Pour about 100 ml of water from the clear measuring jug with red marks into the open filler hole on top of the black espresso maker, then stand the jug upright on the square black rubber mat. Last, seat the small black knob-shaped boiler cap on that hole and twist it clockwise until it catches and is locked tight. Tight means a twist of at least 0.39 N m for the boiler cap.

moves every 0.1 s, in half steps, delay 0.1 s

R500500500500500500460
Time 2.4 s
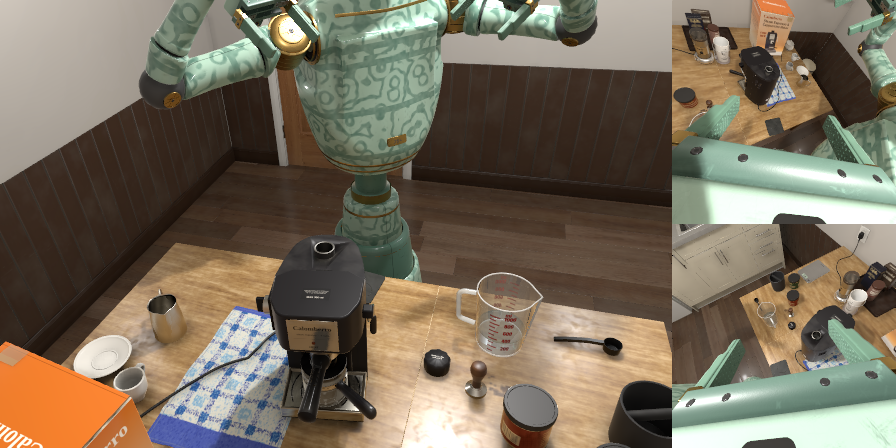C535 R475567482561563452441496419110e400592512 L560571510429555456440485579110e635589573

R506508495500500502460
R513520486502498502460
R522534477502496504468
R529548469503496506500
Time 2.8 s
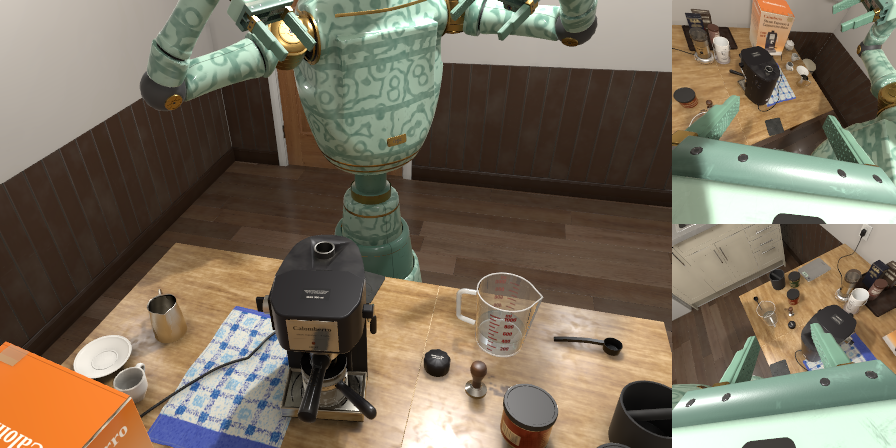C535 R476570481561564453441497419068e400593511 L560571510429555456440485579110e635589573

R534560462503496508500
R543572457505496507500e518526484 L500498502
R549578452505494509500e526526477
R553586450505492509500e531528474
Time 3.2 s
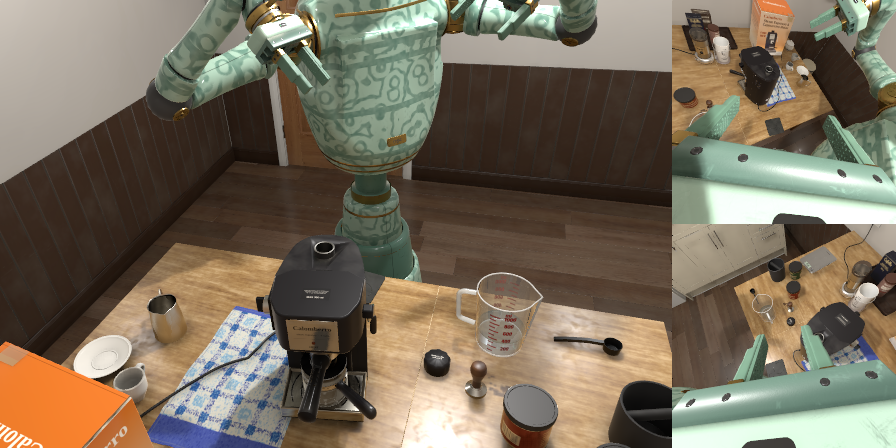C535 R485585471559569458445496417045e403598509 L560571510429555456440485579110e635589573

R553588452507494509500e537534472
R553590456507494511500e545538469
R556592461505494511500
R558594465505494511500
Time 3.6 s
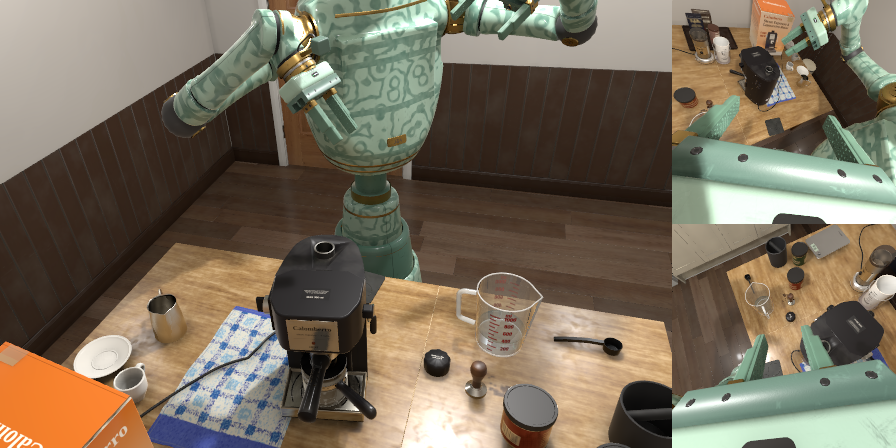C535 R497606461555576465450496413045e411605502 L560571510429555456440485579110e635589573

R559594471505492511500
R558594477505492511500
R558596483507494511500
R561596491507494511500e561544487
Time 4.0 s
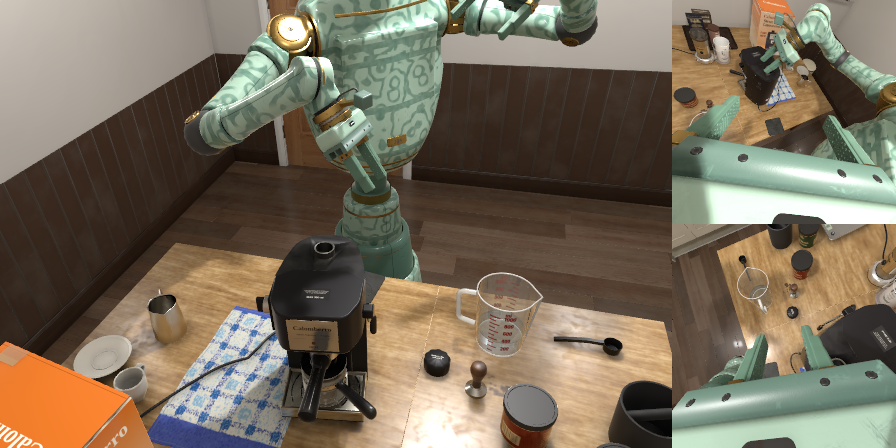C535 R510627455549583472456496410045e422613497 L560571510429555456440485579110e635589573

R564598497505492511500e563544491
R563596503505492511500e562540495
R561594509505494511500e556526494
R562596515507494511500e556520494
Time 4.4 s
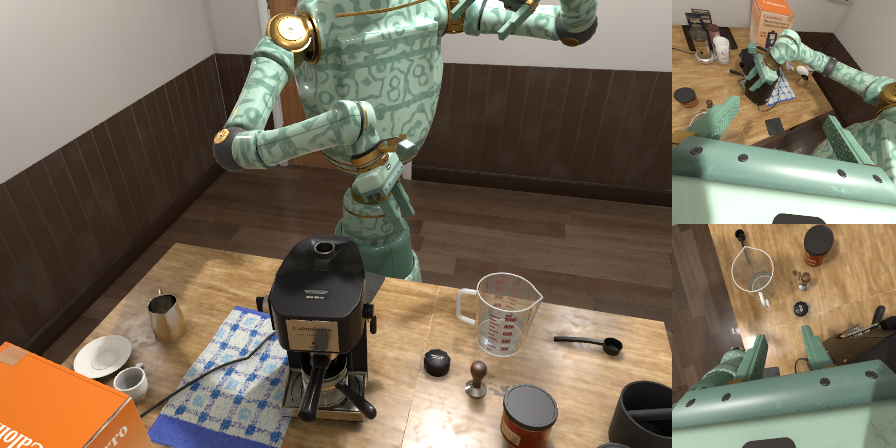C535 R524649454543588480462497408045e436622495 L560571510429555456440485579110e635589573

R560596517507494511500e558518493
R559594519505494509500e558518495
R554590518505494507500e556514498
R548582515505494507500e555512502
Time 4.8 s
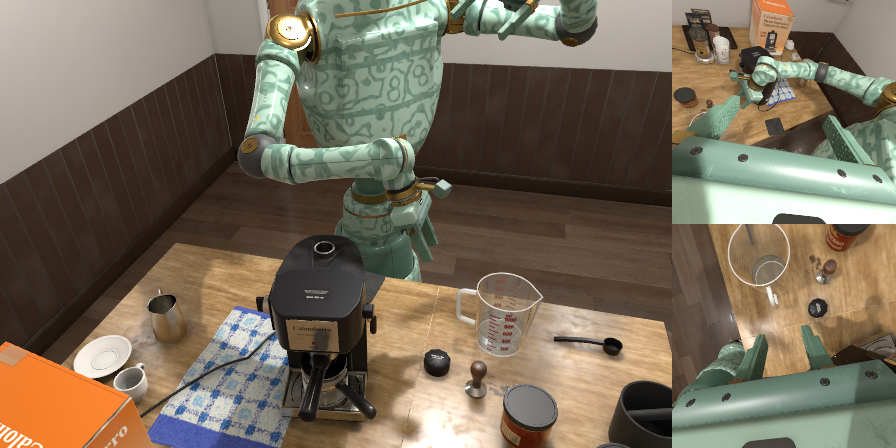C535 R537670458536592486467499406045e449626493 L560571510429555456440485579110e635589573

R538566512503496506500
R523540505
R514528502500500502500
R512524503
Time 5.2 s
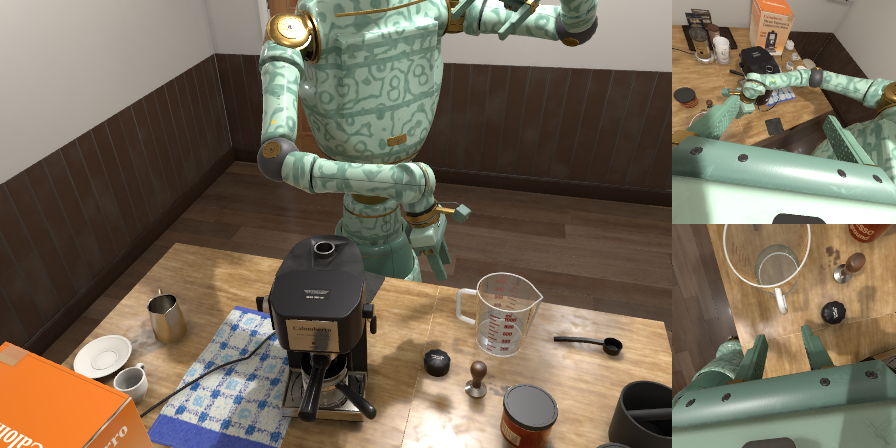C535 R544683460533594489469500405045e459629494 L561571510429555456440485579110e635589573

R512524503
R510526501500500500500e512498499
R508520499e509494495
hold
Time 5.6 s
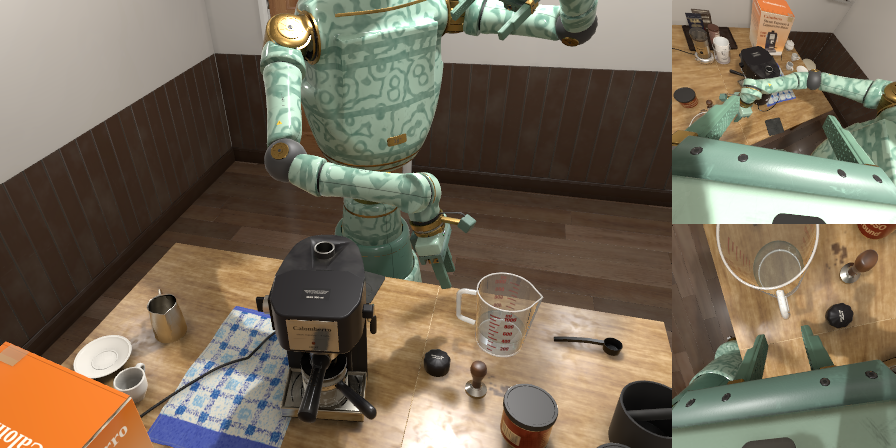C535 R547689460532594489469500405045e462630495 L560571510429555456440485579110e635589573

hold
hold
hold
R504510498
R511524495
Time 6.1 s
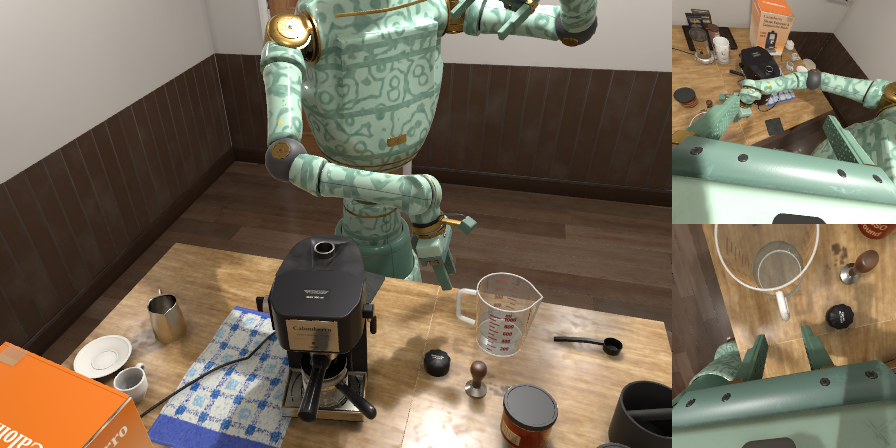C535 R547689460533594489469500405045e463630494 L560571510429555456440485579110e635589573

R517536492
R519542492
R519548492
R519550492500500500500
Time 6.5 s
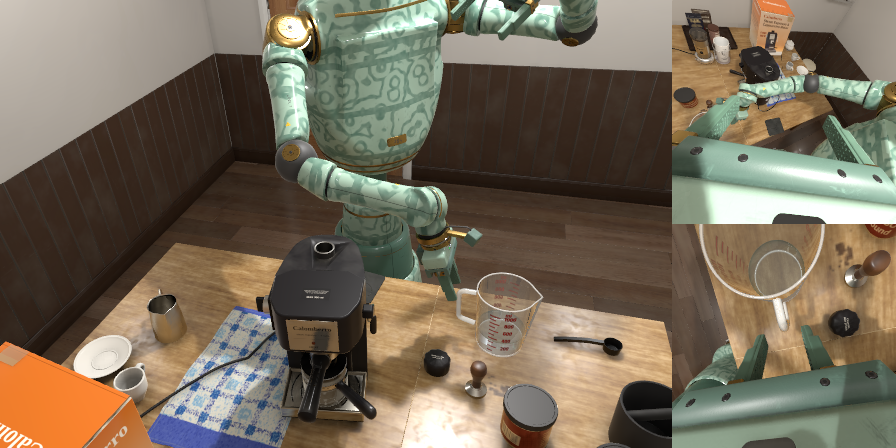C535 R550697458532594489470500405045e469632496 L560571510429555456440485579110e635589573

R517544494
R514536496
R508524499
R504518500
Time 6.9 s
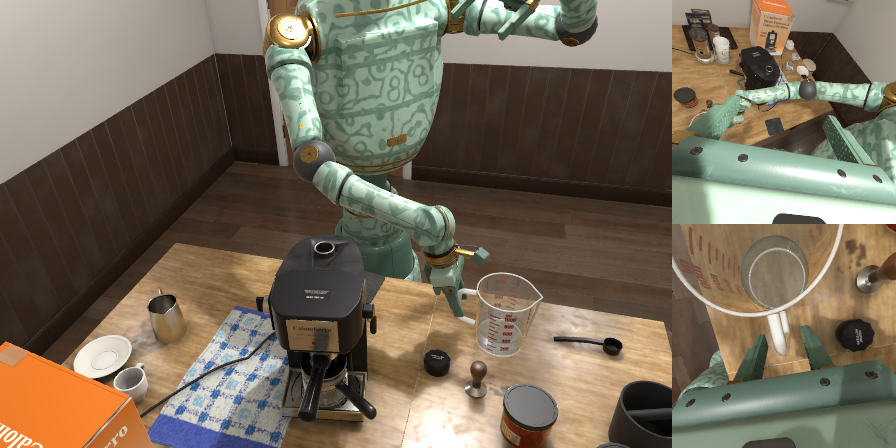C535 R554707457532594490470500405045e478634500 L561571510429555456440485579110e635589573

hold
R500502500
hold
hold
R500498502500500500460
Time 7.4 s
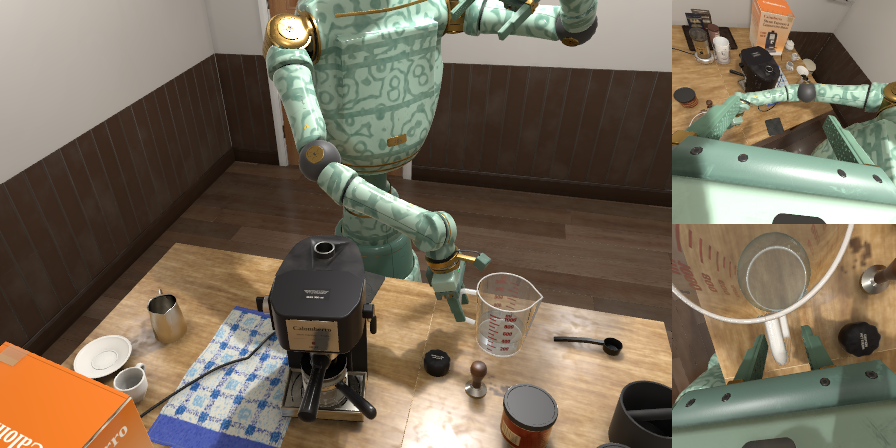C535 R555709456532594489470500405045e480634501 L560571510429555456440485579110e635589573

R500498500500500500460
R500500500500500500473
hold
hold
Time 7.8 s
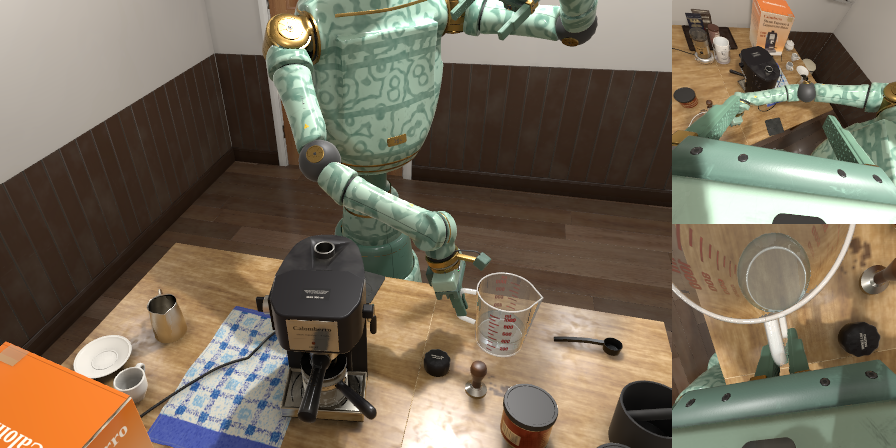C535 R555709456532594489470500405011e480634501 L560571510429555456440485579110e635589573

hold
R498490500
R498478502
R500462500500504498500
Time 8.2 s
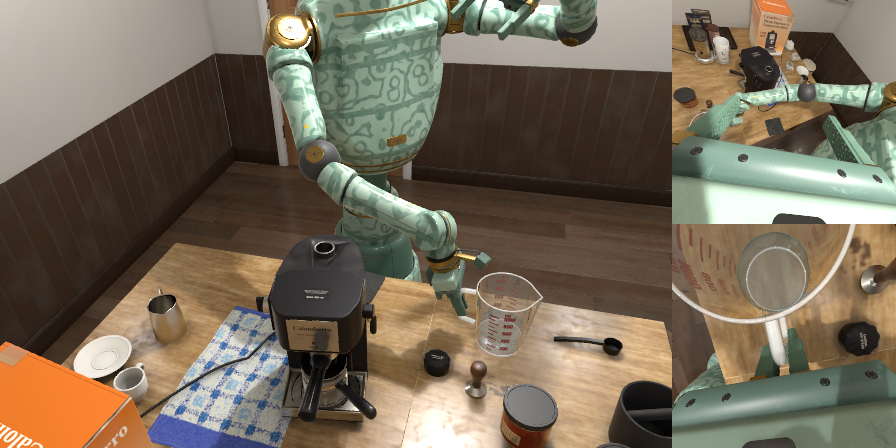C535 R555709457532594489470499405011e479634500 L560571510429555456440485579110e635589573

R498450500500506496500
R496434504500510496500
R494428505498514498500e463476476
R491426507500518498500e465472474
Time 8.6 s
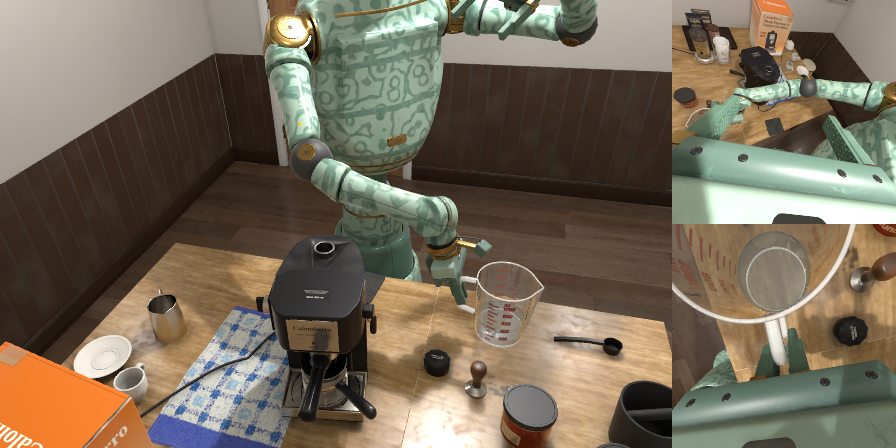C535 R554699457531594488465500406011e474631497 L561571510429555456441485579110e635589573

R489420509500522496500e465466472
R487420512500526496500e467460472
R485422512500530498500e473456473
R483428514500532498500e477458476
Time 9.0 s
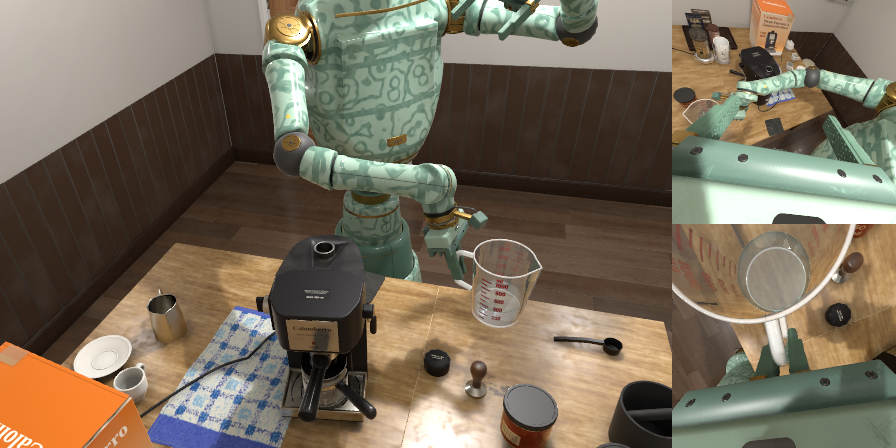C535 R551683459529594483449500414011e467624491 L560571510429555456441485579110e635589573

R483432514498534498500e480456480
R483434514498534498500e486448480
R483436514500534498500e488444479
R484440516500536498500e490448483
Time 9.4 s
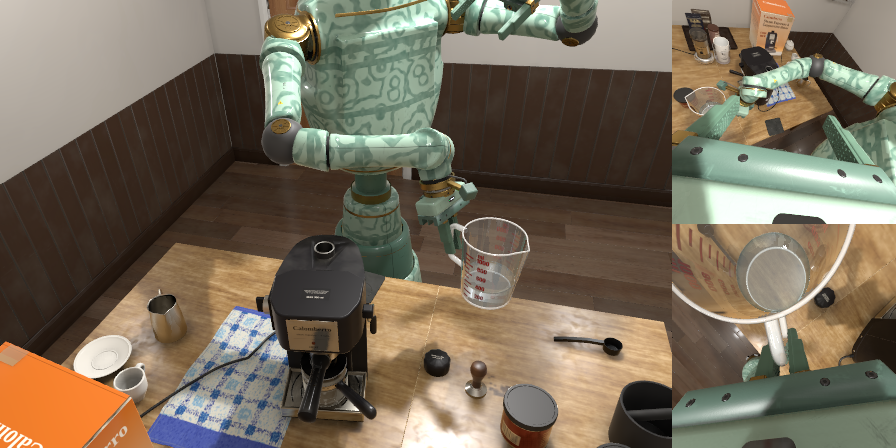C535 R548668462523594476429499430011e464613486 L560571510429555456441485579110e635589573

R482442514500536498500e494448485
R482446516500536498500e495456489
R482448516500536498500e501460492
R482450516502534500500e499454492
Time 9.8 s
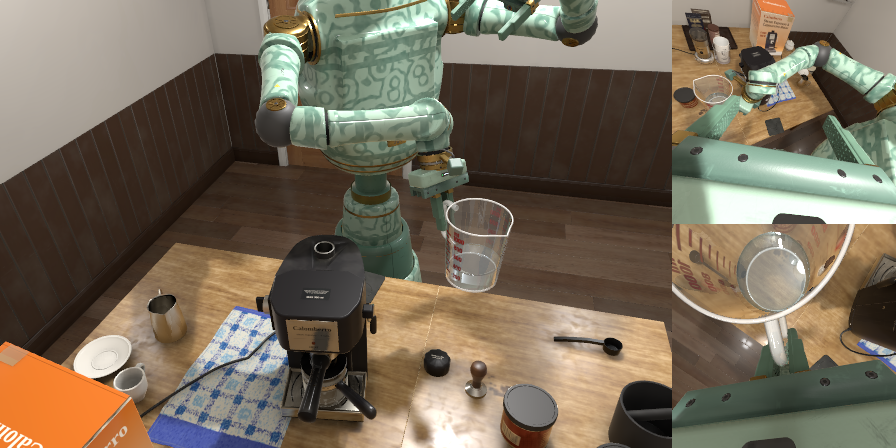C535 R544657465515595472412500452011e463603483 L561571510429555456440485579110e635589573

R482454516502534500500
R482456516502536500500
R482458518502536500500
R482458518502534500500
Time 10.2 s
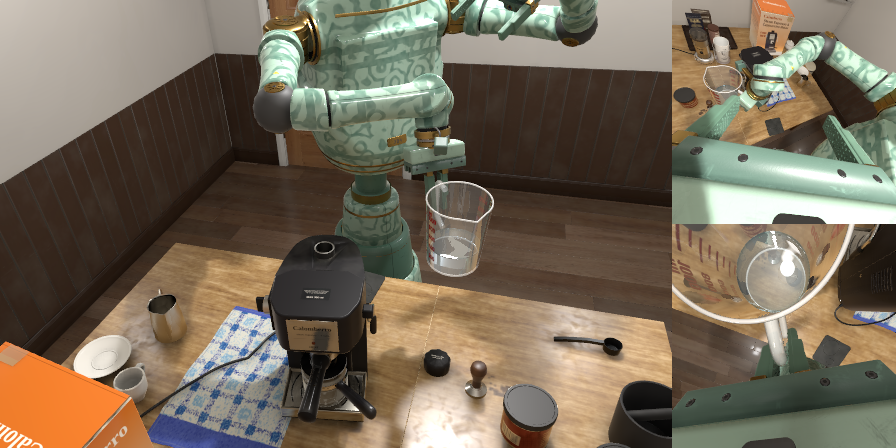C535 R539648469507596472403500478011e463595482 L560571510429555456440485579110e635589573

R482460518504534500500
R484460516504536500500
R484464516504534500500
R484468518504534498500
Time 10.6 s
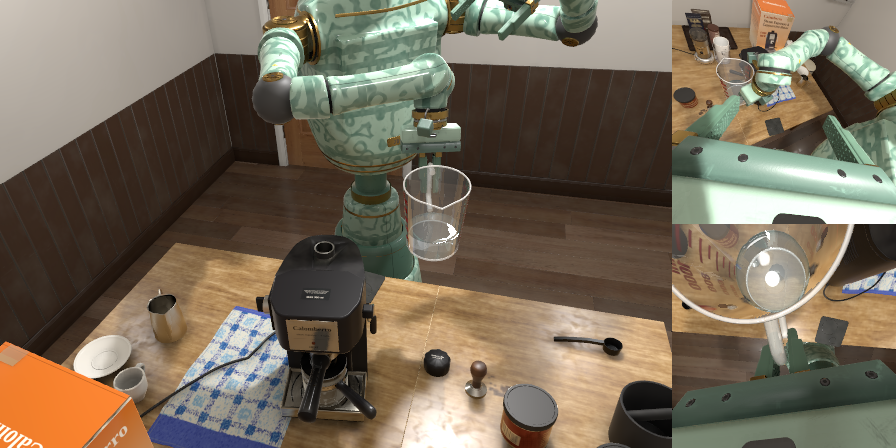C535 R535640472499597475400500505011e464590481 L560571510429555456440485579110e635589573

R482472518504534498500
R482474518506534497500
R484478520506534497500e488484499
R484480520507534495500e486486500
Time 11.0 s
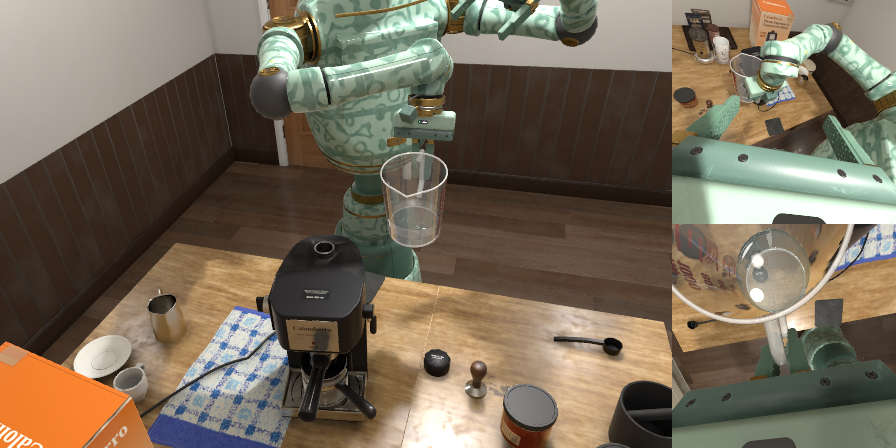C535 R531634476495598482405501531011e462588481 L560571510429555456440485579110e635589573

R484482518507532495500
R484484518507532495500
R486486518507532495500
R485486512509528495500
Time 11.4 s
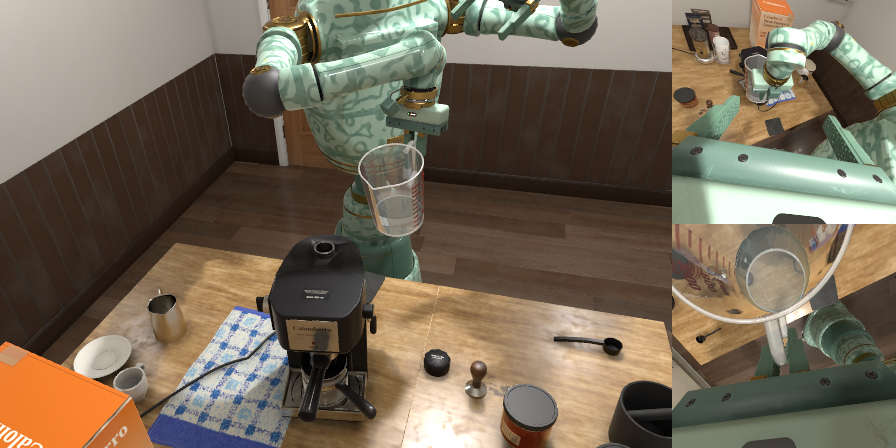C535 R528631480496599490416502555011e459587481 L560571510429555456440485579110e635589573

R483486508511524493500
R480486504513520490500
R480486498513514488500
R479488492513510486500
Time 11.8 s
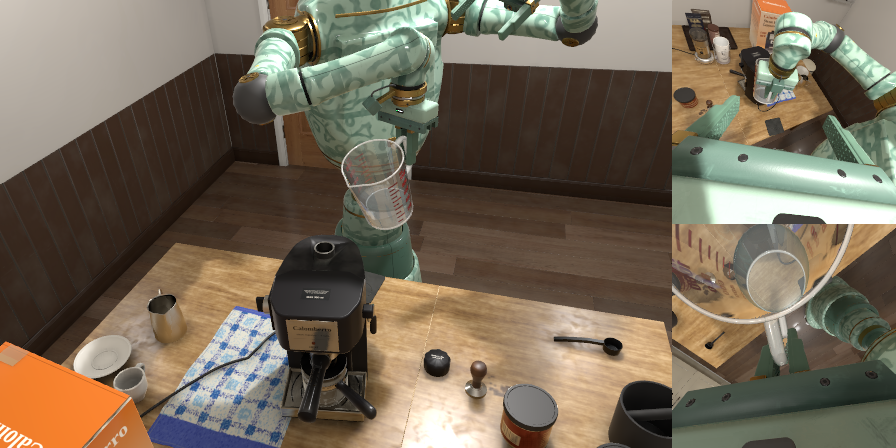C535 R525629482500600499428501569011e453591482 L561571510429555456440485579110e635589573

R479490488515506486500
R478488484516502484500
R478488482516500484500
R478490482516500482500
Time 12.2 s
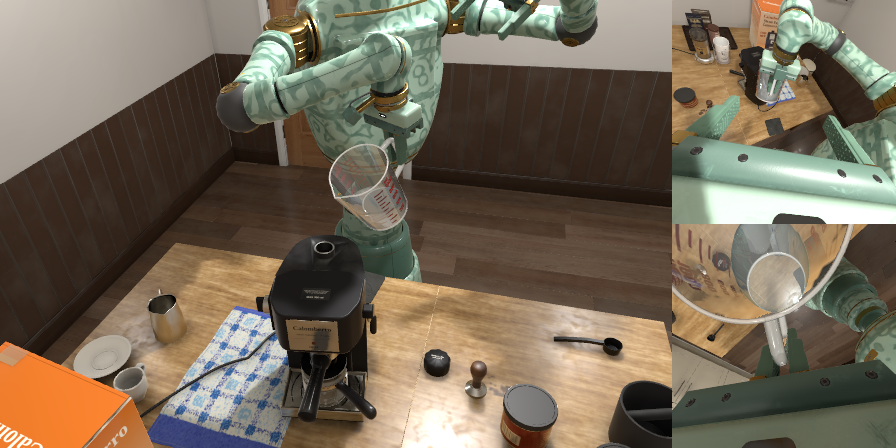C535 R520627480515598514432500574011e444595484 L560571510429555456440485579110e635589573

R478490482514502482500
R478490482514502484500
R480490484515500486500
R484492486511500487500
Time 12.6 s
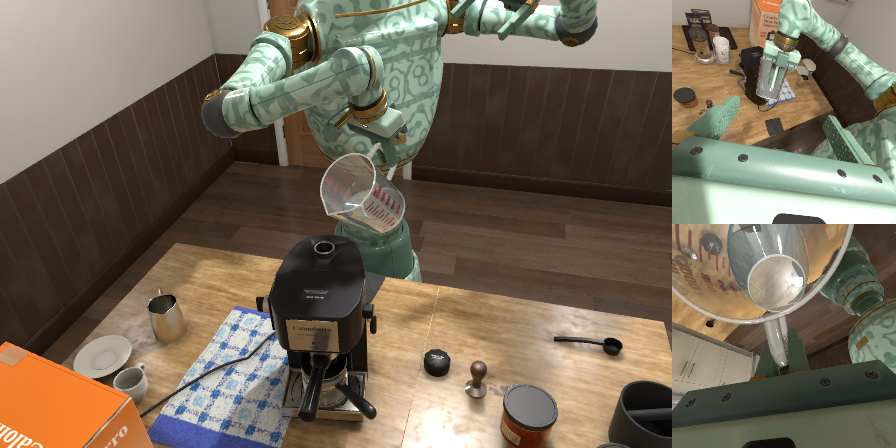C535 R516625476529592526433500574011e436599486 L560571510429555456440485579110e635589573

R487492489509500489500
R489494491507500493500
R491494493504500496500
R496496498502500498500
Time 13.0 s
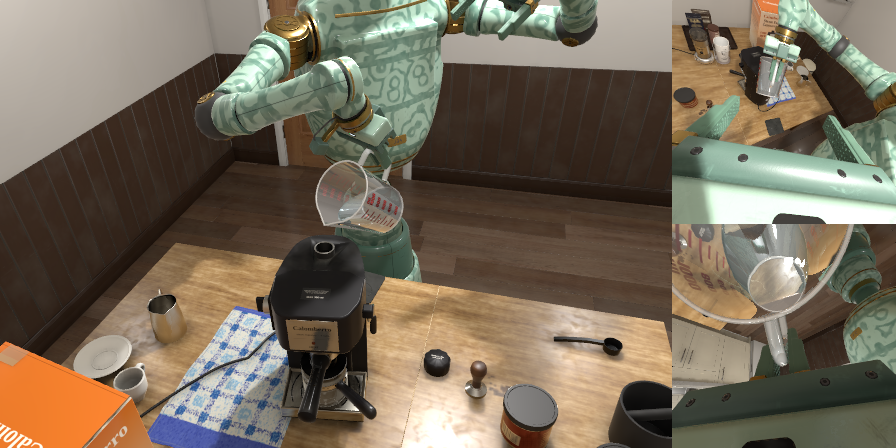C535 R513624473537587533433500574011e433600488 L560571510429555456440485579110e635589573

R498496500
hold
hold
hold
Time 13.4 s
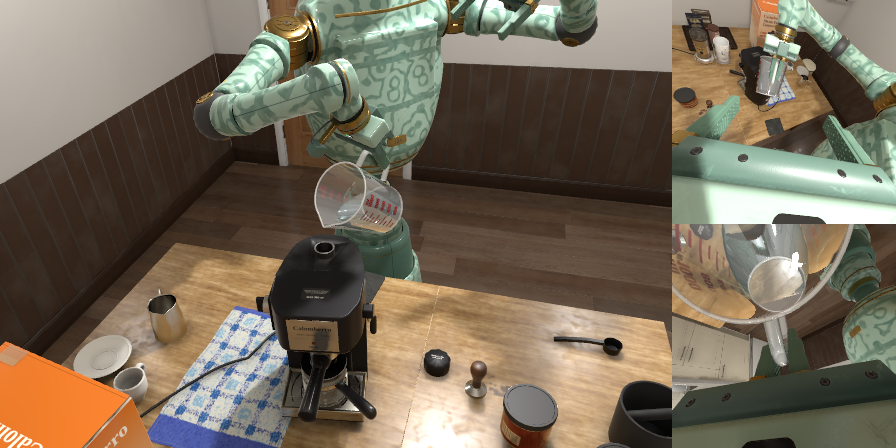C535 R512624472538586534433500574011e432600488 L560571510429555456440485579110e635589573

hold
hold
R498496504
hold
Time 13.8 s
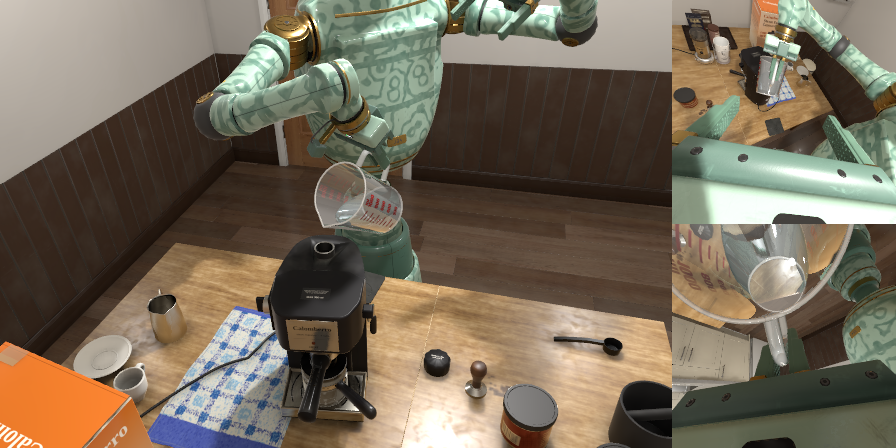C535 R512624472538586534433500574011e432600488 L560571510429555456440485579110e635589573

hold
hold
hold
hold
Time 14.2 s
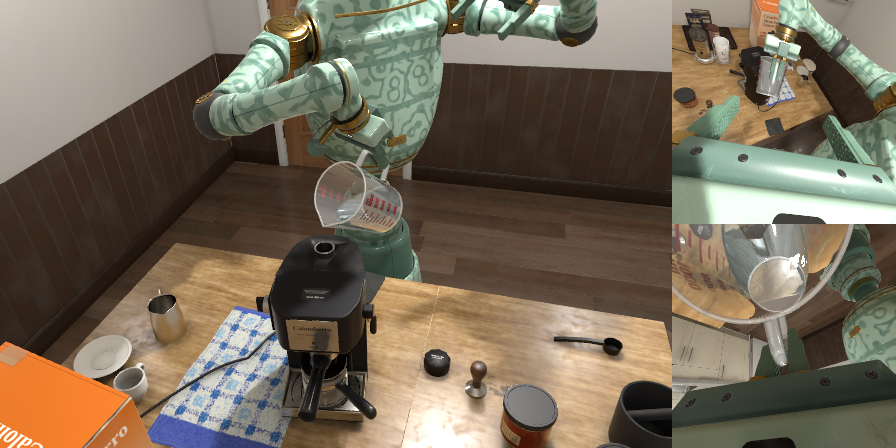C535 R512624473538586534433500574011e432601488 L560571510429555456440485579110e635589573

hold
hold
hold
hold
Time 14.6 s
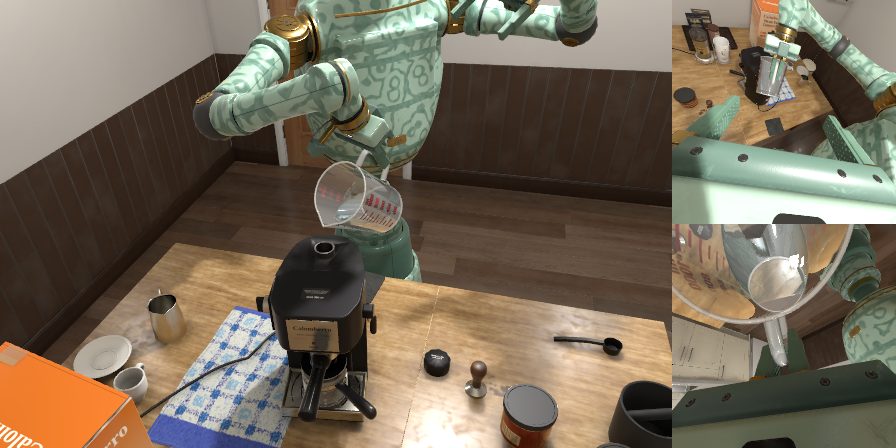C535 R512624473538586534433500574011e432601488 L560571510429555456440485579110e635589573

hold
hold
hold
hold
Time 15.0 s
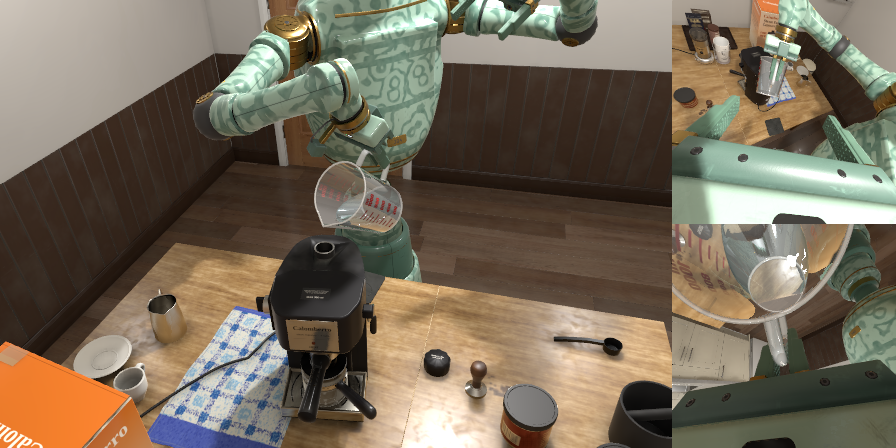C535 R512624473538586534433500574011e432600488 L560571510429555456440485579110e635589573

hold
hold
hold
hold
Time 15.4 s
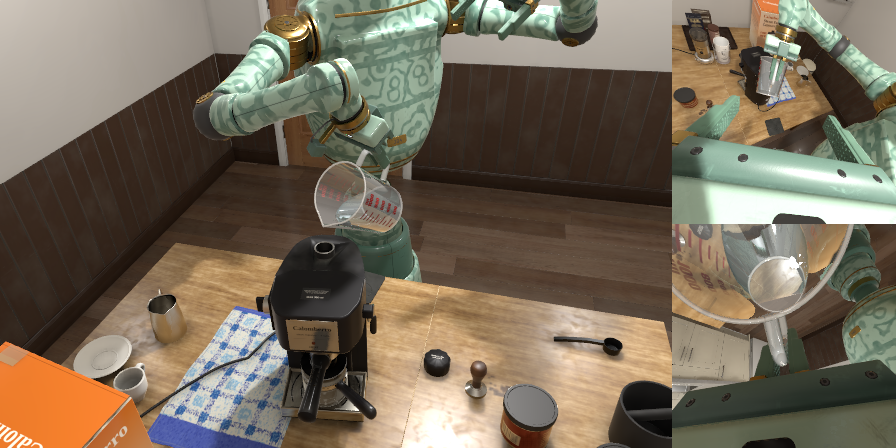C535 R512624473538586534433500574011e432601488 L560571510429555456440485579110e635589573

hold
hold
hold
hold
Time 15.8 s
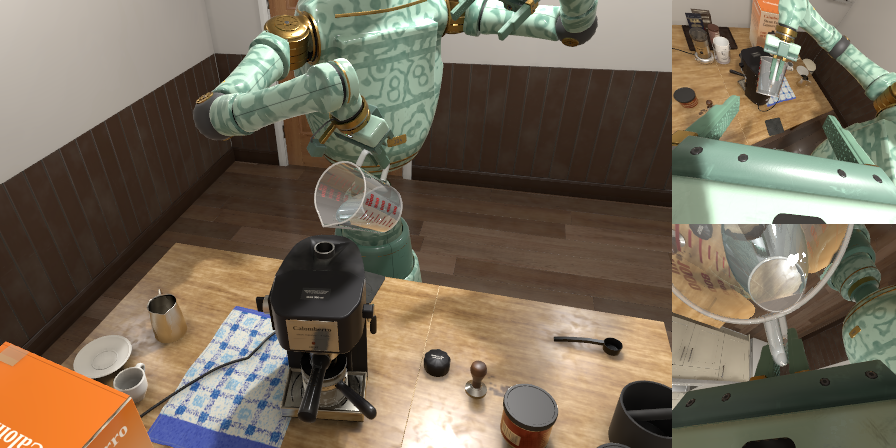C535 R512624473538586534433500574011e432601488 L560571510429555456440485579110e635589573

hold
hold
hold
hold
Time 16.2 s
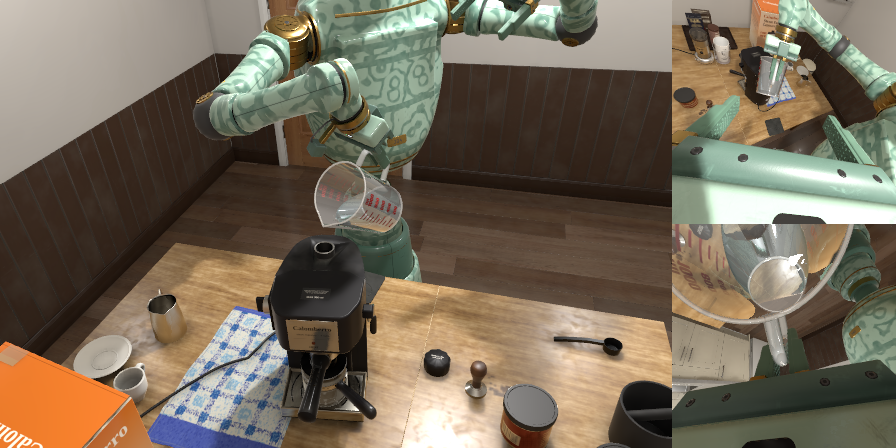C535 R512624473538586534433500574011e432601488 L560571510429555456440485579110e635589573

hold
hold
hold
hold
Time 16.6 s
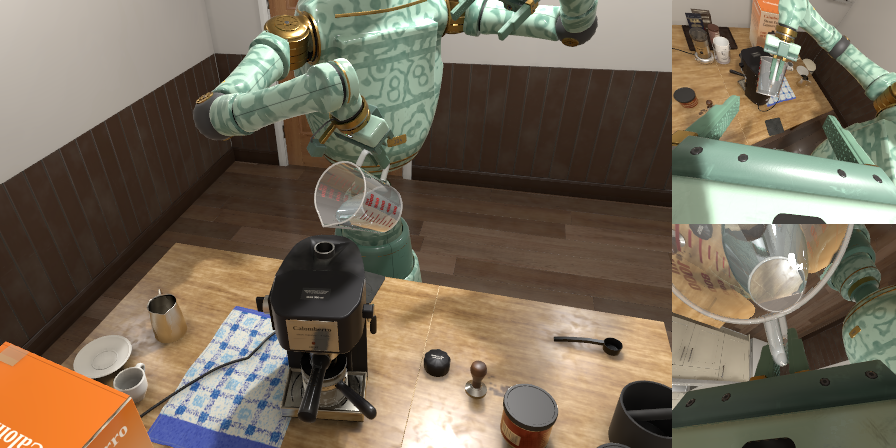C535 R512624473538586534433500574011e432601488 L560571510429555456440485579110e635589573

hold
hold
hold
hold
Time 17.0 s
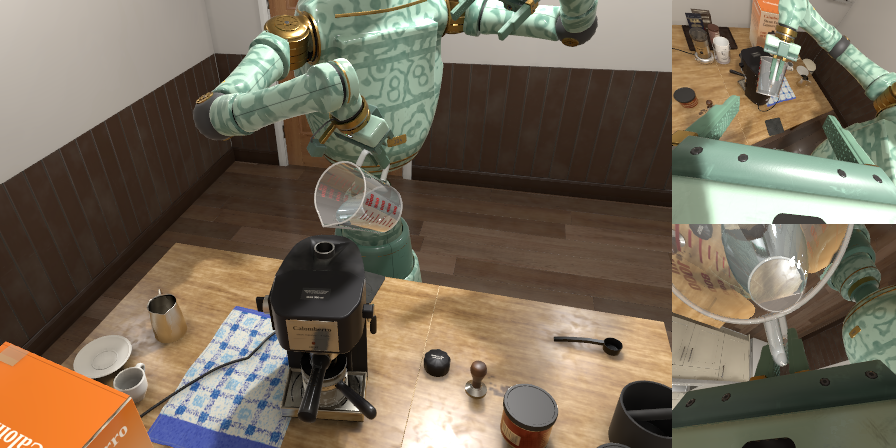C535 R512624473538586534433500574011e432601488 L560571510429555456440485579110e635589573

R500494496504500496500
R501490490507500491500
R497492490509500491500
R493492493509500491500
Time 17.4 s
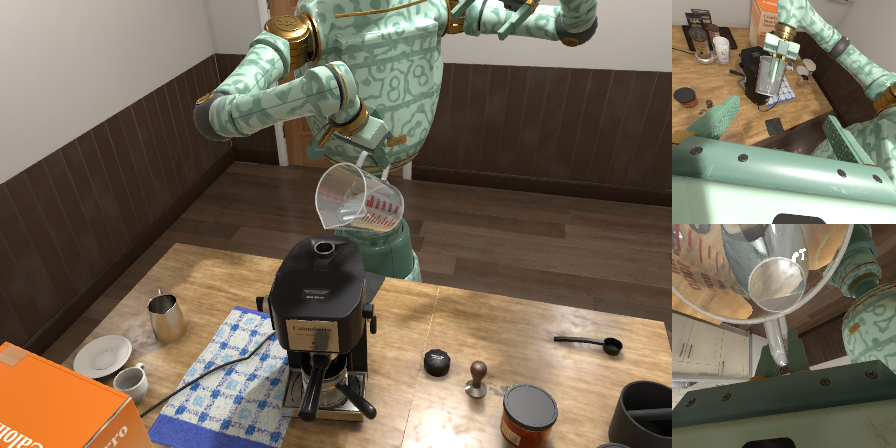C535 R512623471541583537433500574011e432601488 L560571510429555456440485579110e635589573

R489490493509500491500
R489490493509500491500
R489490493507500491500
R491490493507500491500
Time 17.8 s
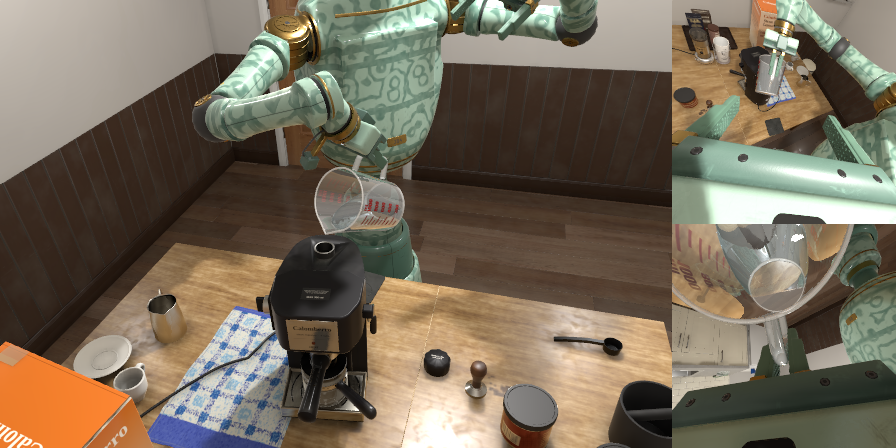C535 R510622470547577543433500574011e431602489 L560571510429555456440485579110e635589573

R493492495507500493500
R494498497504500496500
R496498500502500498500
R498496500
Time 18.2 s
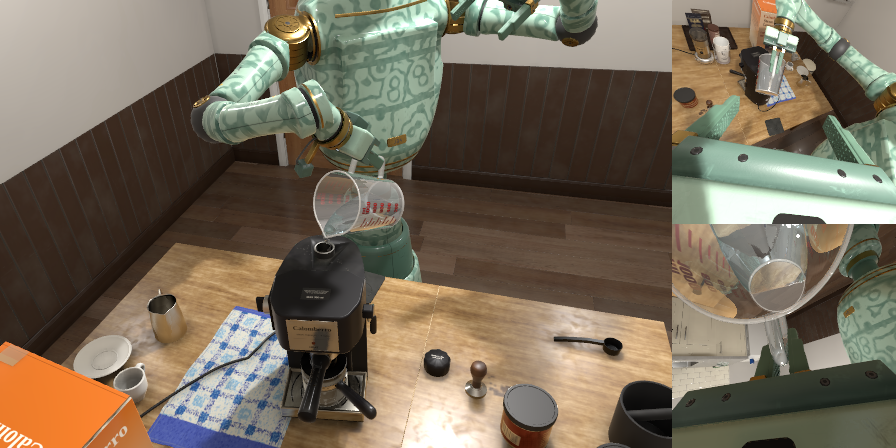C535 R509621468552572547433500574011e430603490 L560571510429555456440485579110e635589573

R498496500500500500500
R498496500502500498500
R498496500
R498496500
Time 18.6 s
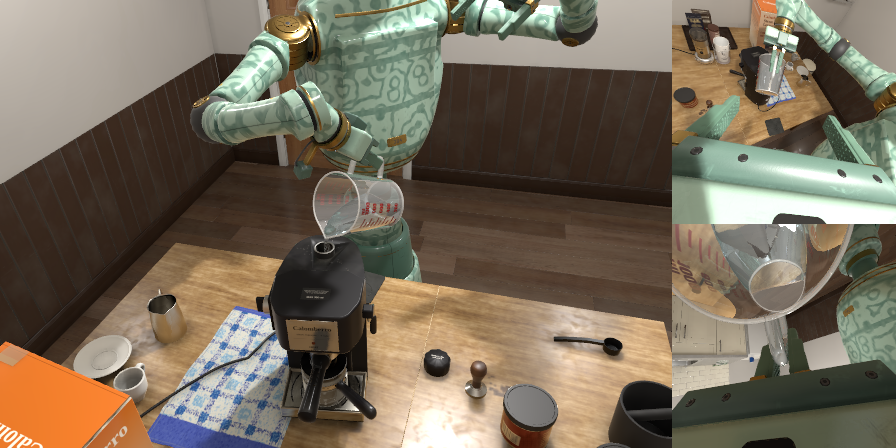C535 R509621468552571548433500574011e430603490 L560571510429555456440485579110e635589573

R498496500500500498500
R498496500
R498496500502500500500
R498494500
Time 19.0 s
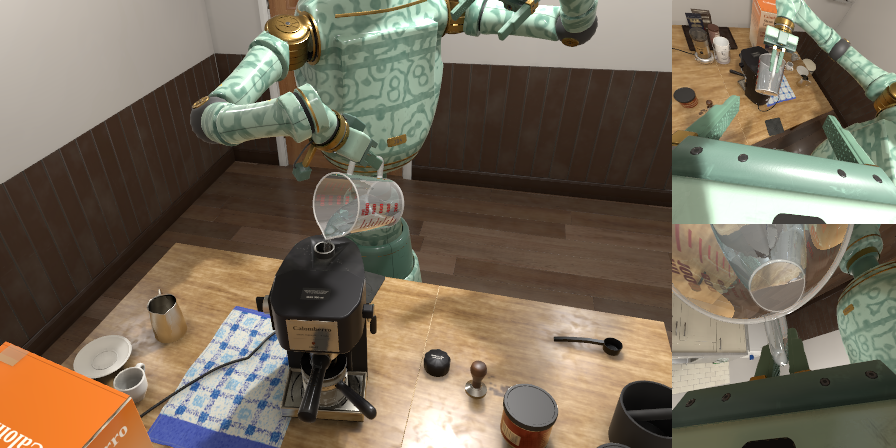C535 R508621468553570548433500574011e429603490 L560571510429555456440485579110e635589573

R498496500500500498500
R498496500500500498500
R498496500
R498496500502500500500
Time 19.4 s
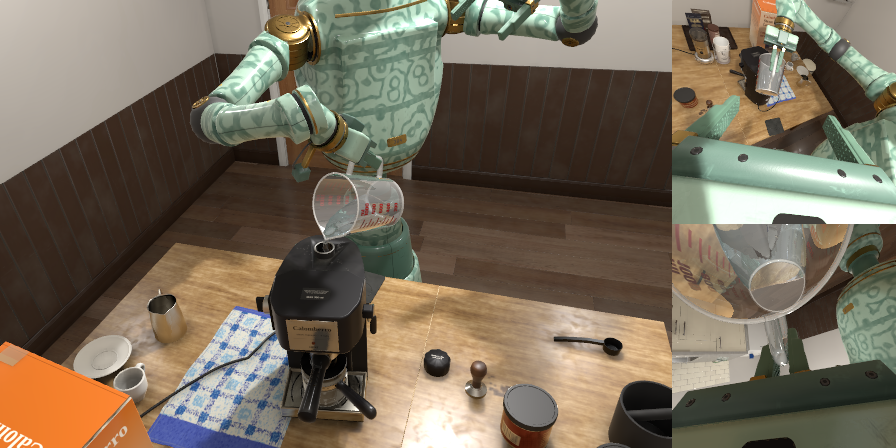C535 R508621467554569549433500574011e429603490 L560571510429555456440485579110e635589573

R498496500502500498500
R498496500
hold
R498496500502500500500
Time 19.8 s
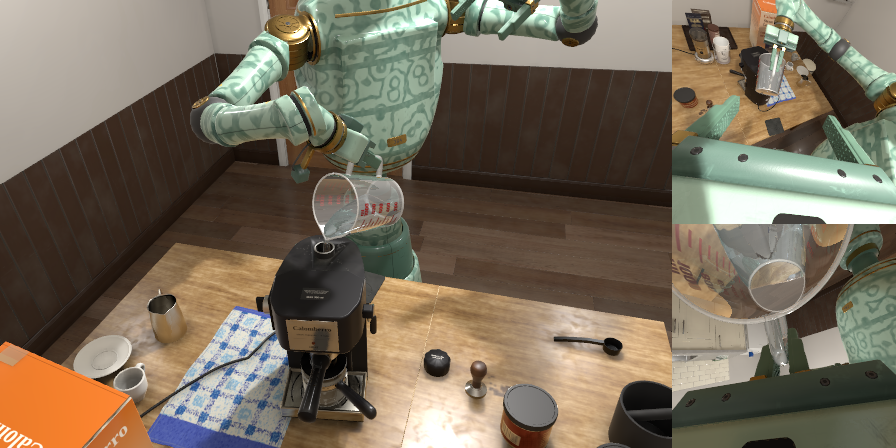C535 R508621467555568549433500574011e429603490 L560571510429555456440485579110e635589573

R498496500
R498496500500500498500
R498496500500500498500
R498496500
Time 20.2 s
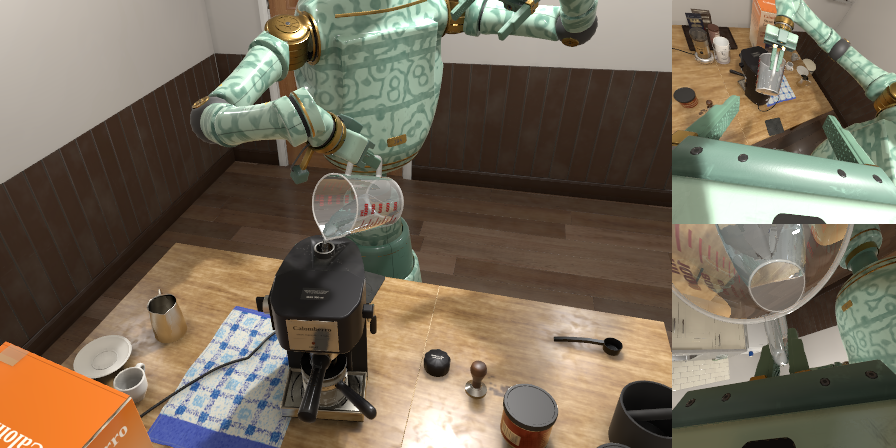C535 R508620467555567550433500574011e429603490 L560571510429555456440485579110e635589573

R498496500502500500500
hold
R498496500500500498500
R498496500500500498500
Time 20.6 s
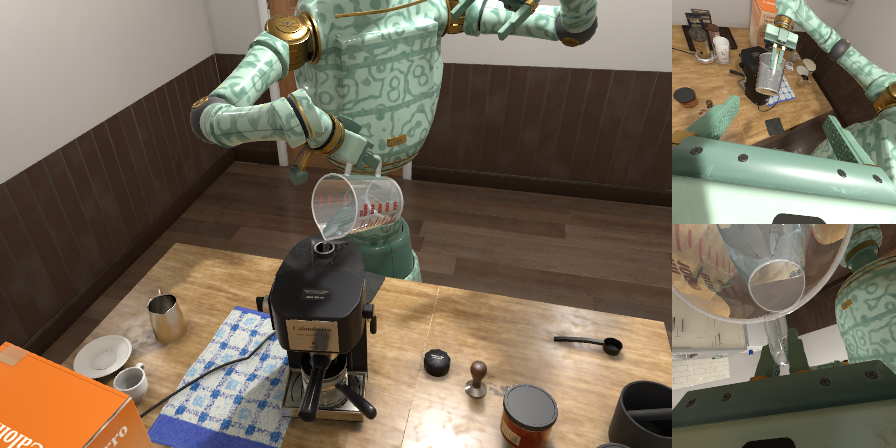C535 R507620467555566551433499574011e429603490 L560571510429555456440485579110e635589573

R498496500502500498500
R498496500
R498496500
hold
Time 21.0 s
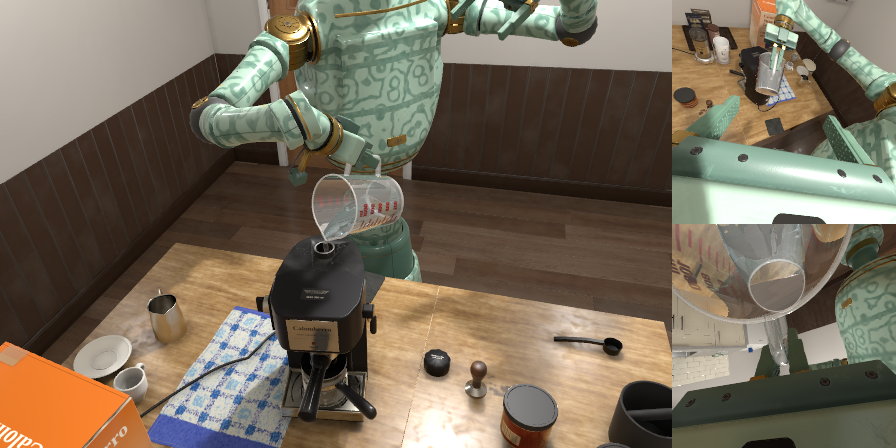C535 R507620466557565551433500574011e429603490 L560571510429555456440485579110e635589573

R505502506495500507500
R512506513489500511500
R514504515487500512500
R512502513489500511500
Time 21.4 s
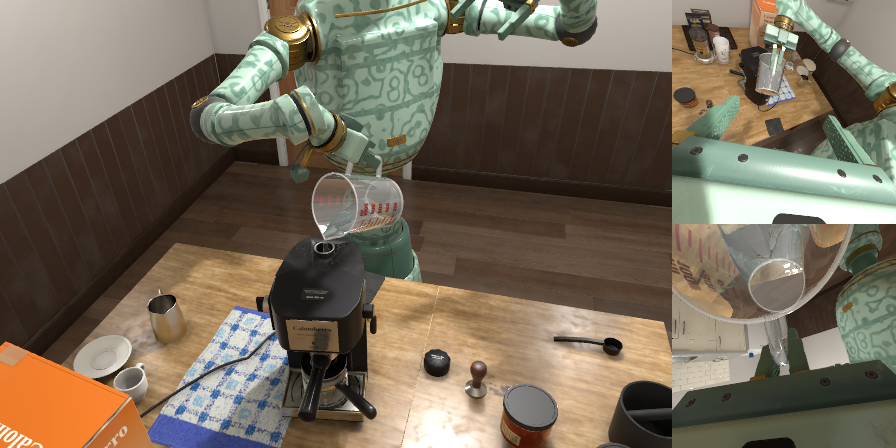C535 R508621467553569548433500574011e429603490 L560571510429555456440485579110e635589573

R507502509491500509500
R507502507495500507500
R505502506495500507500
R507504507493500507500
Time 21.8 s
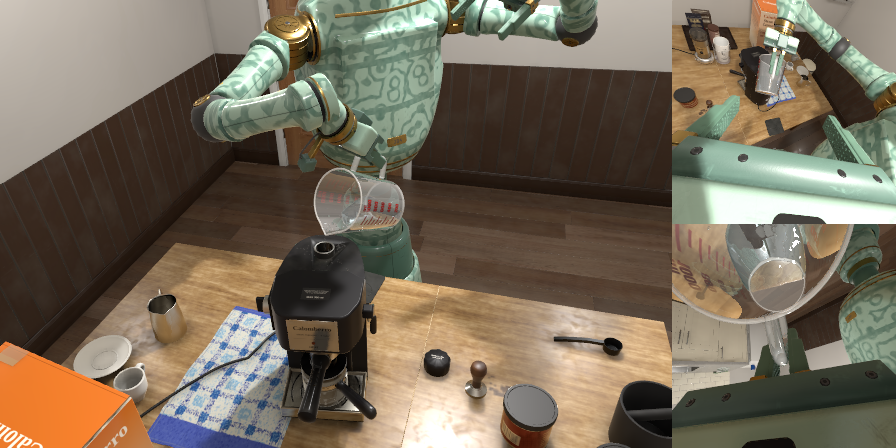C535 R510622469548576543433500574011e430602489 L560571510429555456440485579110e635589573

R509504511489500511500
R512504513486500516500
R512506513484500518500
R512508513484500518500
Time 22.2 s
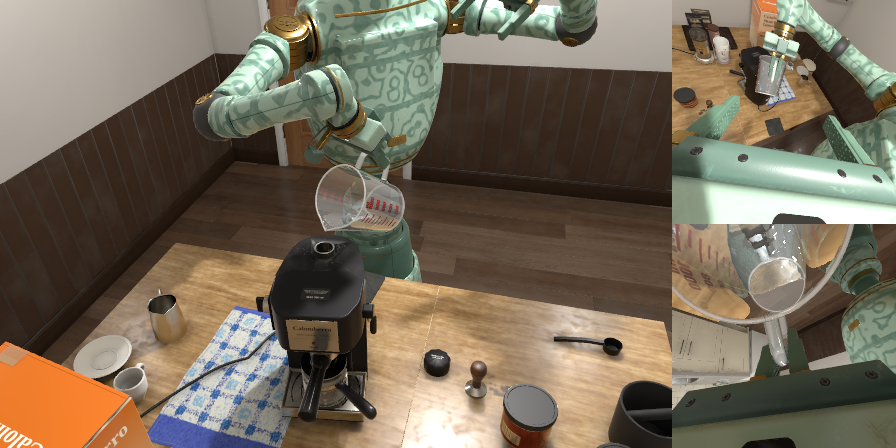C535 R512623471541583537433500574011e432601488 L560571510429555456440485579110e635589573

R507504507489500511500
hold
hold
hold
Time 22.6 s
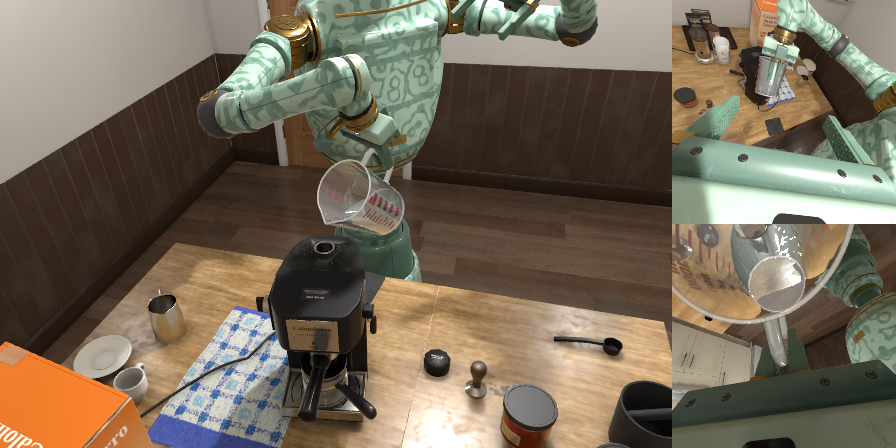C535 R514625473534589530433500574011e434599487 L561571510429555456440485579110e635589573

hold
R507502509496500504500
R516510516491500509500
R525516523487498512500
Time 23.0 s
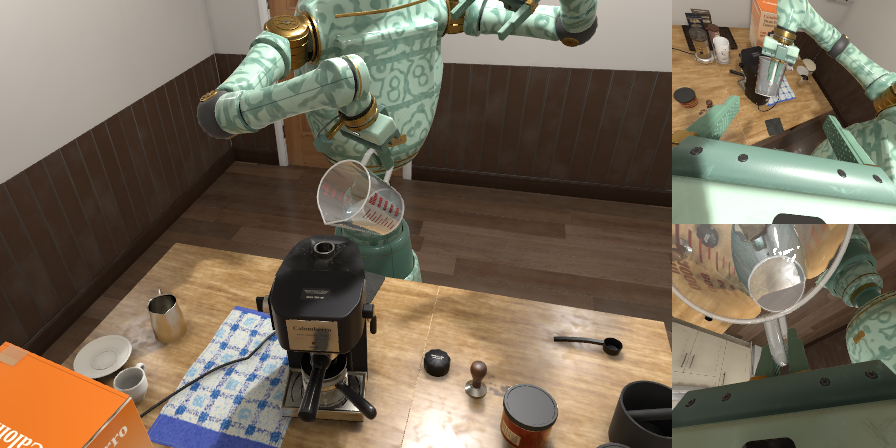C535 R514625473534589530433500574011e435599487 L560571510429555456440485579110e635589573

R529518529487500514500
R536524536484500518500
R543530541482500520500
R545532545480500522500
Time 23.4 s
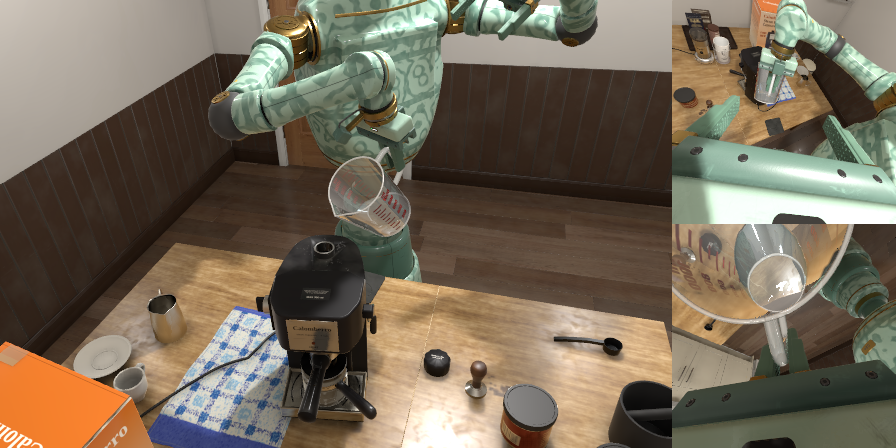C535 R521630479523595520433500574011e442599485 L560571510429555456440485579110e635589573

R543530545478500523500
R537528542479502525500
R527528541479502525500
R514526537479504525500
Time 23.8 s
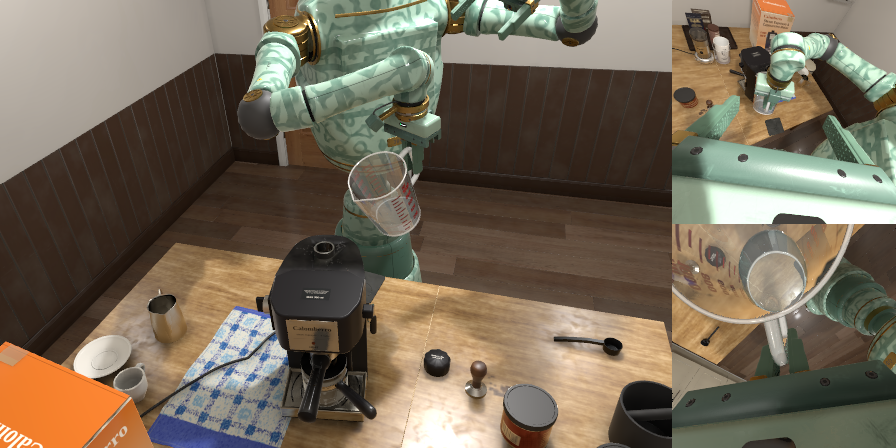C535 R531638489505600505433500575011e457598482 L560571510429555456440485579110e635589573

R502524534479506525500e556472500
R488524532481508524500e546470501
R475528531480510522500e538470502
R467538532484512520500e526482501
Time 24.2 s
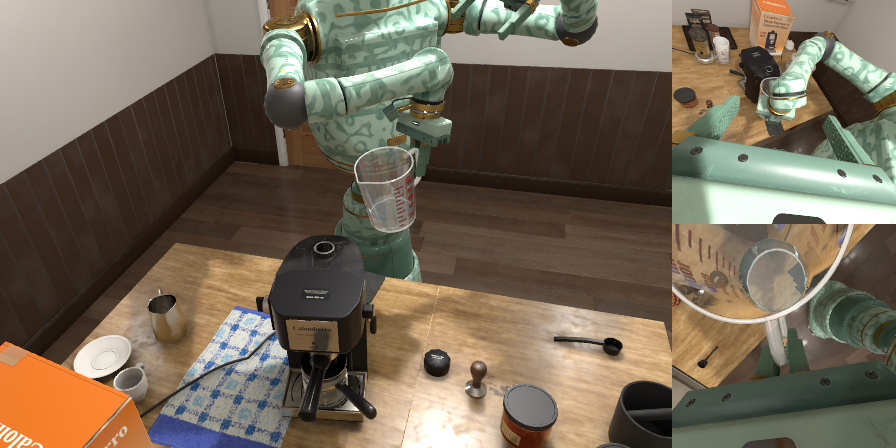C535 R531644496486598489437499578011e469593482 L561571510429555456440485579110e635589573

R463548532488514517500e523498503
R462562535491514513500e517512504
R466572534495512509500e509532505
R469584532496512504500e501556508
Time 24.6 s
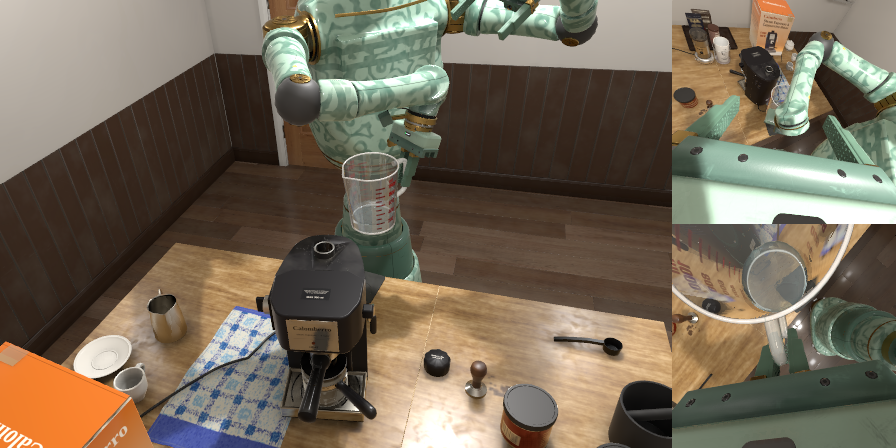C535 R524655503473595482445500584011e474593482 L560571510429555456440485579110e635589573

R473592527498510502500e495564511
R478596523500508502500
R486594516498506502500
R491588511498504502500
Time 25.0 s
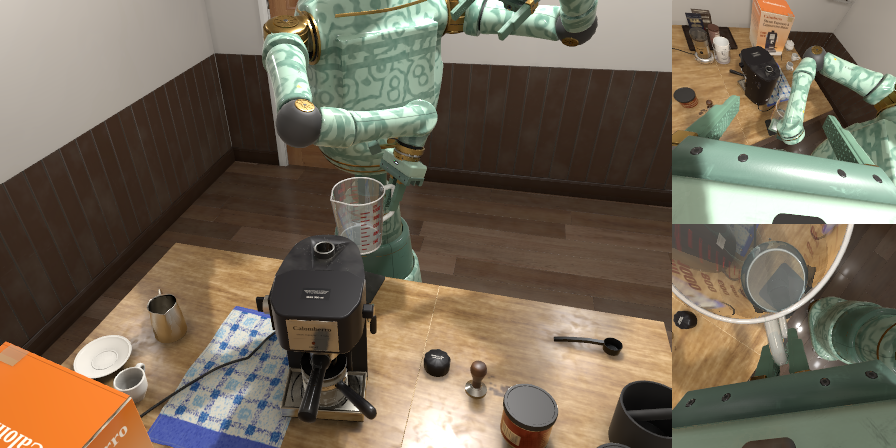C535 R518676509471594484452500588011e472607485 L560571510429555456440485579110e635589573

R493582509
R494574505498502502500
R496566502
R498554502
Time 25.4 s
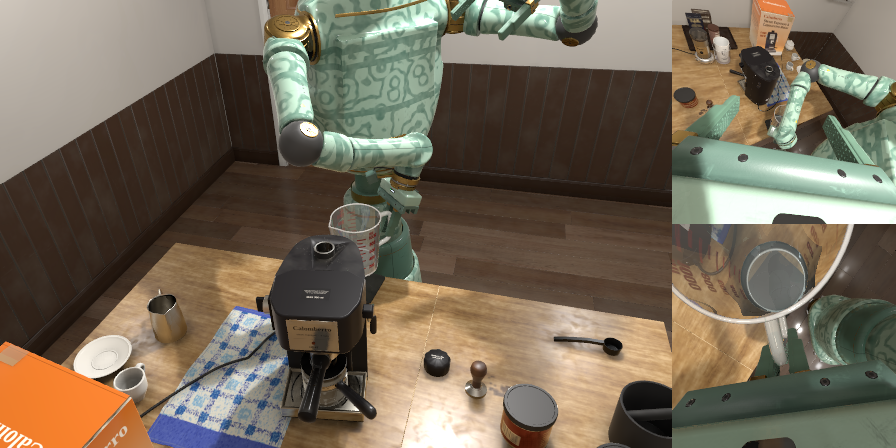C535 R517695511470594485454500589011e472619489 L560571510429555456440485579110e635589573

R500542502
R500532502
R500522500e511506505
R500512500e512496499
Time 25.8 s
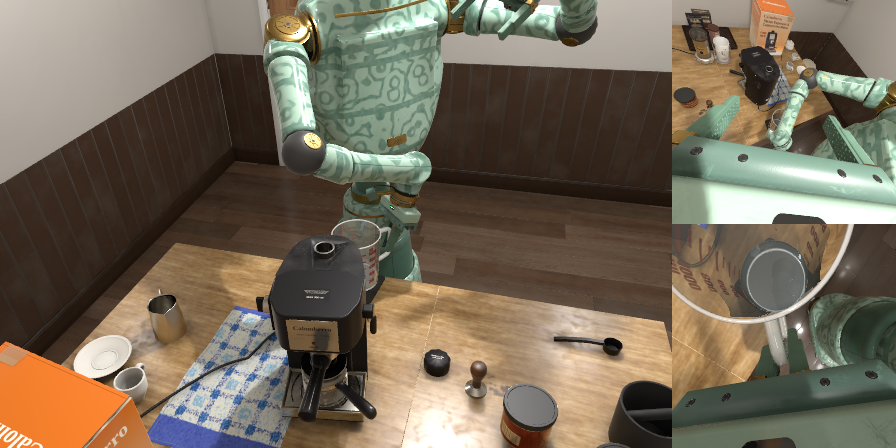C535 R516706511470594485454500589011e472625493 L560571510429555456440485579110e635589573

R500506500e512494499
Re508494499
hold
hold
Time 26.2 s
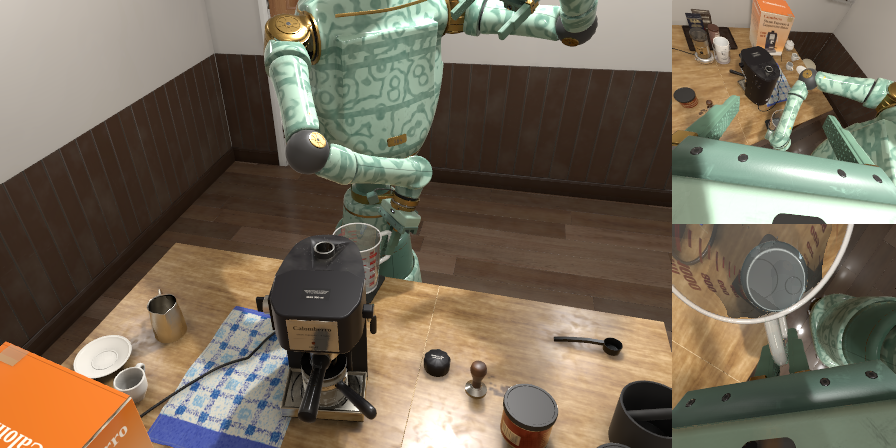C535 R517708511470594484454500589011e474624492 L561571510429555456440485579110e635589573

hold
hold
hold
hold
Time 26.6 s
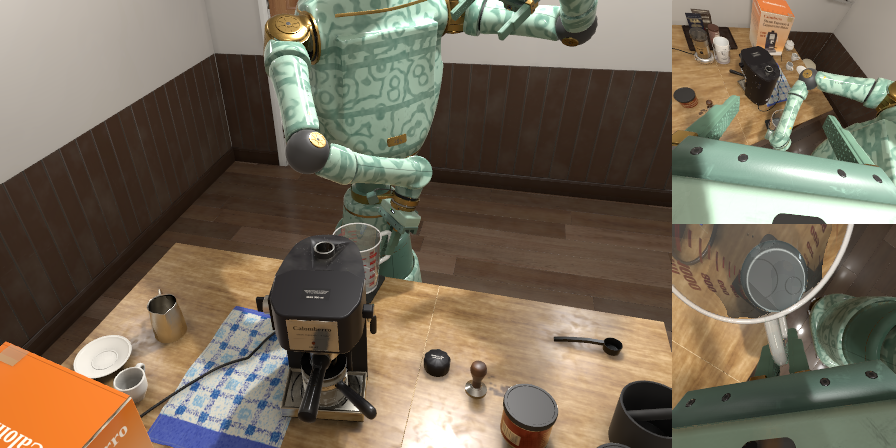C535 R517708511470594484454500589011e474624492 L560571510429555456440485579110e635589573

hold
hold
hold
hold
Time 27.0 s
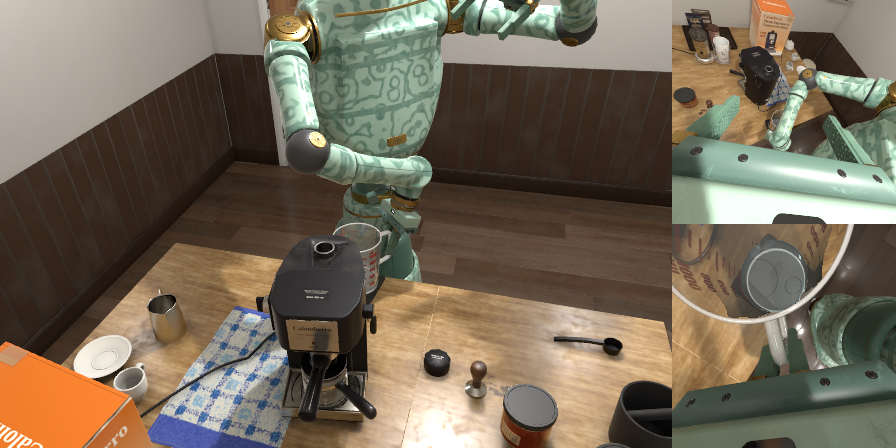C535 R517708511470594484454500589011e474624492 L560571510429555456440485579110e635589573

R498502500500500500540
R498502500500500500540
R498502500500500500540
R500500500500500500524
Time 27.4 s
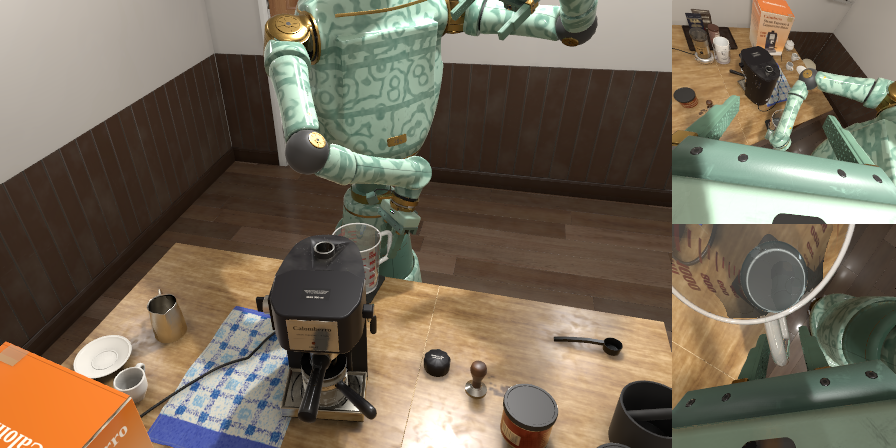C535 R516708511470594484454500589051e474625492 L560571510429555456440485579110e635589573

hold
hold
R500498502
R502490504
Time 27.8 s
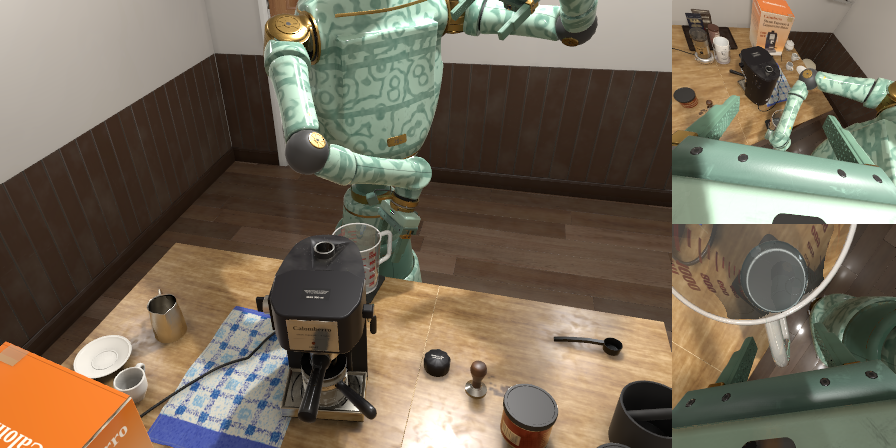C535 R516709511470594484454500589075e474625492 L560571510429555456440485579110e635589573

R506480503
R511468505
R513460509
R517450508
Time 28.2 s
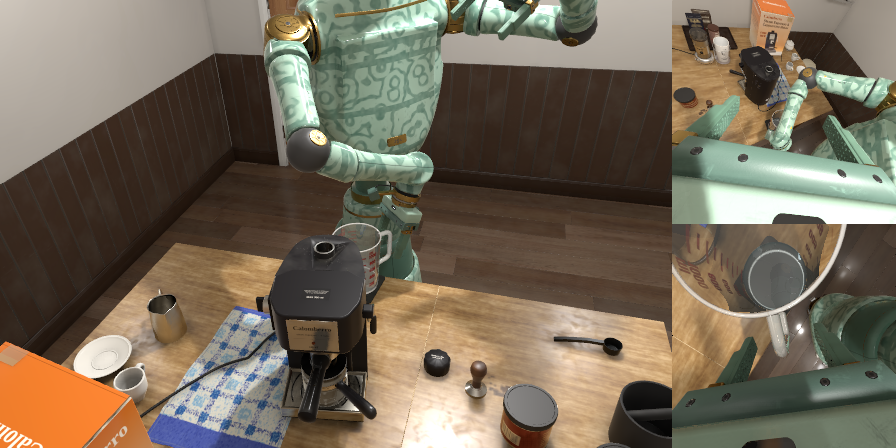C535 R518705512470594484454500589075e475623492 L560571510429555456440485579110e635589573

R521442504500498502500
R523440493500494502500
R528446479500490500500
R527454459498484502500
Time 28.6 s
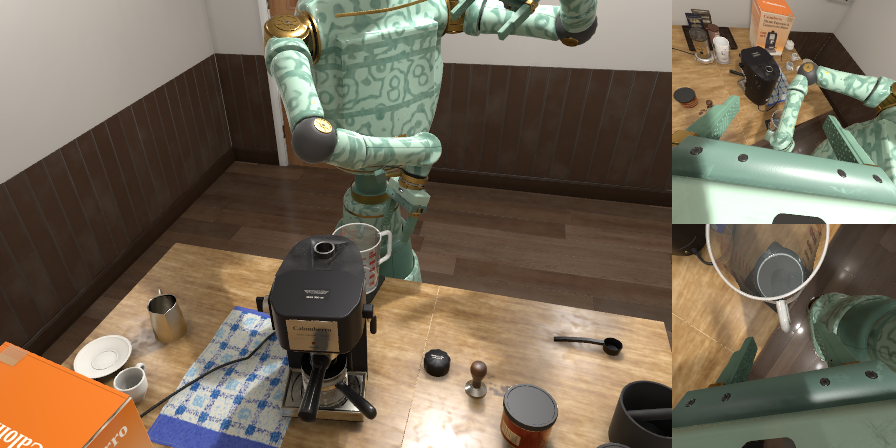C535 R522694512470594484453500588075e479616489 L560571510429555456440485579110e635589573

R527462440496478502500
R527474422496474502500
R527484406496470504500e515450490
R526490394494466505500e515452492
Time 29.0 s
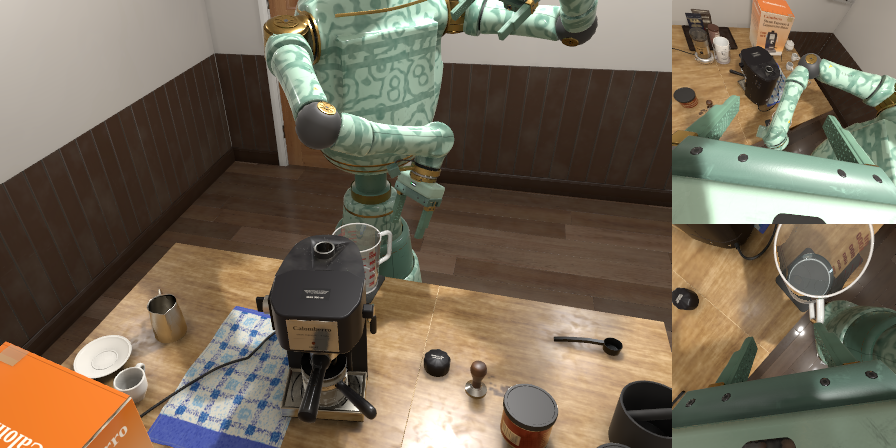C535 R528684499471593477439501579075e482607487 L560571510429555456440485579110e635589573

R528494392494464503500e506466495
R528494390494464503500e502480498
R527496386494464503500
R526500392494466503500
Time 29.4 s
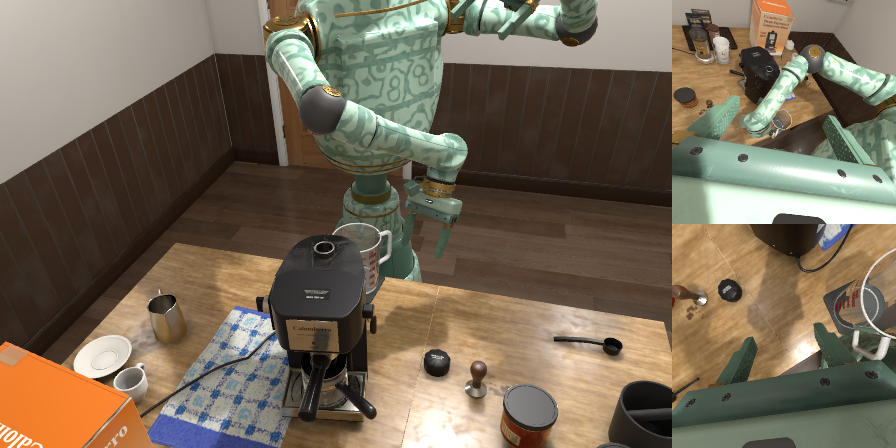C535 R534683475475591467420501560075e484599486 L560571510429555456440485579110e635589573

R523506399494468503500
R518512411494472501500
R513518424496478500500
R507522441496484500500
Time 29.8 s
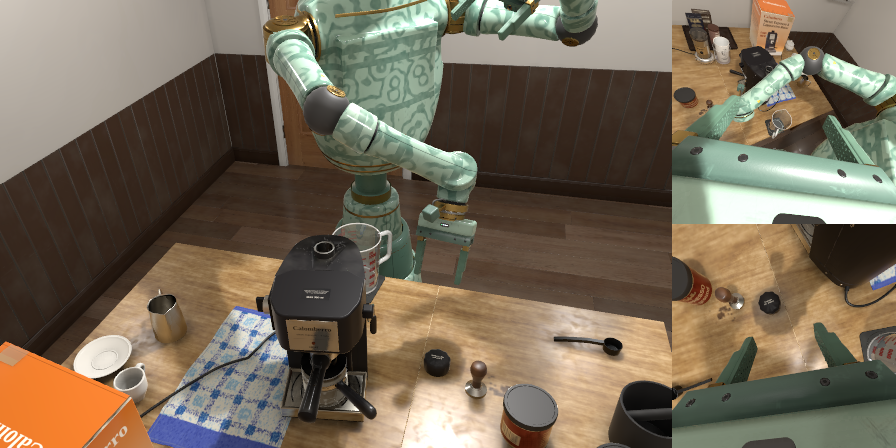C535 R539684453482589458408500540075e486600486 L561571510429555456440485579110e635589573

R503524455498488500500
R501524472
R498524484498498498500
R497516494
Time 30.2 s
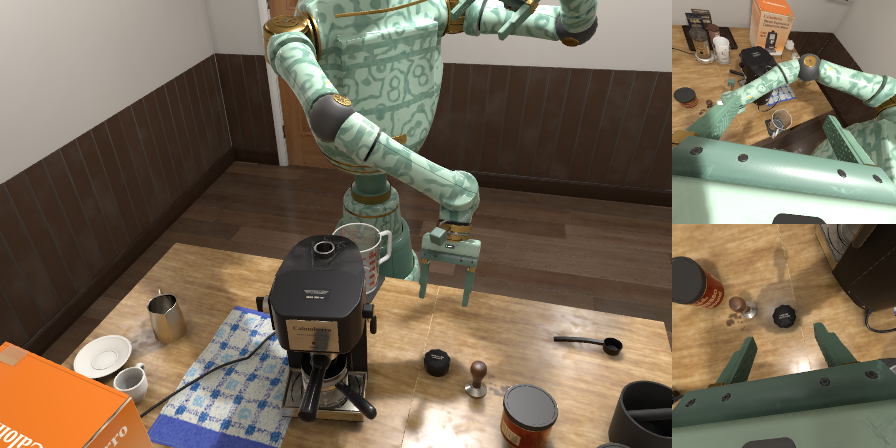C535 R540688442485589456405499531075e489605489 L560571510429555456440485579110e635589573

hold
hold
hold
R500510502e500512500 L500510500e504504504
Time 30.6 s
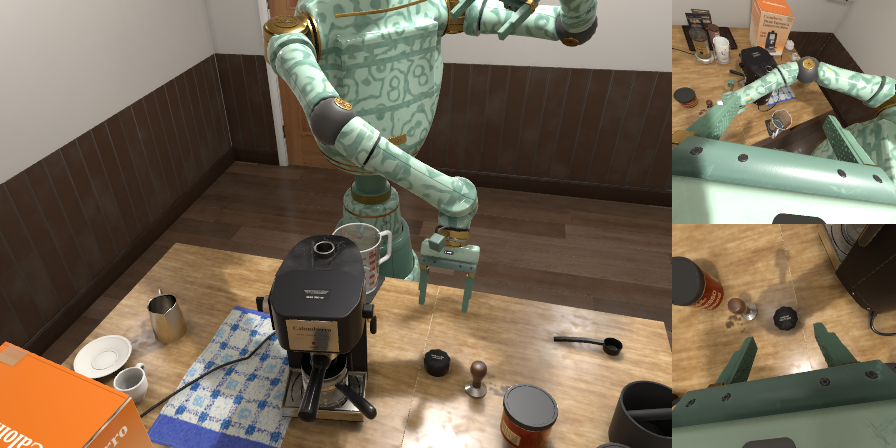C535 R540690441486588455405500531075e489607489 L560571510429555456440485579110e635589573

R500526500e498530496 L500526500e509512507
R500542500e497546492 L500540500e511526507
R500550500502500502500e497552492 L500548498e511534505
R500548500e495552491 L500548500e510536503
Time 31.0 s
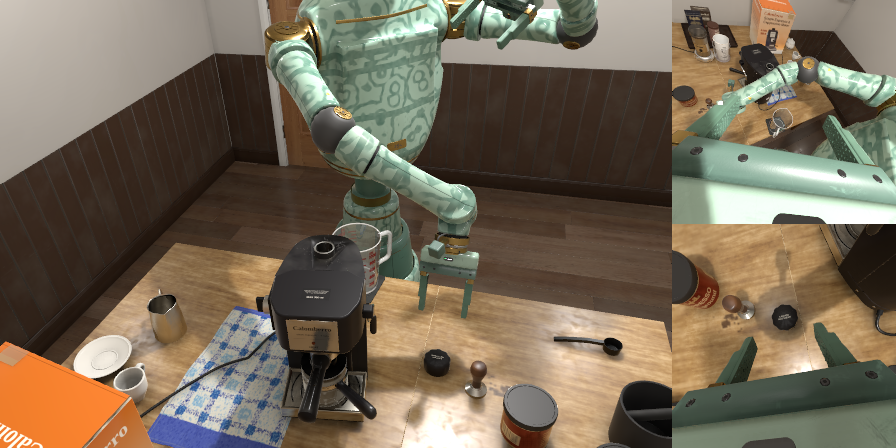C535 R540696441486588455405500531075e489613489 L560577510429555456440485579110e637593574

R498540500e490546487 L498542502e510536501
R498526500498500498500e488536483 L498526504e508526497
Re491520491 L498510504e506510497
Le502500502
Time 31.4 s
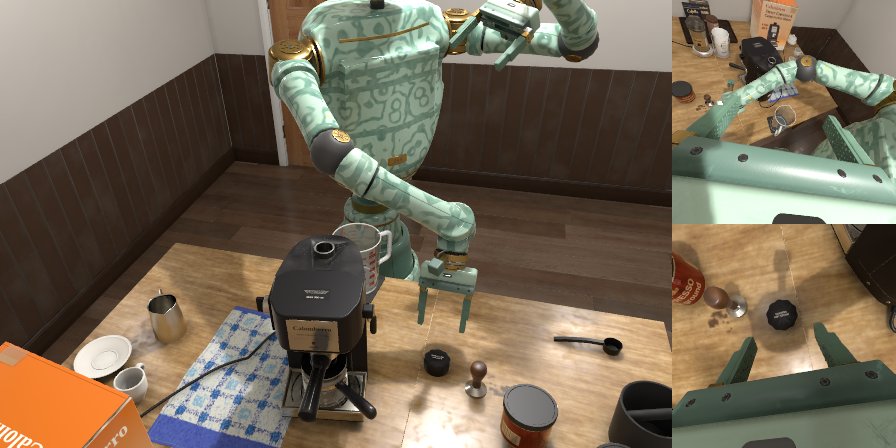C535 R540705441485588456405499531075e487623486 L561585510429555456440485579110e639600574

hold
R500500502
hold
R500502500
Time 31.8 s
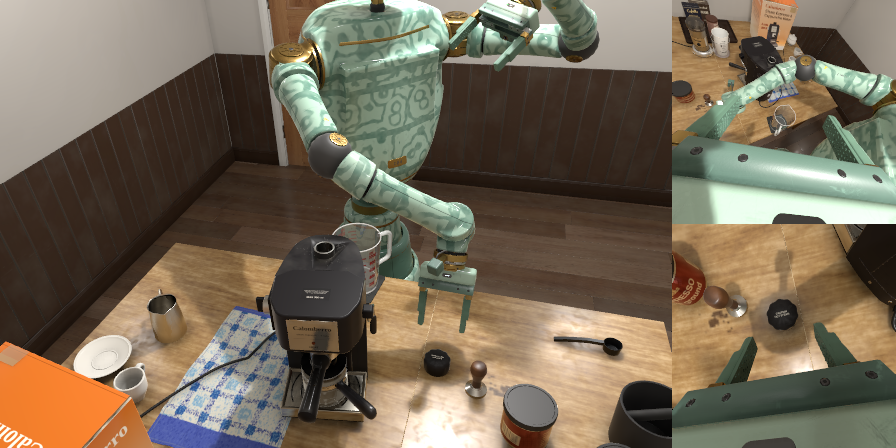C535 R540705441486588455405500531075e487624485 L560586510429555456440485579110e639600575

R497510494500498500500
R496520486
R496532480500498500500
R495540474500498500500
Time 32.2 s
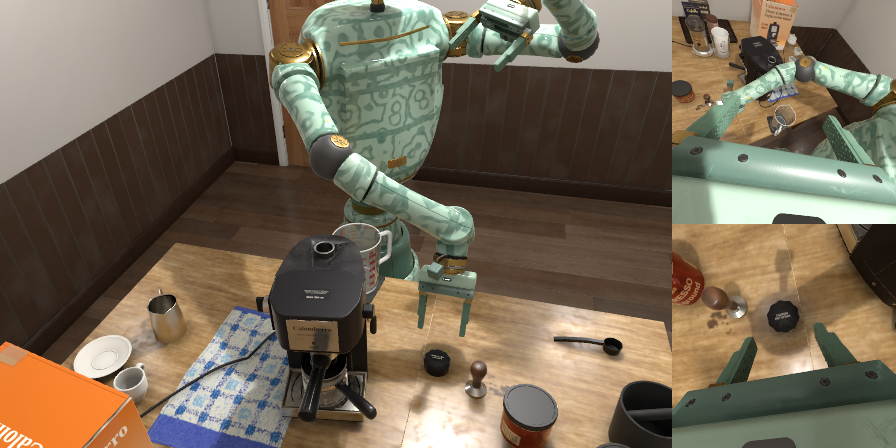C535 R540707440486588455405500530075e487626486 L560586510429555456440485579110e639600575

R493546473500496500500
R493546473
R494540479
R496530484
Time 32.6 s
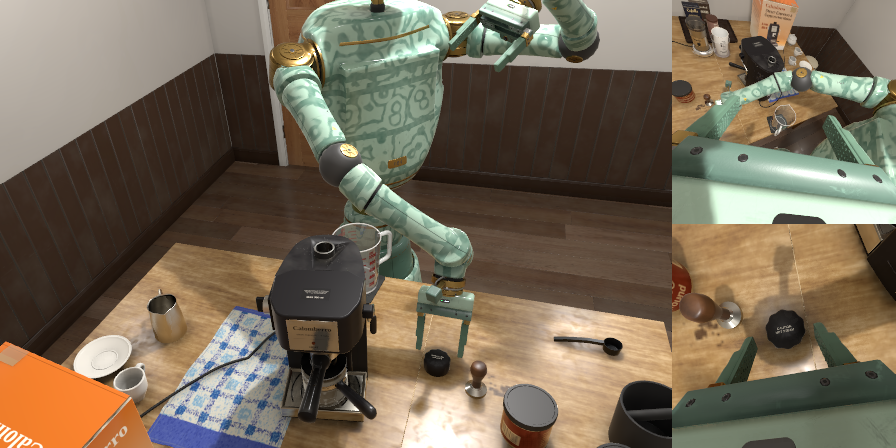C535 R538717434486588455404499528075e492633491 L560586510429555456440485579110e639600575

R499522490
R497516492
hold
hold
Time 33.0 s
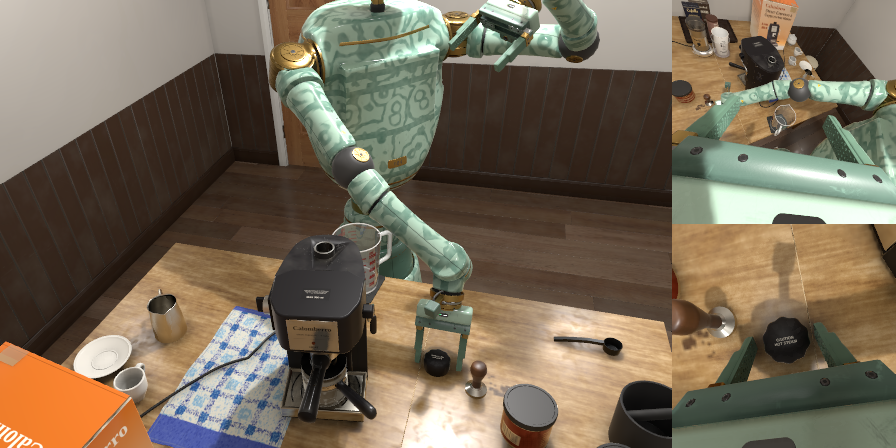C535 R538723431486588455404500528075e498638497 L560586510429555456440485579110e639600575

R500500500
hold
hold
R500498502500500500460
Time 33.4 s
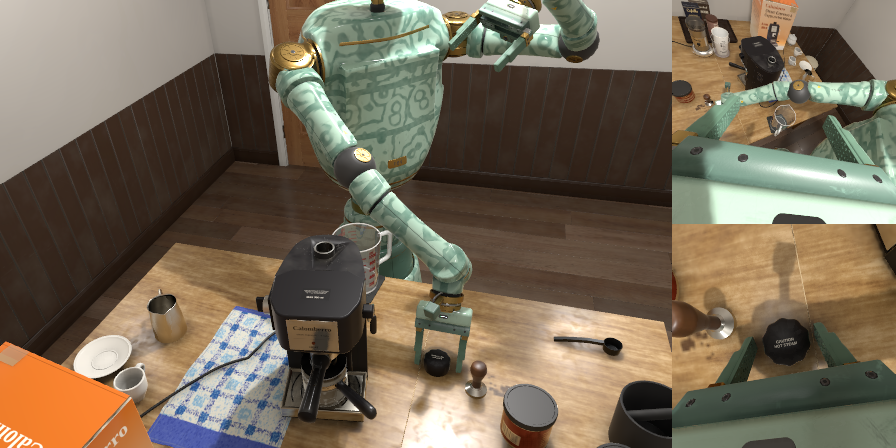C535 R538723431487588455404500528075e499638497 L560586510429555456440485579110e639600575

R500498500500500500460
R498498500500500500460
R498500502500500500490
R500500500500500500490
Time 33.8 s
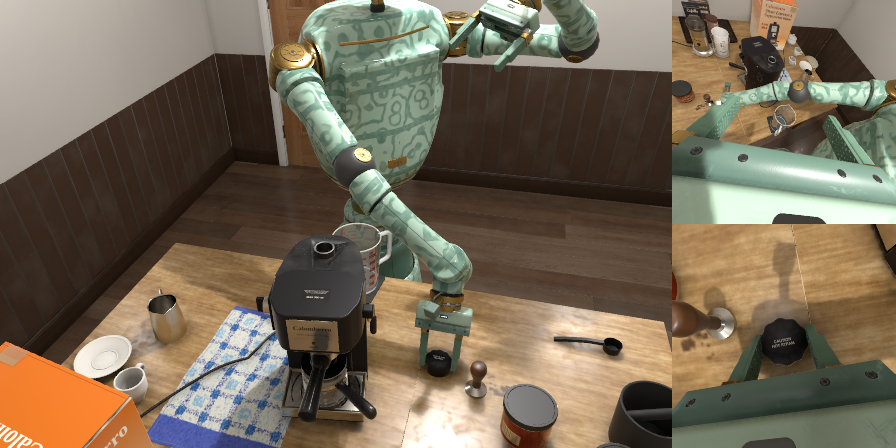C535 R538723431487588455404500528054e498638497 L560586510429555456440485579110e639600575

R500500500500500500490
hold
hold
hold
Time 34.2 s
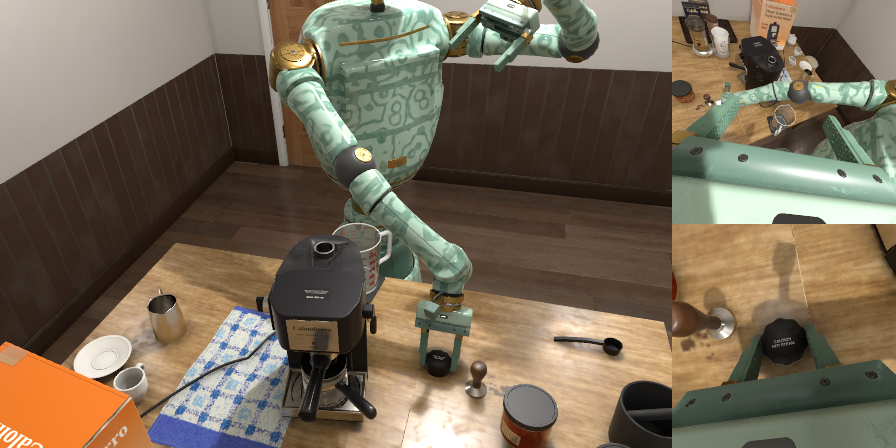C535 R538723431486588455404500528054e499638497 L560586510429555456440485579110e639600575

hold
R503488506
R503476510
R502460514
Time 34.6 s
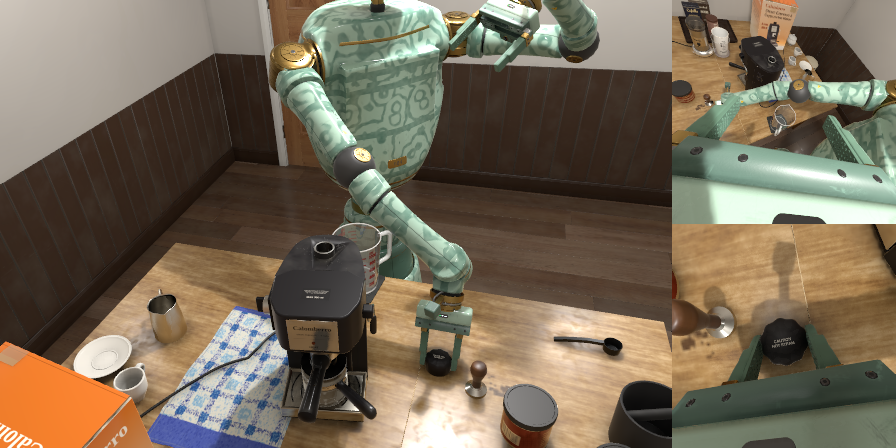C535 R538722431487588455404500528054e497637496 L560586510429555456440485579110e639600575

R502444520
R503424524500502500500
R501410524500504500500
R494398521502506500500
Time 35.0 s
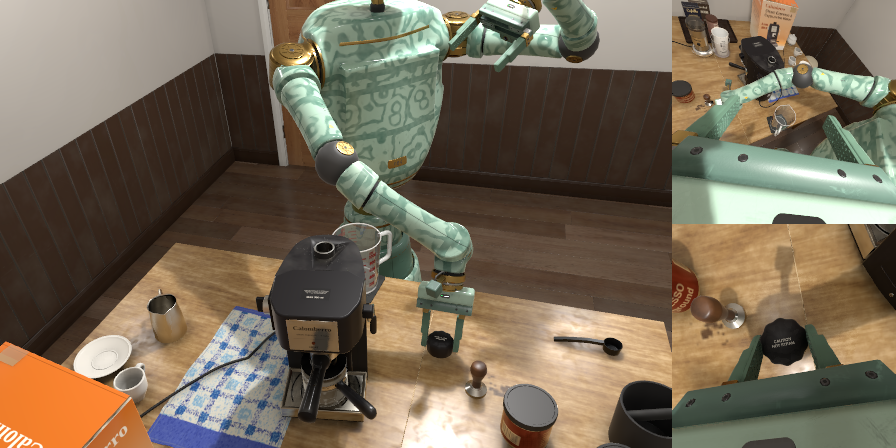C535 R539711435487588455404500528054e488628488 L560586510429555456440485579110e639600575

R488388516502510502500
R479382510500514502500
R472384505500516502500
R464386502502520500500
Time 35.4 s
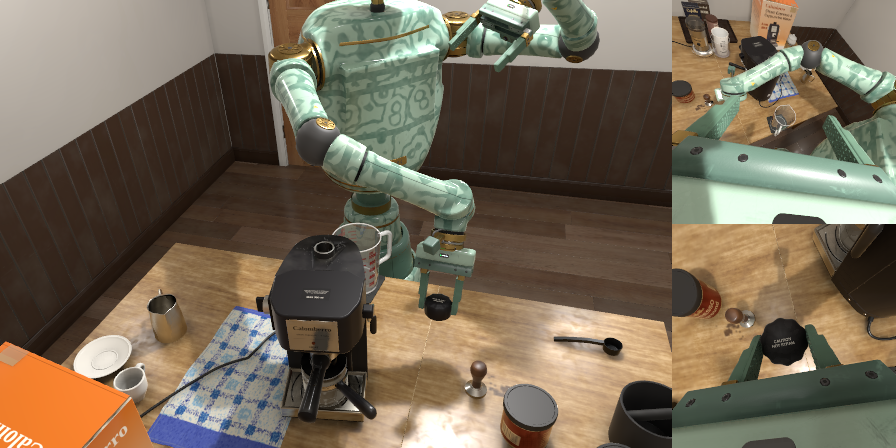C535 R536687439484588456406500535054e480612481 L560586510429555456440485579110e639600575

R458388505502526500500
R453398513500530502500
R448404522500534502500
R441416531500540502500
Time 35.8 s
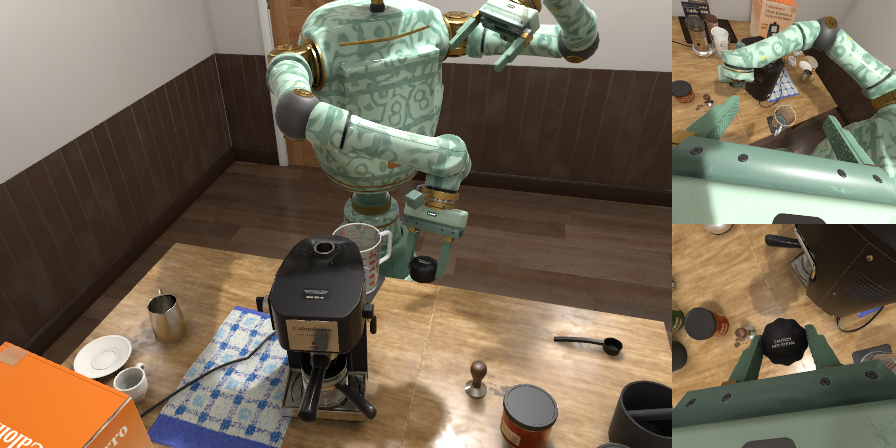C535 R527663440476588460414500552054e472596479 L560586510429555456440485579110e639600575

R436422540500544502500
R432436540502544502500
R432448536502542502500
R433464526502534502500
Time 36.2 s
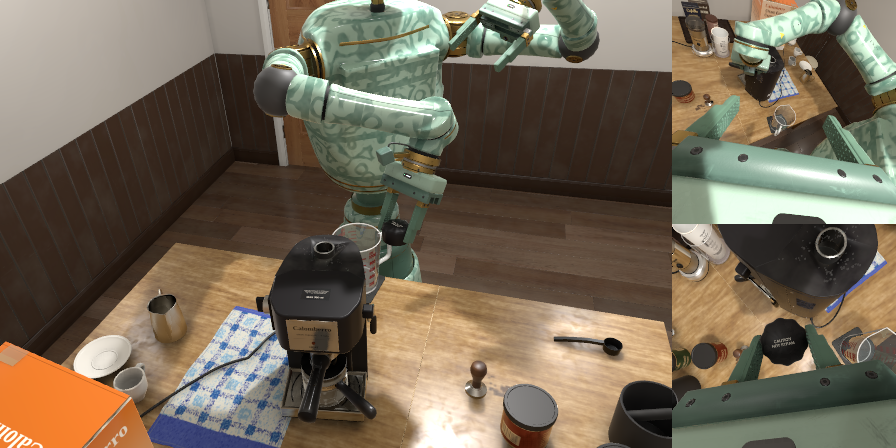C535 R514647448465588469434500575054e464585480 L560586510429555456441485579110e639600575

R435474515500528500500
R442486505500520500500
R453494497500512502500
R463502492500506502500
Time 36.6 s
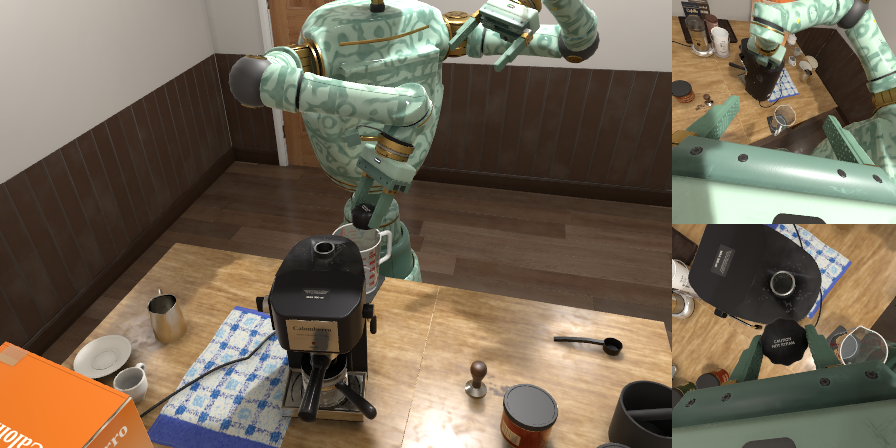C535 R500642451459588477451500587054e453582481 L560586510429555456440485579110e639600575

R475506489500502500500
R485504492
hold
hold
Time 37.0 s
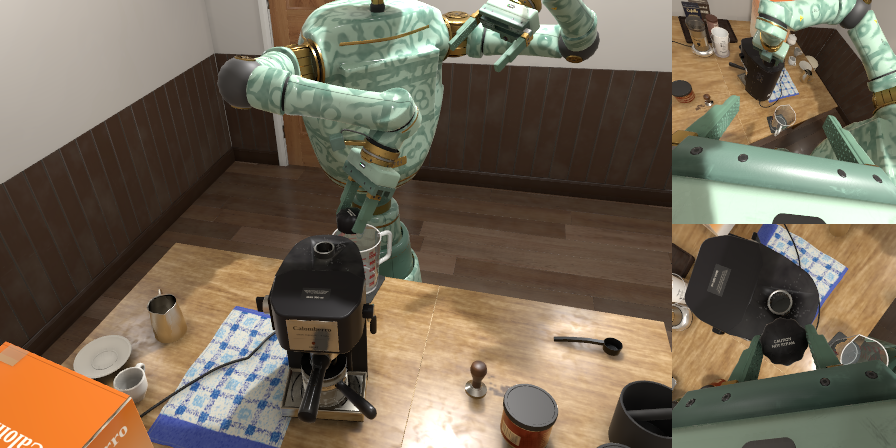C535 R494643449458588478454500589054e448582482 L560586510429555456440485579110e639600575

hold
R489500495498500502500
R479504488498500504500
R468506484497500506500
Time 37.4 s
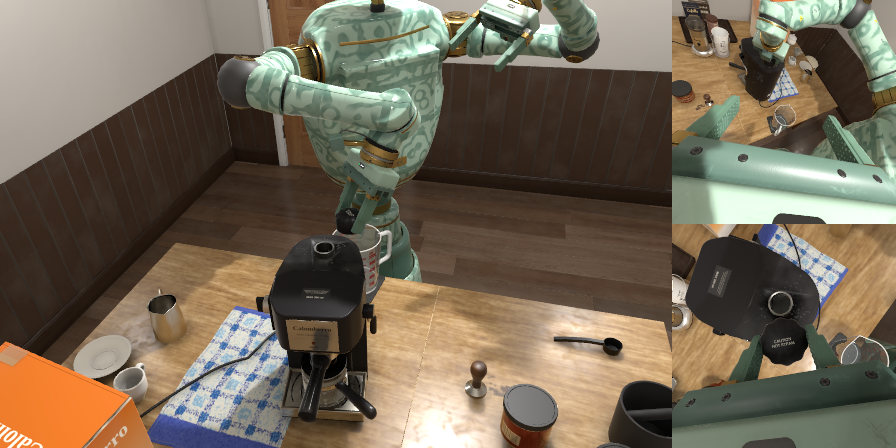C535 R493643449458588478454500589054e448582482 L560586510429555456440485579110e639600575

R459508479495500509500
R461512478493500511500
R470516483493500511500
R483514490495500511500
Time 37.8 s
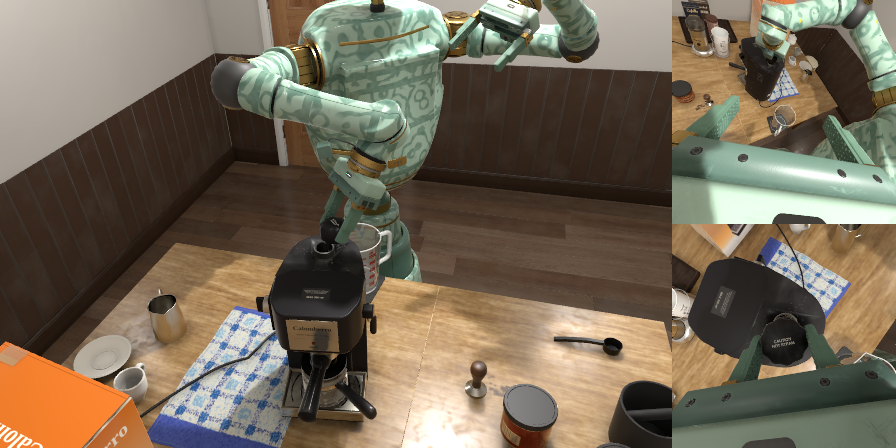C535 R485645445452584475454500589054e445583483 L560586510429555456440485579110e639600575

R492512497497500506500
R496510500
R498510502
R498508500
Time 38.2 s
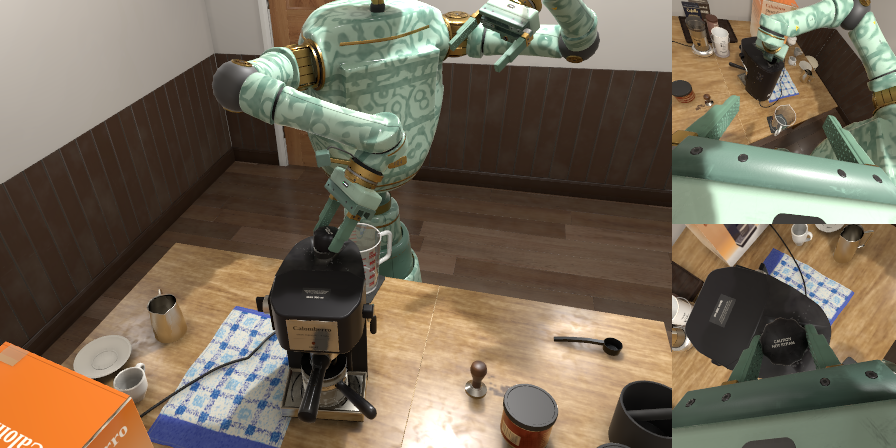C535 R483648443448581473454500589054e446584482 L561586510429555456440485579110e639600575

R498504500
R496502498
R494502497
R491502495502500498500
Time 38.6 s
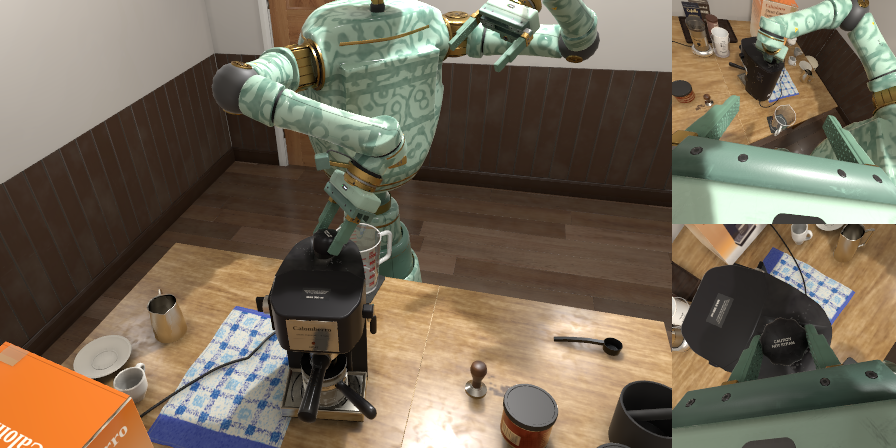C535 R482649443448581473454500589054e445585482 L560586510429555456440485579110e639600575

R491504495502500496500
R493504495501500494500
R493506495503500492500
R493506495503500490500
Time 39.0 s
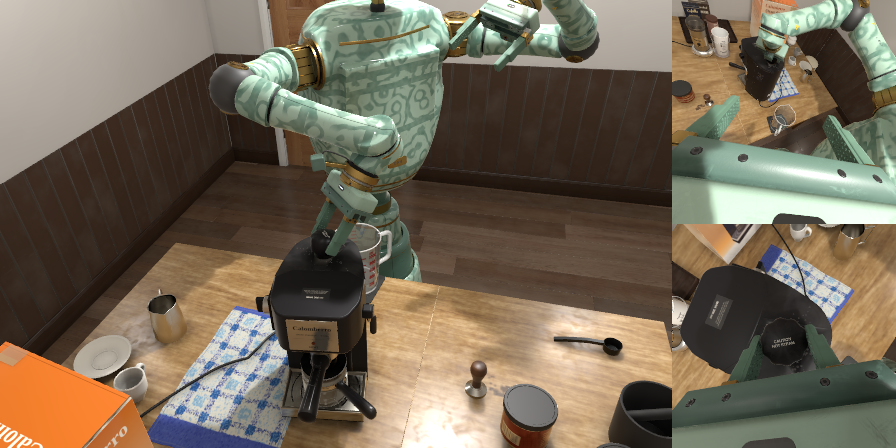C535 R482649443451583475454499589054e443585483 L561586511429555456440485579110e639600575

R494508497503500490500
R496510496503498492500
R496512496503498494500
R498514496
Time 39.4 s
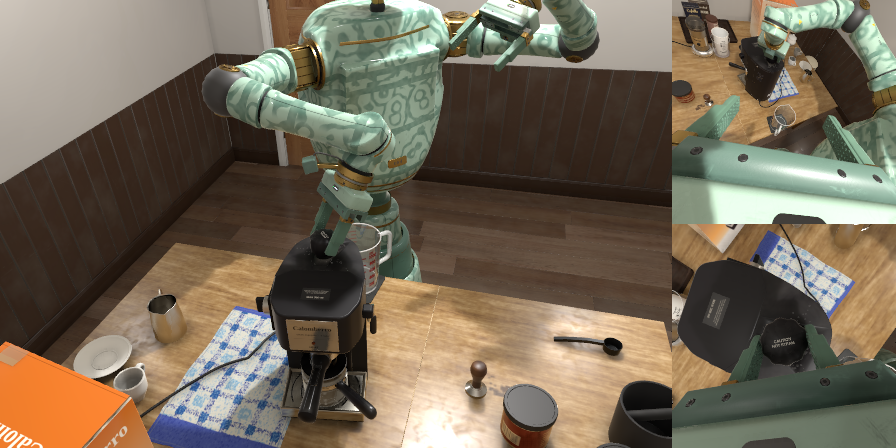C535 R481650443457588478454500589054e440587483 L560586511429555456440485579110e639600575

hold
R498516498500500500500
hold
hold
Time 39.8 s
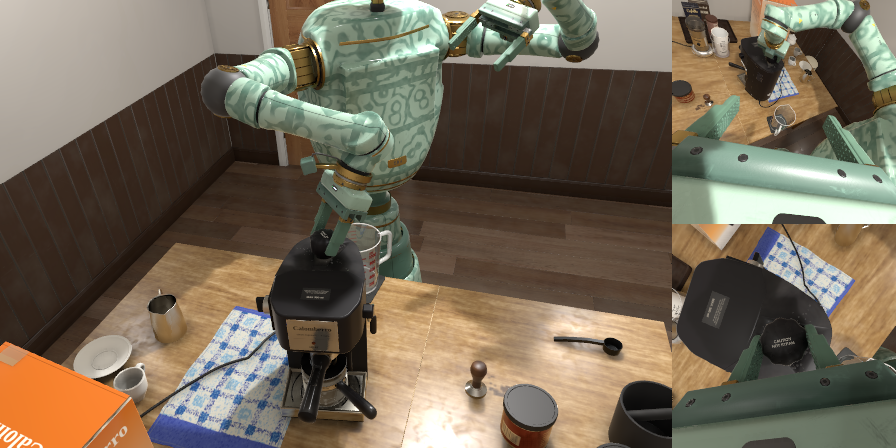C535 R481650443458588478454500589054e440587483 L560586511429555456440485579110e639600575

hold
hold
hold
hold
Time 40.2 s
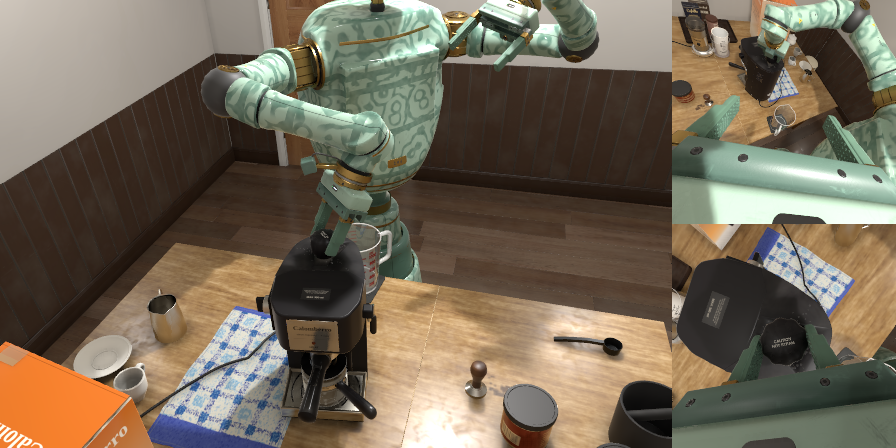C535 R481650443458588478454500589054e440587483 L560586511429555456440485579110e639600575

R496502498
R498490500
R502482504497500506500
R505482507493500513500
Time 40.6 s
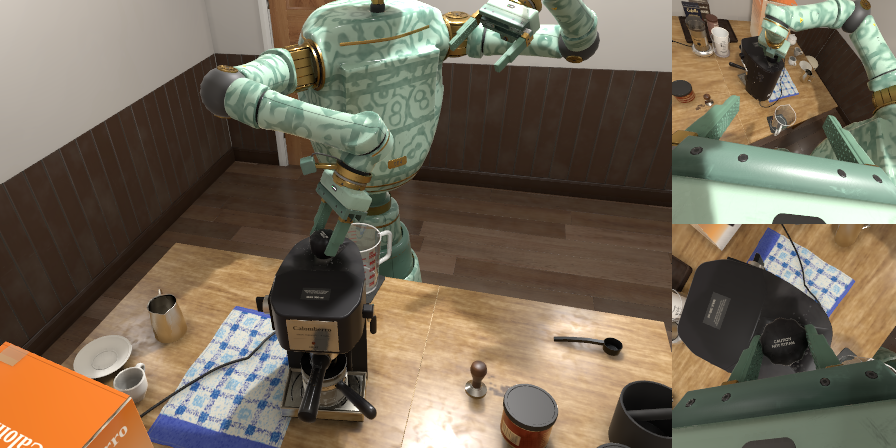C535 R481649442458588478454500589054e439586484 L561586510429555456440485579110e639600575

R507490507490500517500
R506500503492500515500
R504508502495500509500
R500510502
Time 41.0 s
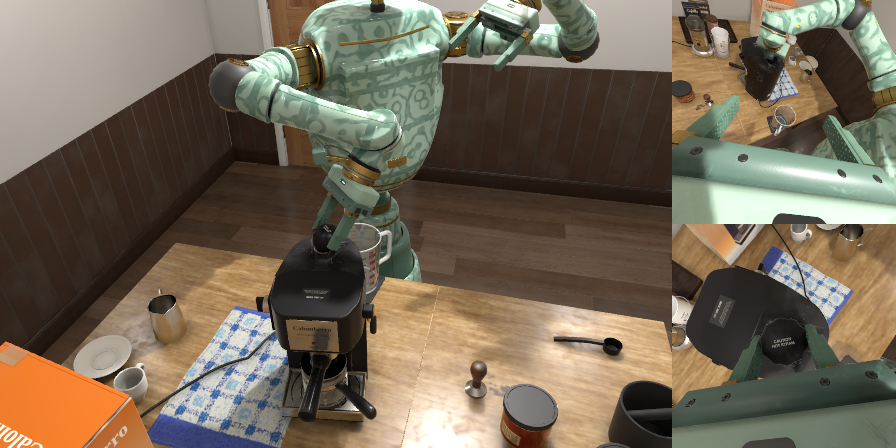C535 R483647443449582473454500589054e445584483 L561586510429555456440485579110e639600575

R498508500
R498504500
R496502498
R494502497
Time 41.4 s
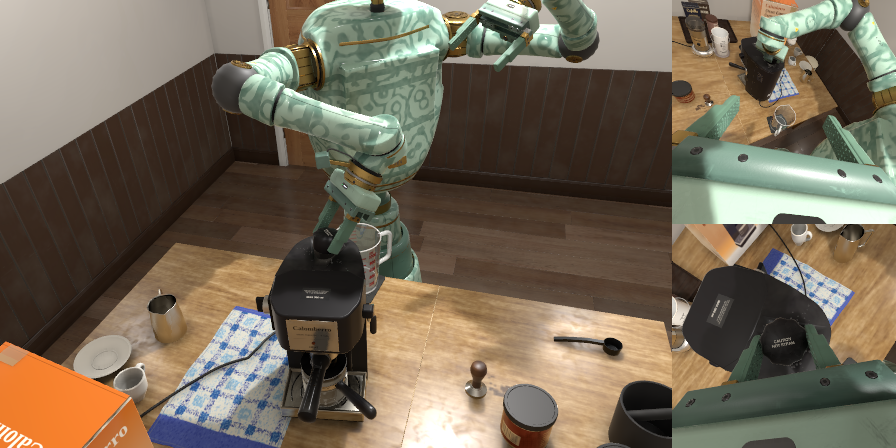C535 R482649443448581473454500589054e445584482 L560586510429555456440485579110e639600575

R492502497502500498500
R492502497504500496500
R494502497503500494500
R496502496503500492500
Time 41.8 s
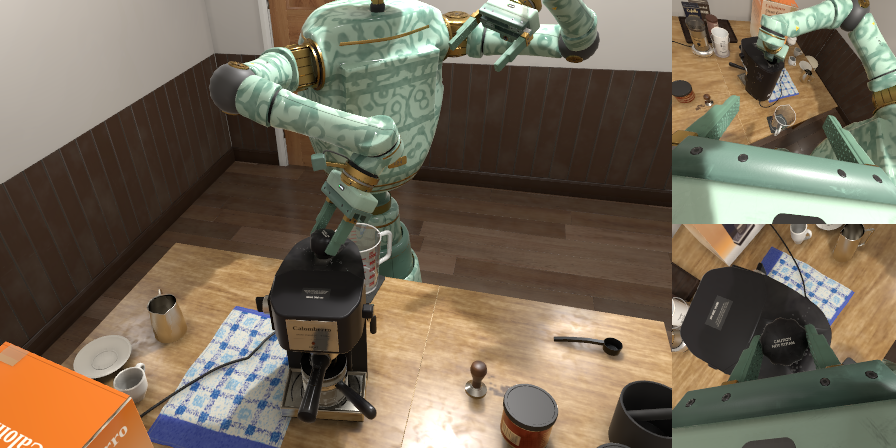C535 R481649443449582474454499589054e444585483 L561586510429555456440485579110e639600575

R496504496503500490500
R496506496503500490500
R498506496503500492500
R498508498503500494500
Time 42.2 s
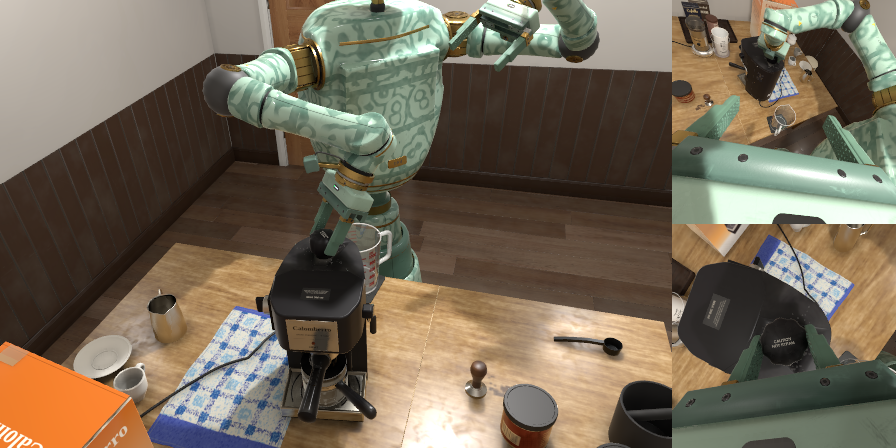C535 R481650443456587477454500589054e440586483 L561586510429555456440485579110e639600575

R498510498
R500512498
hold
hold
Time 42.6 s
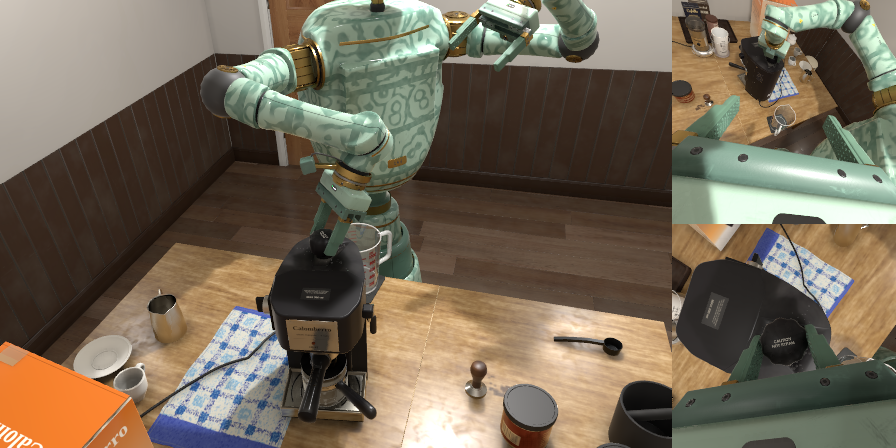C535 R481650443458588479454500589054e439587483 L560586511429555456440485579110e639600575

hold
R498512498
hold
hold
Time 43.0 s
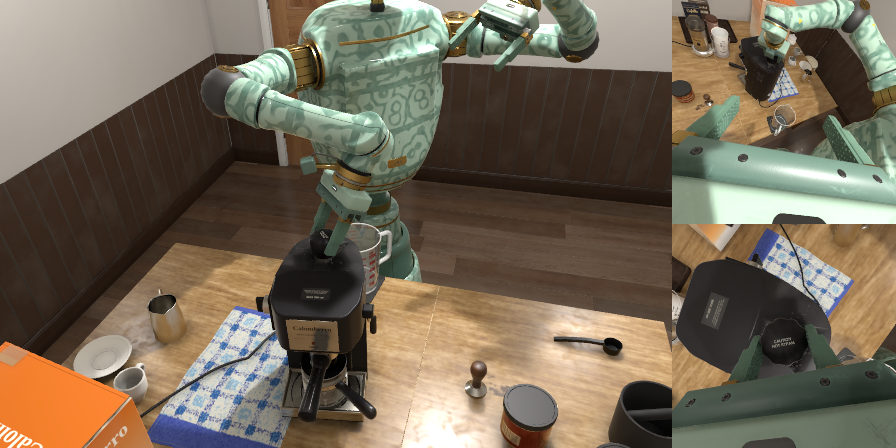C535 R481650443458588479454499589054e440587483 L560586511429555456440485579110e639600575

hold
hold
R500504498
R500496500
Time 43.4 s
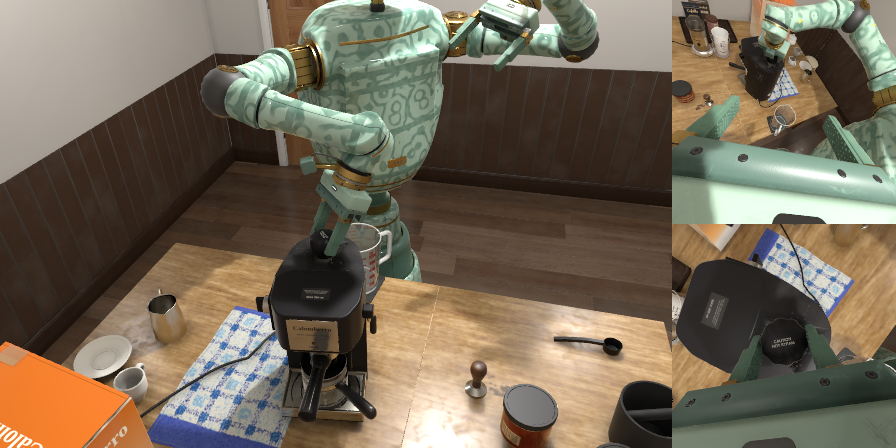C535 R481650443458588479454499589054e440587483 L560586511429555456440485579110e639600575

R502490500497498506500
R504486504493500513500
R509492507490500515500
R507500505492500515500
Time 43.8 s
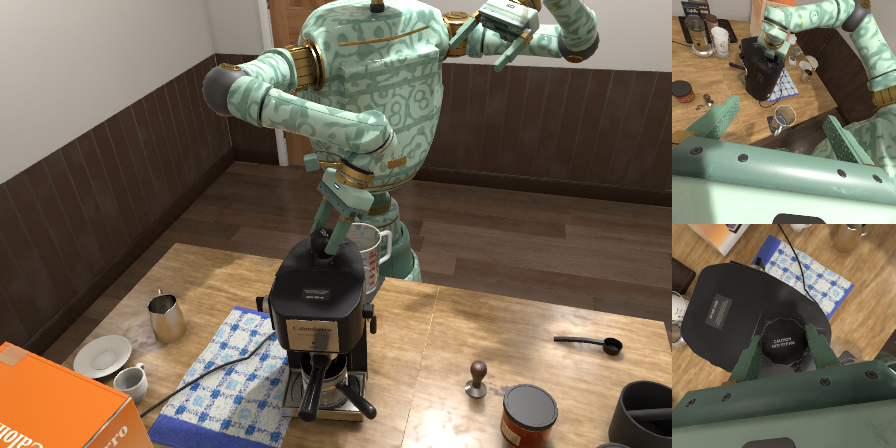C535 R481648443454585476454500589054e442585483 L560586510429555456440485579110e639600575

R502506502495500511500
R500510500
R498508500
R498504500
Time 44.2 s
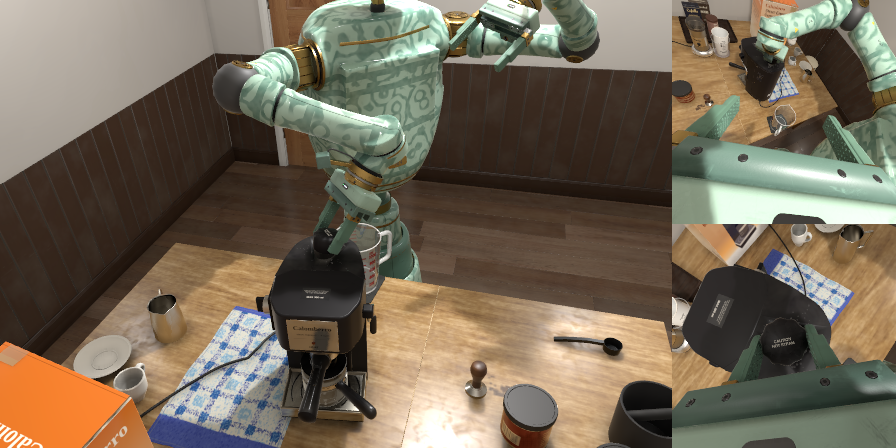C535 R482649443447581473454500589054e446585482 L560586510429555456440485579110e639600575

R496504498500500498500
R494506497
R491506495502500496500
R491506495
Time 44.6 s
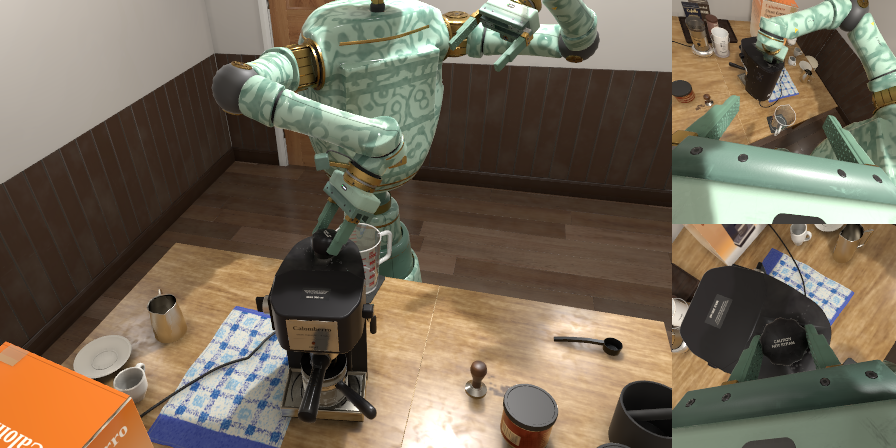C535 R482650443448581473454500589054e445585482 L560586510429555456440485579110e639600575

R493506495503498492500
R495508494505498489500
R495510494505500489500
R495510494503500490500
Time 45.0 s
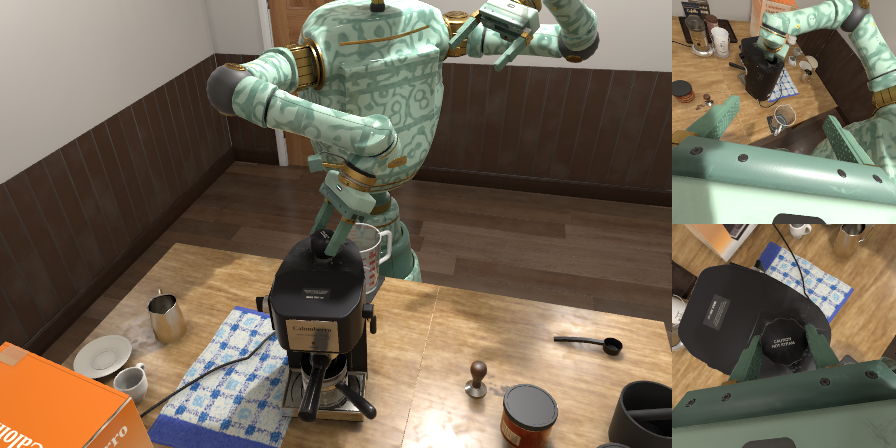C535 R481650443452584476454499589054e442586483 L561586511429555456440485579110e639600575

R495512494503500490500
R498516496503500492500
hold
R500520496
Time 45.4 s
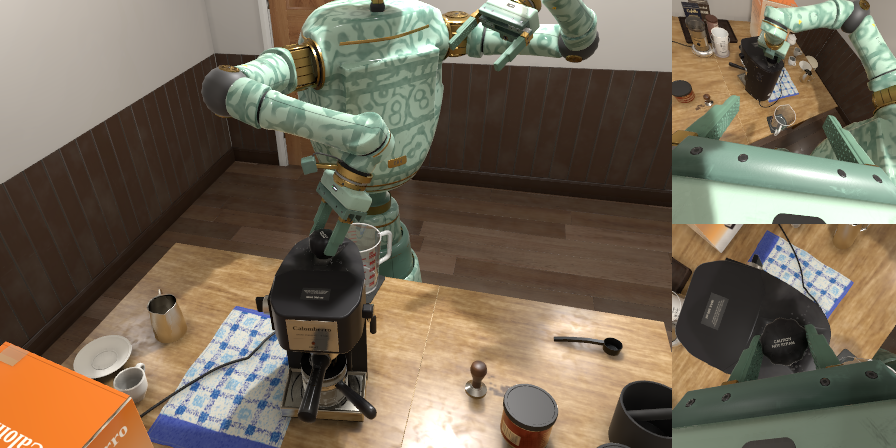C535 R481650443457588479454499589054e440587483 L560586511429555456440485579110e639600575

hold
R500502496500500500500
hold
hold
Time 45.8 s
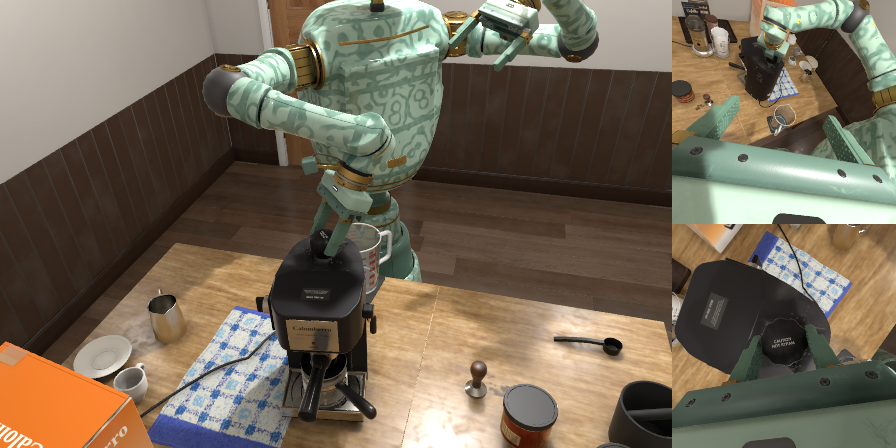C535 R481650443456587479454498589054e441587483 L560586511429555456440485579110e639600575

hold
hold
hold
hold
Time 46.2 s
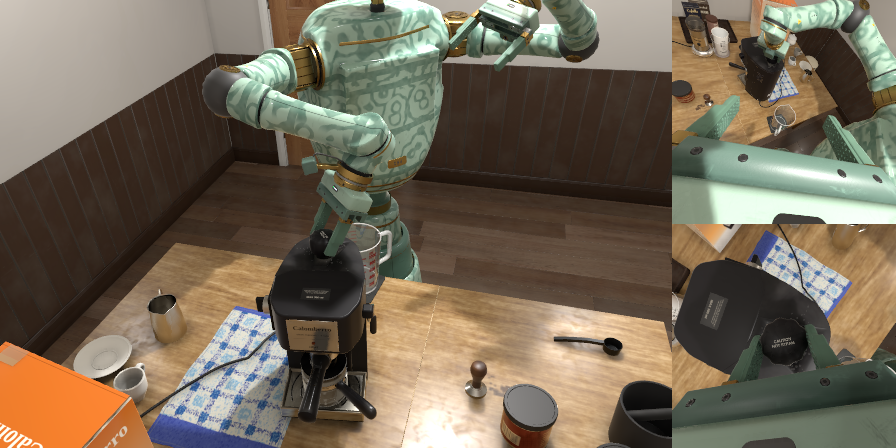C535 R481650443456587479454498589054e440587483 L560586511429555456440485579110e639600575

hold
R498500498498498496500
R496496500497498494500
R500492502494500503500
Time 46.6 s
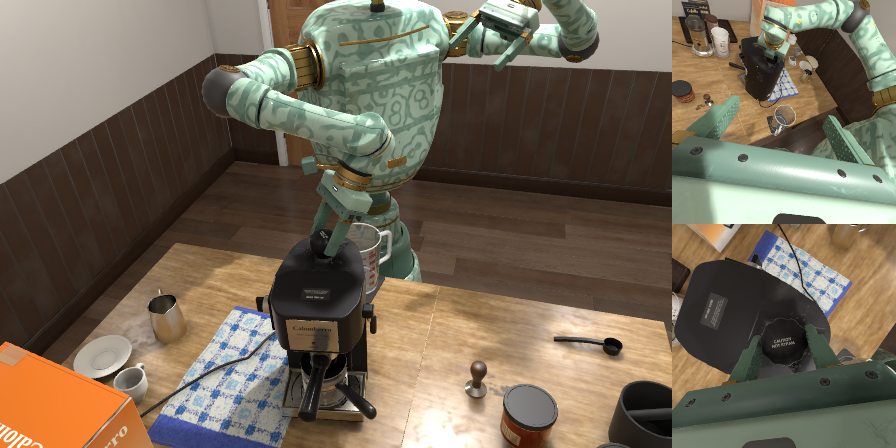C535 R481650443457588479454499589054e440587483 L561586510429555456440485579110e639600575

R505488506491500511500
R507492507492500515500
R507500505492500515500
R502506502495500511500
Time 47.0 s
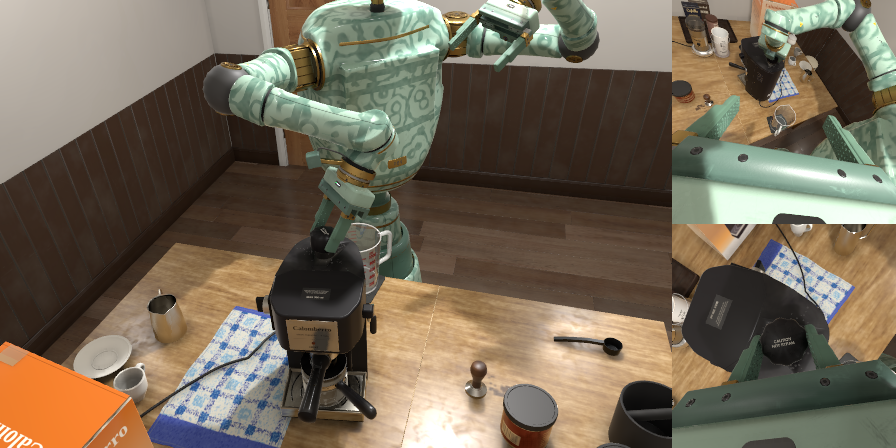C535 R482648444452584474454501589054e442585483 L560586510429555456440485579110e639600575

R500510500
R500508500
R498504500
R496506500
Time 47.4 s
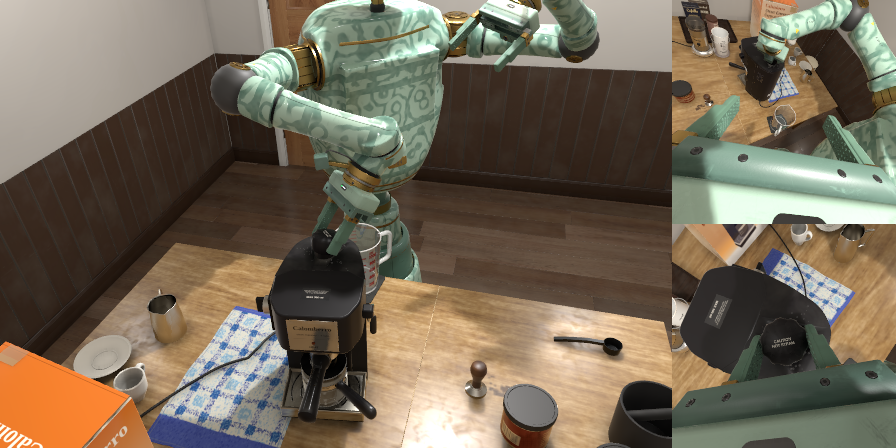C535 R482650444448581472454500589054e445585482 L560586510429555456440485579110e639600575

R494506499502500498500
R490506497502500496500
R487508495504500496500
R489508495505500493500
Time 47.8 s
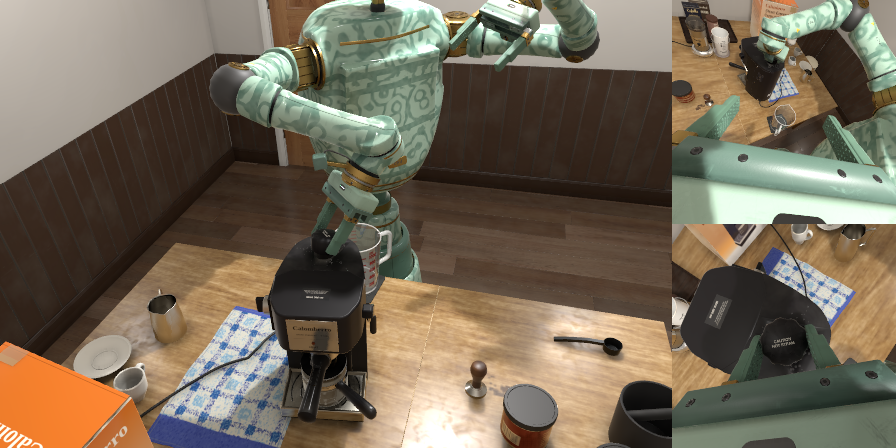C535 R481650443449581472453501588054e444585482 L561586510429555456440485579110e639600575

R494506497505502491500
R494504499505500489500
R494504499505500489500
R496504498503500494500
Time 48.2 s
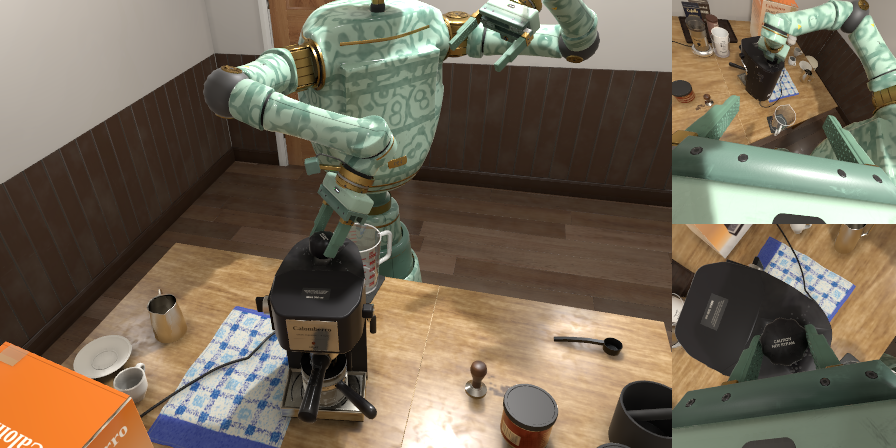C535 R481651443455586476454500589054e440587483 L561586510429555456440485579110e639600575

R496504498502500496500
R498504498
R498506500500500498500
hold
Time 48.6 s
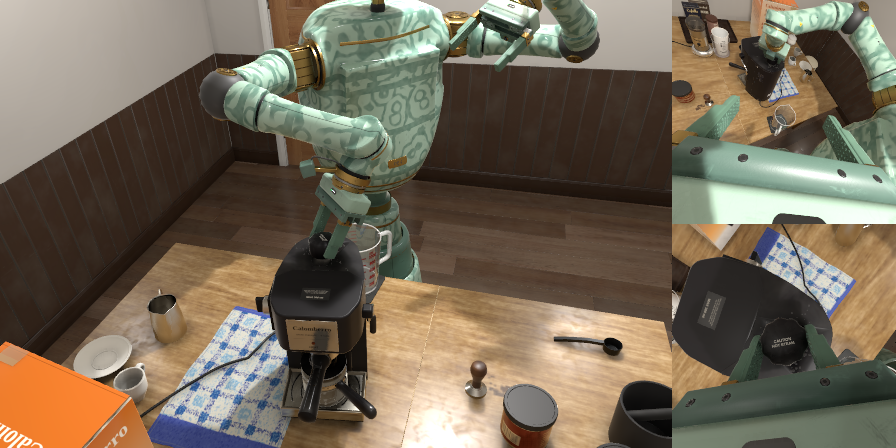C535 R481652443458588478454500589054e439588483 L561586510429555456440485579110e639600575

hold
hold
hold
hold
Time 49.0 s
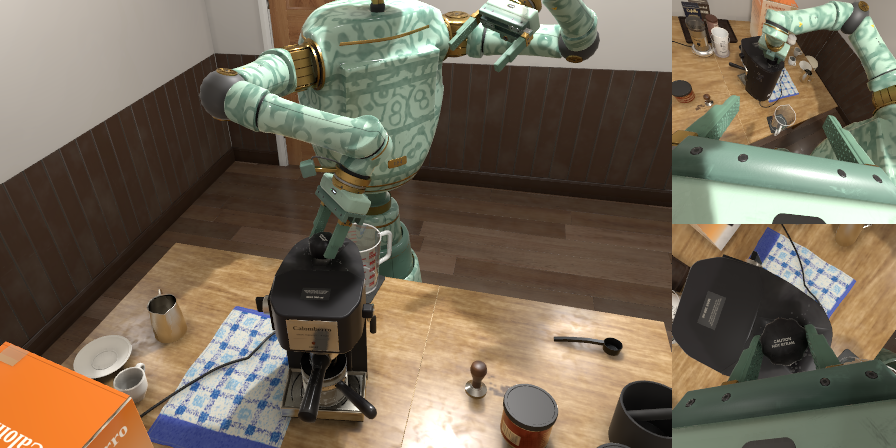C535 R481652443458588478454500589054e439588483 L560586510429555456440485579110e639600575

hold
hold
hold
R498506498502500498521
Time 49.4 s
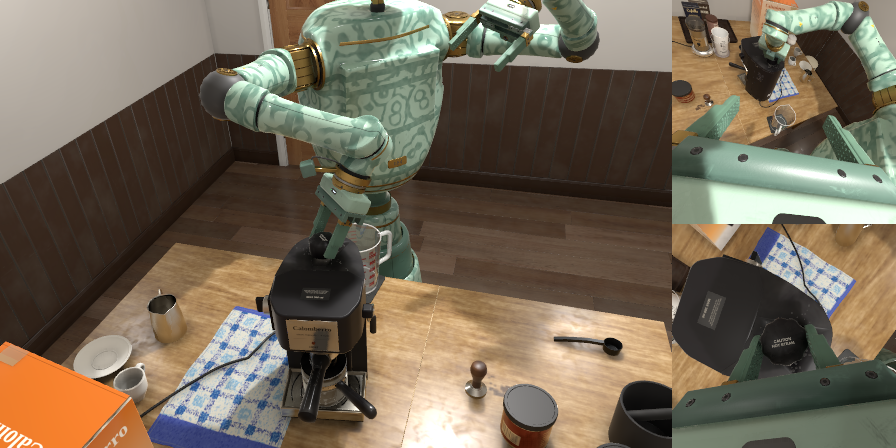C535 R481652443458588478454500589054e439588483 L560586510429555456440485579110e639600575

hold
hold
hold
R500498504500500496500
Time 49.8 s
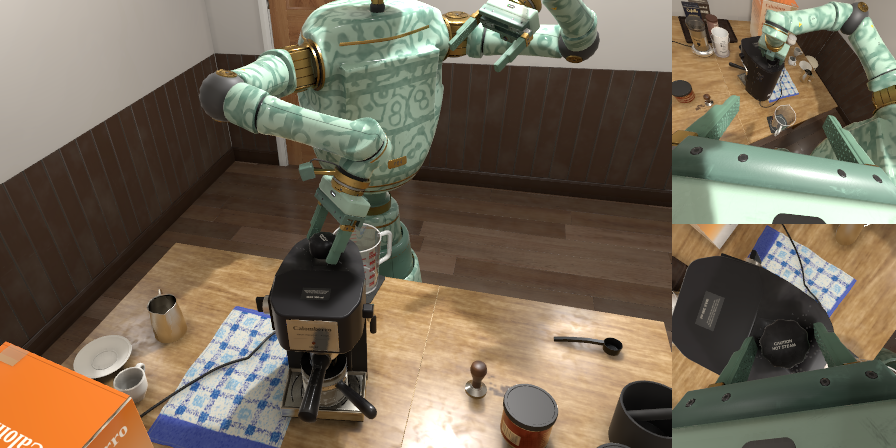C535 R480653443458588478454500589075e439589483 L560586510429555456440485579110e639600575

R500498502506500485500
R502498500515498472500
R504498500522474465500
R506498499524446465500
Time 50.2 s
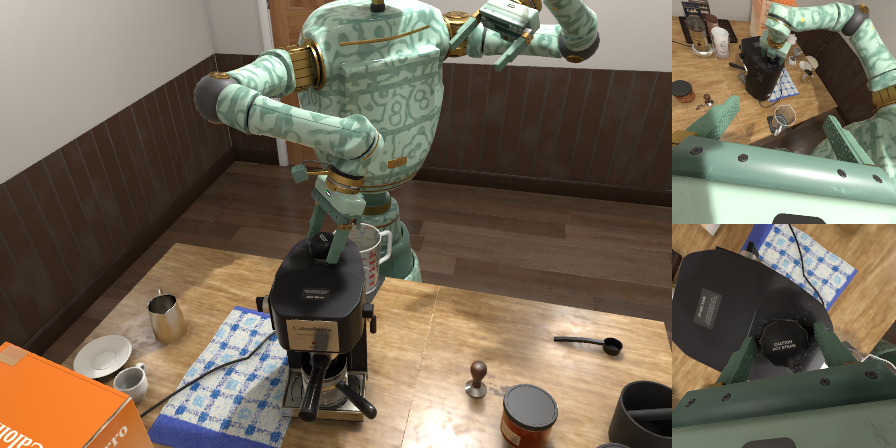C535 R481652443468593483453500588075e434590485 L561586510429555456440485579110e639600575

R506498501527430469500
R504496504527422473500
R502496502522414483500
R502498500511410493500
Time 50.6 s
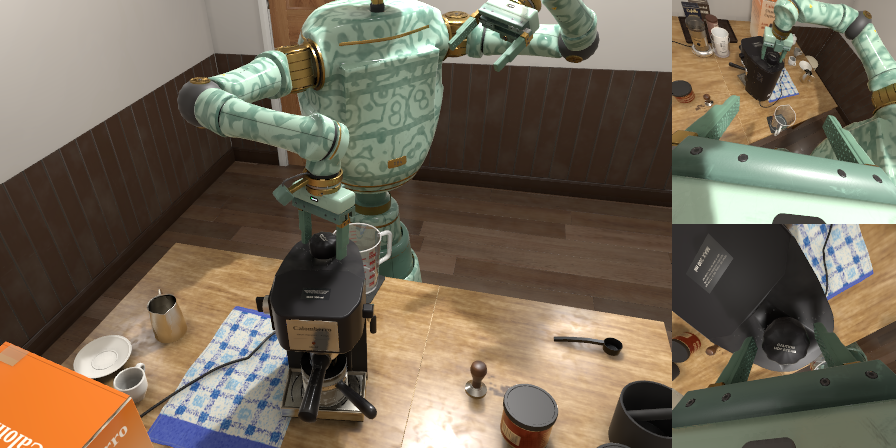C535 R482652443496600495417500556075e425593488 L560586510429555456440485579110e639600575

R502498502502406498500
R500498502500402498500
R498498502498400500500
R500498500498400500500
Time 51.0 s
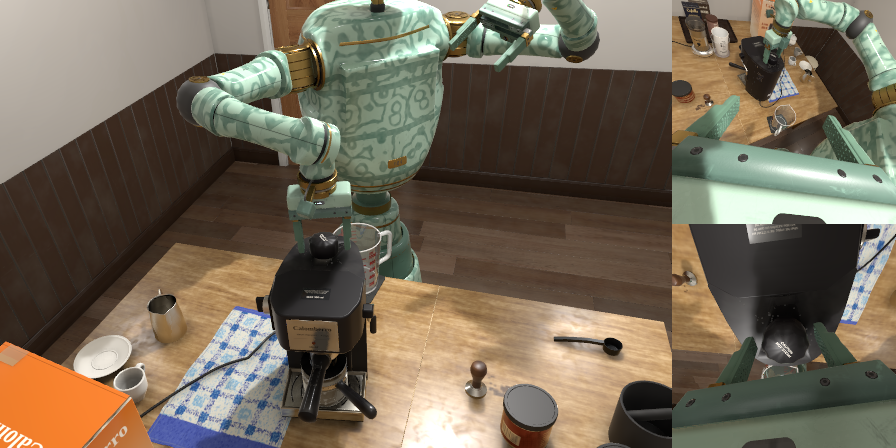C535 R482652443501600500401501488075e425592489 L560586510429555456440485579110e639600575

R500500500500398500500e502486500
R500500502500396498500
R500498502498396498500
R498500500498398500500
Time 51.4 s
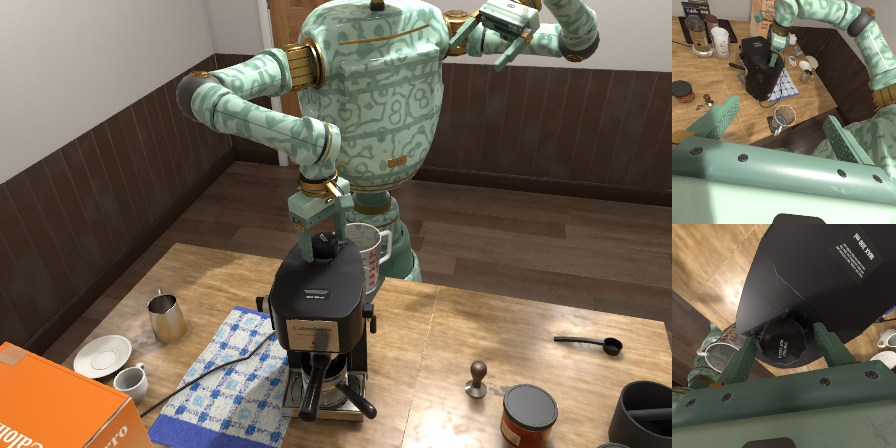C535 R482652443500600500438500421075e426590489 L560586510429555456440485579110e639600575

R498500500500398500500
R500500500500402498500
R500502502500404498500
R500502502498408500500
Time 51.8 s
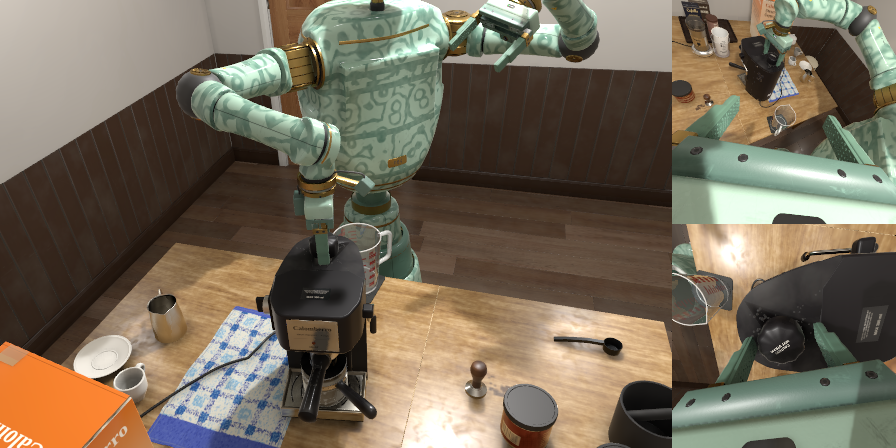C535 R482652443501600500511500401075e426589489 L560586510429555456440485579110e639600575

R500502500498414500500
R500502500500420500500
R500500502500424500500
R500500502500432498500
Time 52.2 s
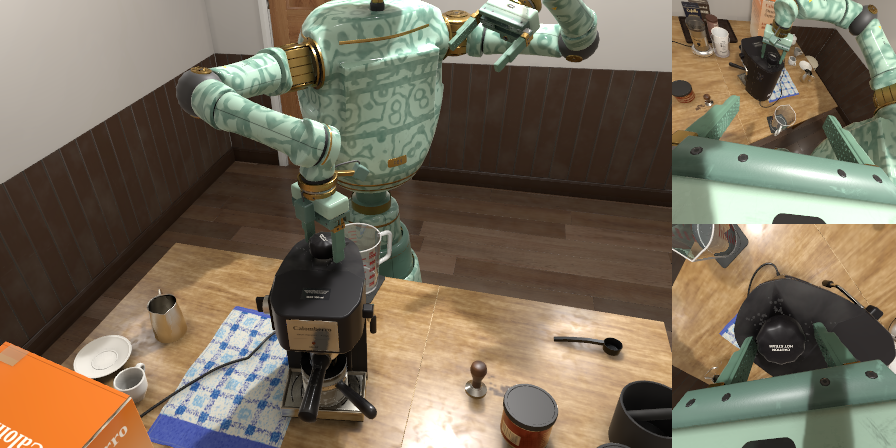C535 R482653443500600500570500429075e426588489 L560586510429555456440485579110e639600575

R500502502500458500500
R498500500500484500500
Re504492500
hold
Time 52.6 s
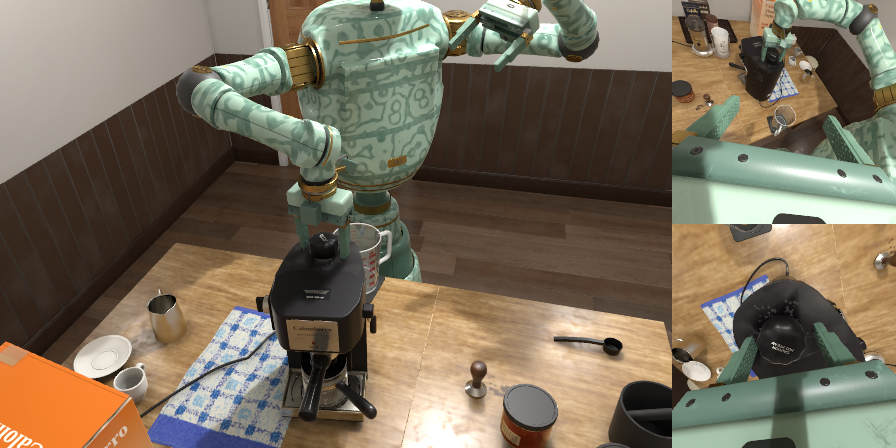C535 R482653443500600500590500456075e426588489 L560586510429555456440485579110e639600575

hold
R500500502500502500460
R500500502500500500460
R500500500500500500460
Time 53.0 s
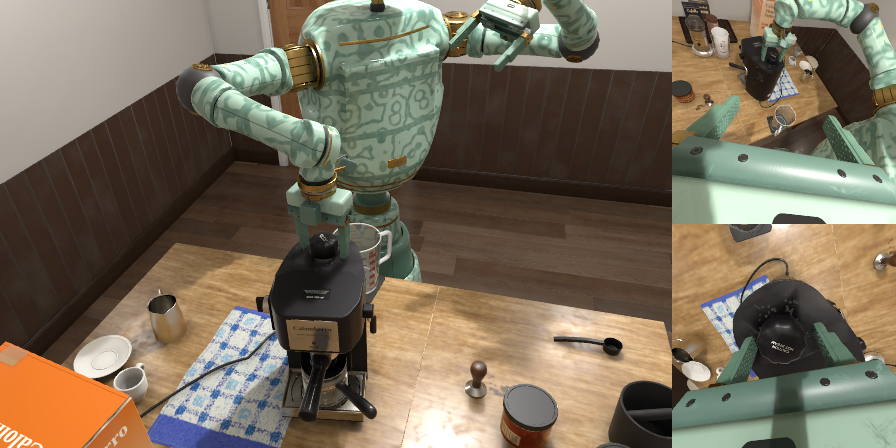C535 R482653443500600500589500455070e427587489 L560586510429555456440485579110e639600575

R502498500498500500490
R502498500498500500490
R502498500500500500490
R502498500498502500500
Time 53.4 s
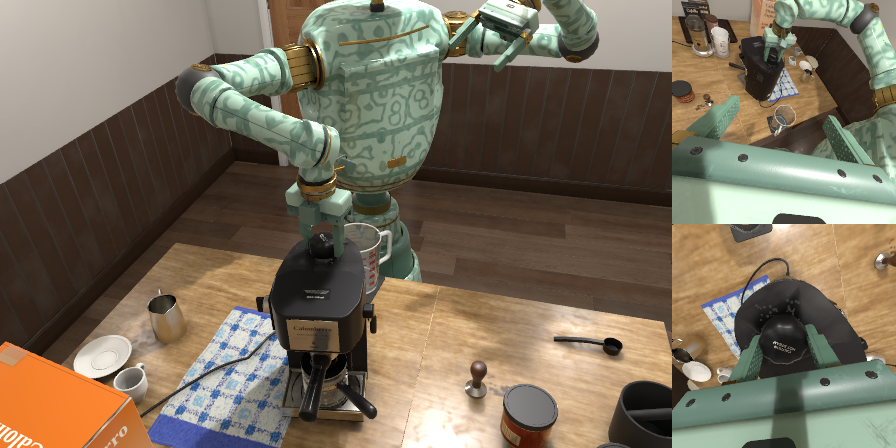C535 R482653443500600500590500455054e426587489 L560586510429555456440485579110e639600575

R502498500498522500500
R502498500500546500500
R502498500500570500500
R504498500500592502500
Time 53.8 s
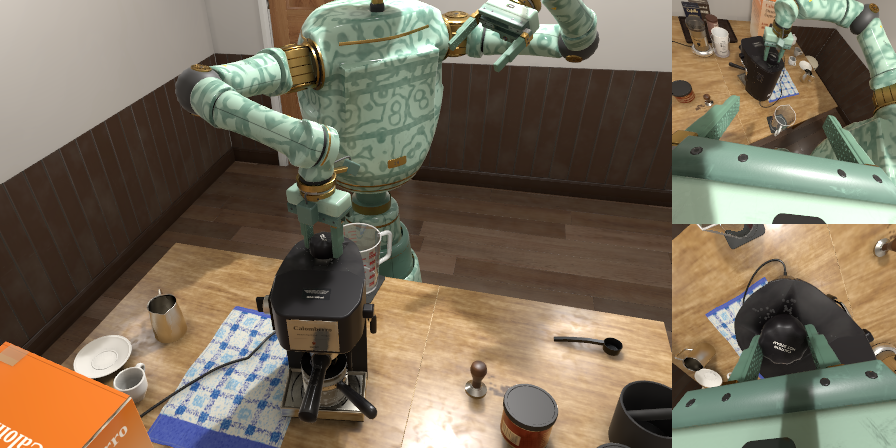C535 R482653443501600500581499441054e426587489 L560586510429555456440485579110e639600575

R504498498500602502500
R502498498502604502500
R500498496502604502500
R500498498502604502500
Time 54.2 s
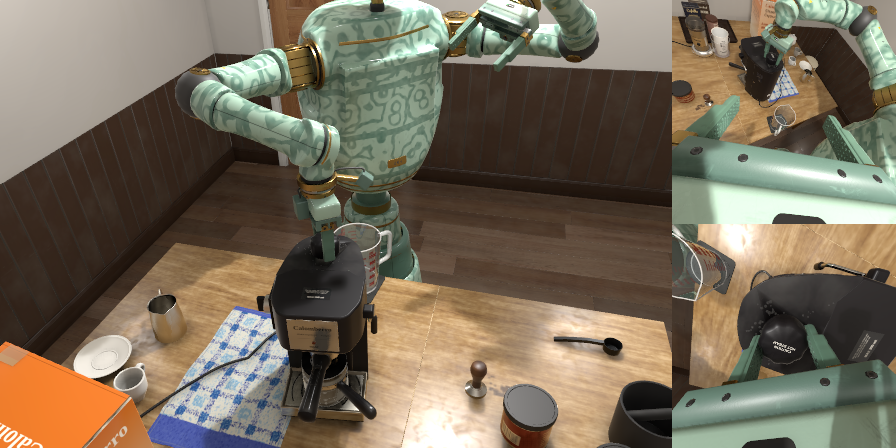C535 R482653444501600499522499402054e425589489 L560586511429555456440485579110e639600575

R502498498504602502500
R502498498504604500500
R502500498504604500500
R502500498504604500500e502500498
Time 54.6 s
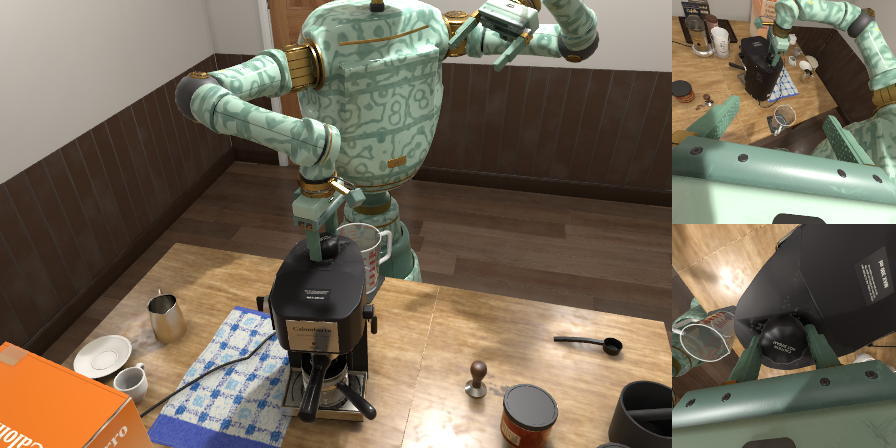C535 R482653444500600498455498411054e425591489 L560586510429555456440485579110e639600575

R502500496504606498500
R502500496504604498500
R500500496504602496500
R500498496504606496500
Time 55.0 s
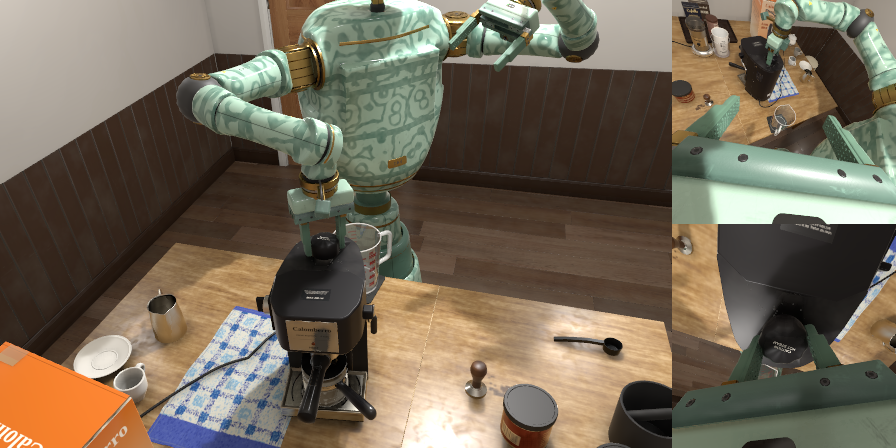C535 R482653444499600498405498468054e426592489 L560586511429555456440485579110e639600575

R500498496504606496500
R500498496502606496500
R500498496502604496500
R498498496500602496500
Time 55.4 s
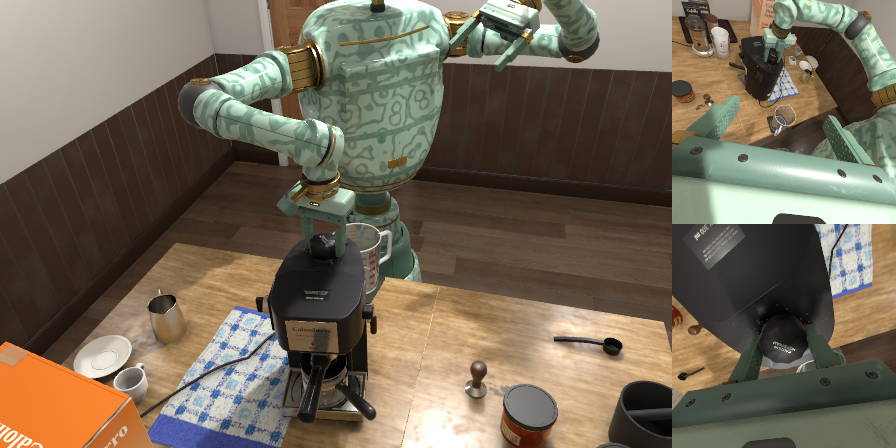C535 R482653444498600499415499553054e426594488 L561586510429555456440485579110e639600575

R498498496500604496500
R498496496500606496500e494504503
R496496496500606496500
R496496498500602496500
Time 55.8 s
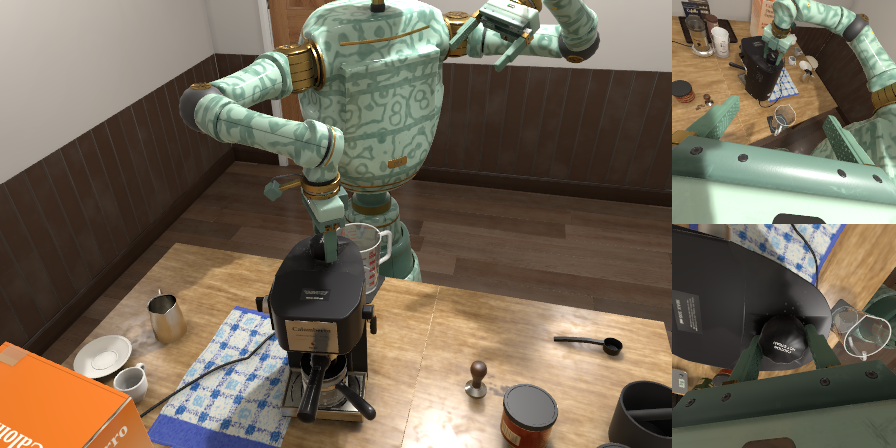C535 R483653443499600500476499597054e426596488 L561586510429555456440485579110e639600575

R496496498500586498500
R496494498500566498500
R498494498500538498500
R498494498500514498500
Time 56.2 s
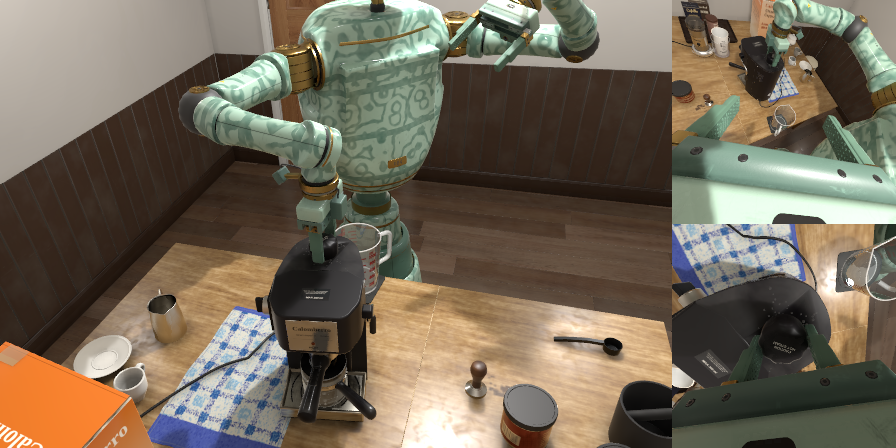C535 R482654443499600500538500592054e425598488 L560586510429555456440485579110e639600575

hold
hold
hold
hold
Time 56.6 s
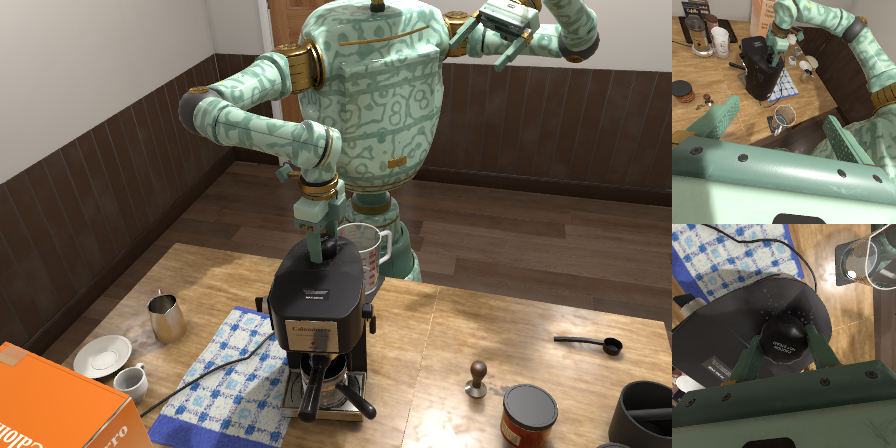C535 R482654443499600500543500590054e425598488 L560586510429555456440485579110e639600575

R500494498500502498516
hold
R500494498500500498500
hold
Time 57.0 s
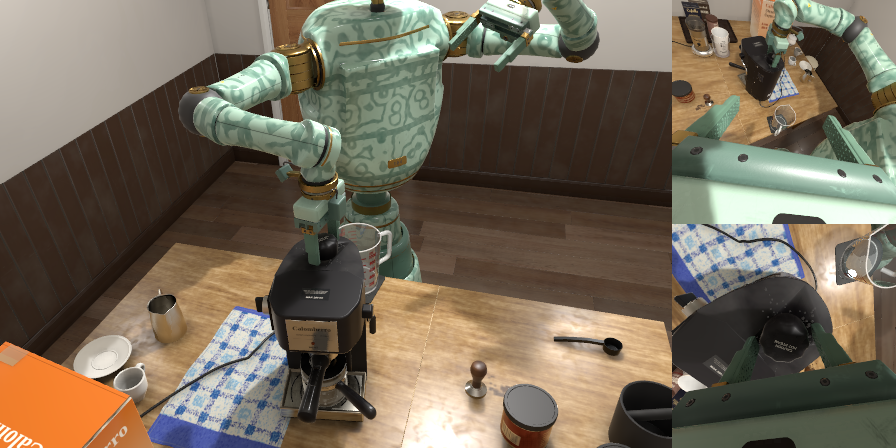C535 R482653443500600499544501590070e425598488 L560586510429555456440485579110e639600575

hold
R498502502
R498504502500494500500
R500502502500472500500
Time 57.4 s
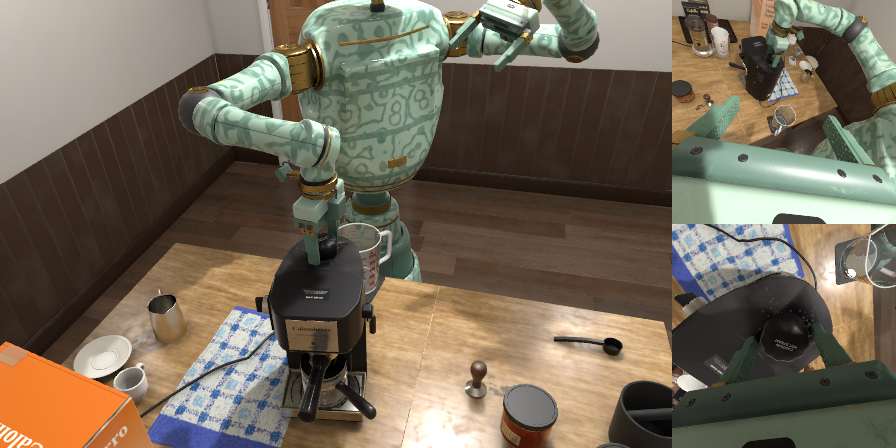C535 R482653443500600500544500590070e425598488 L560586510429555456440485579110e639600575

R500498500500446500500
R500498500500422498500
R500500502498404498500
R500500502498396498500
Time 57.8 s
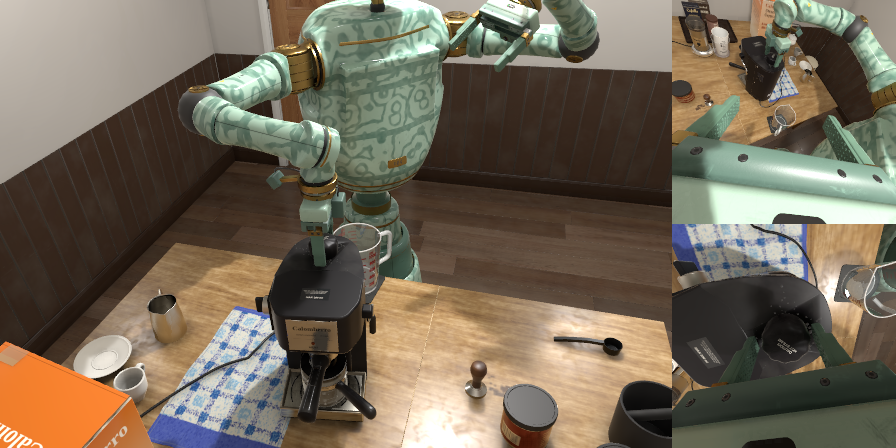C535 R482654443500600500507500600070e425597488 L560586510429555456440485579110e639600575

R500498500498398500500
R500498500498396500500
R500498502500396500500e502486500
R500498502500396500500
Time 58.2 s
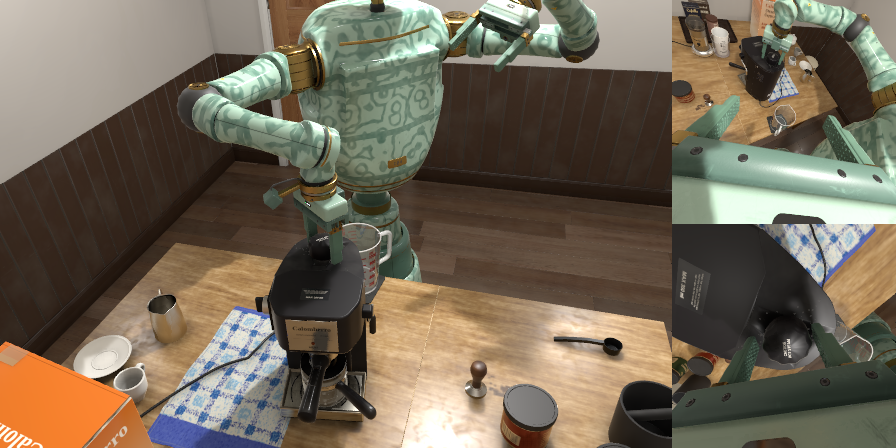C535 R482654443500600499442501581070e425596488 L560586510429555456440485579110e639600575

R500498500498396498500
R500498500498394498500
R498500502500394500500
R500500502500398500500
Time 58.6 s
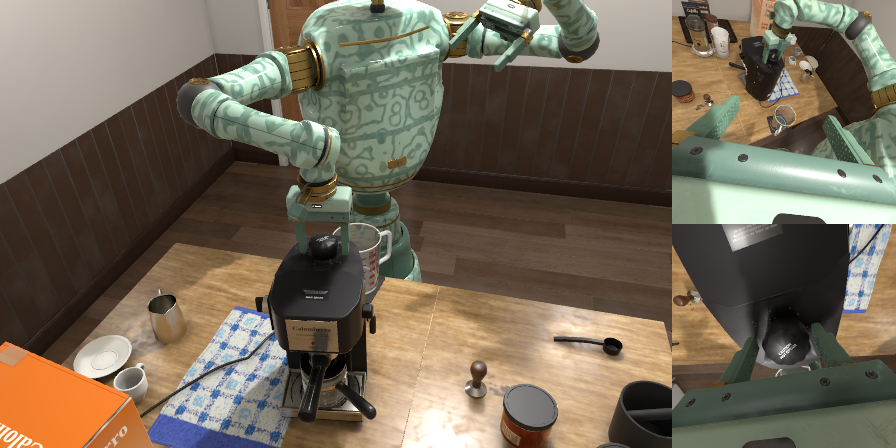C535 R482653443501600499400501505070e425593489 L560586510429555456440485579110e639600574

R500500500498396498500
R500498500498396498500e500486500
R498498502500396500500
R500498502500396500500
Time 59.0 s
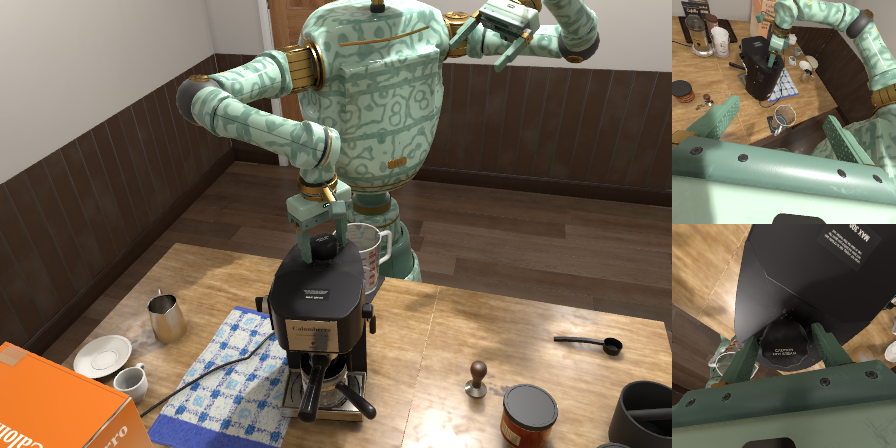C535 R482654443500600500427500432070e426591489 L560586510429555456440485579110e639600575

R500500500498396498500
R500500500498398498500
R498498500500396500500
R500498502500396500500
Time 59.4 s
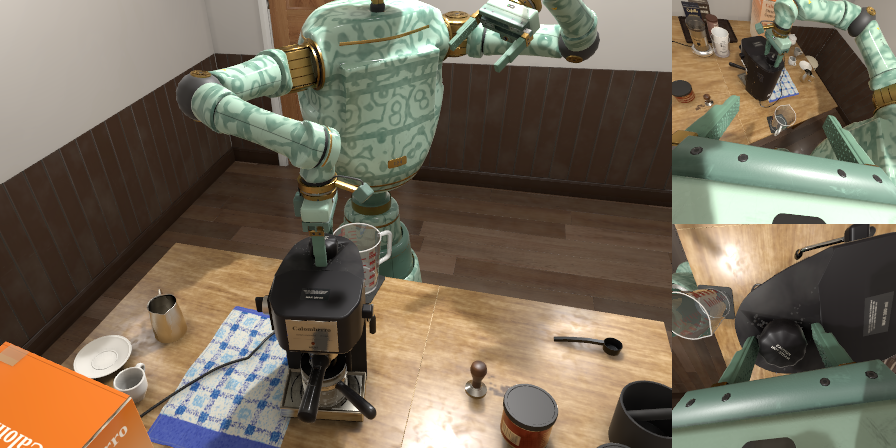C535 R482654443501600499497499400070e426590489 L560586510429555456440485579110e639600575

R500500502500402498500
R500498500500420498500
R500498500500446500500
R500500502498472500500
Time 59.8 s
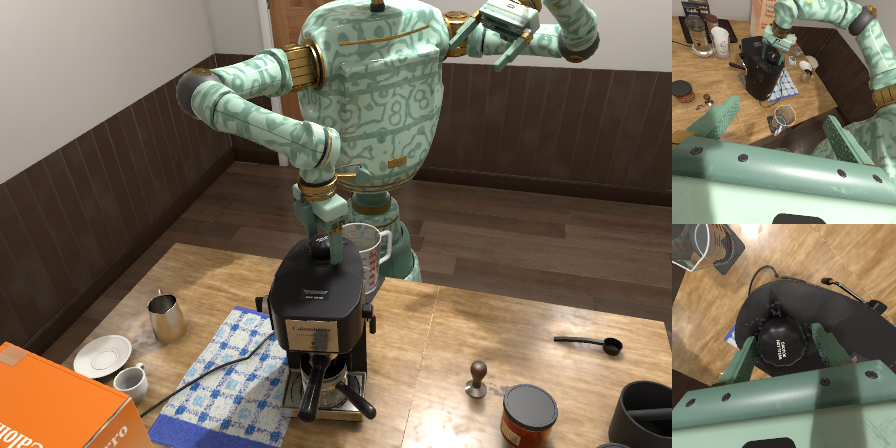C535 R482654443501600500563499422070e426589489 L560586510429555456440485579110e639600575

hold
R498498500500500500500
hold
hold
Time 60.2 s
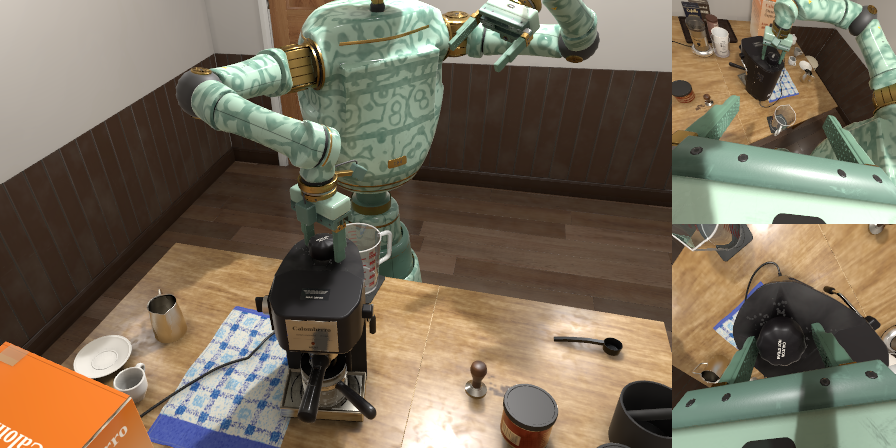C535 R482654443501600499572499431070e426589489 L560586510429555456440485579110e639600575

R500500502500500500460
R500500502500500500460
R500500500500500500460
R502500498500500500490
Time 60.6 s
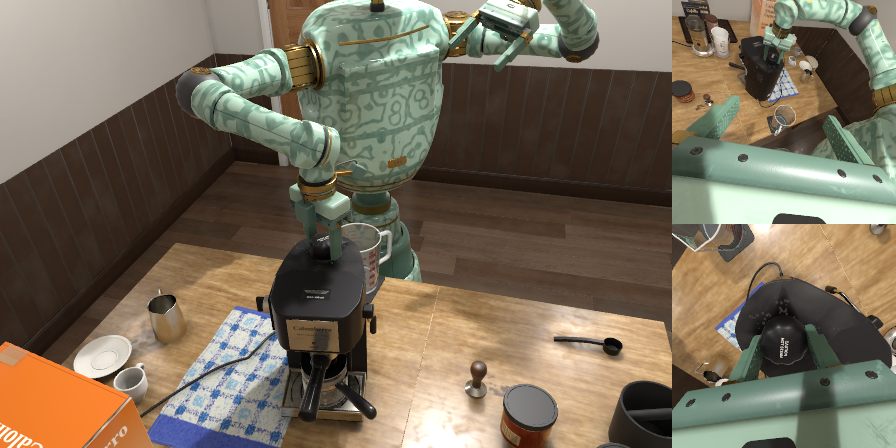C535 R482654444500600500572500430054e426589489 L560586510429555456440485579110e639600575

R504498498498500500490
R502500498498500500490
R502500498500506500500 L500500500
R504498498500528500500
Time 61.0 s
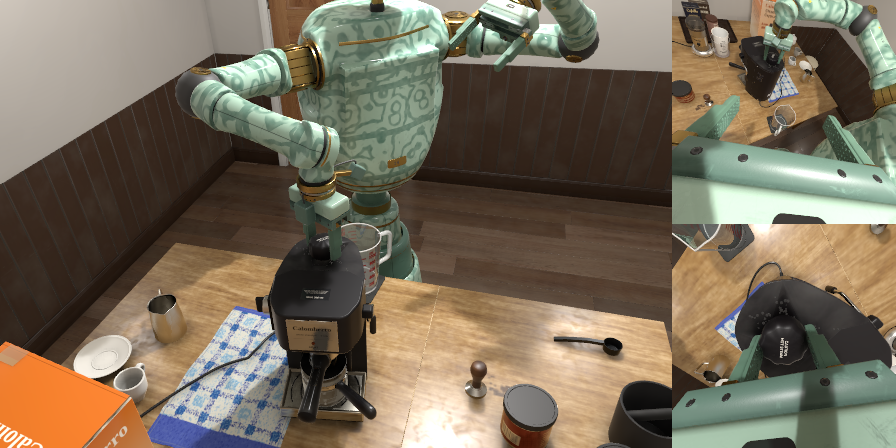C535 R482654444501600500572500430054e426589489 L560586510429555456440485579110e639600575

R504498498500552500500e502498500
R502498498500578502500
R504498498500596502500
R504498498502604502500
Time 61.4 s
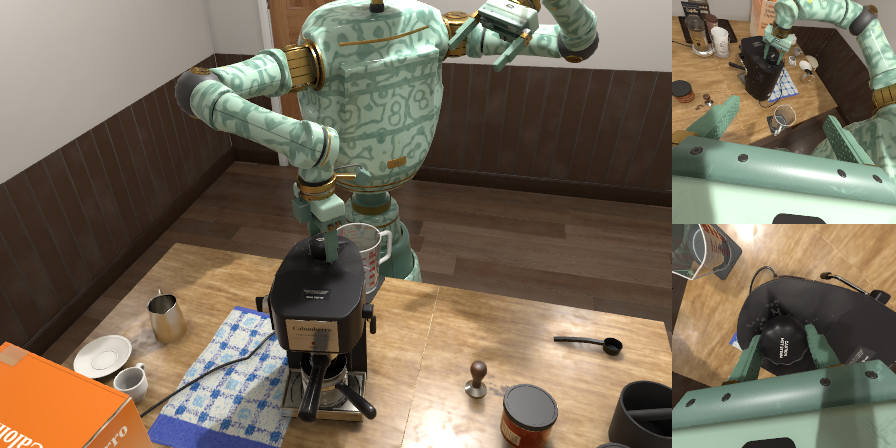C535 R482654444501600499542499409054e426589489 L560586510429555456440485579110e639600575

R502498496502604502500
R500498496504604502500
R500500498504604502500
R502500498504602502500
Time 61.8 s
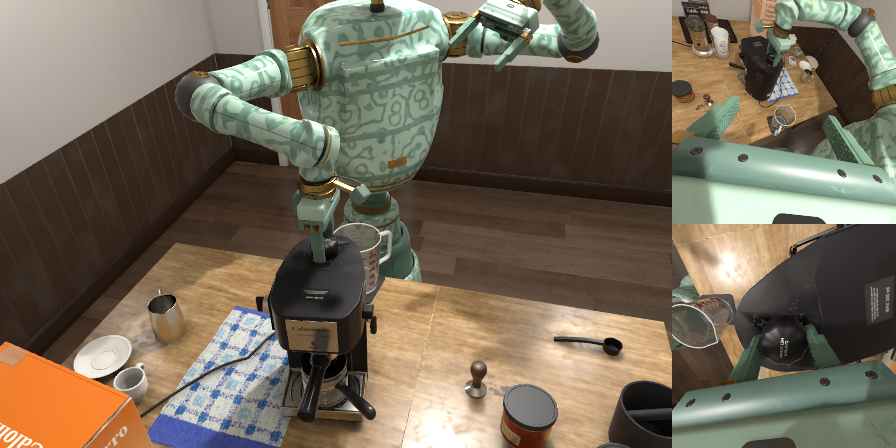C535 R482653443501600498476499403054e425591489 L560586510429555456440485579110e639600575

R502500498504604500500e506498495
R502500498504602500500
R502498498506602497500
R500498498504602498500
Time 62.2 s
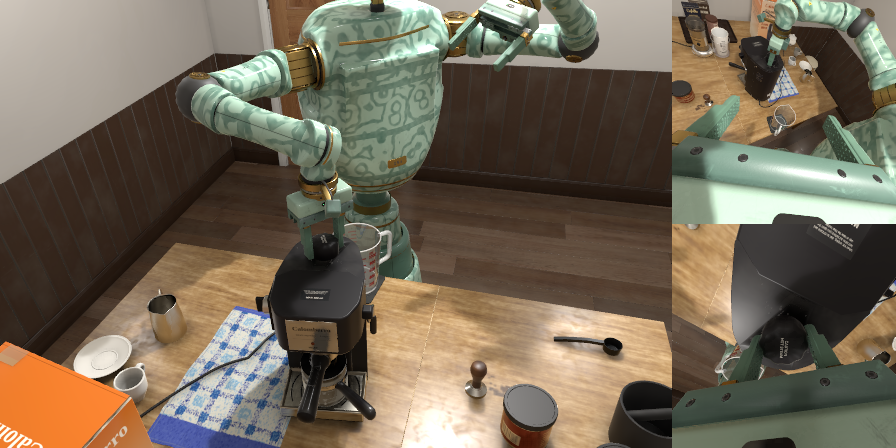C535 R482654444500600498415498448054e425591489 L560586510429555456440485579110e639600575

R502498496504604498500
R502498496504604496500
R500498496502604496500
R500498496502604496500
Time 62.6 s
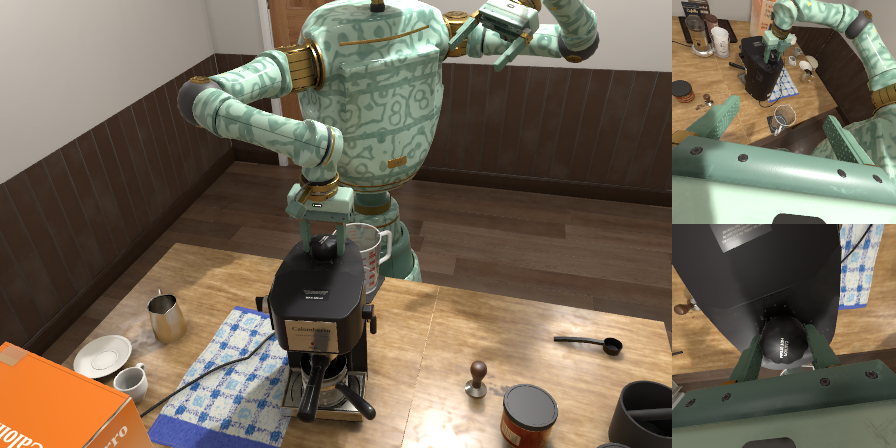C535 R482654444498600499405499531054e426593488 L560586510429555456440485579110e639600575

R500496496502604496500
R500496496502604496500
R500496496500604496500
R500496496500602498500
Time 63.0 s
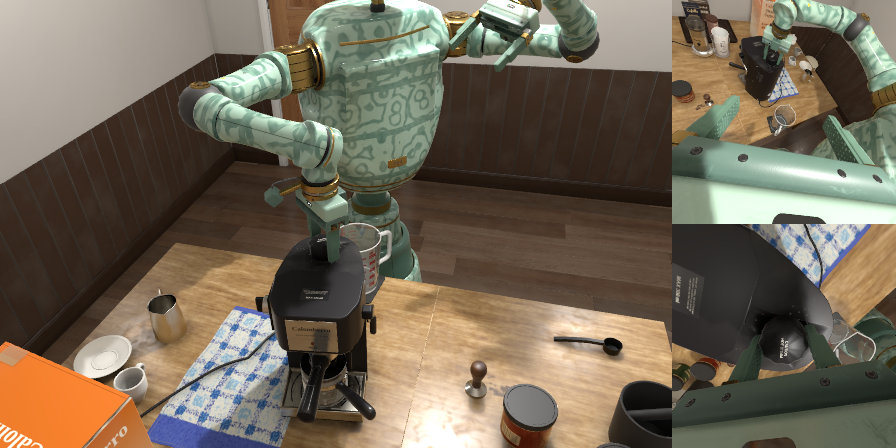C535 R482654444499600500446500584054e426596488 L560586510429555456440485579110e639600575

R500496496500600498500
R498496498500588498500e496500502
R498496498500578498500
R498496498500562498500
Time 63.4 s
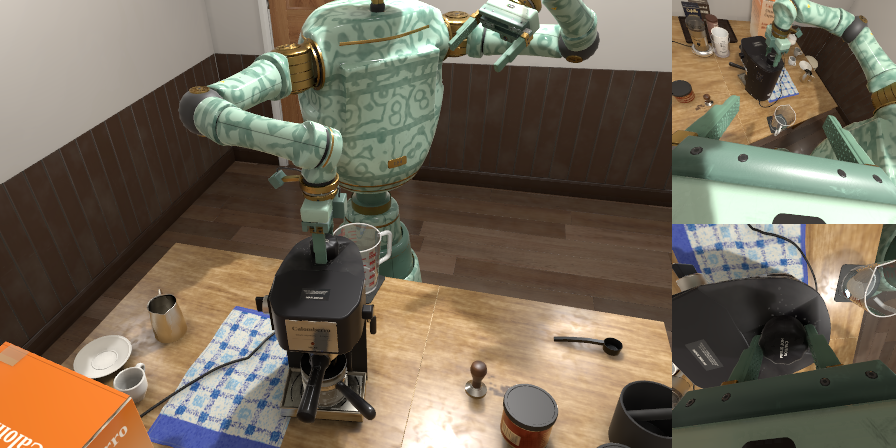C535 R482654443499600500525500597054e425597488 L560586510429555456440485579110e639600575

R498496498500550498500
R498494498500540498500
R498494498500532498500
R498494498500526498500
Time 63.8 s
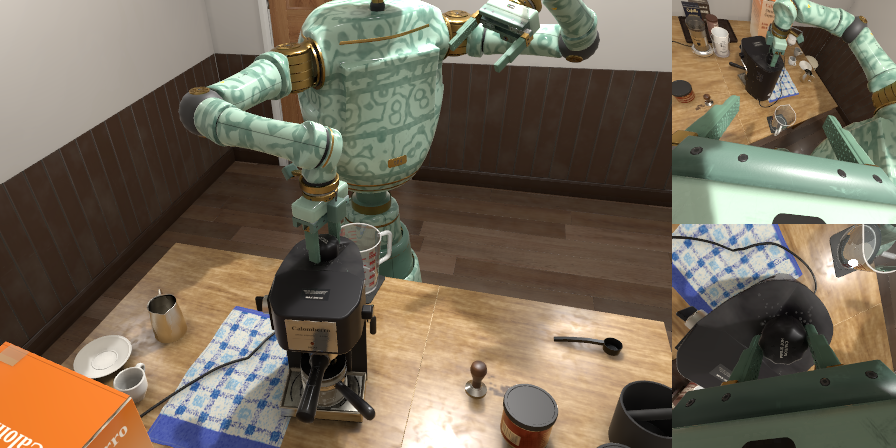C535 R482654443499600500556501583054e425598488 L560586510429555456440485579110e639600575

R498494500502520498500
hold
hold
hold
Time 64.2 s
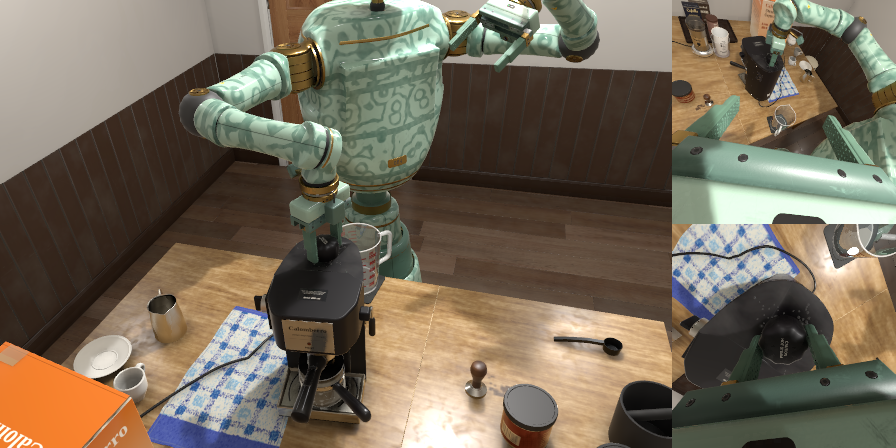C535 R482654443499600499567501574054e425598488 L560586510429555456440485579110e639600575

hold
hold
R498494500500506498531
hold
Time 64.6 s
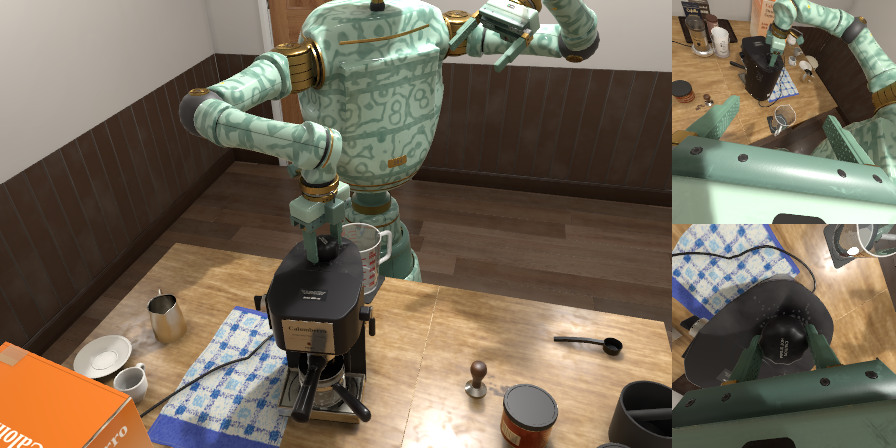C535 R482654443499600499567501574054e425598488 L560586510429555456440485579110e639600575

hold
hold
R500496502
R500484502
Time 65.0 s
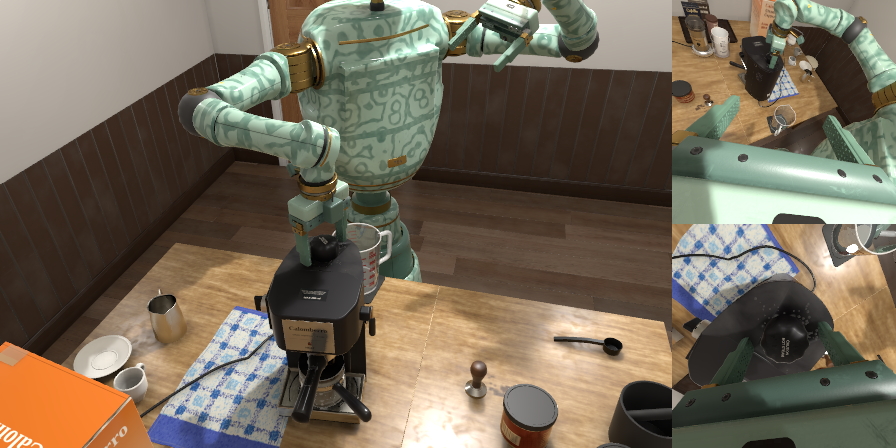C535 R482654443500600499568501573085e425598488 L560586510429555456440485579110e639600575

R498472502
R499464506496500498500
R497458512492500497500
R496452517486500498500
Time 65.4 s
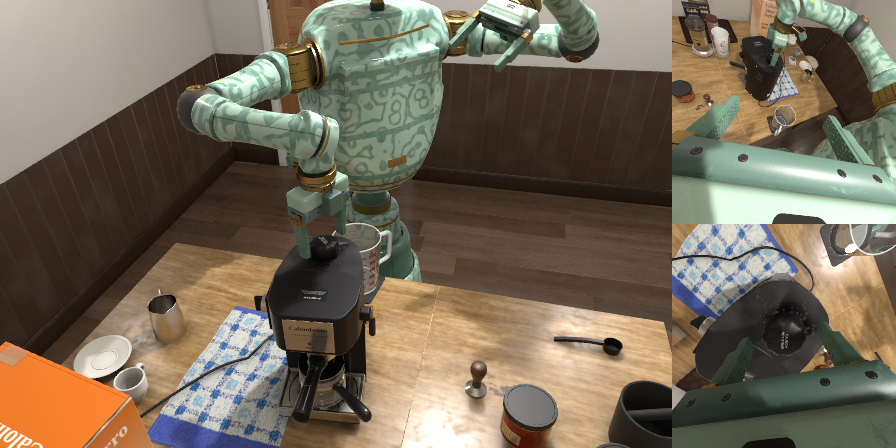C535 R482649443500600499569501573085e424596489 L560586510429555456440485579110e639600575

R495448523479500496500
R493450531473500497500
R492454535471500495500
R494462533473502495500
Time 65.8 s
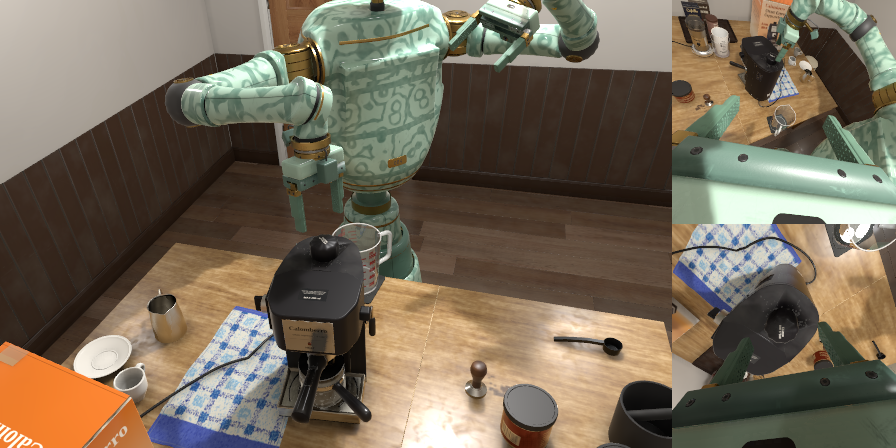C535 R481639447503599486569508572085e417594494 L560586510429555456440485579110e639600575

R495468527475502497500
R496476521482500498500
R498484514490500497500
R499492506496500498500
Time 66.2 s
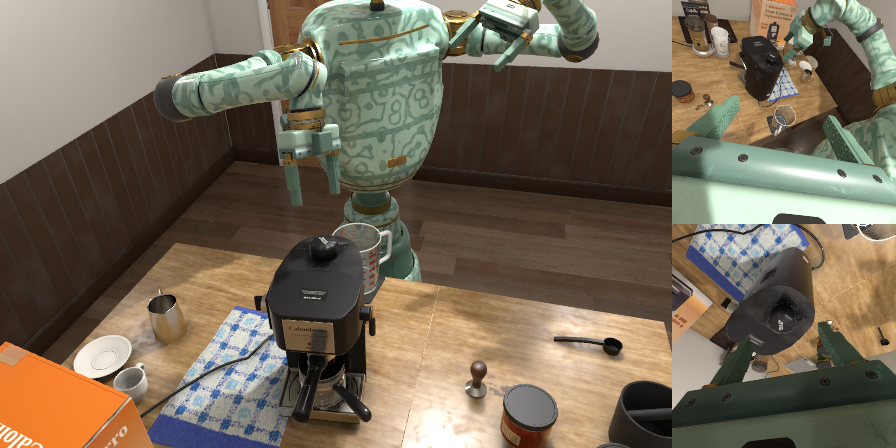C535 R480630454506593465570521568085e411594499 L560586510429555456440485579110e639600575

R498498502
hold
hold
hold
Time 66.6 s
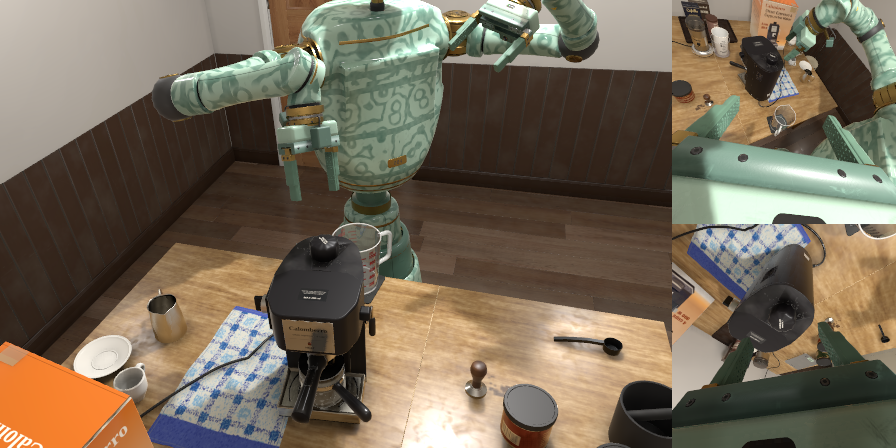C535 R480629455507593463570522568085e410594500 L560586510429555456440485579110e639600575

hold
hold
hold
hold
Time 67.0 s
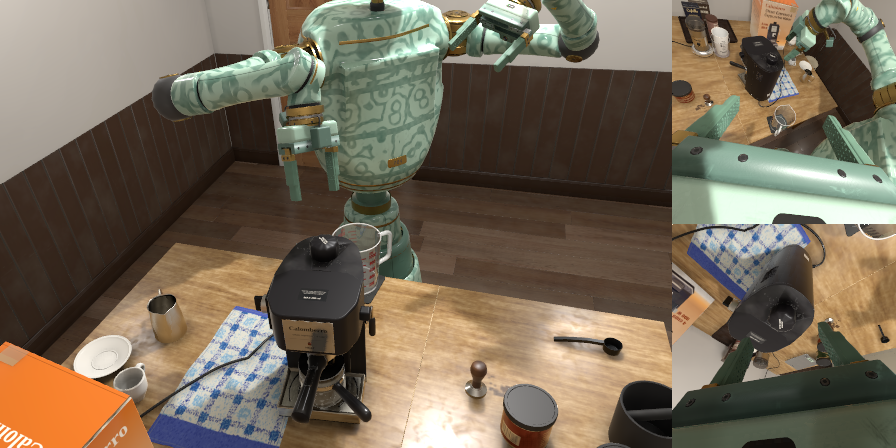C535 R480629455507593463570522568085e410594500 L560586510429555456440485579110e639600575

hold
hold
hold
hold
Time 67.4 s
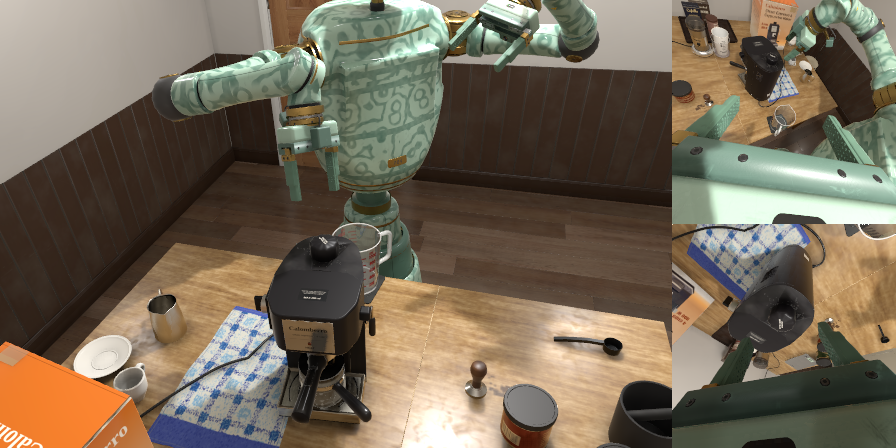C535 R480629455507593463570522568085e410594500 L560586510429555456440485579110e639600575

hold
hold
hold
hold
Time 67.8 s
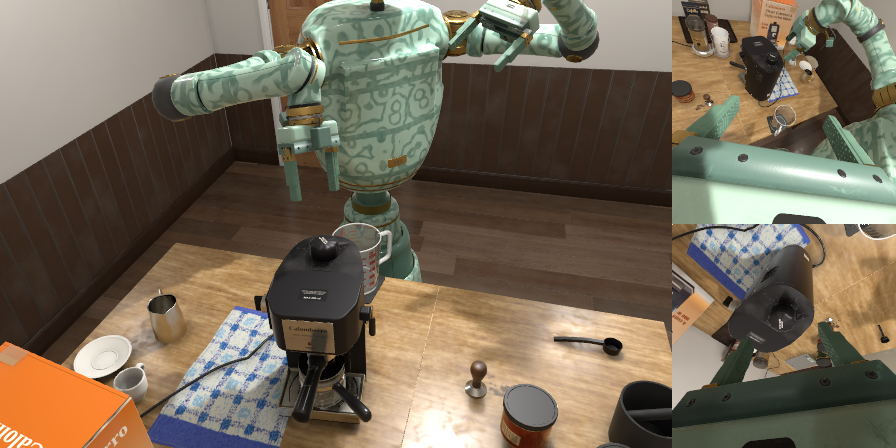C535 R480629455507593463570522568085e410594500 L560586510429555456440485579110e639600575

done
